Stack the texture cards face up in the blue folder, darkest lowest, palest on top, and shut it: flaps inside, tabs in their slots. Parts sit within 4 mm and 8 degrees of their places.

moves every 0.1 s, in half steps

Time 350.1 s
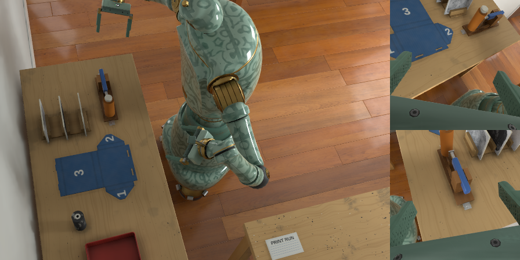C559 R457864566491566425403477492110e491879649 L523850436431559543542484589110e601878420

hold
B500499503
B499497513
B498494526
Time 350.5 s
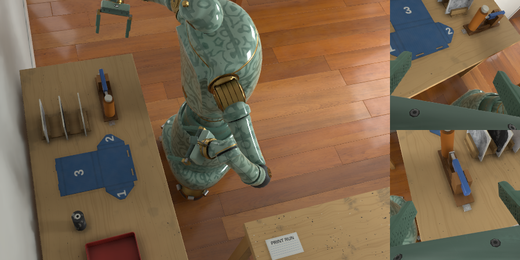C559 R457864564492566425403477490110e489879649 L526850436431559541540484590110e603878421

B497492538
B496489549
B495487560
B495484568
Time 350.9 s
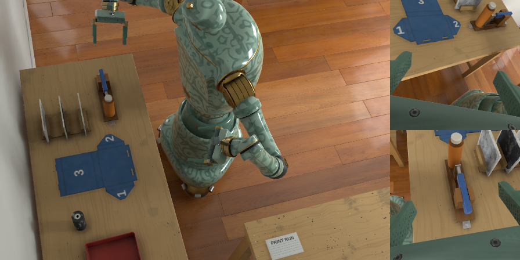C559 R456864551504566425406477475110e476879641 L543850435425559530526484595110e620878430

B494483573
B494483577
B494483579
B494482578
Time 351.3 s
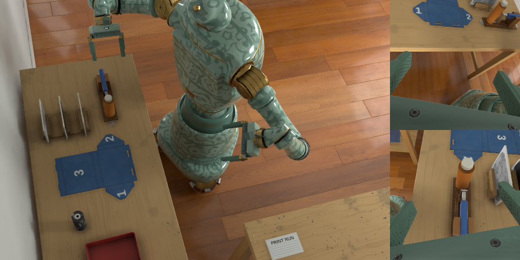C559 R457864532521566428414477455110e457879624 L569850438420559513504483599110e644878451

R500500500 B494483575
B495484570
B496486562
B496488553
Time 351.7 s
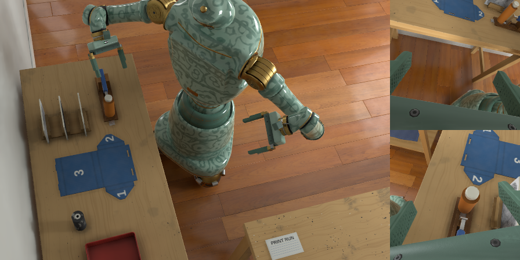C559 R462864516534566433424477439110e443879606 L589850446419559497484484597110e661878474

B497491542
B497493530
B498496517
hold
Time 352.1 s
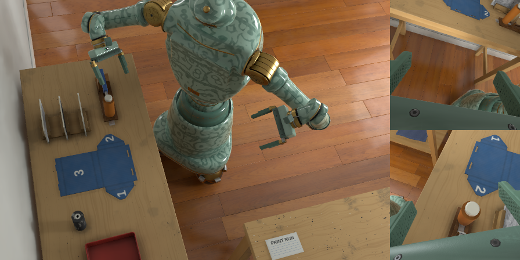C559 R465864510540566436429477433110e438879596 L597850451420559490477484596110e668878486

hold
hold
hold
L501498503
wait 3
L499498502
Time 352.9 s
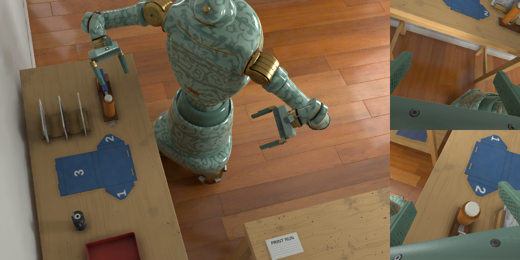C559 R465864510539566436429477433110e438879596 L597850451420559491477484596110e668878486

L495496501499504502500
L487494502499506506500
L477492503498510508500
L471488506497514512500
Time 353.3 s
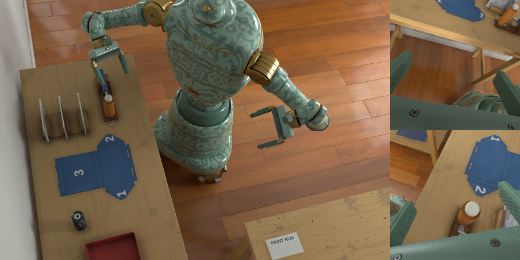C559 R465864510539566436429477433110e438879596 L594849451417556494481484597110e667878485

L464482506498518515500
L457478509498520520500e490502482
L451472513497522521500e489500479
L447466515498524527500e482504475
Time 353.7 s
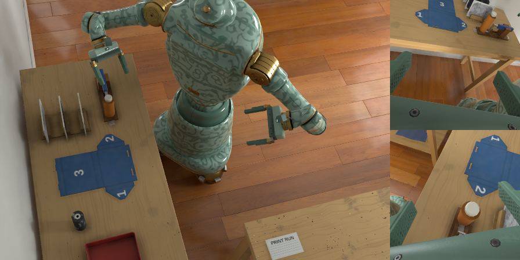C559 R465864510539566436429477433110e438879596 L585845453411545505498485599110e665878480

L445460518500524531500e479506473
L441454521504526533500e479502469
L439448524505526535500e475502467
L439442524508526537500e475496464
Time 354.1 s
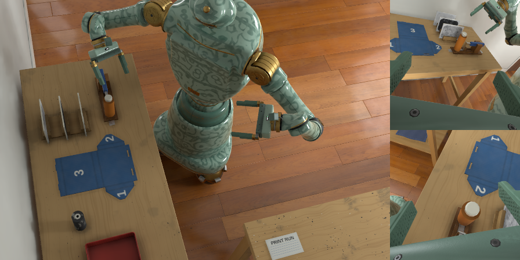C559 R465864510539566436429477433110e438879596 L573835457406525523520485597110e660878474

L442436524512524539500e472496465
L444428520518522541500e470496464
L448414509519520551500e465498461
L456394483515512565500e456502460
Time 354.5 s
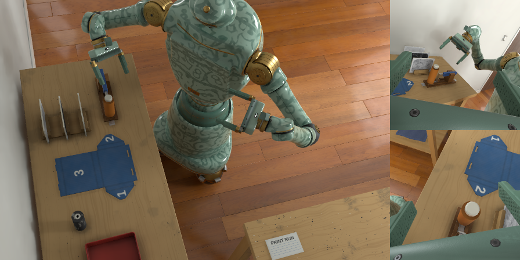C559 R465864510539566436429477433110e438879596 L561820460409493540540485590110e654876465

L470376449512498577500e447508459
L481370419511480583500e439512462
L483382392514466578500e435512461
L474402371520454565500e428506460
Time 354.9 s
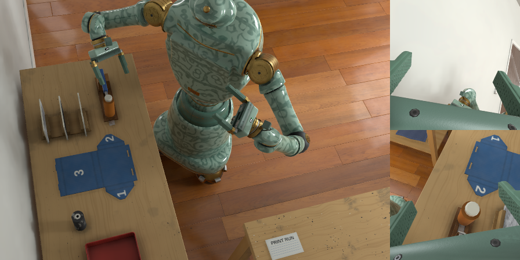C559 R465864510539566436429477433110e438879596 L556795445424443530536501593110e642877457

L457428361526448546500e426498461
L437456360531446526500e426488461
L417478369535452504500e427478462
L406494388539462486500e434466463
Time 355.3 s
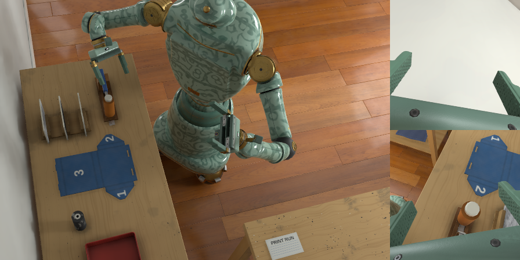C559 R465864510539566436429477433110e438879596 L543784417434425491502486599110e627874448

L403500412543476474500e444452465
L407506438545490466500e455442466
L412512460544500461500e462434470
L417520479540504456500e469430474
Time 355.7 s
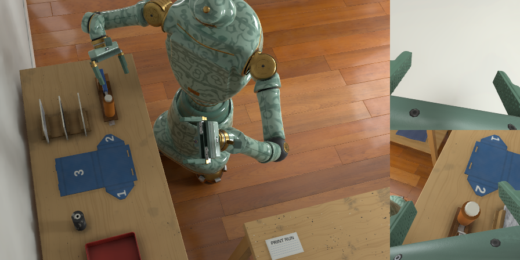C559 R465864510539566436429477433110e438879596 L524785402423448464487457590110e616862441

L421534495535504449500e473426479
L424556506530504441500e474430485
L432584509524506433500e478430489
L446610510515506423500e483434493
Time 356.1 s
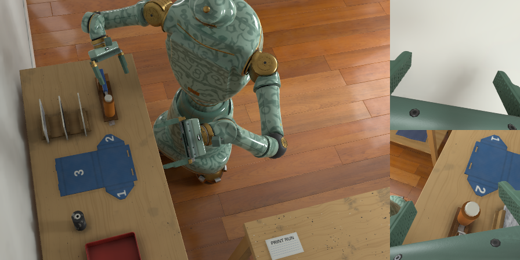C559 R465864510539566436429477433110e438879596 L507796402409491460471447579110e611848437

L466626510510508417500
L488628509507510418500
L508618510504512423500e484450500
L526604511501512428500e492450502
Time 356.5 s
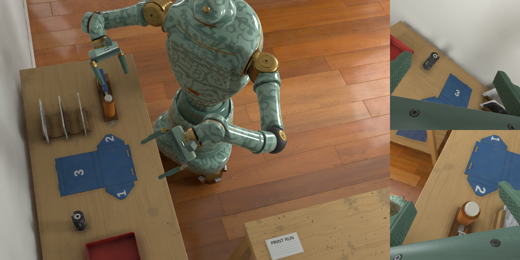C559 R464864510539566436429477433110e438879596 L503822403417544467450466580110e608837437

L540586512501514436500e493454503
L545568510502516441500e491460504
L546554509503516448500e491464504
L546542509501514454500e491468504
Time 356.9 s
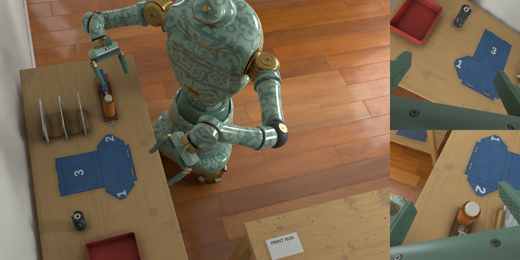C559 R465864510539566436429477433110e438879596 L511838406439575475449487585110e606829437

L545530506502514462500e497472505
L541520506502512469500e497472505
L533516503503510476500
L526510504502508480500
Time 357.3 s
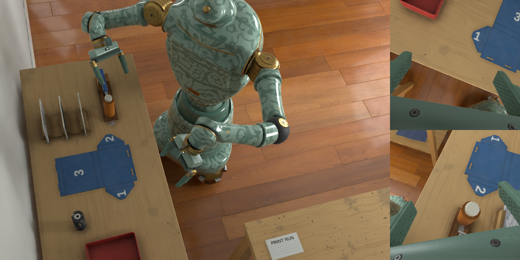C559 R465864510539566436429477433110e438879596 L519843407456588481455498589110e606824438

L518506501501506487500
L511502502500502493500
hold
hold
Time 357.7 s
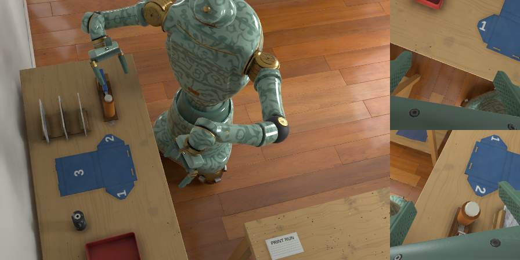C559 R465864510539566436429477433110e438879596 L521844407462591482457500590110e606823439

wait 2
R501498498
R501496494502500501500
R504494489503502502500
R505492484505502503500
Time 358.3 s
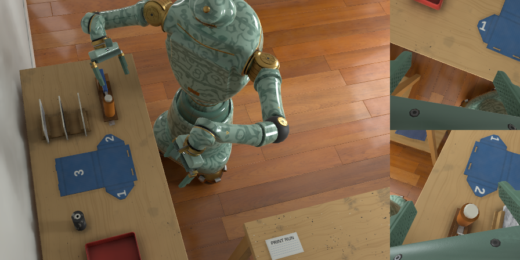C559 R465863509538567437429478433110e437878595 L521844407462591482457500590110e606823439

R505488480505504503500
R503486476507504504500
R502484473509506505500
R502484473509508508500
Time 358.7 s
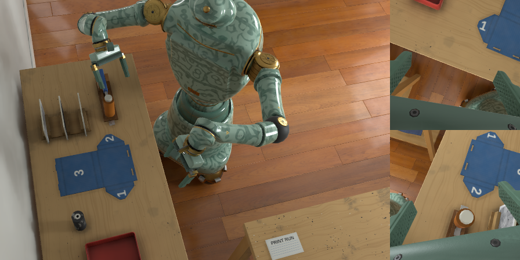C559 R466860503534572440427479435110e433872587 L521844407462591482457500590110e606823439

R499482474509512508500e478452466
R495480474510514511500e477444468
R489478475511518513500e480438467
R485476475510520515500e482434471
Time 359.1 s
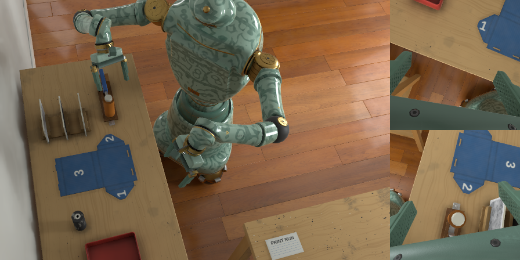C559 R464856497521579443422478441110e429861580 L521844407462591482457500590110e606823439

R478474478508524514500e485430477
R473474482507526516500e488428486
R467472485507530516500e491428488
R462468489504530516500e495430492
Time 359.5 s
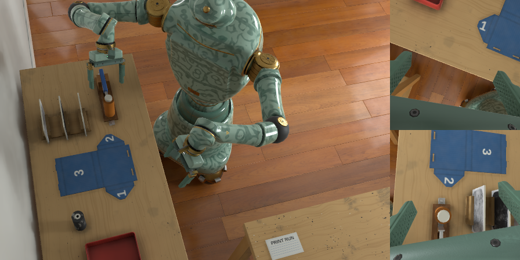C559 R458851493500584445415472456110e426846576 L521844407462591482457500590110e606823439

R459466494502532515500e498434499
R457466498500532516500e501436505
R455466501498532515500e503440511
R457466505497530512500e503448514
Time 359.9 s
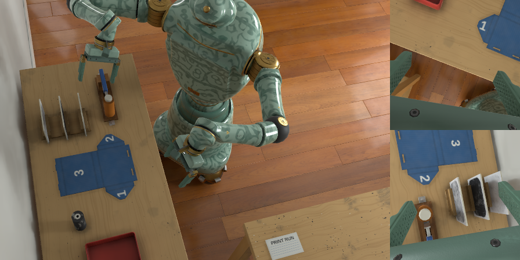C559 R448844493479583448410462477110e426832576 L521844407462591482457500590110e606823439

R461468507497528510500e506456510
R464470509497526510500e505462512
R469476509497522510500e504468509
R477480507496516507500e507476509
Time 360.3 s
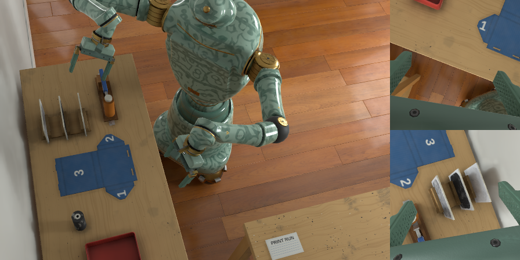C559 R441838494464579451410456494110e427824579 L521844407462591482457500590110e605823439

R484486507498510503500e505482508
R490490506499506502500
hold
hold
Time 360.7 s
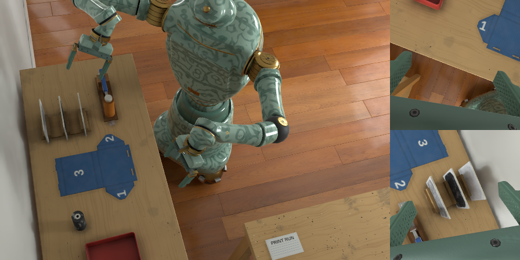C559 R439837495462579452411455498110e428822580 L521844407462591482457500590110e606823439

hold
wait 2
R503498502
hold
hold
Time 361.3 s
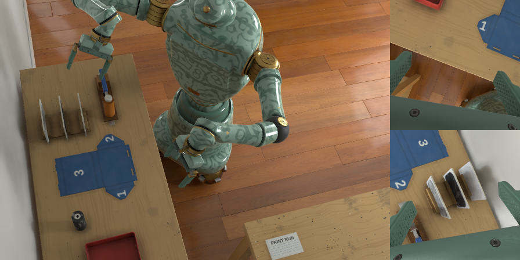C559 R440837495462579452411455497110e428822580 L521844407462591482457500590110e606823439

hold
R500500500
R500508500e498510496 L500508500e498514496
R498522499e494524494 L498522499e493538489
R498538499e492540490 L499540497501500498500e491560483
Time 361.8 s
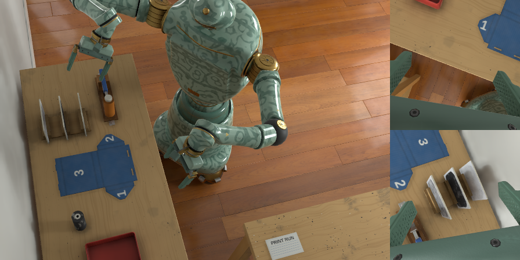C559 R439840495462579452411455497110e427824579 L521848407462591482457500590110e605826438

R498550496e490550489 L498552496e492570482
R499554497500500500500e489550491 L499554497e497568482
R502552501e489548491 L502550501e499562483
R501544503e491544492 L502544501e500556484
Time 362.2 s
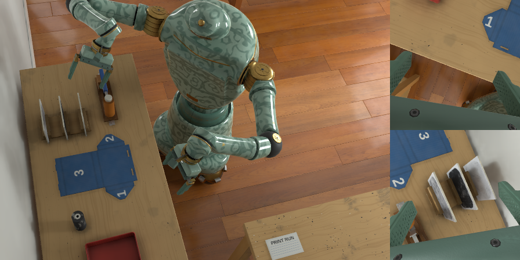C559 R439851494462579452411455497110e425835578 L521859406462591482457500590110e604841434

R499540502e491542492 L500540500e498550485
R501538503e492540490 L499536502e498546485
R502538501e490542489 L501538503e500546484
R502540501e489546487 L502540501e500550484
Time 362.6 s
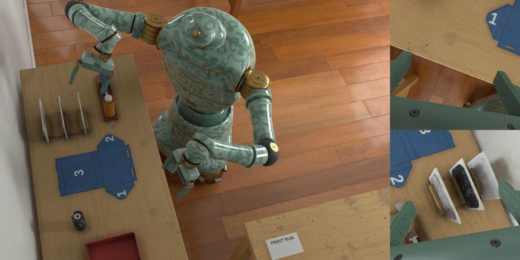C559 R439860495462579452411455497110e423844576 L521868406463591482457500590110e604851430

R500538500e490542489 L502538501e500548484
R501538503e490542489 L501536503e500546484
R501536505e490542489 L502534504e500546484
R502528504e491538488 L502526504e500540484
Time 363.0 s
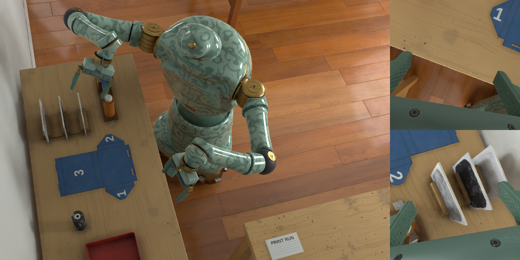C559 R439868495462579452411455497110e421853574 L521876406462591482457500590110e604861427

R504514505e493524491 L502512504499500502500e500526488
R504502505499500502500 L502500504
hold
hold
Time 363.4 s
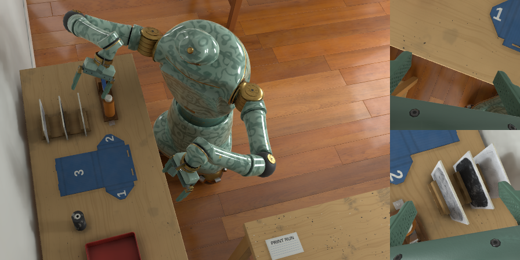C559 R440869496461578451411454498110e420856573 L522876407462590482457500590110e604864425

hold
hold
R516524470502496492494
R532546438505492484488
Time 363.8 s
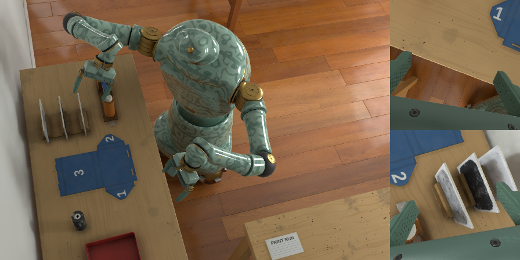C559 R442872491465580452409458495098e420857571 L522876407462591482457500590110e604864425

R540560421505490480500
R540558421505492480493
R539556426503492479500
R540554424502490480494
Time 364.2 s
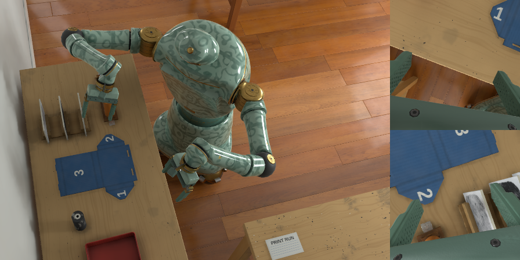C559 R450884475480586453405472489085e420863556 L522876407462591482457500590110e604864425

R540556424502490480500
R540556424504490481494
R540556424502490480500
R541554422503490479494
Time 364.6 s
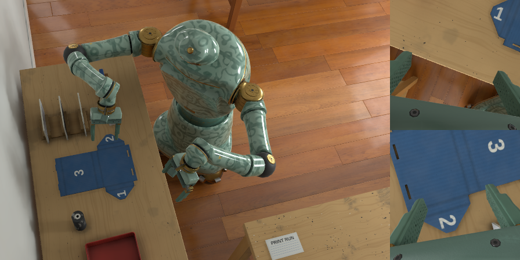C559 R458897459496589455403486481073e422871542 L522877407462591482457500590110e604864425

R540554424503490479500
R539556426502490480497
R533566440502492485500
R523574458502496489500
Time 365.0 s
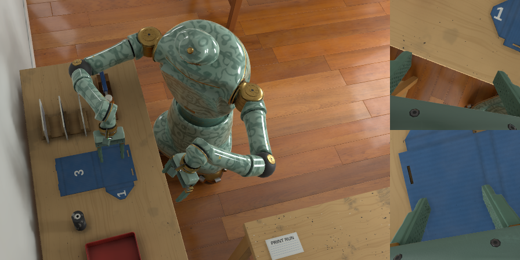C559 R465910445510590458403499475070e428880530 L522877407462591482457500590110e604864425

R512566479
R505548491
R504524486
R507514472
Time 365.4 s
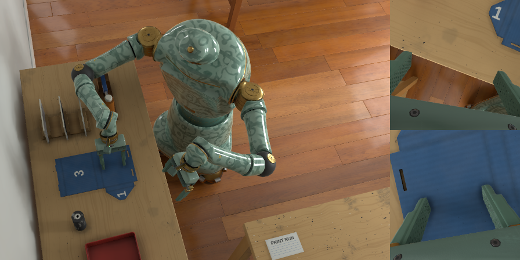C559 R466917442511590458403500475070e430885528 L522876407462591482457500590110e604864425

R509514461
R510510464
R503484479
R495454497500498500491
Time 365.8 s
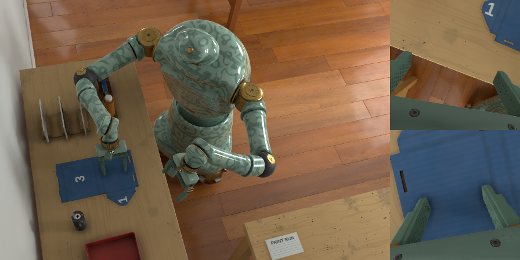C559 R468915436511590459403500475065e433884523 L521877407462591482457500590110e604864425

R474426524
R456418546500500500492e473464538
R446422556
R446426556500500500492
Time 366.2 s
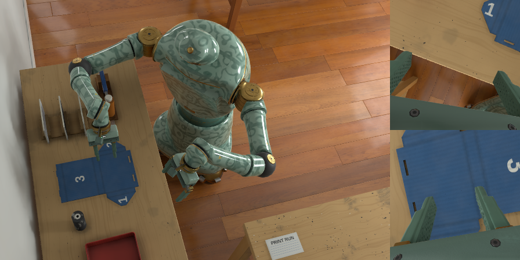C559 R459899445511590458403500474045e428876529 L521877407462591482457500590110e604864425

R445426558502500501500
R444424560502500501492
R440432562
R436440564
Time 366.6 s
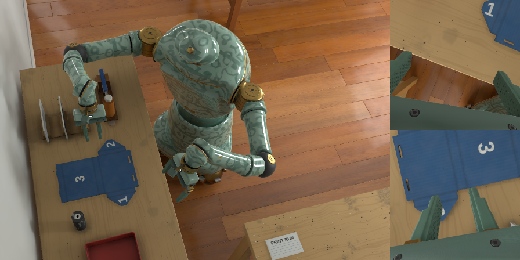C559 R446884457511590459403500474037e423868541 L522877407462591482457500590110e604864425

R431454569
R429466572502498501500
R427480575
R426490577502500501497
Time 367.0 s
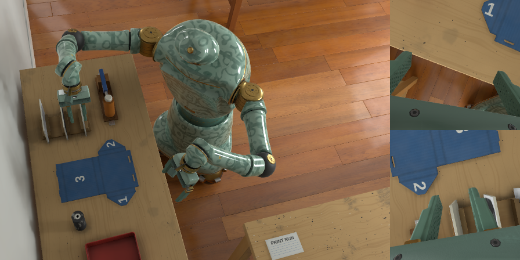C559 R431878472511591459404500474035e419864555 L521877407462591482457500590110e604864425

R426498577503500499497
R425502576
R425502576500500500500
R429502572
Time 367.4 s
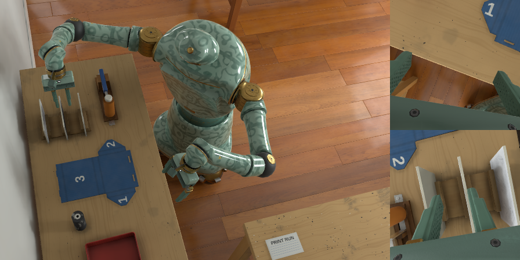C559 R415878488511591459404500474034e418865571 L521877407462591482457500590110e604864425

R456502546
R485500517
R499500502
hold
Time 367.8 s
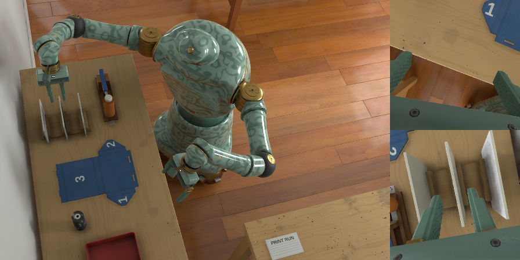C559 R411879492511591459404500474034e419865576 L522877407462591482457500590110e604864425

R501506498
R506540482
R509574468
R508582475
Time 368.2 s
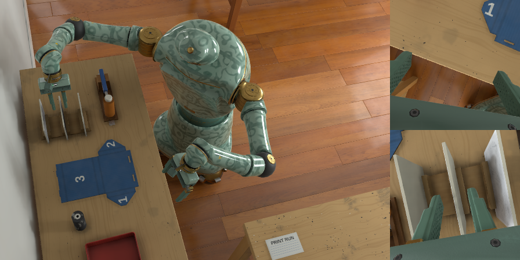C559 R412889488511591460404500474034e418869575 L521877407462591482457500590110e604864425

R504568489
R504538498
hold
hold
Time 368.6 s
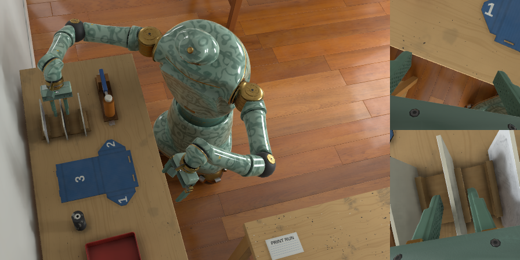C559 R413896487511591460404500474034e418872576 L521877407462591482457500590110e604864425

R501498503500502500466
hold
R500498500500500500500
R500498500
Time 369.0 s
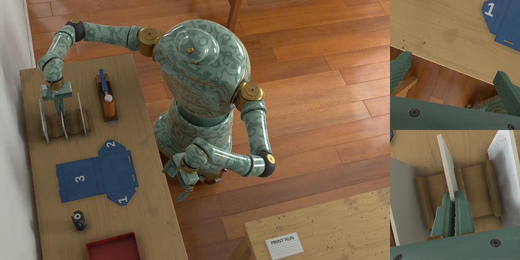C559 R413896487511591460403500474004e418872576 L521877407462591482457500590110e604864425

R501490498
R504456493
R508424479
R517436445
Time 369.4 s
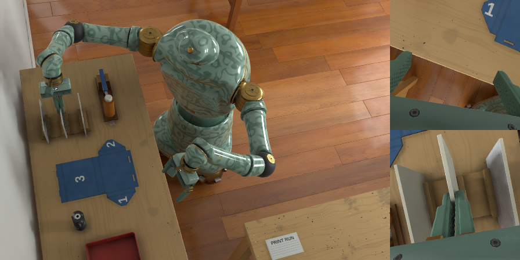C559 R414886484511591459403500474004e418869572 L521877407462591482457500590110e604864425

R525470410
R532494391
R538498392
R554500402498500499500
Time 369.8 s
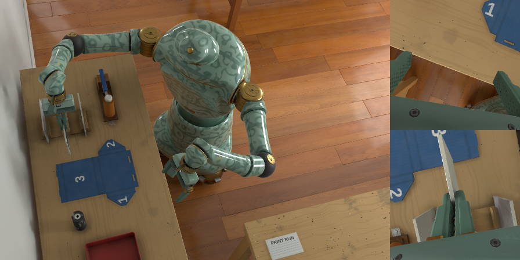C559 R421885462512591460403501474004e420866552 L521877407462591482457500590110e604864425

R570502414499500497500
R585506427500500493500
R597506442501500491500
R606506451502500489500
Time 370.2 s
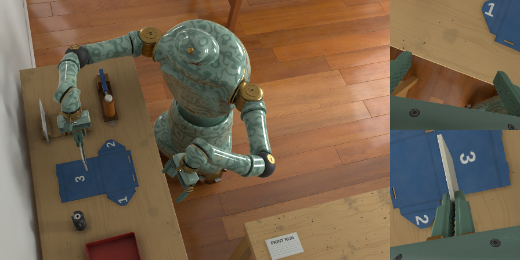C559 R439886447516591461404506474004e425866536 L521877407462591482457500590110e604864425

R609506458502500489500
R608508459502500489500
R608508459502500489500
R609506458502500489500e541516438
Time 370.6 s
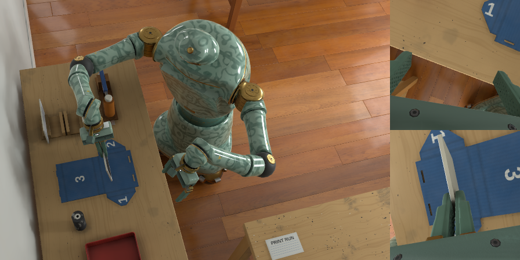C559 R462888438523590463404513475004e431867524 L521877407462591482457500590110e604864425

R609506458502500489500
R608506459502500489500
R600504461502500489500
R563502477
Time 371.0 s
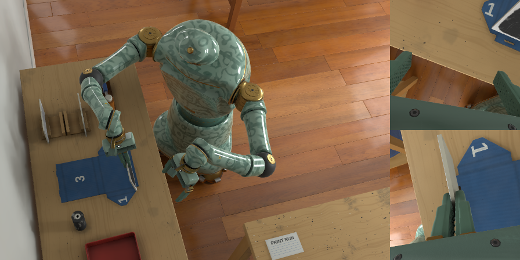C559 R483889430529589465405521475004e442869512 L522877407462591482457500590110e604864425

R523500493
hold
hold
hold
hold
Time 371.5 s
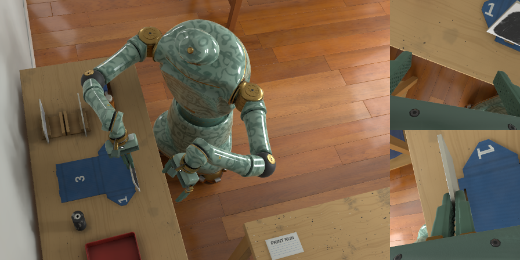C559 R484889429529589464406521475004e443870511 L522877407462591482457500590110e604864425

R486506512503500490500
R470514524506500478500
R459520529507500472500
R461520530507498472500
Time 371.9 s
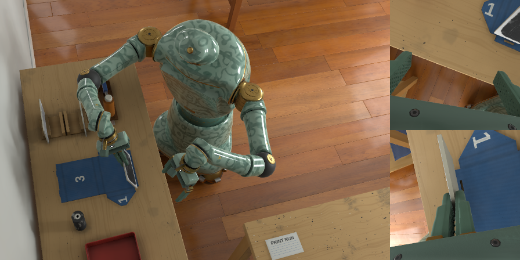C559 R478893434542585468410536476004e439875515 L521877407462591482457500590110e604864425

R462518529507498472500
R466518526506500474500
R478522517505500484500
R493522508
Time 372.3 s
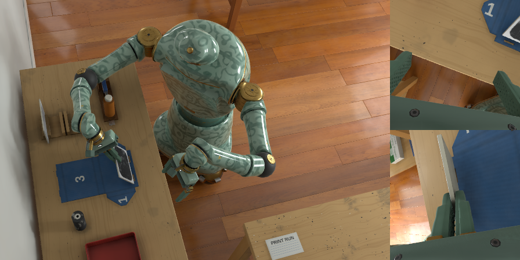C559 R472897438555578471417550477004e435881520 L521877407462591482457500590110e604864425

R499516502
R497512501500500500532
R486518496
R474526494
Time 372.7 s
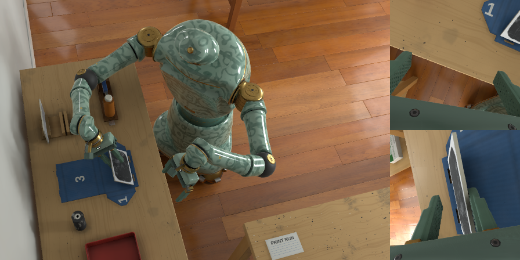C559 R470901437555578472417550477036e435883521 L521877407462591482457500590110e604864425

R467536492
R467542492
R470544492
R470544492
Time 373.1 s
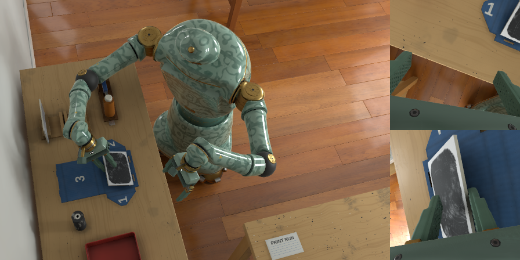C559 R464908436555578471416550477036e435885521 L522876407461590482457500590110e604864426

R464538490
R495504497501500498500
hold
hold
R494506499501500498500
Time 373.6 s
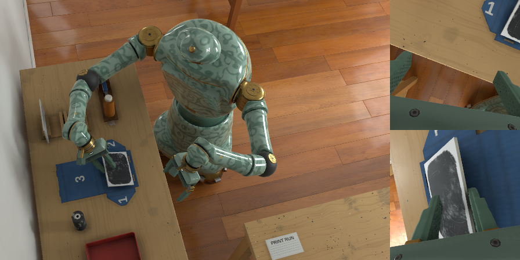C559 R463908435554578470416549476036e435885521 L522876407461590482457500590110e604864426

hold
R494504499
R500500500
R502494501500500500500
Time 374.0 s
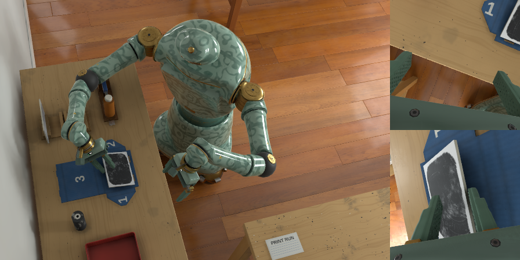C559 R463908435555578470416550477036e435885521 L522877407462591482457500590110e604864425

R505488503
R502490504
hold
hold
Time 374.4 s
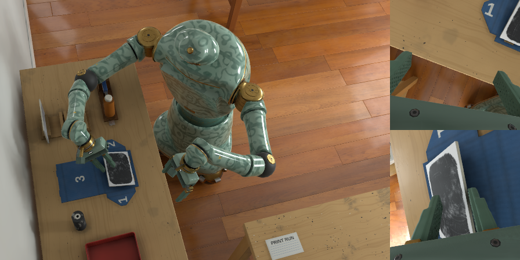C559 R463906435555578470416549476036e434884521 L522876407462591482457500590110e604864425

hold
hold
R502498501
Re495488504
Re489472507
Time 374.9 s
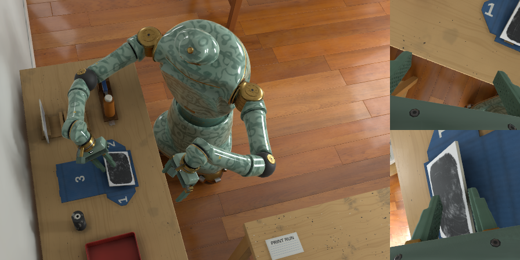C559 R463906435555578470416549476036e434883521 L522877407462591482457500590110e604864425

Re487460511
Re489456510
R501500503e492454509
Re494454506
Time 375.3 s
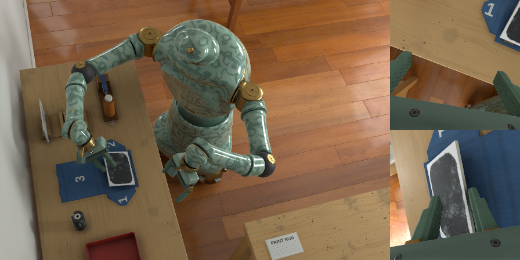C559 R463906435555578470416549476036e432874523 L522876407462591482457500590110e604864426

Re497454505
Re500450504
Re502458501
hold
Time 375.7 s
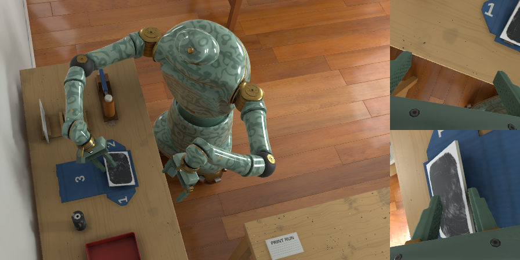C559 R463906435554578470416549476036e432864524 L522877407462591482457500590110e604864425

hold
hold
hold
R501516503503500499500
R498534503
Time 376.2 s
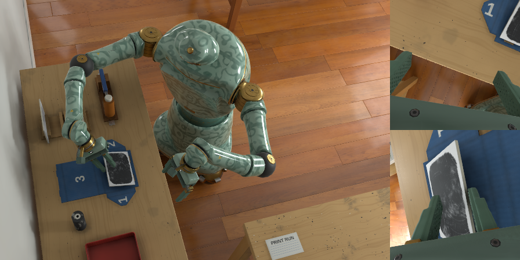C559 R463907435555578471416550477036e432864524 L522876407462591482457500590110e604864425

R483536497
R469520493
R465486493
R467454501501500503500
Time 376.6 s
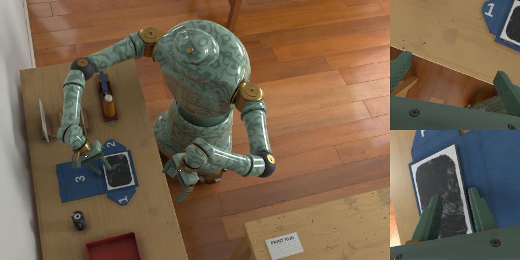C559 R458911434555578471417550477036e433867523 L521877407462591482457500590110e604864425

R470432524496500514500
R470428550494500526500
R467428567491502534500
R467428571490500536500
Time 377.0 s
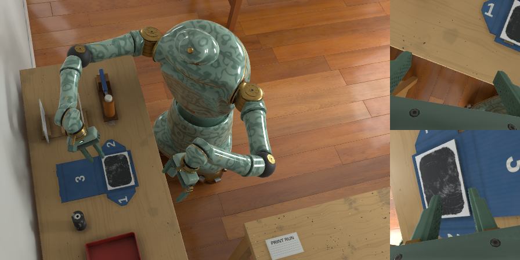C559 R451897443542585467410535476036e428856533 L521877407462591482457500590110e604864425

R468430574490500536500
R467434576490500536500
R465442579491500534500
R463452585493500531500e493466591
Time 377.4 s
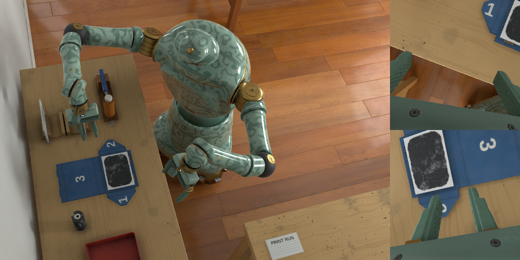C559 R444883458519590460404509474036e425846551 L522877407462591482457500590110e604864425

R465466593498500520500
R466478601
R464492604
R465500607
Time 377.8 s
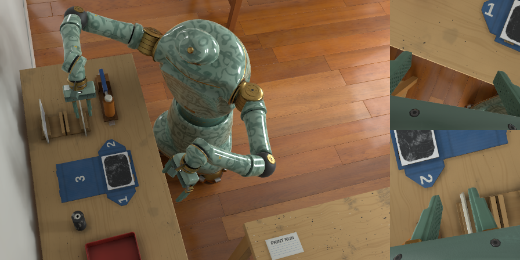C559 R436878478511590459403500474036e423846571 L521877407462591482457500590110e604864425

R466502608
R469502600e499552581
R479502562
R492502525
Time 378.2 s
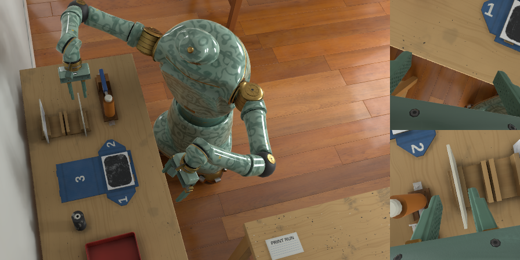C559 R430878497511590459403500474036e422855587 L521876407462591482457500590110e604864426

hold
hold
R505540484
R508580470
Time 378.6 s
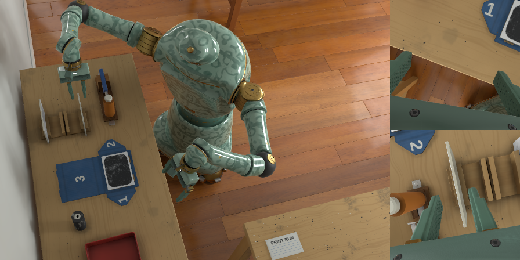C559 R430881496511591459403500474036e422856587 L522876407462591482457500590110e604864426

R508588475
R505568487
R504536498497498501500
R502512501
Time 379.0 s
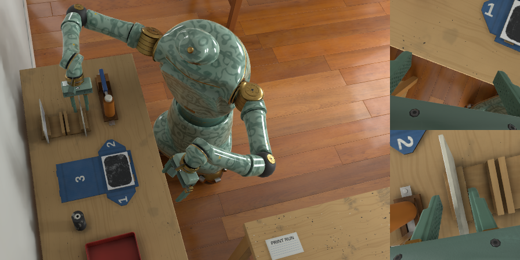C559 R431896493511591460404500474036e421860586 L521877407462591482457500590110e604864426

hold
R500498500500500500464
hold
hold
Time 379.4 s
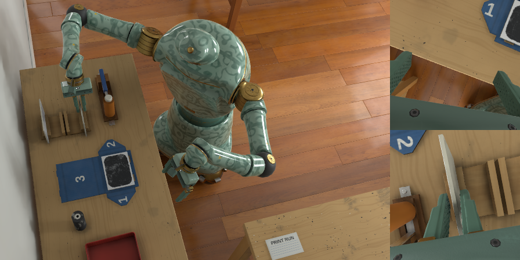C559 R431896492511591459404500473004e421860586 L521877407462591482457500590110e604864426

R501500503
R502492501
R504456493
R508424479
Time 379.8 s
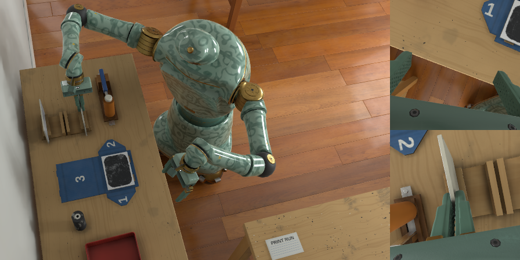C559 R431893492512591459404500473004e421859585 L521877407462591482457500590110e604864426

R517436445
R525470410e501454412
R533494394
R538498392
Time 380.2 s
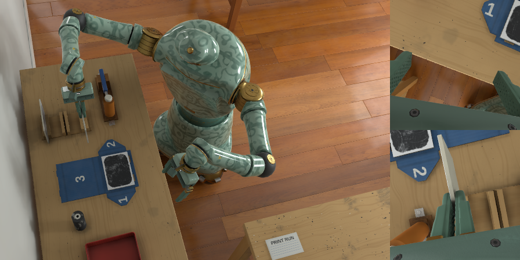C559 R436884476512591460404500473004e421850568 L521877407462591482457500590110e604864425

R549500399498502499500
R559504405500502496500
R573508416501500491500
R584508424502500489500
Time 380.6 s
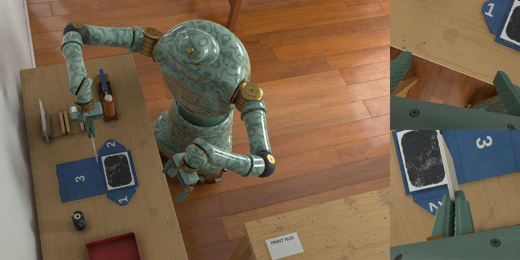C559 R448885456514591461404504474004e425847547 L521877407462591482457500590110e604864425

R592508431501500487500
R594510435501500487500
R596510436501500487500
R598510437503500488500
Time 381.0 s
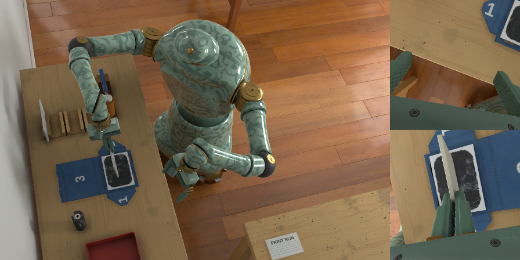C559 R467887442522590463404513474004e432848530 L521877407462591482457500590110e604864425

R598510437503500488500e553502422
R590508442502502489500
R557504462500502493500
R522502487
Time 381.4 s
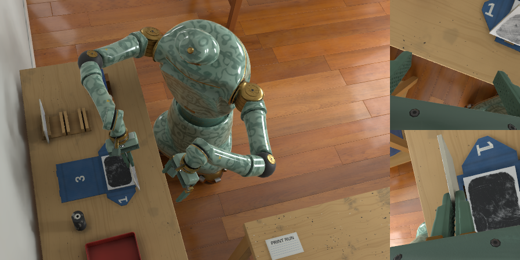C559 R485889430528589465405520475004e442849517 L522877407462591482457500590110e604864425

R500500500499500497500
hold
hold
R486504512502500489500
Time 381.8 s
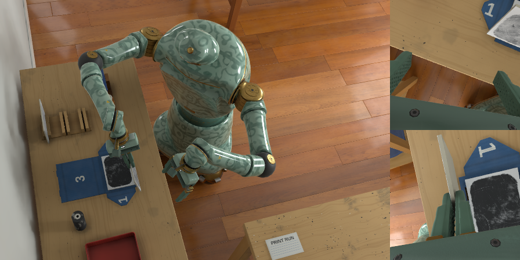C559 R485889430530589464406521474004e442849517 L521877407462591482457500590110e604864425

R470510524506500478500
R460516528507500472500
R463516527507500472500
R463514527507500472500
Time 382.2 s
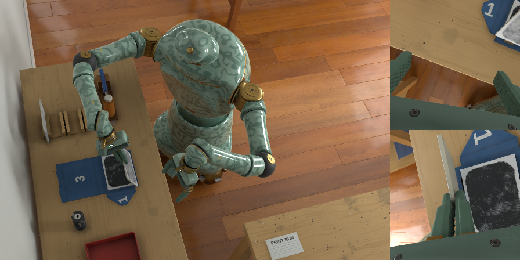C559 R478892435545584468411539476004e435856522 L521877407462591482457500590110e604864425

R466514526506500474500
R478518517505500484500
R491522507
R502516501
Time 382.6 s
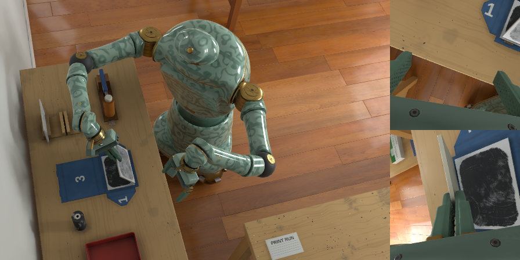C559 R473896438555578471417550478004e432862525 L521877407462591482457500590110e604864425

R500514500500500500532
R485518498
R469528493
R464538490
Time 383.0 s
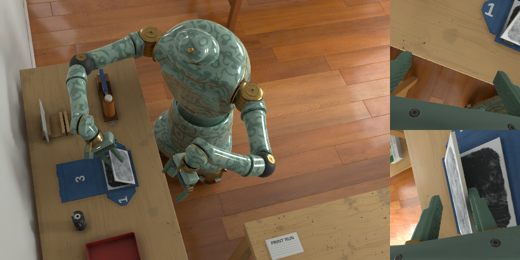C559 R470901437555578471417550478036e431864525 L521877407462591482457500590110e604864425

R466546491
R469548493
R472546493
R468522491
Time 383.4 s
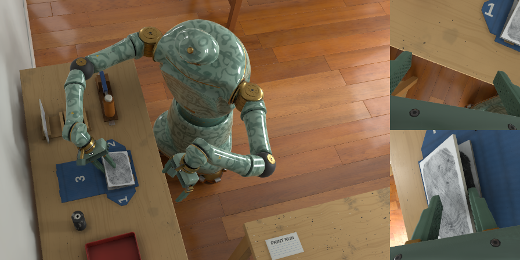C559 R463911436555578471417551477036e432870524 L521877407462591482457500590110e604864425

R463490492499500502500
R456454504498500508500
R450434522495500516500
R442426540492500525500
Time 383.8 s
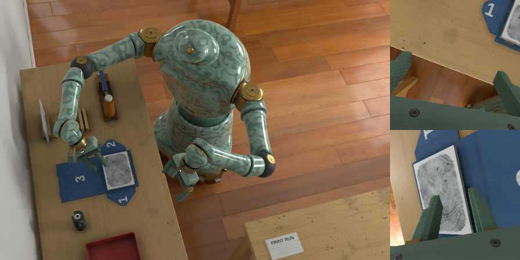C559 R454904436551581470414546477036e431865525 L521877407462591482457500590110e604864425

R433428554492500533500
R430430559491500534500
R428432559490500536500
R424436562490500536500
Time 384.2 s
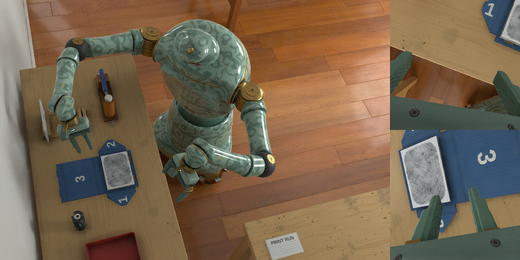C559 R439889448530588464406522474036e426854539 L521877407462591482457500590110e604864425

R423440564491500534500
R421452567494500526500
R420464571496500519500
R418478575
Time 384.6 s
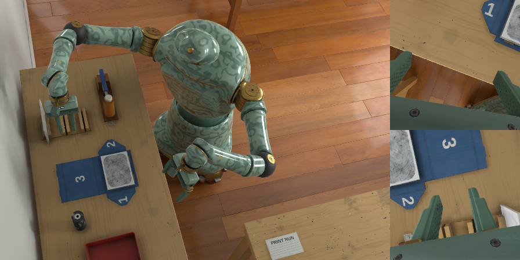C559 R422879462513590459404502474036e423849554 L522877407462591482457500590110e604864425

R417490577501500503500e494496561
R416498578502500501500e493502554
R417500577
R417502577
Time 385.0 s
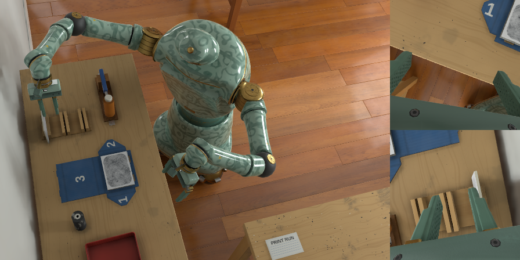C559 R404878478511591459404500474036e421850566 L522877407462591482457500590110e604864425

R422502572
R452500546
R483498518
hold
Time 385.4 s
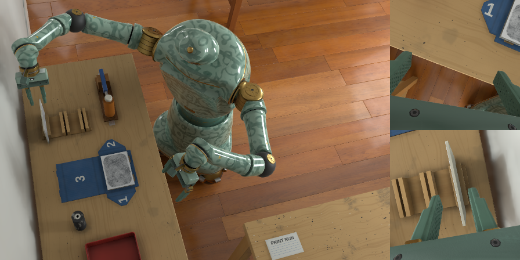C559 R394878488511591459403500474036e421851570 L521877407462591482457500590110e604864426

hold
hold
hold
R507540483
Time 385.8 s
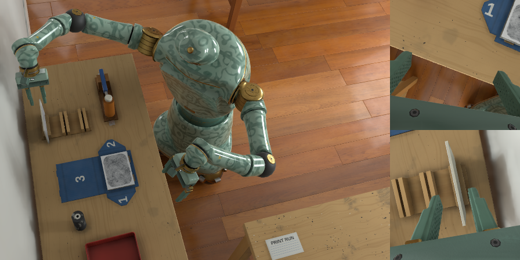C559 R394879487511591459403500474036e421851570 L521877407462591482457500590110e604864426

R509580468
R506588474
R504566489
R503536499
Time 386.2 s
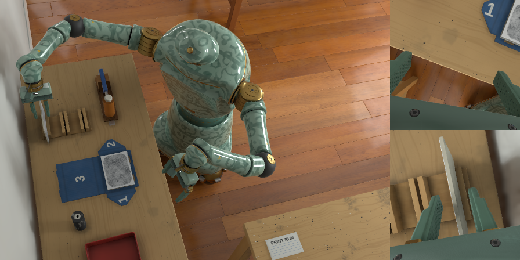C559 R395895483511591460404500474036e419858569 L521877407462591482457500590110e604864425

hold
hold
R502498501500500500464
hold
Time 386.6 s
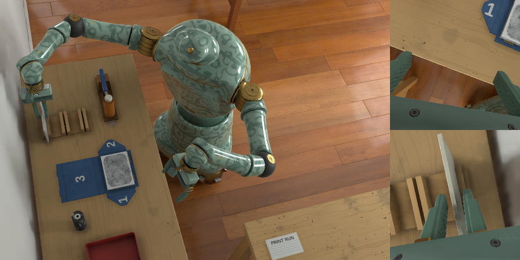C559 R395896483511591460403500474007e419858570 L521877407462591482457500590110e604864426

hold
hold
R500492500
R501458494
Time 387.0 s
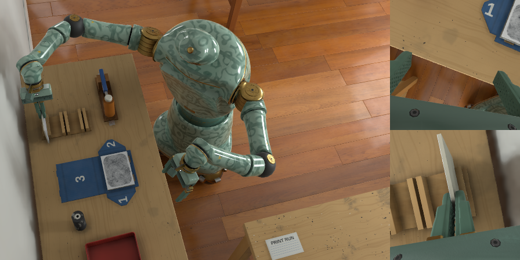C559 R395895483511591460403500474004e419858570 L521877407462591482457500590110e604864426

R506426482
R515434451
R525468419
R530492402
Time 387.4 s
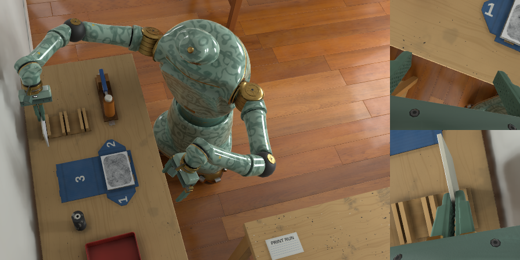C559 R398884470512591460404501474004e421852559 L522877407462591482457500590110e604864426

R534498399e523486411
R546498406e525488419
R562500416498500499500e524494433
R578504432500500496500
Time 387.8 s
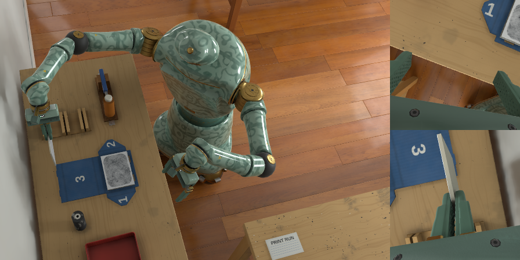C559 R409885451512591460404501474004e426850541 L521877407462591482457500590110e604864425

R592504450500500493500
R599504466500500493500
R604504473501500491500
R605504476502500492500
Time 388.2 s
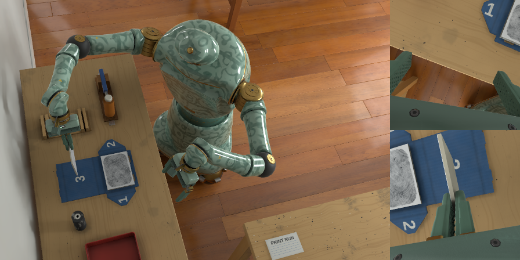C559 R430886444517590461404507474004e428850536 L521877407462591482457500590110e604864425

R605504476502500492500
R605504476502500492500
R605504476502500492500
R605504476502498492500
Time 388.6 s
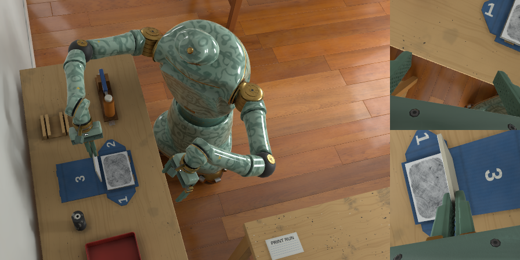C559 R452887438521590463404512474004e431850531 L521877407462591482457500590110e604864425

R605504476501498491500
R605504476501500491500
R605504476502500492500
R606504474502500492500
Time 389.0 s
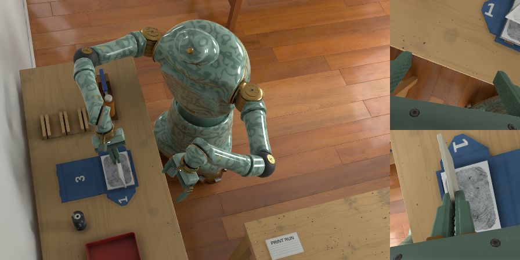C559 R474888433527589464405518474004e437850522 L521877407462591482457500590110e604864425

R598504477500500493500
R561502487500500496500
R523500497
hold
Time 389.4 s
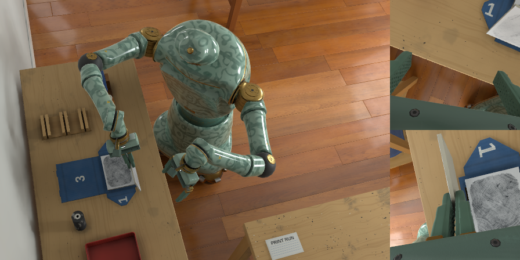C559 R485889430529589464406521475004e442851516 L521877407462591482457500590110e604864425

hold
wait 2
R499496502
R497496501
hold
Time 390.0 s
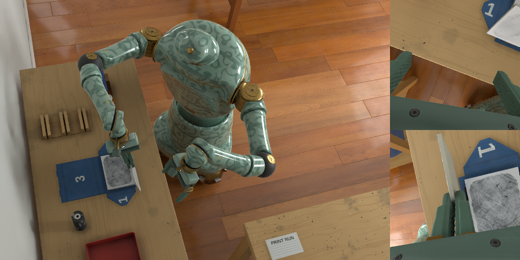C559 R484889430529589464406521474004e442851516 L521877407462591482457500590110e604864425

hold
hold
R486504512503500488500
R471508522504500477500
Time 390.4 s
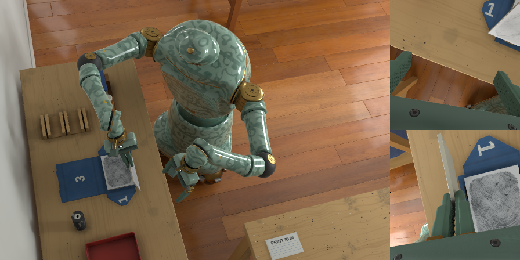C559 R482889431534588465407526475004e441852517 L522877407462591482457500590110e604864425

R460512528507500472500
R462512529507500472500
R463510527507500472500
R464510525508500475500
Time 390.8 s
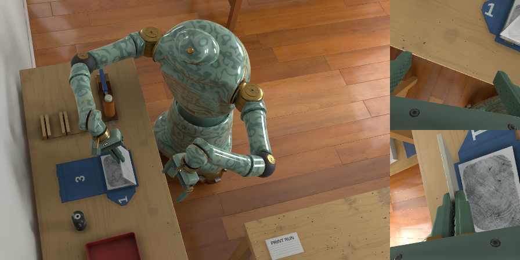C559 R474892437551580470414546477004e433860523 L522877407462591482457500590110e604864425

R478516517505500484500e486516515
R493520508
R501518503
R499514502500500500532
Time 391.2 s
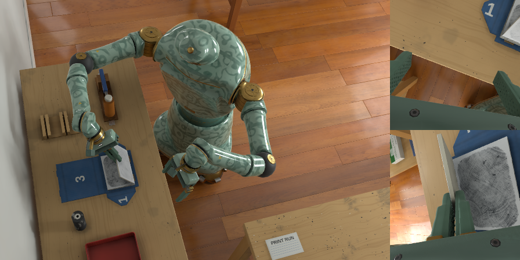C559 R472896438555578471416550478004e431863525 L522877407462591482457500590110e604864425

R486516496
R474524494
R467534492
R467540492
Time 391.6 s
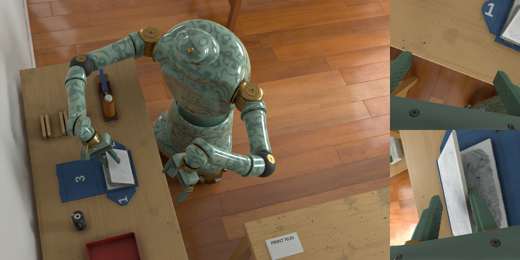C559 R467902437555578471417550478036e431865525 L521877407462591482457500590110e604864425

R472544493
R474546494
R472536493
R470518492
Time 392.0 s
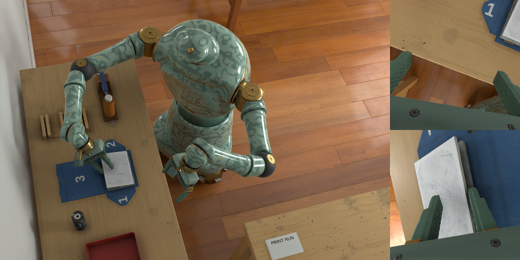C559 R461911435555578471417550477036e432870524 L521877407462591482457500590110e604864425

R476482493498500503500
R489456498499500506490
R522464506494500518500
R556488515491500527491
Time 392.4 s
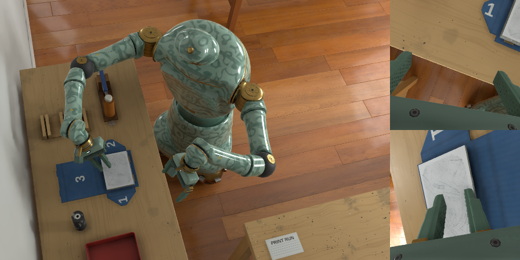C559 R462905435548582469413542476017e432866524 L521877407462591482457500590110e604864426

R573502518488500532500
R577506520487500534492
R577506520489502535500
R577506520490502533492
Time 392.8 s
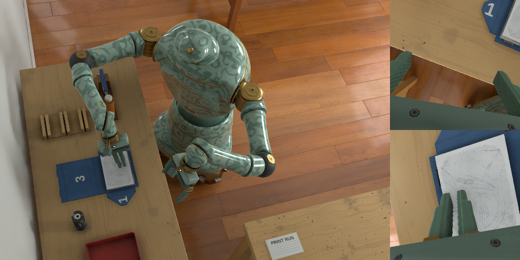C559 R477906439526588461405517474000e431860526 L521877407462591482457500590110e604864425

R570512519489500531500
R558522516491500527500
R533538508494500518500
R510550503
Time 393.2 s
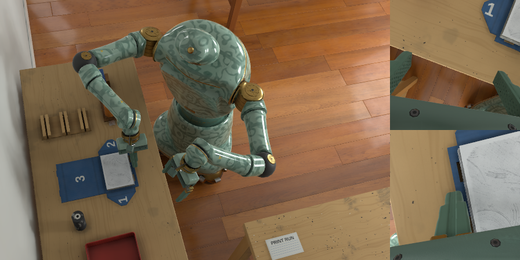C559 R487913441512589456404499474000e435856522 L522877407462591482457500590110e604864425

R491538499
R481512496
R488498497
R497492501
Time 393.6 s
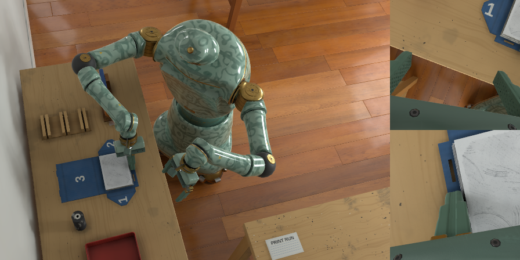C559 R485916440512589456404500474000e435859522 L521877407462591482457500590110e604864425

R505472503
R505450503
R469450498
R422466491499502502500
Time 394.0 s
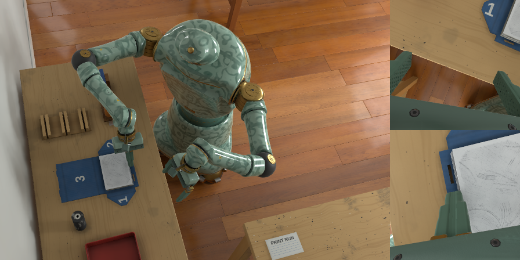C559 R481908440512589456404500474000e434855523 L522877407462591482457500590110e604864426

R393484488
R388492485498502503500
R388494485
R387494487498502503500 L497500505499500502496
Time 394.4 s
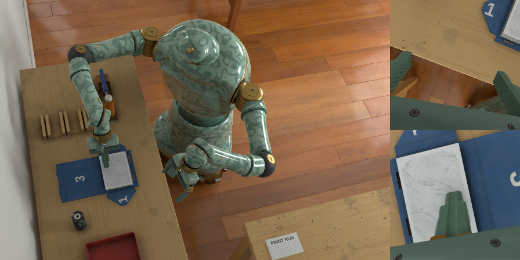C559 R457906437510589455403498475000e430857530 L521877407462591482457500590110e604864425

R387496487 L468508527497504505500
R387496487498502503500 L435516550497508510496
R386496484498502503500 L418522563495510513500
R388494485498502503500 L417522565496510514496
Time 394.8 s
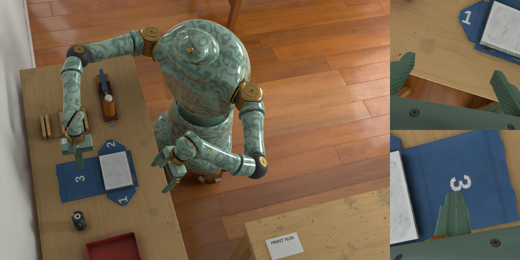C559 R433906434508589454403496476000e428859532 L508880417455587482462500593098e597867425

R388496485498502503500 L418522563496510514500
R391504484498502503500 L418522563495510516496
R403530484498502503500 L417522565494510515500
R421556484 L419522566494510515496
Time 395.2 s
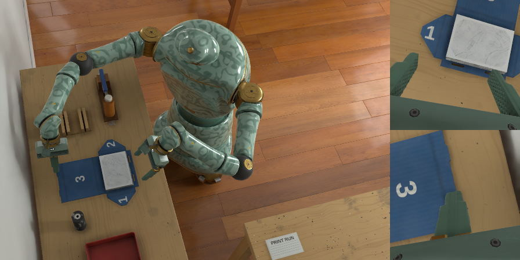C559 R411909431506588453403495477000e431863526 L490885430445582482469500595090e585873426

R452562488 L419520566496510514500
R481550493 L425520560496510514500
R498526499 L453510540497506510500
R502508501
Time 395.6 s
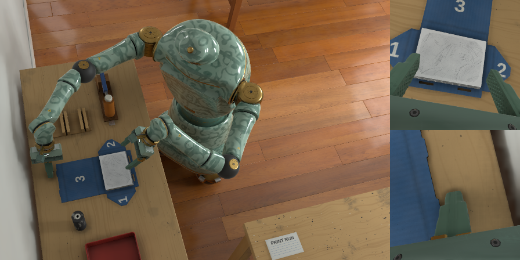C559 R407917429506588453403494477000e434869521 L478889440438577483474500596090e574878429

L500500500
hold
hold
hold
L466516494500500500497
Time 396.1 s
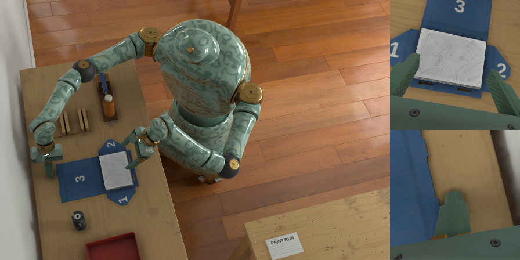C559 R407917429506588453403494477000e433869522 L478889440438577483474500596090e574878429

L430532489500500500496
L411542489
L413540490
L414540488499498502500
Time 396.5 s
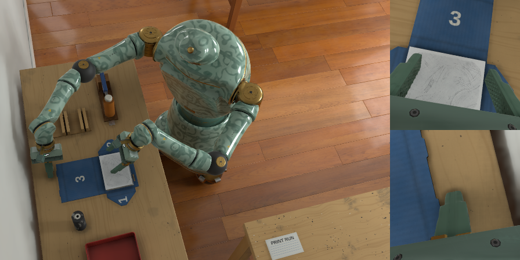C559 R407917429506588453403494477000e433869522 L462897437438577483474500597086e561883435

L414538488499498502495
L414538488
L416538489
L426540491499498502500
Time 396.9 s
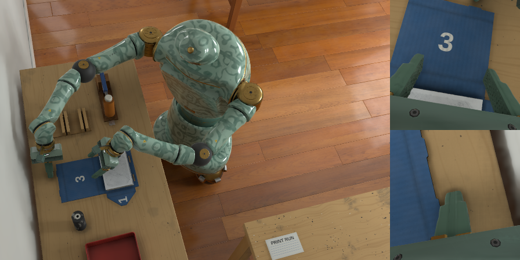C559 R407917429506588453403494477000e433869522 L444905435439577483473500596081e547884445

L440540492
L462540494
L483536497
R508506502 L494532499
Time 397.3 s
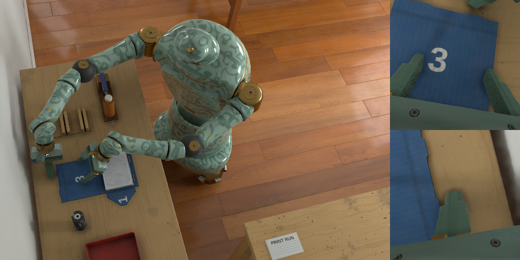C559 R407917429506588453403494477000e433869522 L436914433439577482472500596081e540885452

R514506504 L497524498
R525504508 L497518498
R531504507 L494518499
R525502505
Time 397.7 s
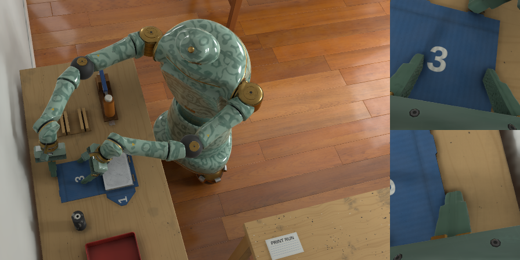C559 R410917431504588453403493478000e431868525 L435915433438576483472499596080e540886452

R520500502
R520492502
R520486502
R524482503
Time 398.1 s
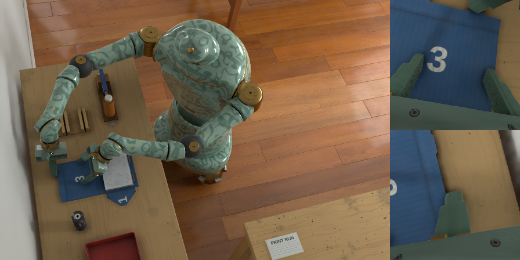C559 R410916431503588452403492478000e430867526 L435915434438577483473499596081e540886452

R527482505
R534480506
R543484507 L493518496
R544492508
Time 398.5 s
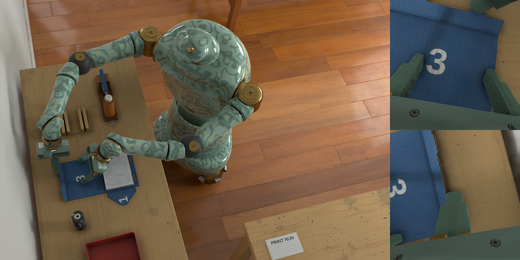C559 R413912432503588452403491478000e429865529 L435915434438577484473499596081e540885452

R544508508
R535522504
R525530501e498502503
R514528499
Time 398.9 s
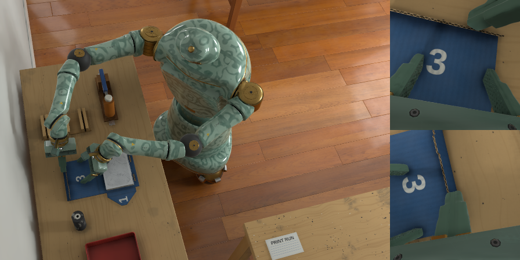C559 R420912434505588452403493478000e428864531 L435915434437576483473499596081e540886453

R507522497
hold
hold
hold
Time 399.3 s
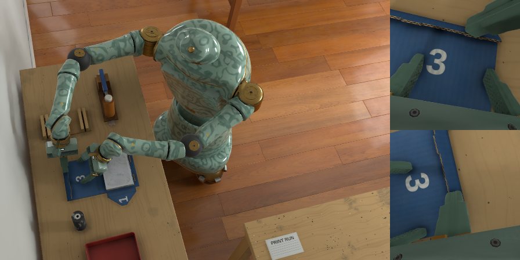C559 R421913434506588453403494477000e428864531 L435915434437576483473499596081e540886453

hold
hold
R499522495
R499526495
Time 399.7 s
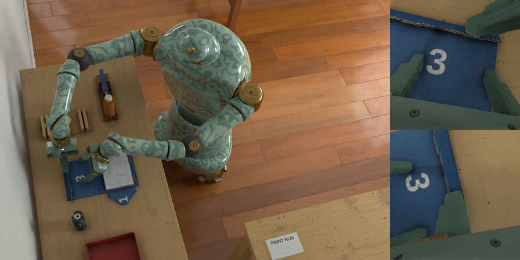C559 R421914434506588453403494477000e428864531 L435915434437576483473499596081e540886453

R497526493
R492516493
R486496492
R483474493 L499512497
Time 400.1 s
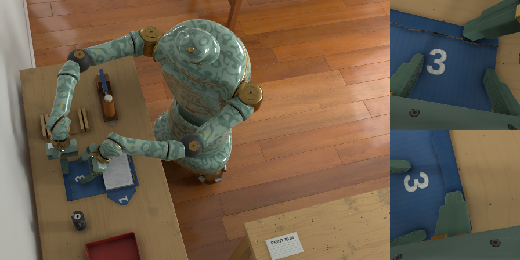C559 R420915433506588453403495477000e428865530 L435915434437576483473499596081e540886453

R482460494 L500490496
R490456497 L505466491499500497474
R511462502 L527454474500500493500
R535472507 L554460455503500488460
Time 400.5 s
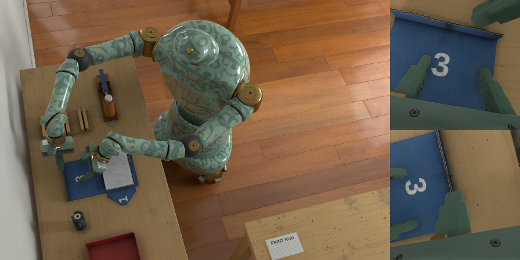C559 R419907433506588453403494477000e429861530 L437910431439578483473500596055e540882451

R556490503501498498500 L569476439504500486472
R571500498502498497500 L573486432505500484461
R581504492503498495500 L576488434504500481500
R584506492503496495500 L582490440504500481500
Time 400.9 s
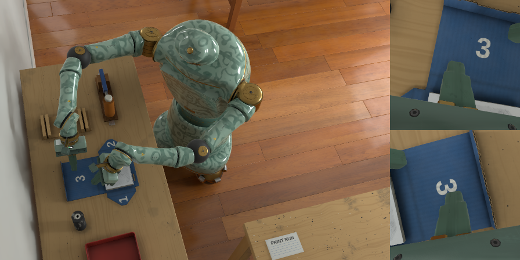C559 R432906432508589454403496476000e429859530 L452906418448584485473500596000e547879444

R581512492503496495500 L590496454505500484500
R577522495503496495500 L594504463504498486500e566506455
R566534502 L592514462504498486500
R553544508501500498500 L583520454505500484500
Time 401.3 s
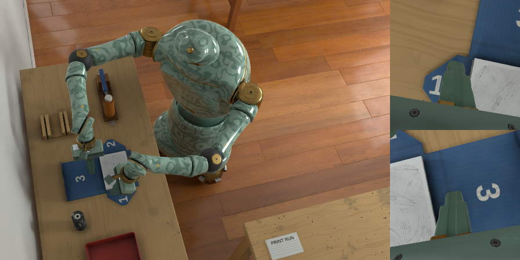C559 R448910431511589456403499474000e431860527 L471906408457590487472500596000e560880435

R538532511 L558532446506500482500
R525512508 L531542444505500484500
R513500505 L514544464503500490500
R503498502501500498500 L505538487500500496500
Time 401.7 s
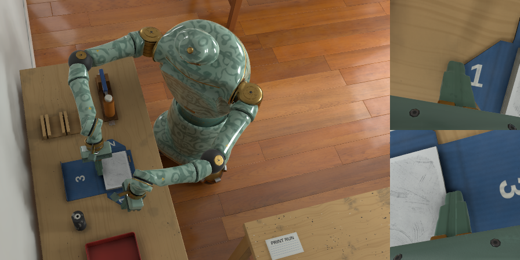C559 R454915433512589456403500474000e430861527 L479914398467594491472499596000e560880435

R496488500505506496500 L501524498
R491480499509514493500
R495476504512524491500
R499480506516530489500
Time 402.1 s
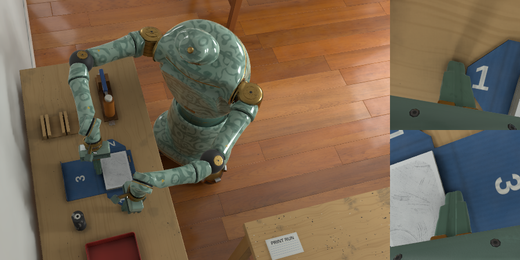C559 R453911433512591460401506484000e432859526 L479917398467594490472500596000e560882435

R503484507519532488500
R507492509520532486500
R508496510519532488500
R508498510519532488500
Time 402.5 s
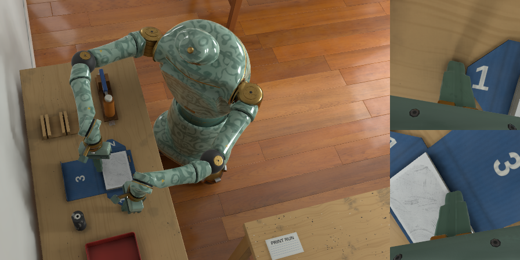C559 R454909434512595470402515509000e435857522 L479917398467594490472500596000e560882435

R510498511519532488500
R511500509518532485500
R511500509517532487500
R513500510519532488500
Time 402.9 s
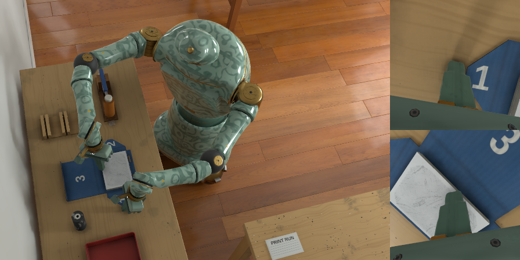C559 R456909436516597479409522534000e437856520 L479917398467594490472500596000e560882435

R513500510519532488500
R513500510518532485500
R513500510518532485500
R513498510519532488500
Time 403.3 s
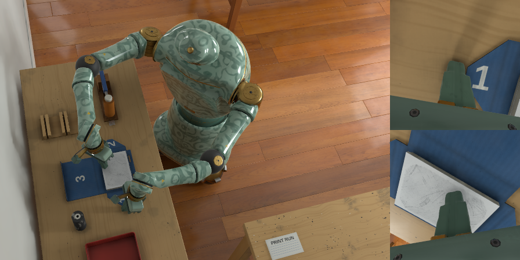C559 R459909438522597488422525557000e439856517 L479917398467594490472500596000e560882435

R513498510519532488500
R513498510519532488500
R513500510518532485500
R514498508517532487500
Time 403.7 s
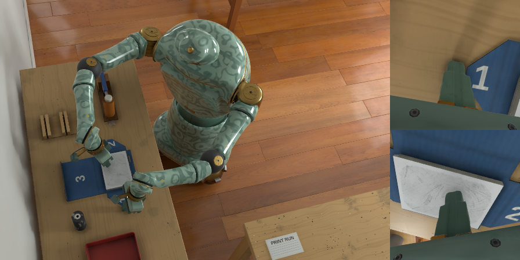C559 R461909440529596495440522577000e441857515 L479917398467594490472500596000e560882435

R514498508519532488500
R514498508519532488500
R511500509518532485500
R510502506517530487500
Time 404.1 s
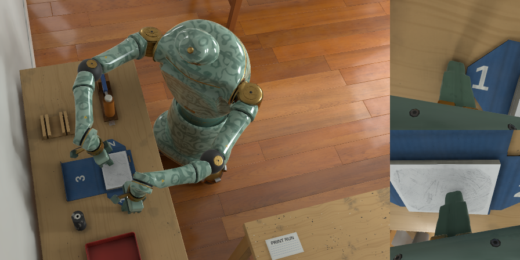C559 R464909442537593500462515591000e441858515 L479917398467594490472500596000e560882435

R509514505513522489500
R509524505509514493500
R504528505
R502524504
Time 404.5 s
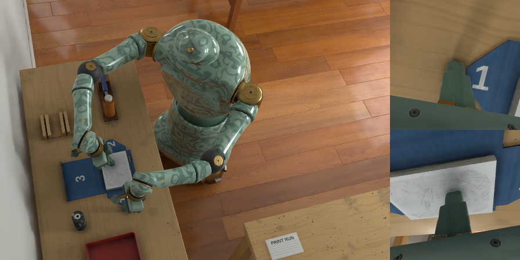C559 R466913443542591501474511596000e440862514 L479917398467594490472500596000e560882435

hold
hold
R502520501 L499504513
R503524502 L498502522
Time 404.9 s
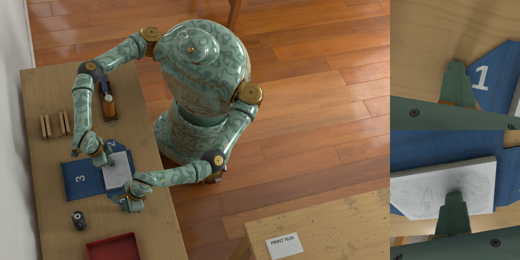C559 R466913443542591501474511596000e440862515 L479917398467594490472501596000e560882435

L498502520
hold
R502524501
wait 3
L498500508
L498492508
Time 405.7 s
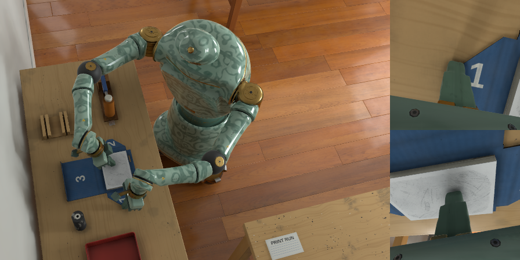C559 R466913443542591501474511596000e440862515 L480916400467594489472501596000e561883435

L496482507
L494472510
L494466515
L491466523501500505500
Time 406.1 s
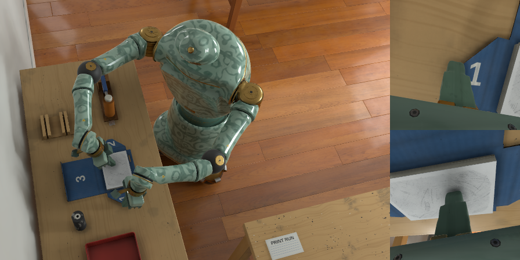C559 R466913443542591501474511596000e440862515 L480912401468594489472501596000e561880435

L488468532499500509500
L485480540499502509500
L483492548499502509500
L483508548501502510500
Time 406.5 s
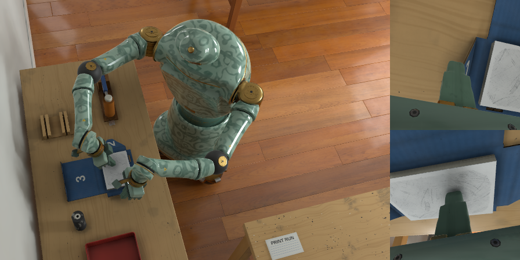C559 R466913443542591501474511596000e440862515 L478906408462592488472501596000e564881433

L485514540501500510500
L492524521
L498532499
L503538488
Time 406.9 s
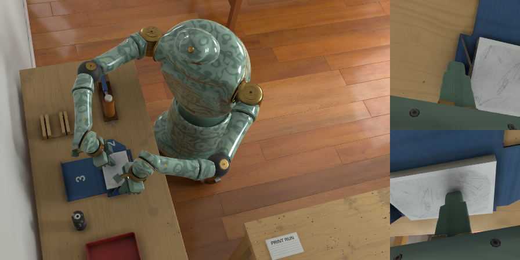C559 R466913443542591501474511596000e440862515 L476910412458590487472500596000e566885433

L502534485
L502532489
L499526495
L496514502
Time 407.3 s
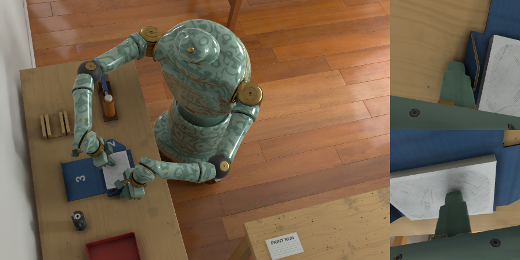C559 R466913443542591501474511596000e440862515 L477916410458590488472500596000e567889433

L495504509
L497498510
L496492507
L495488509500502504500
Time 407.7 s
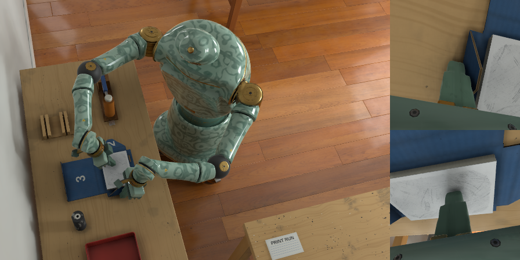C559 R466913443543590501474511596000e440862515 L477916410458590487471500596000e567889433

L496486511499502509500
L494486518498502511500
L492488525498502511500
L492494530500502512500
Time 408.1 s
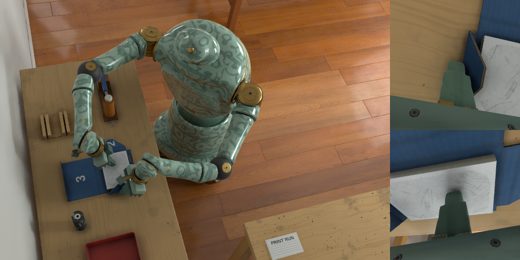C559 R466913443542591501474511596000e440862515 L476913412452587485472501596000e569890432

L492500530501502510500
L492504521499502509500
L496502511499500509500
L499496497499500509500
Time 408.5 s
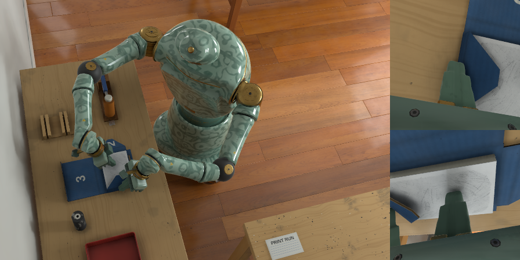C559 R466913443542591501474511596000e440862515 L475912416446583483472501596000e572893432

L501488487499502509500
L501478491498502511500
L498474503498500511500
L494484522
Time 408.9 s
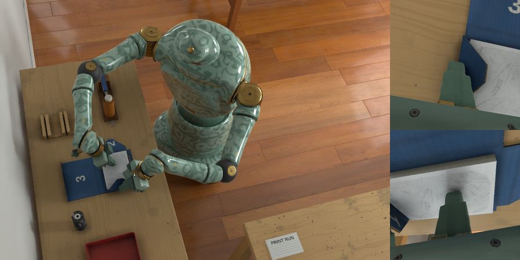C559 R466913443543591501474511596000e440862515 L476908415440578482472501596000e575894431

L489496535
L484510546
L483520548
L491528532
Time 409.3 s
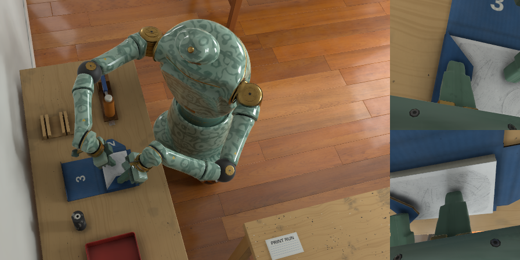C559 R466913443543591501474511596000e440862515 L473909424440578482472500596000e573895432

R499522502 L497530510
R497506501 L500524500
R496492502501500503500
R490484520500500512500
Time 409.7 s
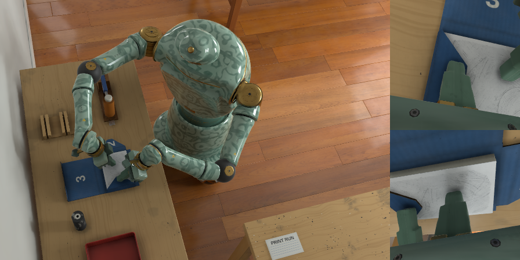C559 R466913443542591501474510596000e440861515 L473910425438577482472501596000e573896433

R487482541497502521500
R483490555496502530500
R480498560496502535500
R482500557497500536500
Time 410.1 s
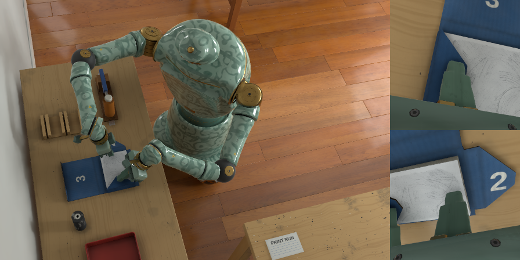C559 R463910454523597498474508596000e433855525 L473910425438577482472501596000e573896433

R484502554497500536500e488460540
R486502547497502536500
R487502546497502536500
R486504543497502536500
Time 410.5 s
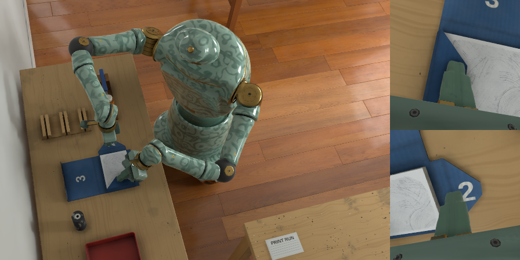C559 R460910465497600495474504596000e431847532 L473910425438577482472500596000e573896433

R486506543497502533500
R487516546499500525500
R489526547500500516500
R491538532
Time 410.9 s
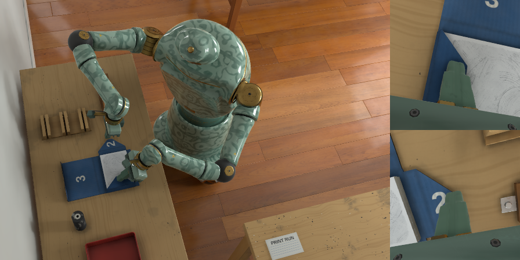C559 R457913474478597493474501596000e430844537 L473910425438577482472500596000e573896433

R496538511501500503500
R499526502
R501510498
hold
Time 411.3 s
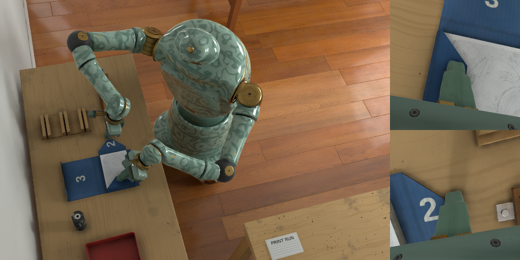C559 R457918476476597493474501597000e430846537 L473910425438577482472500596000e573896433

hold
hold
R502504489 L500526496
R504500481 L500528496
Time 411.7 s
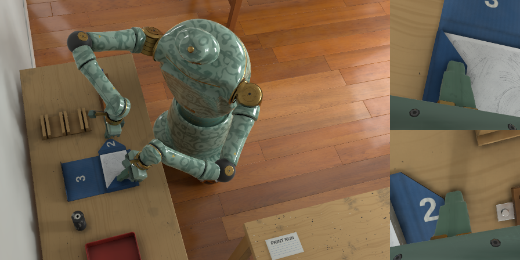C559 R457918476476597494474500597000e430846537 L473910425438577482472501596000e573896433

R505500480
R502500489
R501500491498498499500
hold
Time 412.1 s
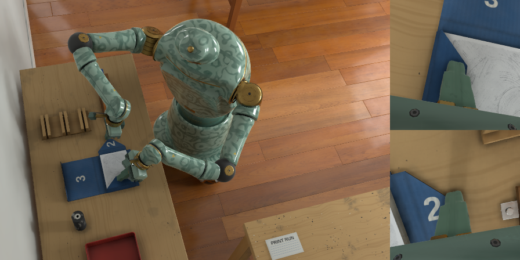C559 R457918475476597494474499597000e431846535 L473910426438576482472501596000e573896433

hold
R500500493
R499498495
R499490495
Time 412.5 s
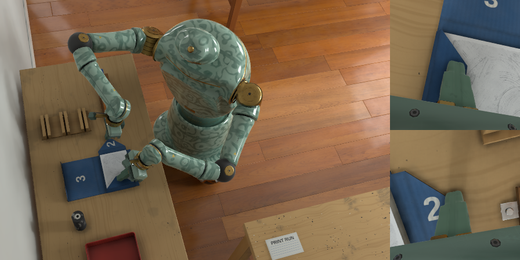C559 R457917475476597494474499596000e430846535 L473910426438576482472500596000e573897433

R500480493
R502472489
R502468485
R504468477
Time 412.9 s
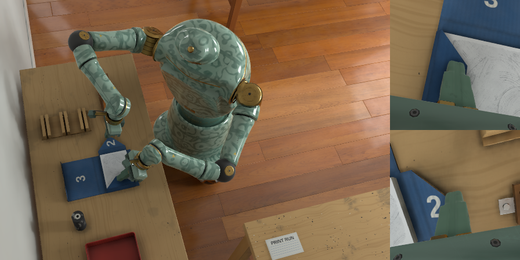C559 R457912474476597494473500596000e431843536 L473910426438576482472500596000e573897433

R508470467499500497500
R508480458501500491500
R511492451502500485500
R511508451503500479500
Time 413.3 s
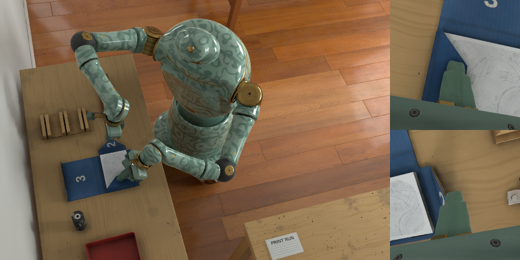C559 R459907467482598496474499596000e434842532 L473911426438576482472500596000e573897433

R509516457503500479500
R503524479505500480500
R499532497505500480500
R495536509505500480500
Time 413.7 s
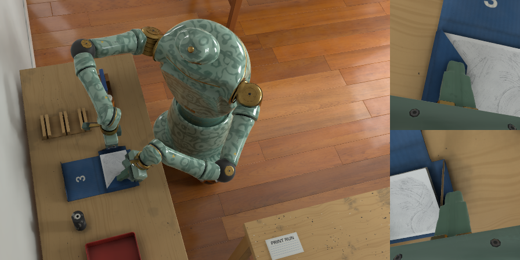C559 R460911463497600499474500596000e433848529 L473910426438576482472500596000e573897433

R496534511505500480500
R495530509505500480500
R495528504505500480500
R499516495504500486500
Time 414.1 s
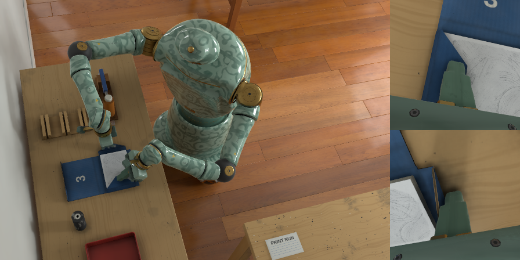C559 R459917465511599503474500596000e430854531 L473911426438576482472500596000e573897433

R502504489
R502494489
R501490494
R501486494501500494500
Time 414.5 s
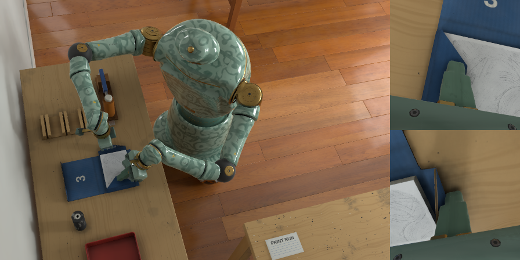C559 R460917464514599504474500596000e430854530 L473911426438576482472500596000e573897433

R502484489504500486500
R503486483506500482500
R504488477504500481500
R506494474504500481500
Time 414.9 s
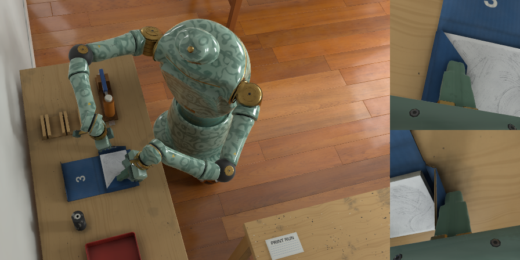C559 R460914462525597507473499596000e431855528 L473911426438576482472500596000e573896433

R506498474504500481500
R504500477504500481500
R503500488502500480500
R499494502498500487500
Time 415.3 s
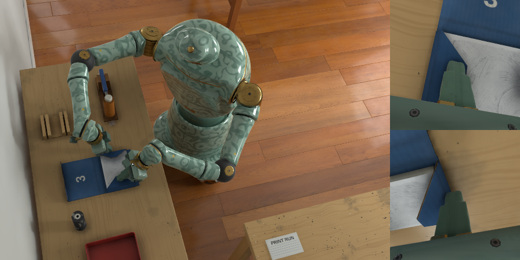C559 R461913459538592511473500596000e433858524 L473911426438576482472500596000e573897433

R496488511492500493500
R498478508490500497500
R500476496490500497500
R504486477490500497500
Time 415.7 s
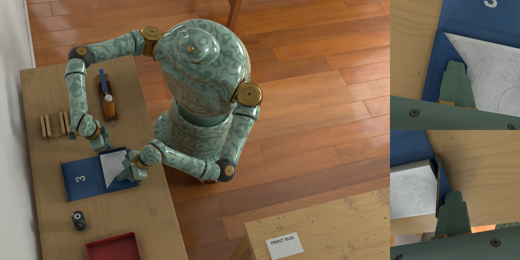C559 R461909460541591506473506596000e430858529 L473911426438576482472500596000e573897433

R509498461492500498500
R510510455494500499500
R511518458
R506516474
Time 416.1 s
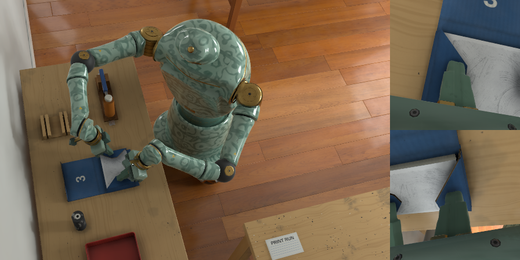C559 R463910452542591501473511596000e433859523 L473911426438576482472500596000e573897433

hold
hold
hold
hold
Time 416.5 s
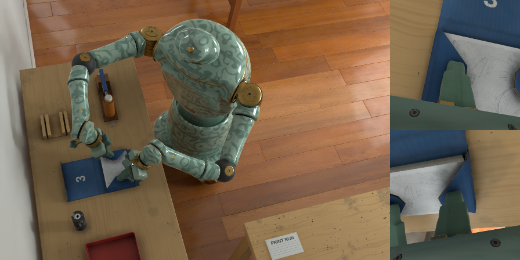C559 R464911451542591501473511596000e434860522 L473911426438576482472500596000e573897433

R498502496
R497506493
hold
hold
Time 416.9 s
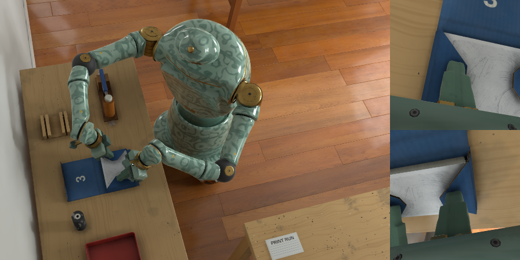C559 R463911451542591501473511596000e434860522 L473911426438576482472500596000e573897433

hold
R499512497 L500518496
R499520497 L502510497
R498516499 L501502498
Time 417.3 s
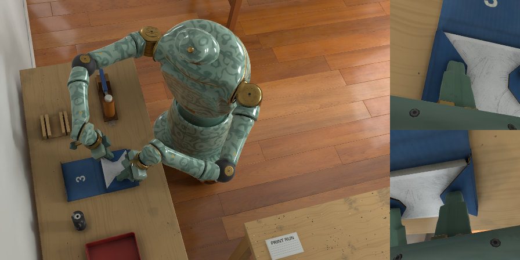C559 R463912450542591501473511596000e434860522 L472910426439577482472500596000e573896433

L502496501502500497522
L505494503504500498500
L508496502508500498535
L510500503510500499500
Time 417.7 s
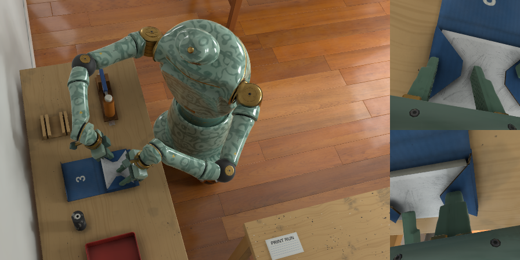C559 R463912450542591501473511596000e434860522 L474909426440578485472497596044e573895432

L511502509509500501522
L510502518506500501500
L509504524503500499522
L506502529
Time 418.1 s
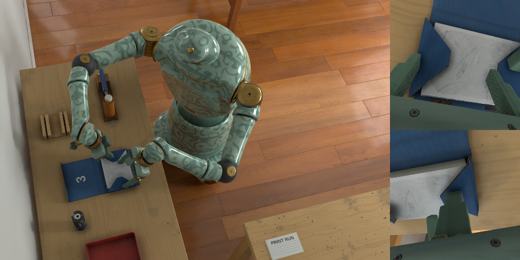C559 R463912450542591501473511596000e434861522 L475909430439578487473494596088e575895432

L505504531499498497521
L498504534497498498500
L493506535497500498500
L492504530495500497500
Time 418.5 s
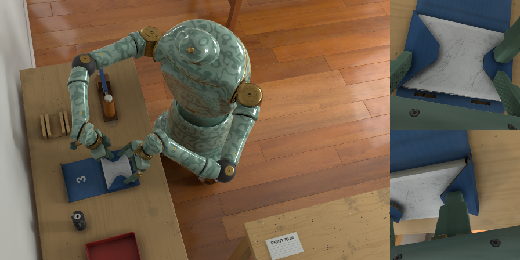C559 R463912450542591501473511596000e434861522 L475909437440578485472497596110e573895432

L493508519495500497500
L497512510497500498500
R494508499 L498518503
R479484492498496503500 L500522500
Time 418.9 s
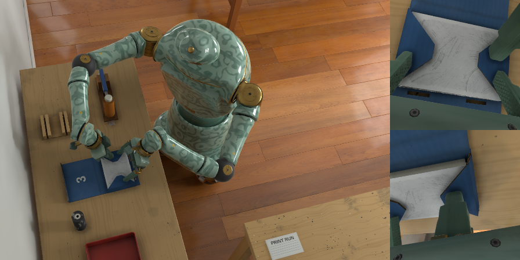C559 R463912450542591502473511596000e434861522 L474910439440578483472500596109e572895433

R460462485494490506500 L498528499
R457462482490480508500 L498528499
R460480481486472512500 L498528499
R461494479483468513500
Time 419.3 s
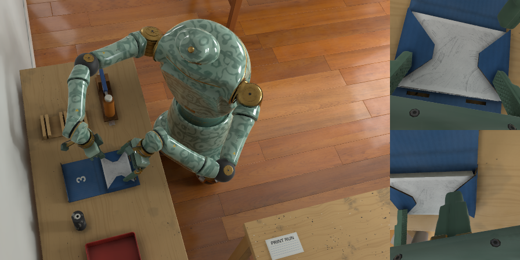C559 R454906447535594500457516589000e437856519 L474910439439577483472499596109e573896433

R461498479482468515500
R463498480482468515500
R463496480482468515500
R461496479483468513500
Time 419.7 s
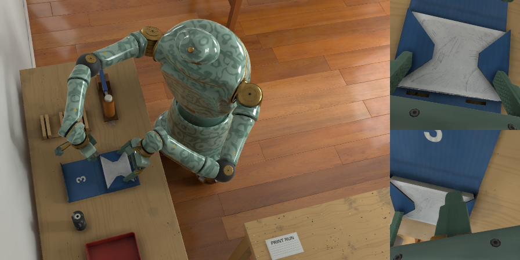C559 R447905443526596495436521574000e439855518 L474910439439577483472499596109e573896433

R461498479483468513500
R461498479482468515500
R463498480482468515500
R463500480483468513500
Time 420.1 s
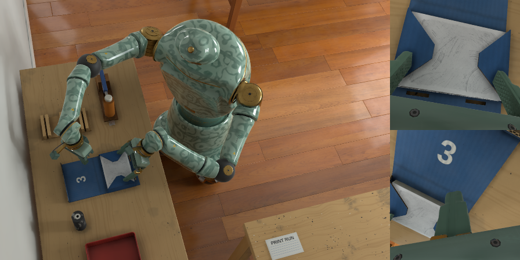C559 R439904439518598488418522553000e440854517 L474910439439577483472499596109e573896433

R461500479483468513500
R463500480482468515500
R463500480482468515500
R465502481483468513500
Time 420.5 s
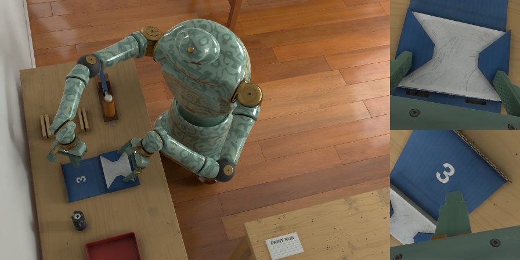C559 R431904435512597479406518530000e440855517 L474910439439577483472499596109e573896433

R463504480481468512500
R462504482480468514500
R463504485482470515500
R464502483483470513500
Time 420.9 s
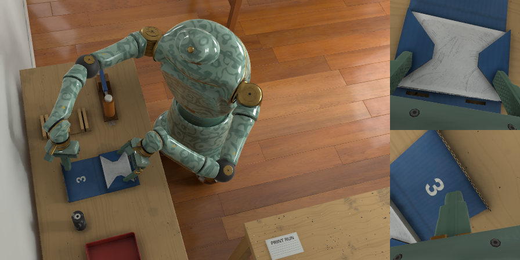C559 R424904432509595469401511505000e438857518 L474910439439577483472499596109e573896433

R465502481483468513500
R466504482482468515500
R465510484482470515500
R463528485485474510500
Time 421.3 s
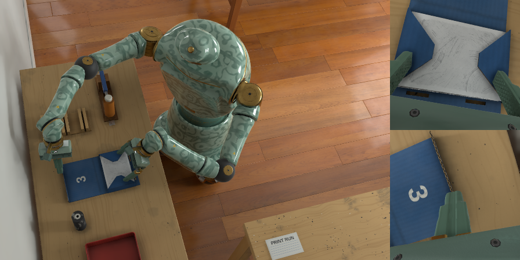C559 R417905429508591459402500482000e437860519 L474910439439577483472499596109e573896433

R465548484489482507500
R481564489495490504500
R495564497
R500544500
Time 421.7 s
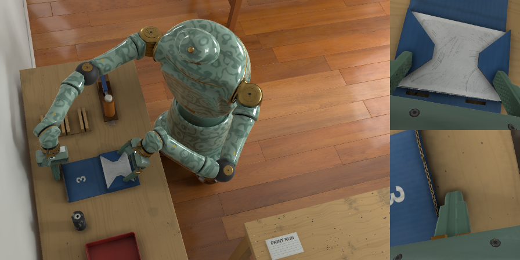C559 R414917427508590457403497475000e437867517 L474910439439577483472499596109e573896433

R500518500
hold
hold
R510508499 L500528496
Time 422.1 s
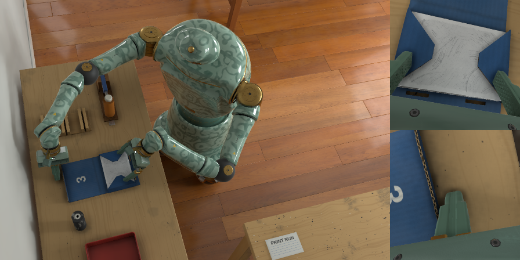C559 R414917427508590456403496475000e436868518 L474910439439577483472499596109e573896433

R520506498501496498500 L500528493
R530504497501494498500 L500526493497500498500
R531502495501494498500 L500526493496500502500
R522502494 L500526496494500506500
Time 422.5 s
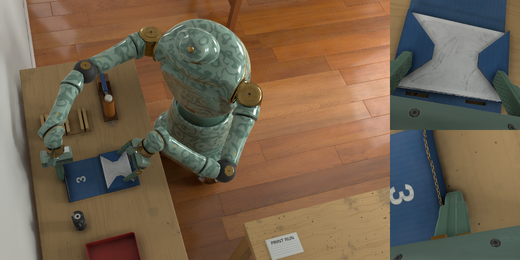C559 R418917427509590457404496472000e435868520 L475910439436575482472499596109e574897433

R512498495 L500526496494500506500
R511480497 L500526496495500504500
R513460498501500498500 L500526496495500504500
R519446500 L500526496495500504500
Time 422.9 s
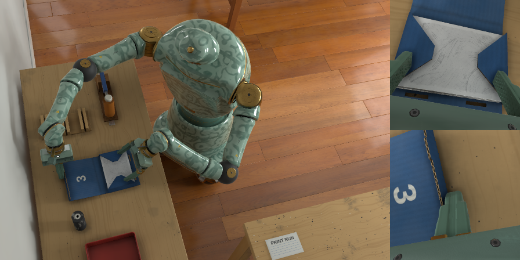C559 R418912427508590457404496472000e435865520 L475910439430569480471499596109e577901433

R527440502 L500526496495500504500
R534438506 L499526497495500504500
R545436510 L499526497495498504500
R561440515503498495500 L500528496495498504500
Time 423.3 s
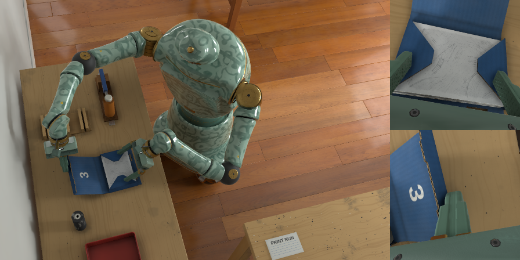C559 R424898429508590456404495472000e434858523 L475910439425563478470499596109e580904434

R572446520502498492500 L502528497495500504500
R591468526505494487500e492470525 L502528497495500504500
R607490531507490481500 L499528497495500504500
R609512532509488477500 L499528497496498502500
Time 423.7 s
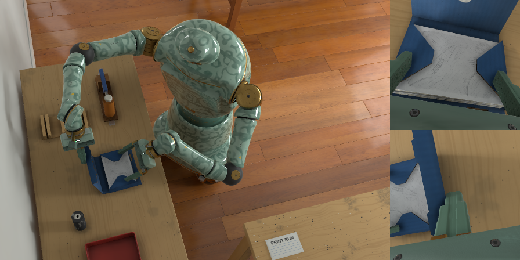C559 R443892434518590459405505468000e433852528 L475910439420555476470499596109e583908435

R600522531508490479500 L499528497496498502500
R575544523506492482500 L499528497496498502500
R542562511506492485500 L500528496496500502500
R497576498504494489500 L500528496496500502500
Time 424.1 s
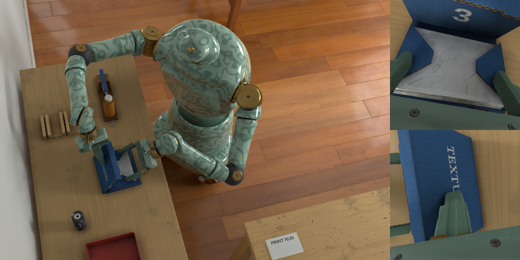C559 R456901438531588465409517463000e430856530 L475910439416548474470499595109e585911436

R463582487 L500528496496498502500
R445570483 L498528496496498502500
R446554482501500498500 L498528496496500502500
R462544486 L499528497496500502500
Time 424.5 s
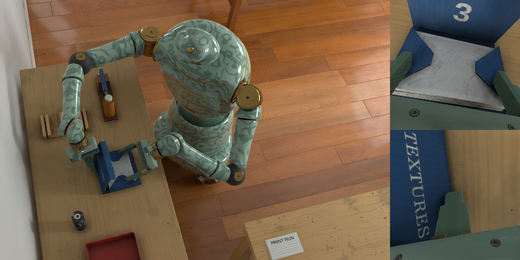C559 R446914436533588465409519462000e430865527 L475910439413541472469499595109e588915438

R482538492 L501528498497498501500
R503526499
R517510503 L499528497500500493500
R519500504
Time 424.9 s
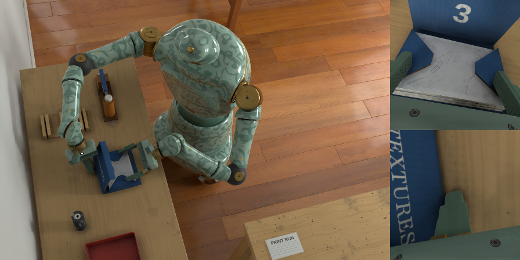C559 R446917436532588465409518462000e430867527 L475910439412537471469499595109e589917439

R517490503
R509482501 L500528496
R511480502
R519480504
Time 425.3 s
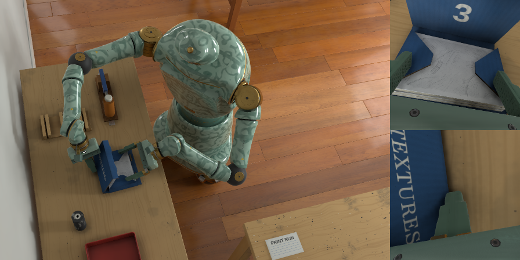C559 R448915436532588465409518463000e430866528 L475910439412537472469499595109e589917439

R525484505
R526492506
R520496505
R507486500
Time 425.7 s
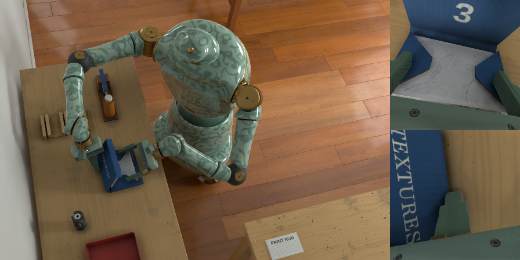C559 R451913437532588465409518463000e429864529 L476910439412537472469499595109e589917439

R505476499
R527460505499500502500
R555458514497504505500
R567462516497504505500
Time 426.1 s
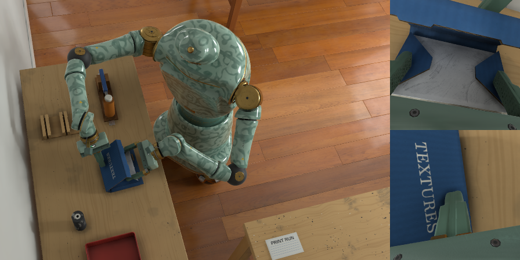C559 R458906439529588463408515464000e429861530 L476910439412537471469499595109e589917439

R563474516497504505500
R545494510497504505500
R529510506498502503500
R513512501
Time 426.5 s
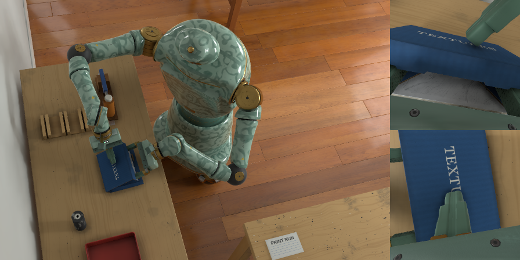C559 R466905441525589460407510465000e429858531 L476910439412537471469499595109e589917439

hold
hold
R501502498 L498508499
R501500498 L500492500
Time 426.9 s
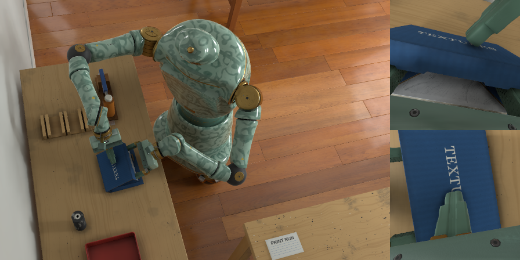C559 R466905441525589461407511465000e429858531 L476910439412539471469499595110e589916439

R501500498 L503490502
L509490505
L515498506
R500508500 L520502505
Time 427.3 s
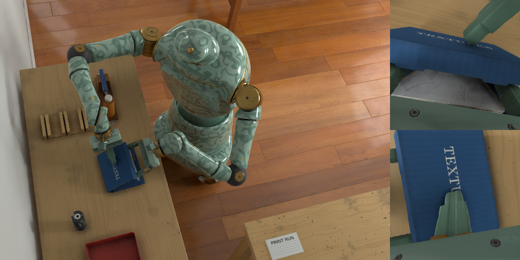C559 R467904441525588461407511465000e429857531 L478908440413540471469500595109e589915438

R500508500 L531504507499500497500
R500508500 L538504511500500496500
R500510500 L544506512503500490500
R502512501 L549508515505500484500
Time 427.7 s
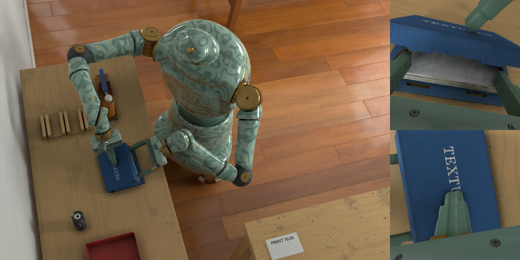C559 R467905441525588461407511465000e429858531 L486909442415545472469500595109e594914437

R505514503 L555510517505500480500
R508518502 L555516517505500480500
R510522503 L535514511
R508524502 L513506505503500495500
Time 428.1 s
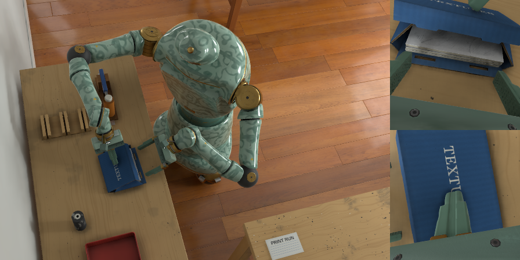C559 R468907441525588460407511465000e429859531 L495911445420554474469500595109e600911435

R505520503
hold
hold
hold
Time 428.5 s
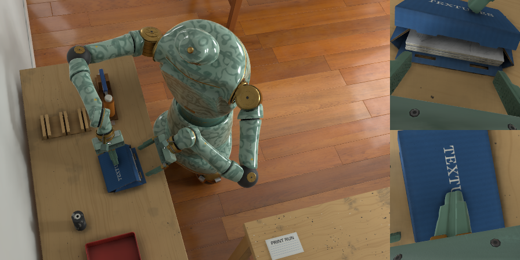C559 R469908441525588460407511465000e429859531 L495911445420555474469500595109e599911434

hold
L495514497500496500500
L490526494500494500500
L487526495
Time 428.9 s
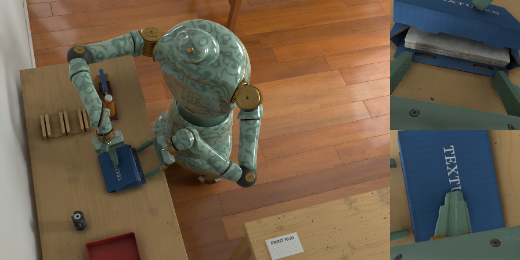C559 R469908441525588460407511465000e429859531 L493915444421555472466500594109e599912435

L486514496
R502510501 L483508493
R502510501 L477508491
R503510502 L474508489e477512507
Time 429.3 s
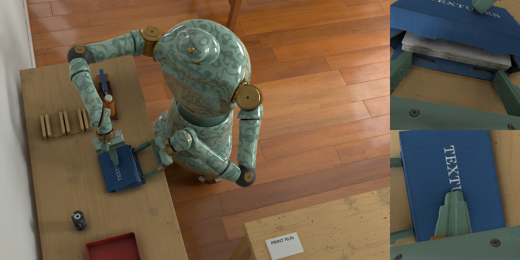C559 R469908442525588460407511465000e429860531 L491915444421554472467500594109e597913436

R506510501 L472510488e477512507
R508508502 L471512490e476508505
Re501494498 L471512490e477504503
R506508501 L477514491e484504504
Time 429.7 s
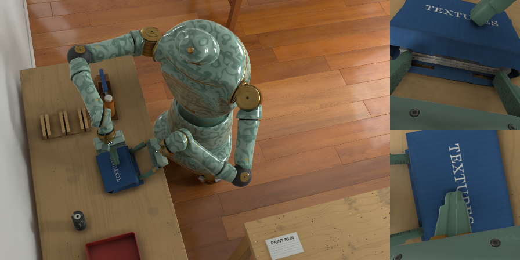C559 R469909442525588460407510465000e429859531 L486914442420554473467499594109e593913436

hold
L499514497499498497500
hold
hold
L500506500498498496500
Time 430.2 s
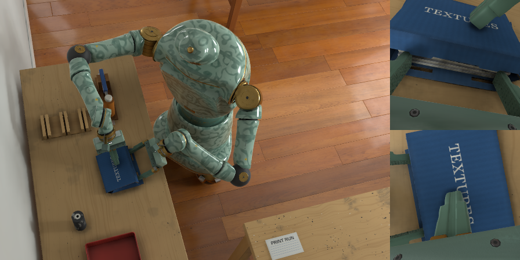C559 R469909442525588460407510465000e429858531 L486914442420553472466499594109e593914437

L500500500
L502498501498498499500
L505496503497498501500
L510496503495500504500
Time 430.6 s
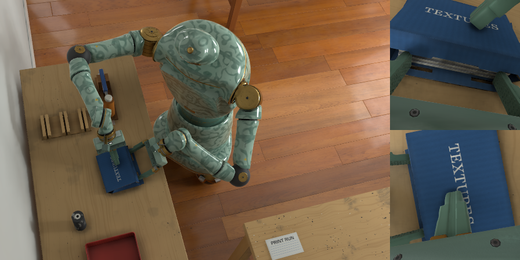C559 R470909442525588460407511465000e429858531 L486914442421553470465499594109e592914437

R502506501 L511498504496500507500
L508506502
R500506500500500500514 L502512501
R491506495501496498500 L500516500
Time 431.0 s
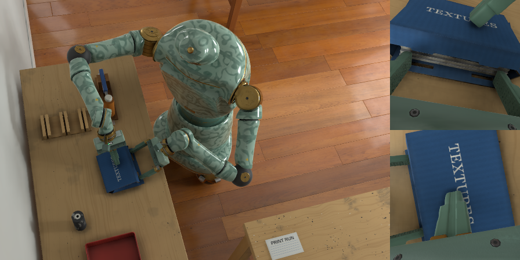C559 R470909442525588460407511465002e429858531 L487914443419549469465500594109e595916438

R483508490502490497526 L500522500
R477508488 L501522498
R478508489501496498513
R478510489501498498500
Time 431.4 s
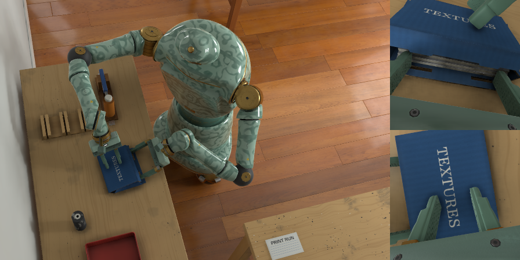C559 R466909440529588462409513461042e429860530 L487914443417548470465499594110e596916438

R480508490501498498514
R478510489
R482508492500498500513
R480510490501498498500
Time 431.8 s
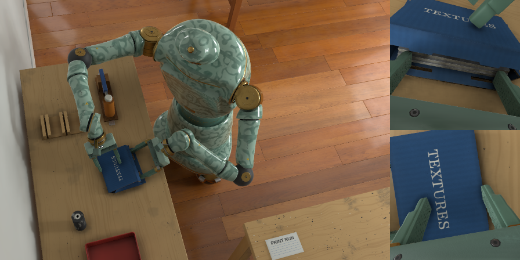C559 R463910439532587463410515459070e429861529 L487914443417547470465499594110e596916438

R482510492503498499514
R482510492502500501500
R488510493501498498500
R491512492503494490500
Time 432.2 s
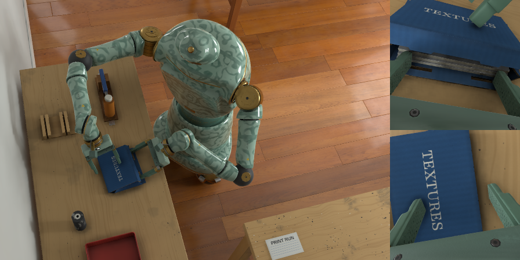C559 R461910438535587465411519458085e430863528 L487914443417547470465499594110e596916438

R495514492505492484500
R501512494505492484500
R507510497503492490500
R512506500502496497500
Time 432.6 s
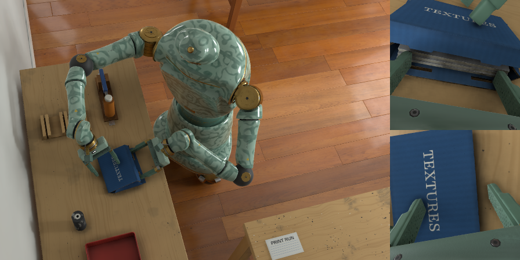C559 R461912437546584471416530454084e431866525 L487915443417548470465499594109e596916438

R517504503
R520500505
R520498505
R516496505
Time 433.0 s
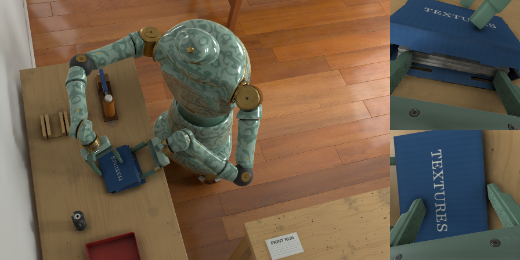C559 R464911438546584471417530454084e431865526 L487915443417548470465499594109e596916438

R514496504
R518496506
R520498505499500502500
R520500505501500503500
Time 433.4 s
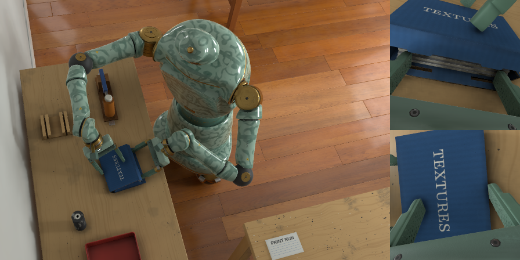C559 R466910439545584470416528455085e430864527 L487915443418548469465499594109e596916438

R519502504501500503500
R515502502
hold
hold
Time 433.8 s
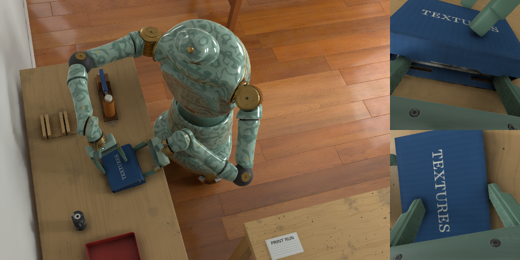C559 R468910439543585469415527455085e430864527 L487915443418548469465499593109e596916438

hold
hold
R499504497500498496500
R493506496
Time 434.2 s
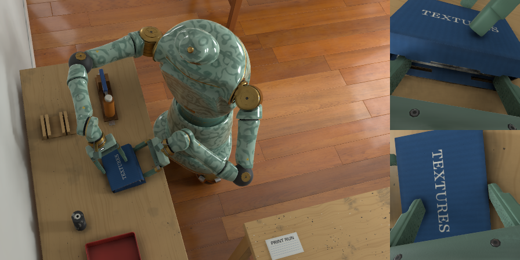C559 R468910439544585470415528455085e430864527 L487915443418548469465499593109e596917438

R488508493502496497500
R485512494502496497500
R487514495
R487516495
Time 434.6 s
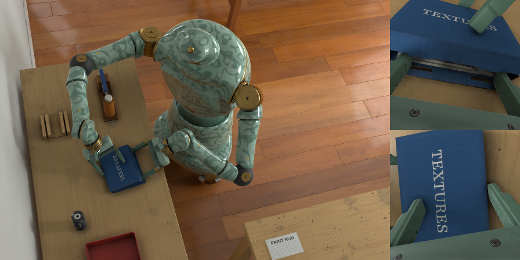C559 R466911438547584472417531453085e431866526 L488915443417547470465499594109e596916438

R490512497500500500500 L499516497
L499508497
L499502497
L499496497
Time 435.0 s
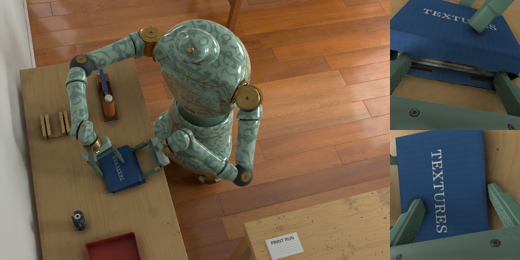C559 R465912438548583472418532453085e431866525 L488914443418549470465499594109e595916438

hold
L500496500
L507496504499500497500
L513496505500500496500
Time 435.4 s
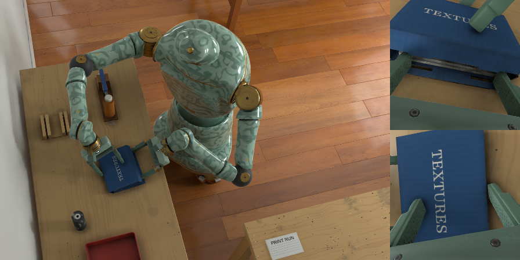C559 R465912438548583472417532454085e431866525 L488914443419551470465499593109e595915437

L520496505504498486500
L524498507508496475500
L518500506509496468500
R496508500 L510504503512498468500
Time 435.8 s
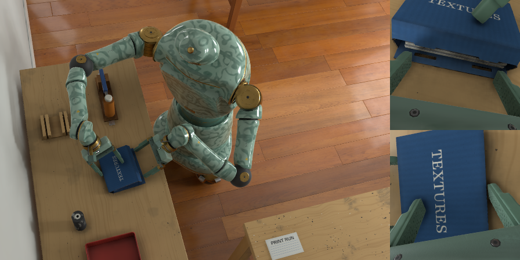C559 R465912438548583472417532454085e431866525 L492913445428563471463500593109e591909434

L503504499512500468500
L501504498512500468500
L498504499512500468500
L498502499512500468500
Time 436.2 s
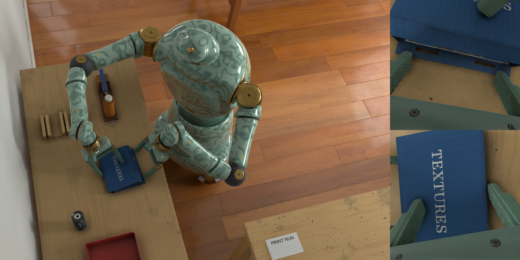C559 R465912438548583472417532454085e431866525 L492914445445580478463500593109e583899431

L499502497512500468500
L498500499512500468500e459456499
L498500499512500468500
L498500499510500471500
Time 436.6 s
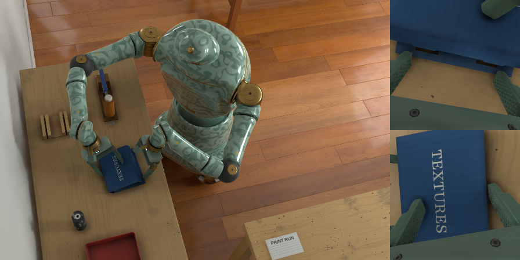C559 R465912438548583472417532454085e431866525 L492914444465593486463500593109e575889430

L500500500507500481500
hold
hold
L501500498
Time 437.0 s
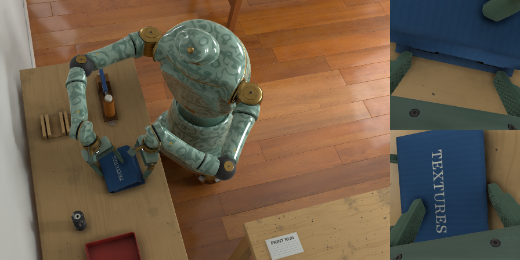C559 R465912438548583472417532454085e431866525 L492914445473596489463500593109e572886431

hold
hold
L495508501
L492516502500502500500
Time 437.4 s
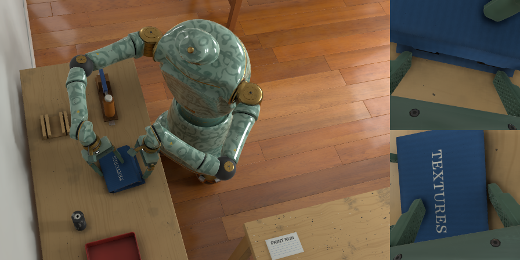C559 R465912438548583472417532454085e431866525 L492915444473596489463500593109e572886431

L493524503
L497528501
R502502501 L499528502
R510498503
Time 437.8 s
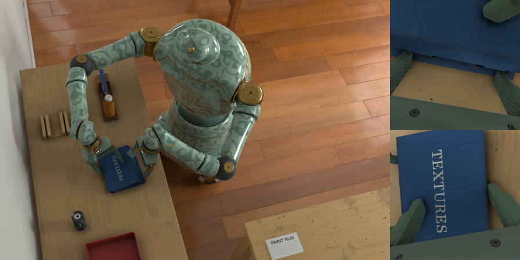C559 R465912438547583471417531454084e431866525 L491916445471595490464499593109e572888431

R515496506500500504500
R516492505500502504500
R518494506500502504500
R519498507498502503500
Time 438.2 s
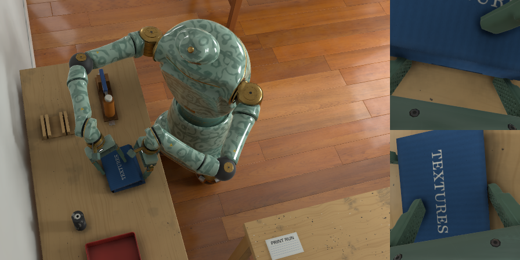C559 R468910439544585470415528455085e430864526 L491916445471595490464499593109e572888431

R519502507498502503500
R519504507500500504500
R519508507501500503500
R520510505502500501500
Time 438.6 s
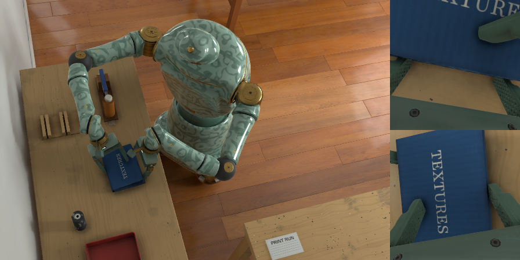C559 R469909439540585467414524456086e430863528 L491916445471595490464499593109e572888431

R519508507
hold
hold
hold
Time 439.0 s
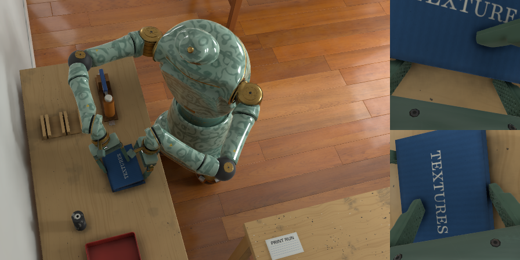C559 R470910440539586466413522456087e430863528 L491916445472595490464499593109e572888431

R518506506
hold
R522506506
R524508507
hold
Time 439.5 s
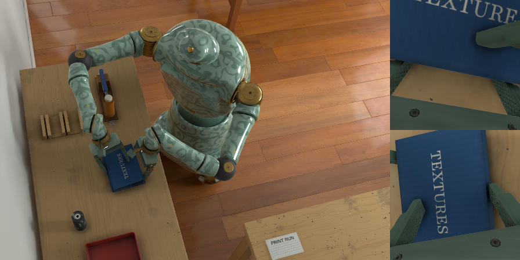C559 R470909440538586466413521456087e430863528 L491916445472595490464499593109e572888431

hold
hold
R514506504
R504506500
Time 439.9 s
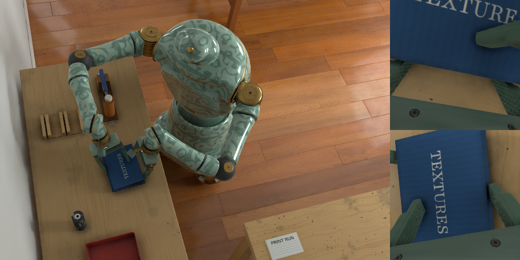C559 R470910440538586466413522456087e430863528 L491916445472595490464499593109e572888431

R497504498
R490504494505496491500
R483502493504494489500
R481502493505494487500
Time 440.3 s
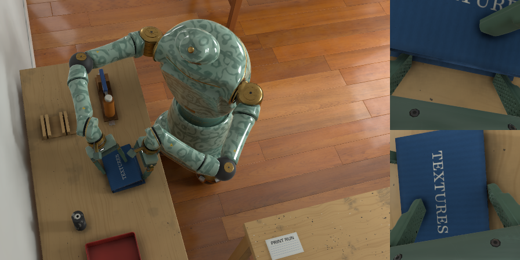C559 R467910439544585470416528454084e431864526 L491916445471595490464499593109e572888431

R478502494505494487500
R478502494504494489500 L500526500
R484502495 L500520500
L500512500
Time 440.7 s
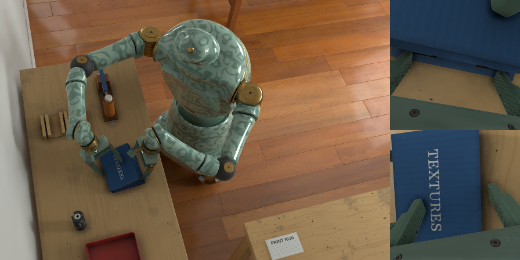C559 R464910438551582474419535452084e432866524 L491916445471595490464499593109e572888431

R498502499500500500500 L500502500
R498502499 L500496500496500500500
L505488503492500514500
L511482504489498526480
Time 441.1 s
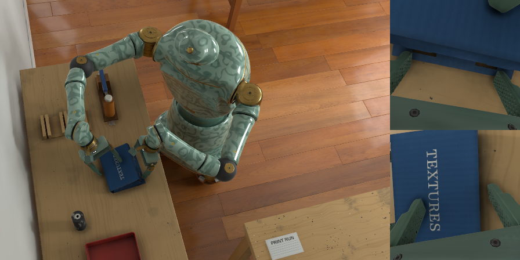C559 R464910438551582474420536452084e432866524 L491915445466593487464500593109e573888431

L510482503487498534500
L503488502486500536474
L499492502486500536500
L499494502487500537482e538562514
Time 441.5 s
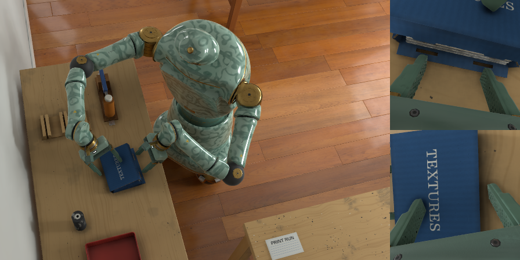C559 R464910438551582474419535452084e432866524 L492912445444580477463500593057e582897430

L497492501487500537500
L498492499486500536484
L497492501486500536500
L497492501486500536492
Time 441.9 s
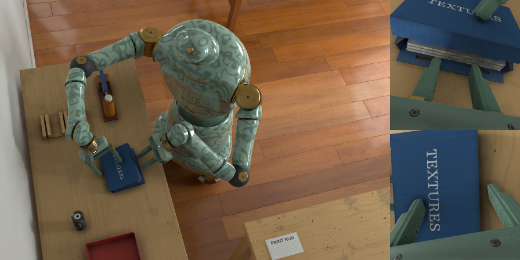C559 R464910438551582474420535452084e432866524 L492910445426560470463500593030e590909434

L495494501487500537500
L494496499487500534500
L496498500491500523500
L498498499
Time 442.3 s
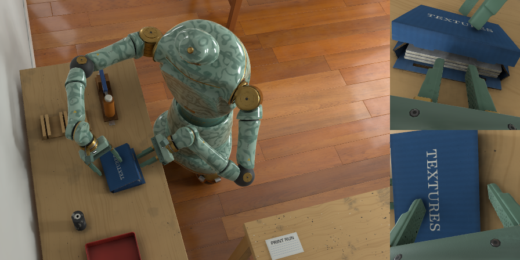C559 R464910438551582474420535452084e432866524 L491910444416542466463500593030e598917439

Le500506504
hold
hold
R502496501 L496500500496502507500
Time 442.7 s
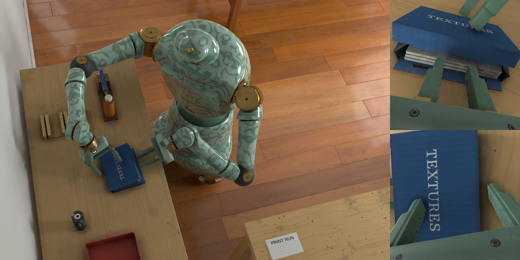C559 R464910438551582474420535452084e432866524 L491910444416542466463500593030e598918439

R502492501 L491500499495504513500
L493500500497502510500
hold
L489500498
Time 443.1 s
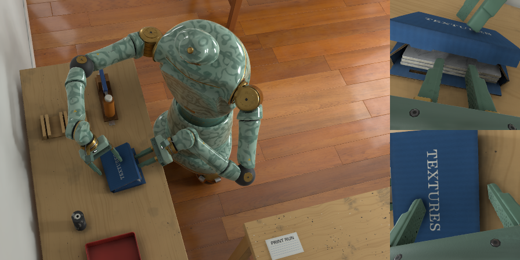C559 R464909438551582474419535453084e432866524 L489910444413536466464500593030e599920440

L479500492
R500500500 L474500489
L477500491
L486500496
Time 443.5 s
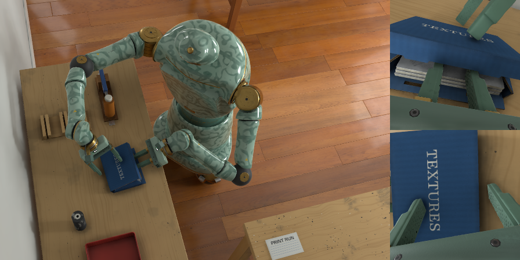C559 R464909438551582474419535452084e432865524 L484910442413536466464500593030e595919440

hold
L500504500
L500508500
hold
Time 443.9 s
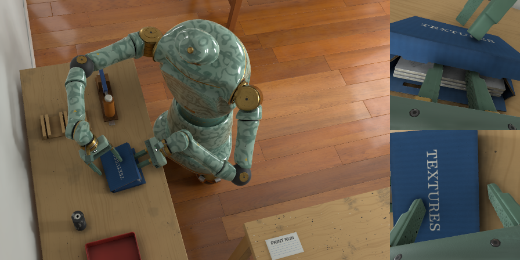C559 R464909438551582474419535452084e432865524 L484911442413536466464500593030e595920440

L502504501
L504504500
L505504499
L505504499
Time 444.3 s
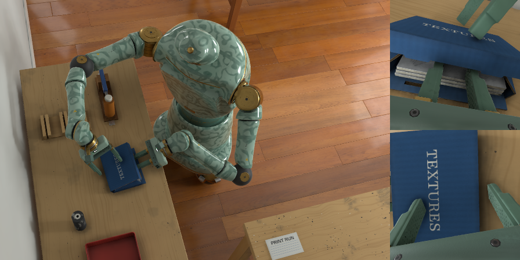C559 R464909438551582474419535452084e432866524 L484911441413536466464500593030e596920440

L507504500
hold
hold
L500504500
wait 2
R496502500
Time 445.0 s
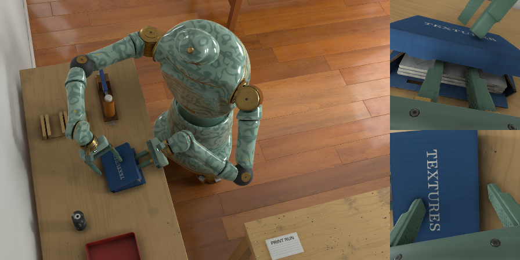C559 R464909438551582474419535453084e432866524 L485911441413535466464500593030e597919440

R492504498
R488506497
R488506497
L503504499
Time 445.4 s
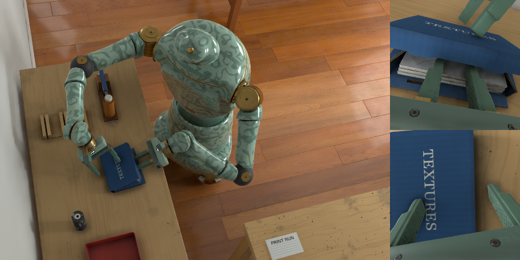C559 R462909437551582474420536452084e432866524 L485911441413535466464500593030e597919440

R496504500
L504504498
L504504498
hold
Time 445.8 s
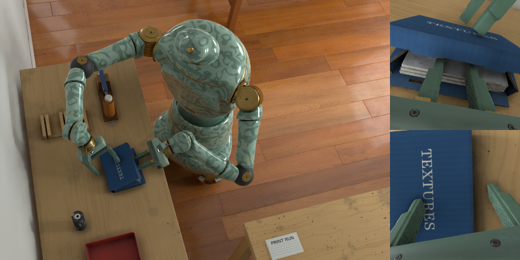C559 R462909437552582474420536452084e432866524 L486911441413535466464500593030e598919440

hold
R498502499 L502504501
hold
hold
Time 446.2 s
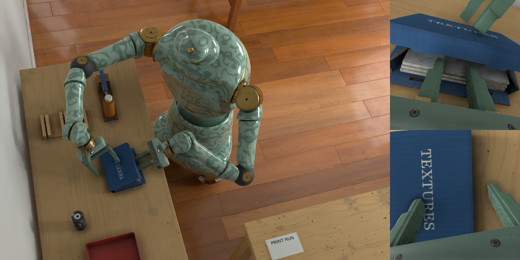C559 R462909437552582474420536453084e432866524 L486911441413536466464500593030e598919440

hold
L502498504
R500500500499500502490 L506496506500502500500
R501496503497502505500 L507492509
R504492505496504507483 L504490509
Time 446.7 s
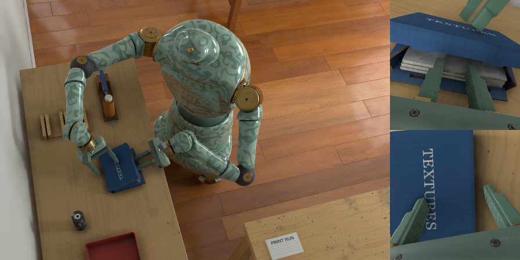C559 R462909437550582474419534453074e432866524 L487911442413536467465500594030e598919440

R511490509
R515494509501500503484
R517494510
R515496509
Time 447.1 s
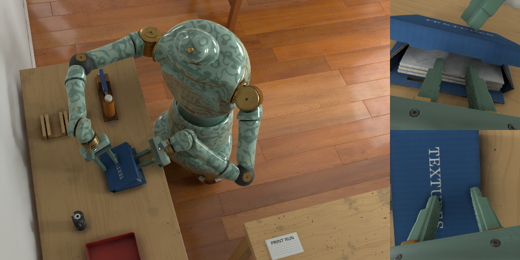C559 R464908439548583473418532453041e431864526 L487910443413536467465500594030e598919440

R512498507502496492500
R506504501505492484500
R499512497505492484500
R495516497503494488500
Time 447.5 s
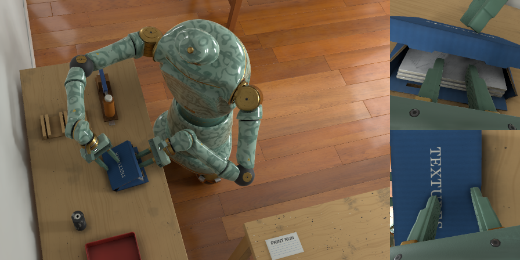C559 R466908440556579477423540451042e431866525 L487910443413536467465500594030e598919440

R493522496501496494500
R491524495
R495522497
R498516499
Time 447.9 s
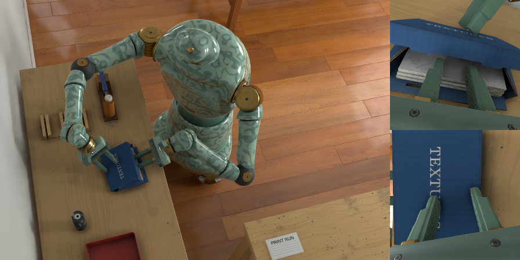C559 R464910439559577478425543450042e432868523 L487910443413536467465500594030e598919440

hold
hold
hold
L493500500
L487502499
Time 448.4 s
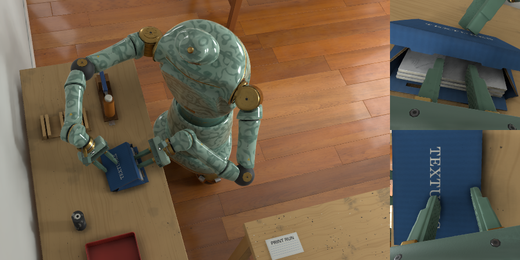C559 R464910439559578478425543450042e432869523 L487910443413536467465500594030e598919440

L488504500
L496506500
L499506502
L500504500
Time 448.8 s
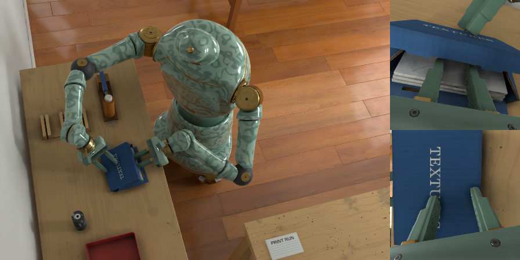C559 R464910439559578478425543450042e432869523 L485911443413536467465500593030e596919440

L502504501
L504504498
L504504498
L505504499
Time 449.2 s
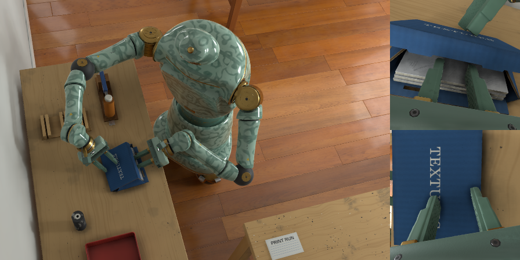C559 R464910439559578478425543450042e432869523 L486911442413535467465500594030e597919440

L505504499
L505504499
L504504498
hold
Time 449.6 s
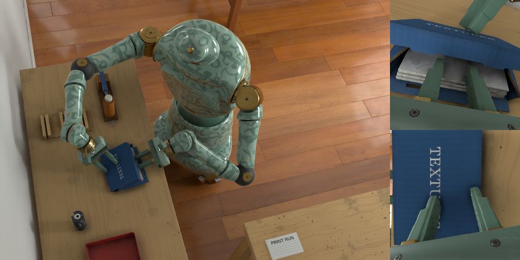C559 R464910439559578478425543450042e432869523 L487911442413535467465500594030e598919440

hold
hold
L501504498
L504504498
L504506498
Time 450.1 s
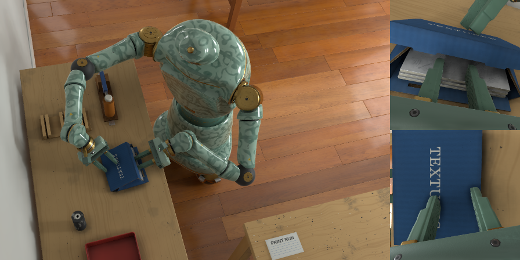C559 R464910439559578478425543450042e432869523 L487911442413535467465500594030e599919440

L504506498
L504506498
L504506498
hold
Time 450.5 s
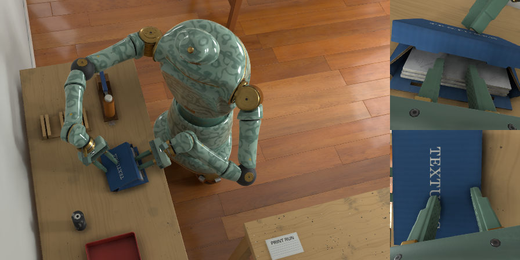C559 R464910439559578478425543450042e432869523 L488911441412535467465500594030e600919440

L501506498
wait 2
L500500500499502497500
L501494503499506495503
L501494505495514488500
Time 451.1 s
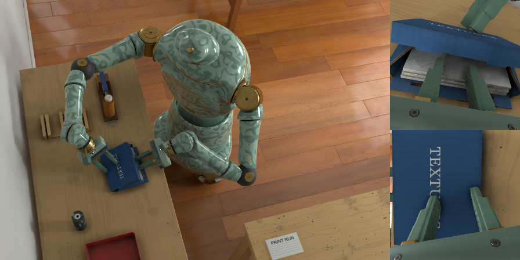C559 R464910439559578478425543450042e432869523 L488910442412536468466501594033e600918439

L499498509491522483500
L498502511489526479500e498460476
L499504509490526478503
L500504512490526478500
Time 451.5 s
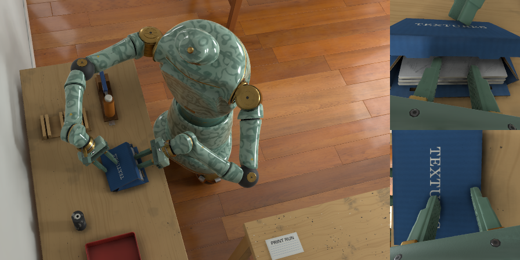C559 R464910439559578478425543450042e432869523 L488910444414546480483511598036e600909434

L500504512489526479500
L501504510489528479500
L499504509492528479504
L499504509492524482500
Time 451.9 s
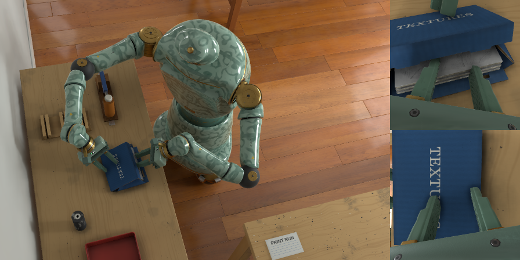C559 R464910439559578478425543450042e432869523 L487911446419558493505520598040e598901430

L500506507491520483500
L501508503494512490500
L499510502
hold
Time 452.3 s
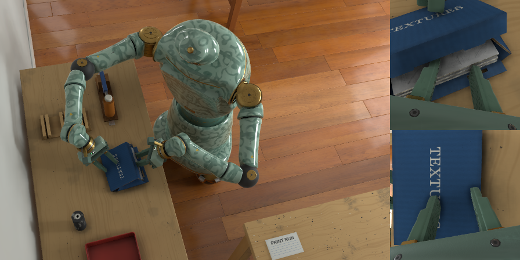C559 R464910439559578478425543450042e432869523 L487912447423564497516523596040e596897429

hold
hold
hold
L502506497
L505506496
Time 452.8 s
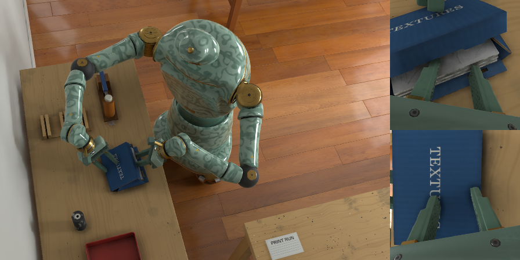C559 R464910439559578478425543450042e432869523 L488912447423563497516523596040e597897429

L507506497
L507506497
hold
hold
hold
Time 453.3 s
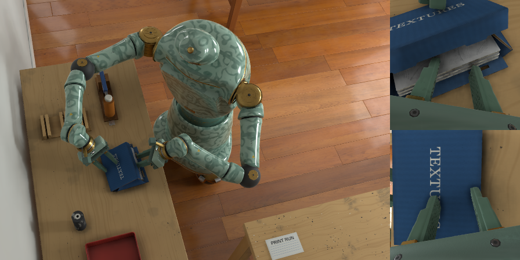C559 R464910439559578478425543450042e432869523 L489912446423563497516523596040e598897429

L494504499
L489504498
L489510498
L496518500
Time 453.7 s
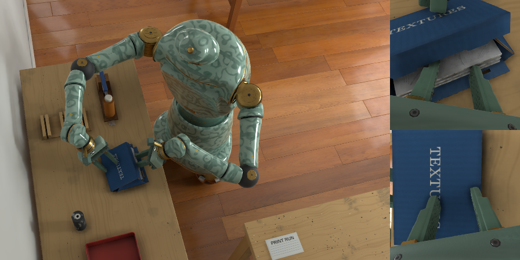C559 R464910439559578478425543450042e432869523 L487912446423563497516524596040e596897429

L500518500
hold
L501518498
L505518496
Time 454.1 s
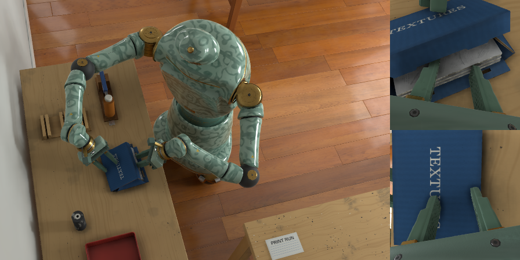C559 R464910439559578478425543450042e432869523 L487912446422562497515525596040e597898429

L505518496
L507518497
L507518497
L507518497
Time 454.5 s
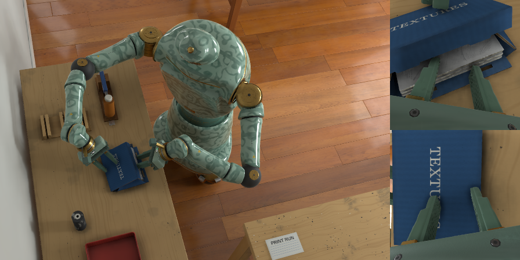C559 R464910439559578478425543450042e432869523 L489912445422562496515525596040e599898429

L504518498
hold
hold
hold
L499504502
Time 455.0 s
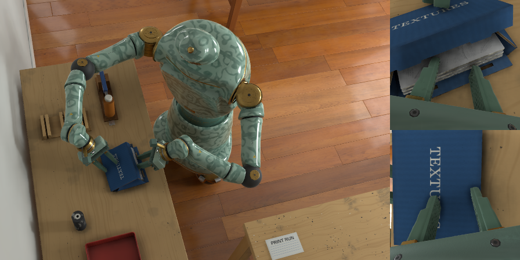C559 R464910439559578478425543450042e432869523 L489912445422562496515525596040e599898429

L497492501507496497497
L495490497509486501500
L495490497512474507500
L495494497513470510500
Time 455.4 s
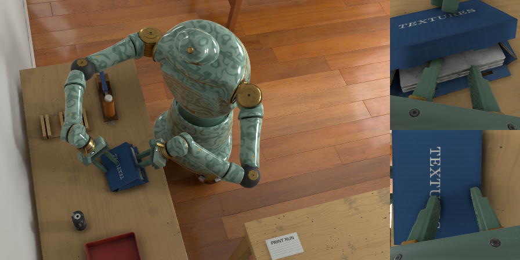C559 R464910439559578478425543450042e432869523 L488910444421561491503518598037e598897429

L494496494514468511496
L494496494514468511500
L496496495514468511497
L496496495513468510500
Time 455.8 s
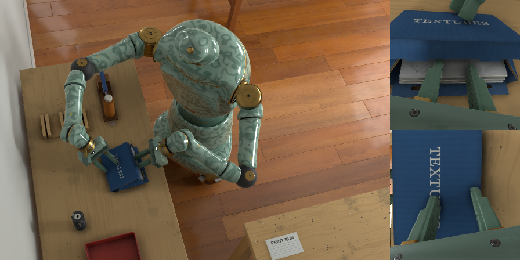C559 R464910439559578478425543450042e432869523 L487910443420556479480507598030e596901430

L494498494511468509500
L489500496509476508500
L486502496504486505500
L488506497502494501500
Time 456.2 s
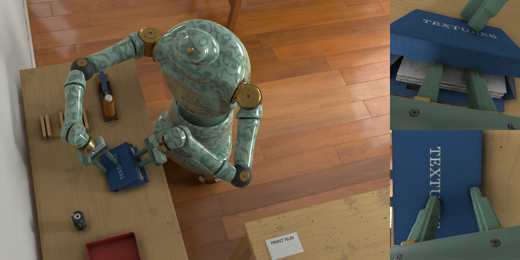C559 R464910439559578478425543450042e432869523 L485910442421554470465501594030e591904432

L494510499
L497508501
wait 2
L500502500
L503502499
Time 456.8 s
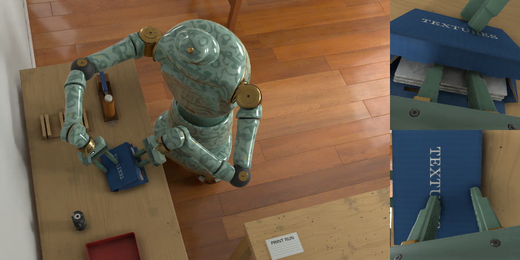C559 R464910439559578478425543450042e432869523 L484910442421554470465500594030e590905432

L507502497
L512502495
L511502497
hold
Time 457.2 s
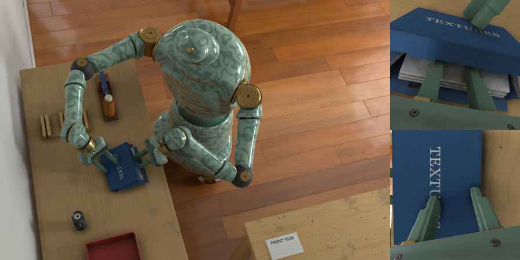C559 R464910439559578478425543450042e432869523 L486910442421554470465500594030e592905432

hold
hold
L511498504502500497500
L526494511503500490526
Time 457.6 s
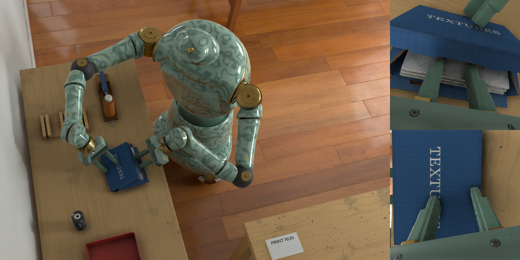C559 R464910439559578478425543450042e432869523 L488910442422556471465500594033e593904432

L533496515506500482500
L533504515508500475540e492472490
L523514512511500469540
R500512500502500501518 L513516505512500468524
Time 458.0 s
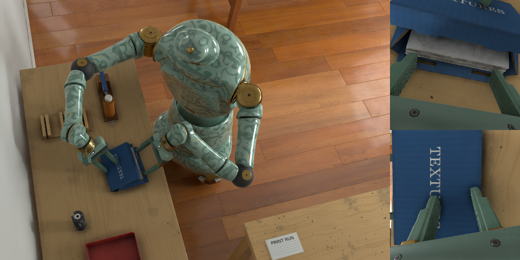C559 R464910439559578478425543450046e432869523 L494912445434571475465500594109e592899429

R494516494 L505522503509500473500
R489514491 L502526501506500482500
R491514492 L500530500503500490500
L498530499
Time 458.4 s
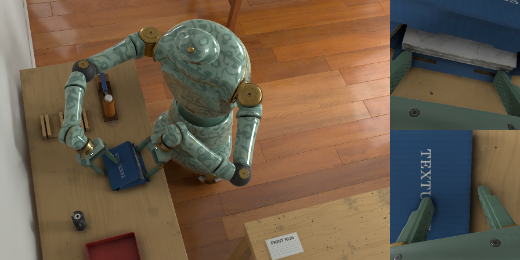C559 R463912438560577479426544450060e433869522 L494915446441578479465499594110e588895429

R504508500499500502500 L498530499
R513504505501498498500
R518500508503496495500
R519498511504494493500 L497530498
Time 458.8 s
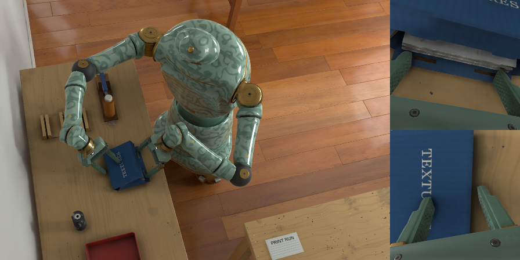C559 R465911439562576481427547450059e433869522 L494915446440577479465499594110e589896429

R517494510503494490500
R518494508503492490500 L495530497
R517494507503494490500
R516496505504494493500 L493530496
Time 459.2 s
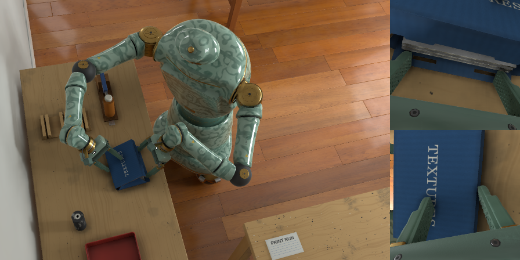C559 R468909441568572484432552448060e433870522 L494915446441578479465499594110e589896429

R511500504
hold
R504504500501498498500
hold
hold
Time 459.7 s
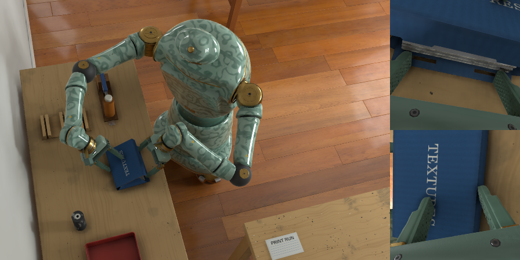C559 R469909441568572485433553448060e433870521 L494915446441578479465499594110e588896429

R509504501
R512504503 L491530495
R514504504
R514506504
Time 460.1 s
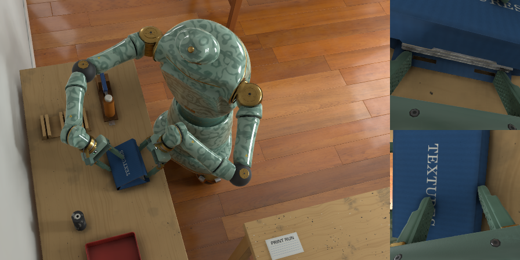C559 R469909442568572485433553448060e433870522 L494915446441578479465499594110e588896429

R516508505 L489530496
R519508504
hold
hold
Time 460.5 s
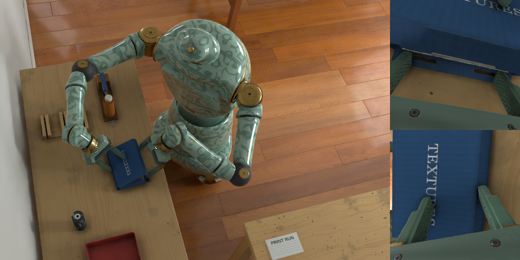C559 R470909442567572485432552448061e433870522 L494915446441578479465499594110e588895429

hold
R517506503 L490528494
R520506505
R522506506
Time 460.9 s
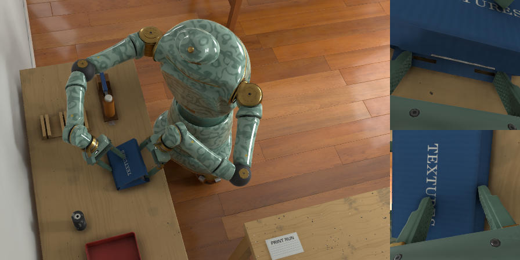C559 R470909442567573484432552448061e432870523 L494915446442579479465499594110e588895429

R522506506
hold
hold
R512506503
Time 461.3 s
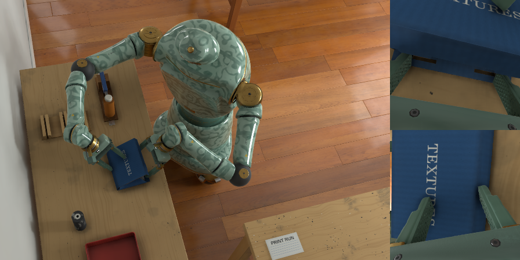C559 R471909442566573484432551448061e432870523 L494915446442579479465499594110e588895429

R503504499
R496502495
R490502494 L491528495
L493528496
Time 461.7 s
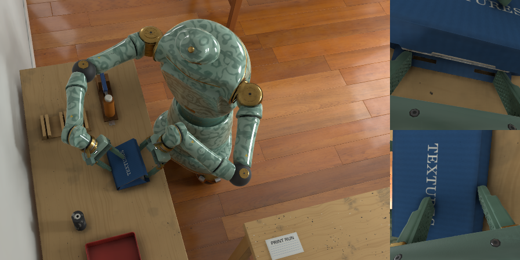C559 R469909442568572486433553447060e433870522 L494915446441578479465499594110e588896429

R498502496 L495528497
hold
hold
L495528497
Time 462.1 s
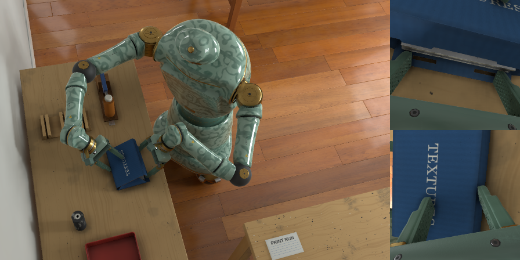C559 R469909442569571486434553447060e433870521 L494915446441578479465499594110e588896429

hold
hold
R503504499499504506506 L498526499
R507504500496508511512 L503524499499502495500
R513506501493510517500 L506510501500502493500
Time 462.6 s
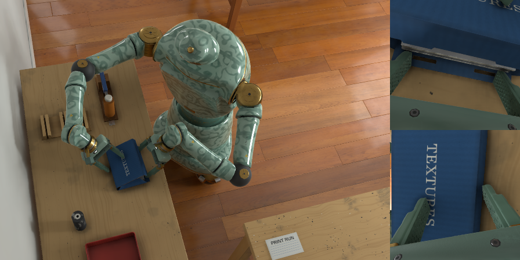C559 R469909442565574483430550449071e432870523 L494915446441578479465499594110e589896429

R517506503493510519507e487480522 L508498502500502488500
R518508501492510521500 L513496505503502483500
R515508502492510521504 L517496507505500480500
R511512502493512524500 L517502507506500478500
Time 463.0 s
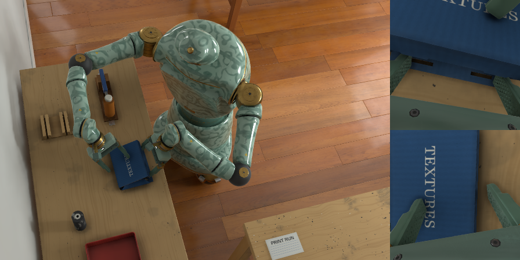C559 R472910442553581475421537452082e430866527 L497914447449584482466499594110e587890428

R509514501491514527500 L513504505505500480500
R510514499491514527500 L510504503
R507512500490512524500
R507514500494508515500
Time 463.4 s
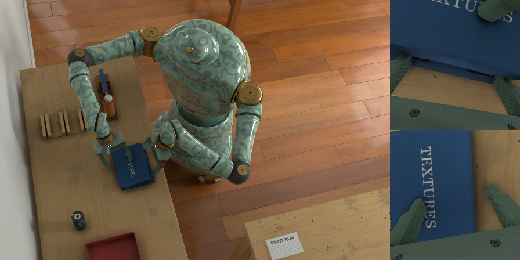C559 R473910442536587465411520458082e429861529 L499915448457589484466501594110e585886427

R505516499498504508503
R505516499501500503503
R505514499501500503500
R504512498 L498500499500500500500
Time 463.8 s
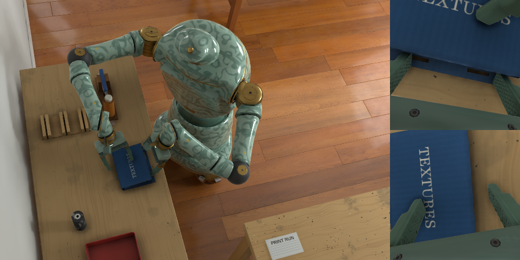C559 R473911442534587464411518459084e429861530 L499915448457589484466500594110e585887427

hold
hold
L509496501499502506500
R504510498499500502496 L517494503497504512500
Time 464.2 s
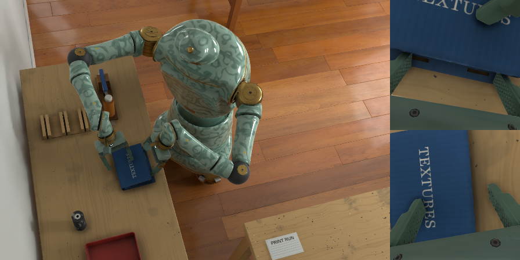C559 R473911442534587464411518459085e429861529 L499915448457589485467500594110e586887427

R504502498505496491500 L519492500494504522500
R501490498508492479496 L514492497491502527500
R500488500509488473500 L509494496493500519500
R502492501508486470496
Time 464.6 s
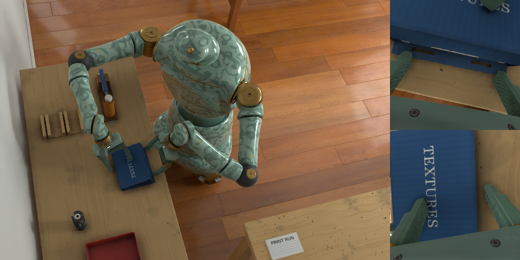C559 R474910442546584471416531456077e430864528 L502913447443580481468500595110e595892427

R503494502508486470500
R503494502509486473500
R502494501506490482500
hold
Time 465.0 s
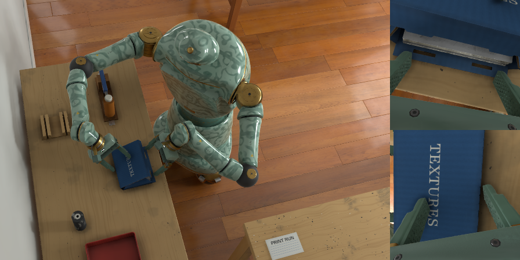C559 R474909442563575481428548451073e431868525 L502913447443580481468500595110e595893427

hold
hold
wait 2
R502500504
hold
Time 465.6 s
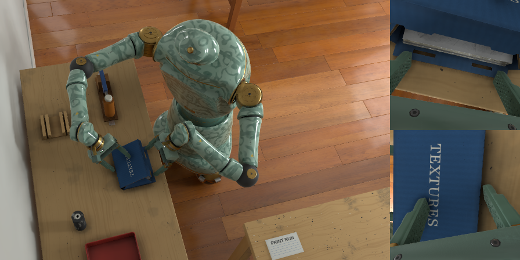C559 R474909442564575481428549451073e431868525 L502913447443580481468500595110e595893427

R502500504
hold
R502500501
L500500500
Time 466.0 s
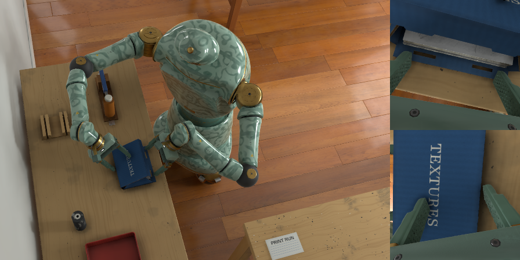C559 R474909442564575481428549451073e431868525 L502913447443580481468500595110e595893427

L501502498503502490500
L501502498507502476500
L503502499508502470500
L503502499509502468500
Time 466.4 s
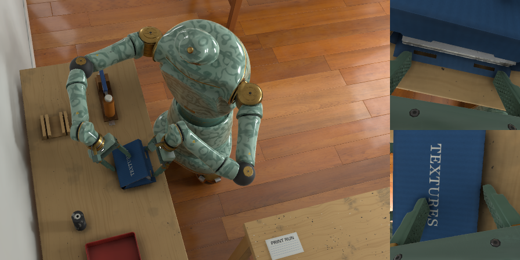C559 R474909442564575481428549451073e431868525 L502914447456589486469500595110e590887427

L504502498509502468500
L503502499508500470500
L503506499506500478500
L500514500504500486500
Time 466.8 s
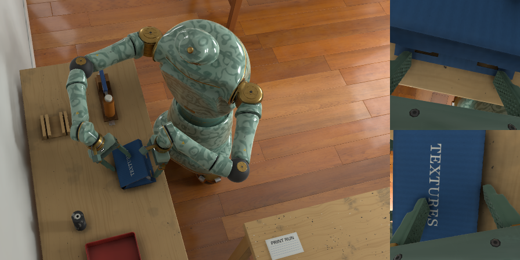C559 R474909442564575481428549451073e431868525 L503915447474596492470500595110e583880427

R507500504 L500522500
R515500506500504500500 L500524500
R521502508 L500524500
R522504506
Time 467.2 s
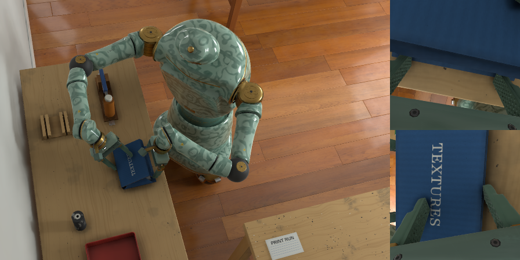C559 R476908443563575479427548452073e430868526 L503916447474596493470499596109e583881427

R522506506
R522504506 L497522501
R522504506 L496522500
R524502507 L494522499
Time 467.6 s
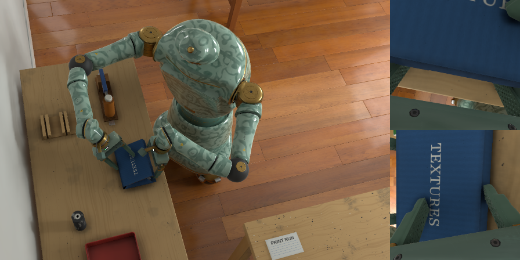C559 R478909444562575478426547453074e430868527 L503916447475596493470499596109e583881427

R527502509 L492522498
R530504508
R527504509 L490522497
hold
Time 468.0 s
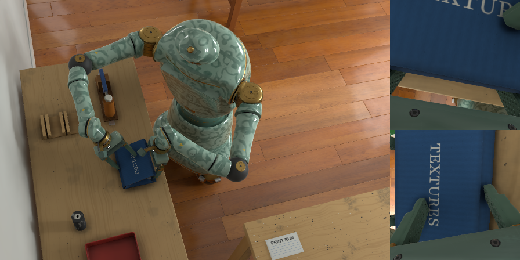C559 R479909444560576477424545452075e430868527 L503916447476597494471499596109e582880427

R518502506 L492522498
R511502502 L494520499
R501500498 L497520498
R495500497 L498520499
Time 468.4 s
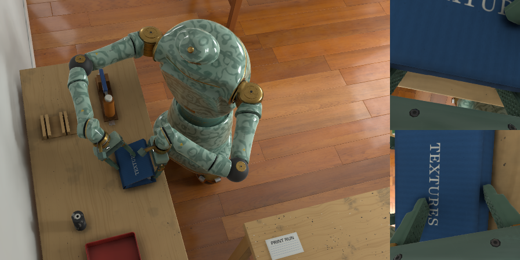C559 R478909444562576479426547452073e430868527 L503916447475597493471499596109e582881427

R495500497
hold
hold
hold
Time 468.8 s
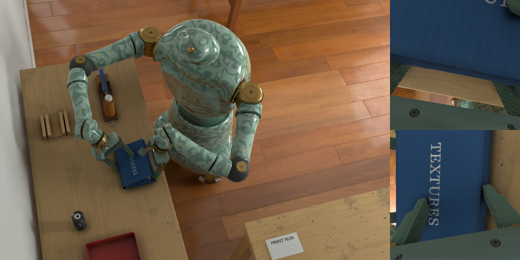C559 R477909444563575480427548452073e430869526 L503916447474596493471499596109e583881427

hold
R506496501499498497510
R510494503499498497509
R512500503499504506500
R510508499495508516500
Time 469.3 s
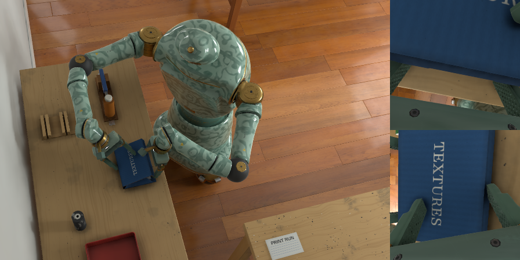C559 R478908444562575478426547452082e430868527 L503916447474596493471499596109e583881427

R511514497493512524497
R509518496493514528496
R511518497491514527500
R509516496492514525500
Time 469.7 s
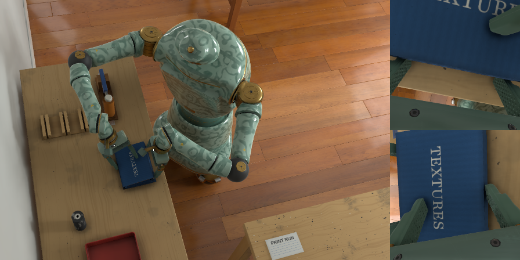C559 R479911444544584469414529458079e429864529 L503916447474596493471499596109e583881427

R508516495494512522500
R508516495495510520500
R508516495495510516500
R508514495496508511500
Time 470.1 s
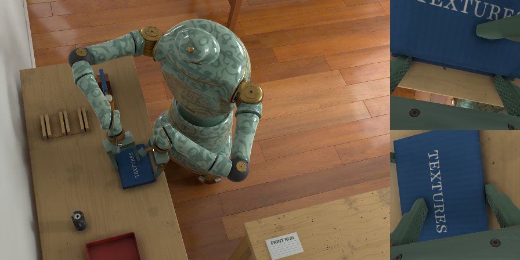C559 R480912443528588461408514464079e430859528 L503916447474596493470499596110e583881427

R505514496499504506500e507490492 L498520499
R505516496
R505518496
hold
hold
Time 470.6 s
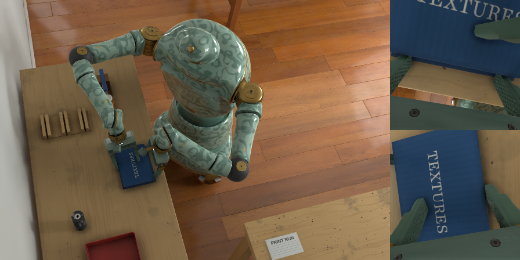C559 R480912443526588460407512465078e431858528 L503916447474596493470499596109e583881427

L506506501497500501500
R505516496 L514490499499500506460e518504497
R503504495 L526470483504500516500e552514494
R498490499500502504484 L532454458515498525460
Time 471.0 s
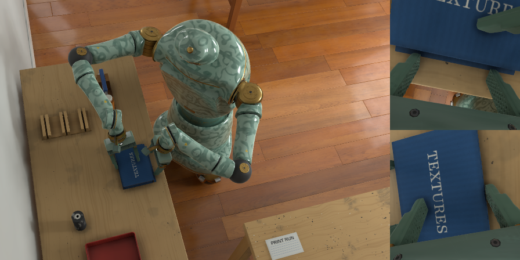C559 R480912443527588461407513465078e431858528 L505914446469595494470496595074e588882426

R496472523500500504500 L522466432527498521463
R493462554502500501460 L503484416534500513460
R495478576504500498463 L486494410538500511471
R502502583505498496467 L476500411537500508475
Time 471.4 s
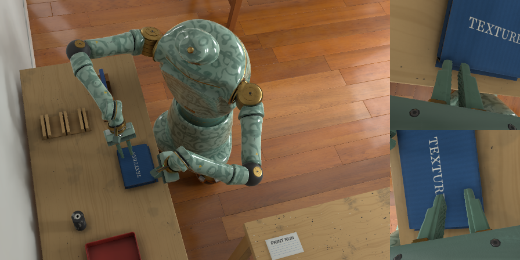C559 R479907452526589462407513466025e428854535 L507908429457589515472471591006e597887426

R508520581505498496500 L453508423533500508500
R507532574505498496500 L430518442526502506500
R506540548 L426526468519502504500
R506538517503500499500 L440528488511500502500
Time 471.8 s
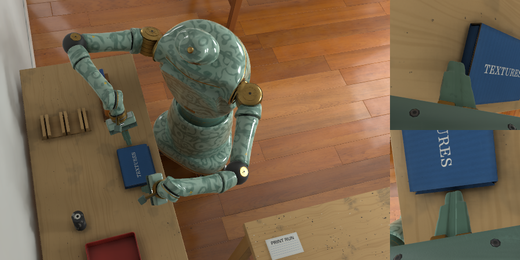C559 R480913466529589464408516465000e423857545 L495912416454582534475451584000e583889428

R505524503 L467520497
hold
L498500503
hold
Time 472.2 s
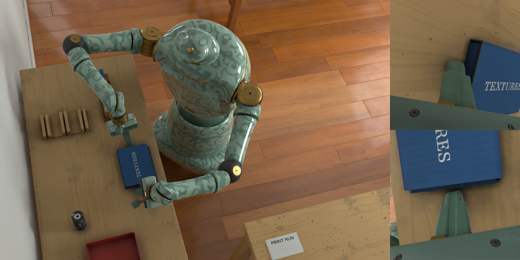C559 R481916466529589465408516465000e423859544 L491914416453581535475450583000e578889429

hold
hold
R509502501500502500500 L503502507489500496500
R514502499 L504502509478500494500
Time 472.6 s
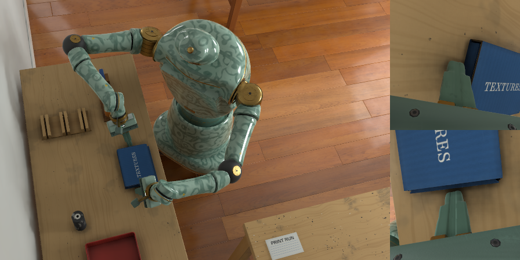C559 R481916466529589465407516466000e423859544 L491915416454583533474453584000e578889429

R512500500500502500500 L505502512472500493500
R505498499 L503502514475500492500
R504500493 L501502514484500495500
R503500488 L497500512
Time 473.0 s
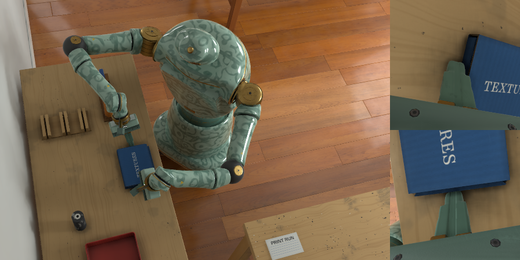C559 R483916466528589465407516466000e424859542 L491915419459589518472469591000e580888429

R493500484 L488500509
R479500485 L475502504500502500500
R467500485 L462500501
R460500485e497498510 L457500498
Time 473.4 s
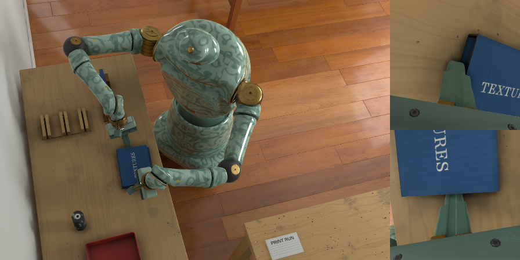C559 R479916463528589465407516466000e424859542 L487915418459590517472470591000e576888430

R461500484 L454500499
R463502485 L456500500
R470502484 L463500504502500501500
R478502487 L473500507
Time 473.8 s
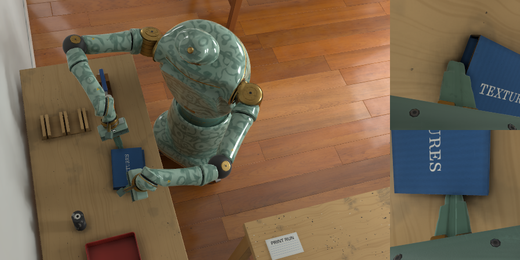C559 R472916461528589466407517466000e423859544 L480915417459590517472470591000e567886432

R488502488 L483500509
L489498510
hold
hold
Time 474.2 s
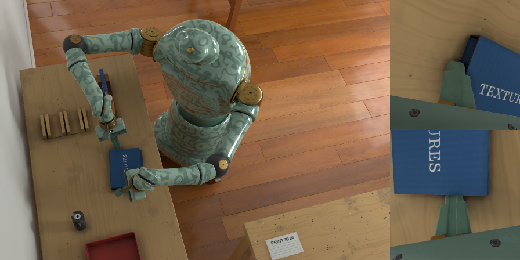C559 R470916460528590466407517467000e423859544 L478915416459590516472471591000e565885433

R495502492 L487498513
R489502491 L483498513
R486502489 L479498516
R486502489 L479498516
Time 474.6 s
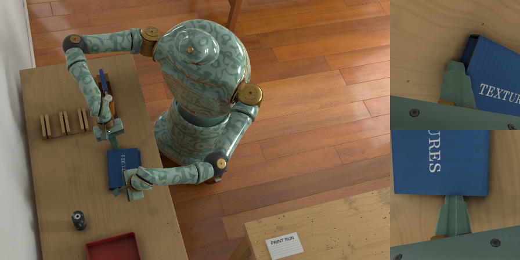C559 R468916460528590466407517467000e423859545 L476915416460590516471471591000e563885434

R485502486 L478498517
R487502487 L480498518
R493502489 L483498520
hold
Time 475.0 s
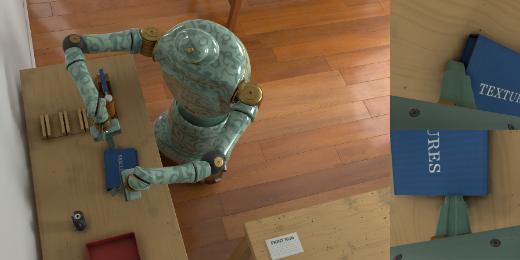C559 R465916460528590466407517467000e423860545 L474915416460590515471472591000e561884435

hold
R503504488491500499500
R503504488488500500500
R503506488487500499500
R503506488487500499500
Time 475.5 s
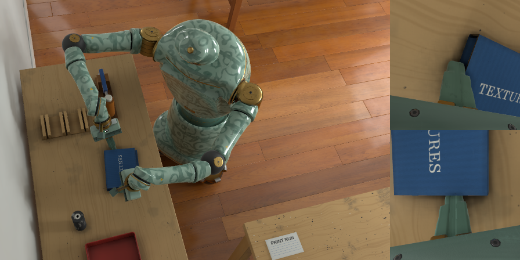C559 R465916460529588462407516466000e422861547 L474915416460590515471472591000e561884435

R502508489487500499500
R502508489487500499500
hold
hold
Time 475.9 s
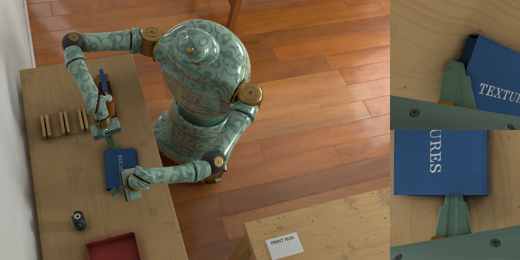C559 R465916459529585456407514465000e421863550 L474915416460590515471472591000e561884435

hold
hold
R502506492 L492498514505510503500
R502504497 L495498509506516501500
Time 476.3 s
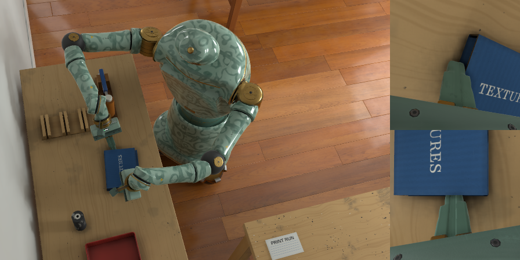C559 R465916459529585456407514465000e421863550 L474915416460590516473472592000e560884435

R500502500 L497498505506518501500
R500502504500500500500 L498500499505518503500
R500500512506508501500 L502498489
R500498519513514501500 L503496479
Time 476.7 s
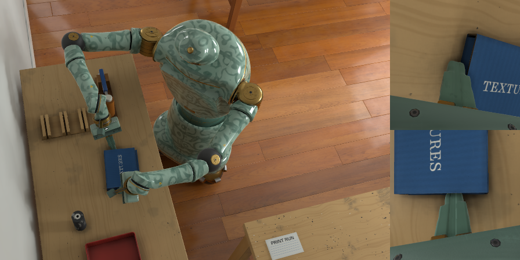C559 R465916461528586457407514467000e421862551 L474915415461590522483470594000e557882437

R499488521515516502500 L507488472
R499474521512514503500 L512478472
R501456514506508501500 L518458478
R502440508503502499524 L523442485500500500523
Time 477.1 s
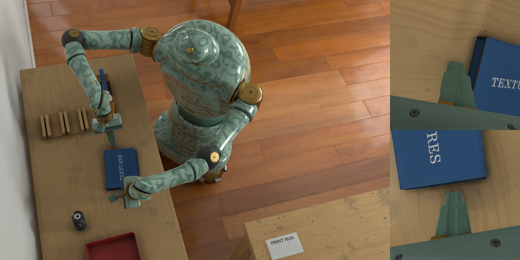C559 R465911464523589461404515478000e421858551 L476911409461589523484469594000e556877437

R505424508 L531428491
R510414511500500500540e509456508 L541420494500500500538
R513410513500500500526 L548416498
R515414514 L547422500
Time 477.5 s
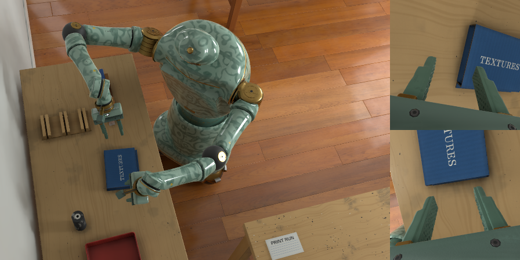C559 R466894466524589461404516478050e423850553 L484895408461589523484469594050e562871434

R508444510 L531450500
R502480504 Le509484496
hold
hold
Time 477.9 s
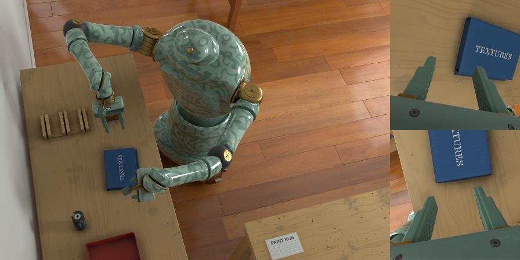C559 R467887467524589462404516478050e424847553 L488889408461589523484469594050e565867432

hold
hold
hold
hold
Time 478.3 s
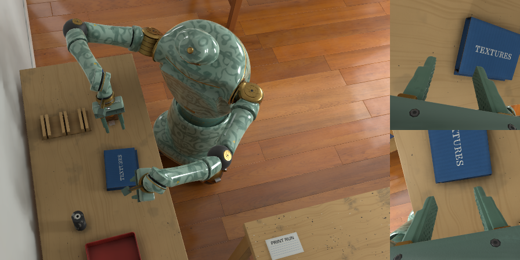C559 R467887467524589462404516478050e424847553 L488889408461589523484469594050e565867432

R502498501
hold
hold
hold
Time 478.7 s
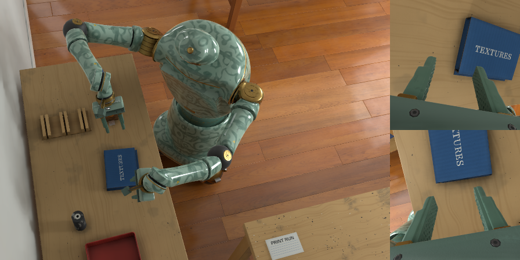C559 R467887467524589462404516478050e424847553 L488889408461589523484469594050e565867432

done
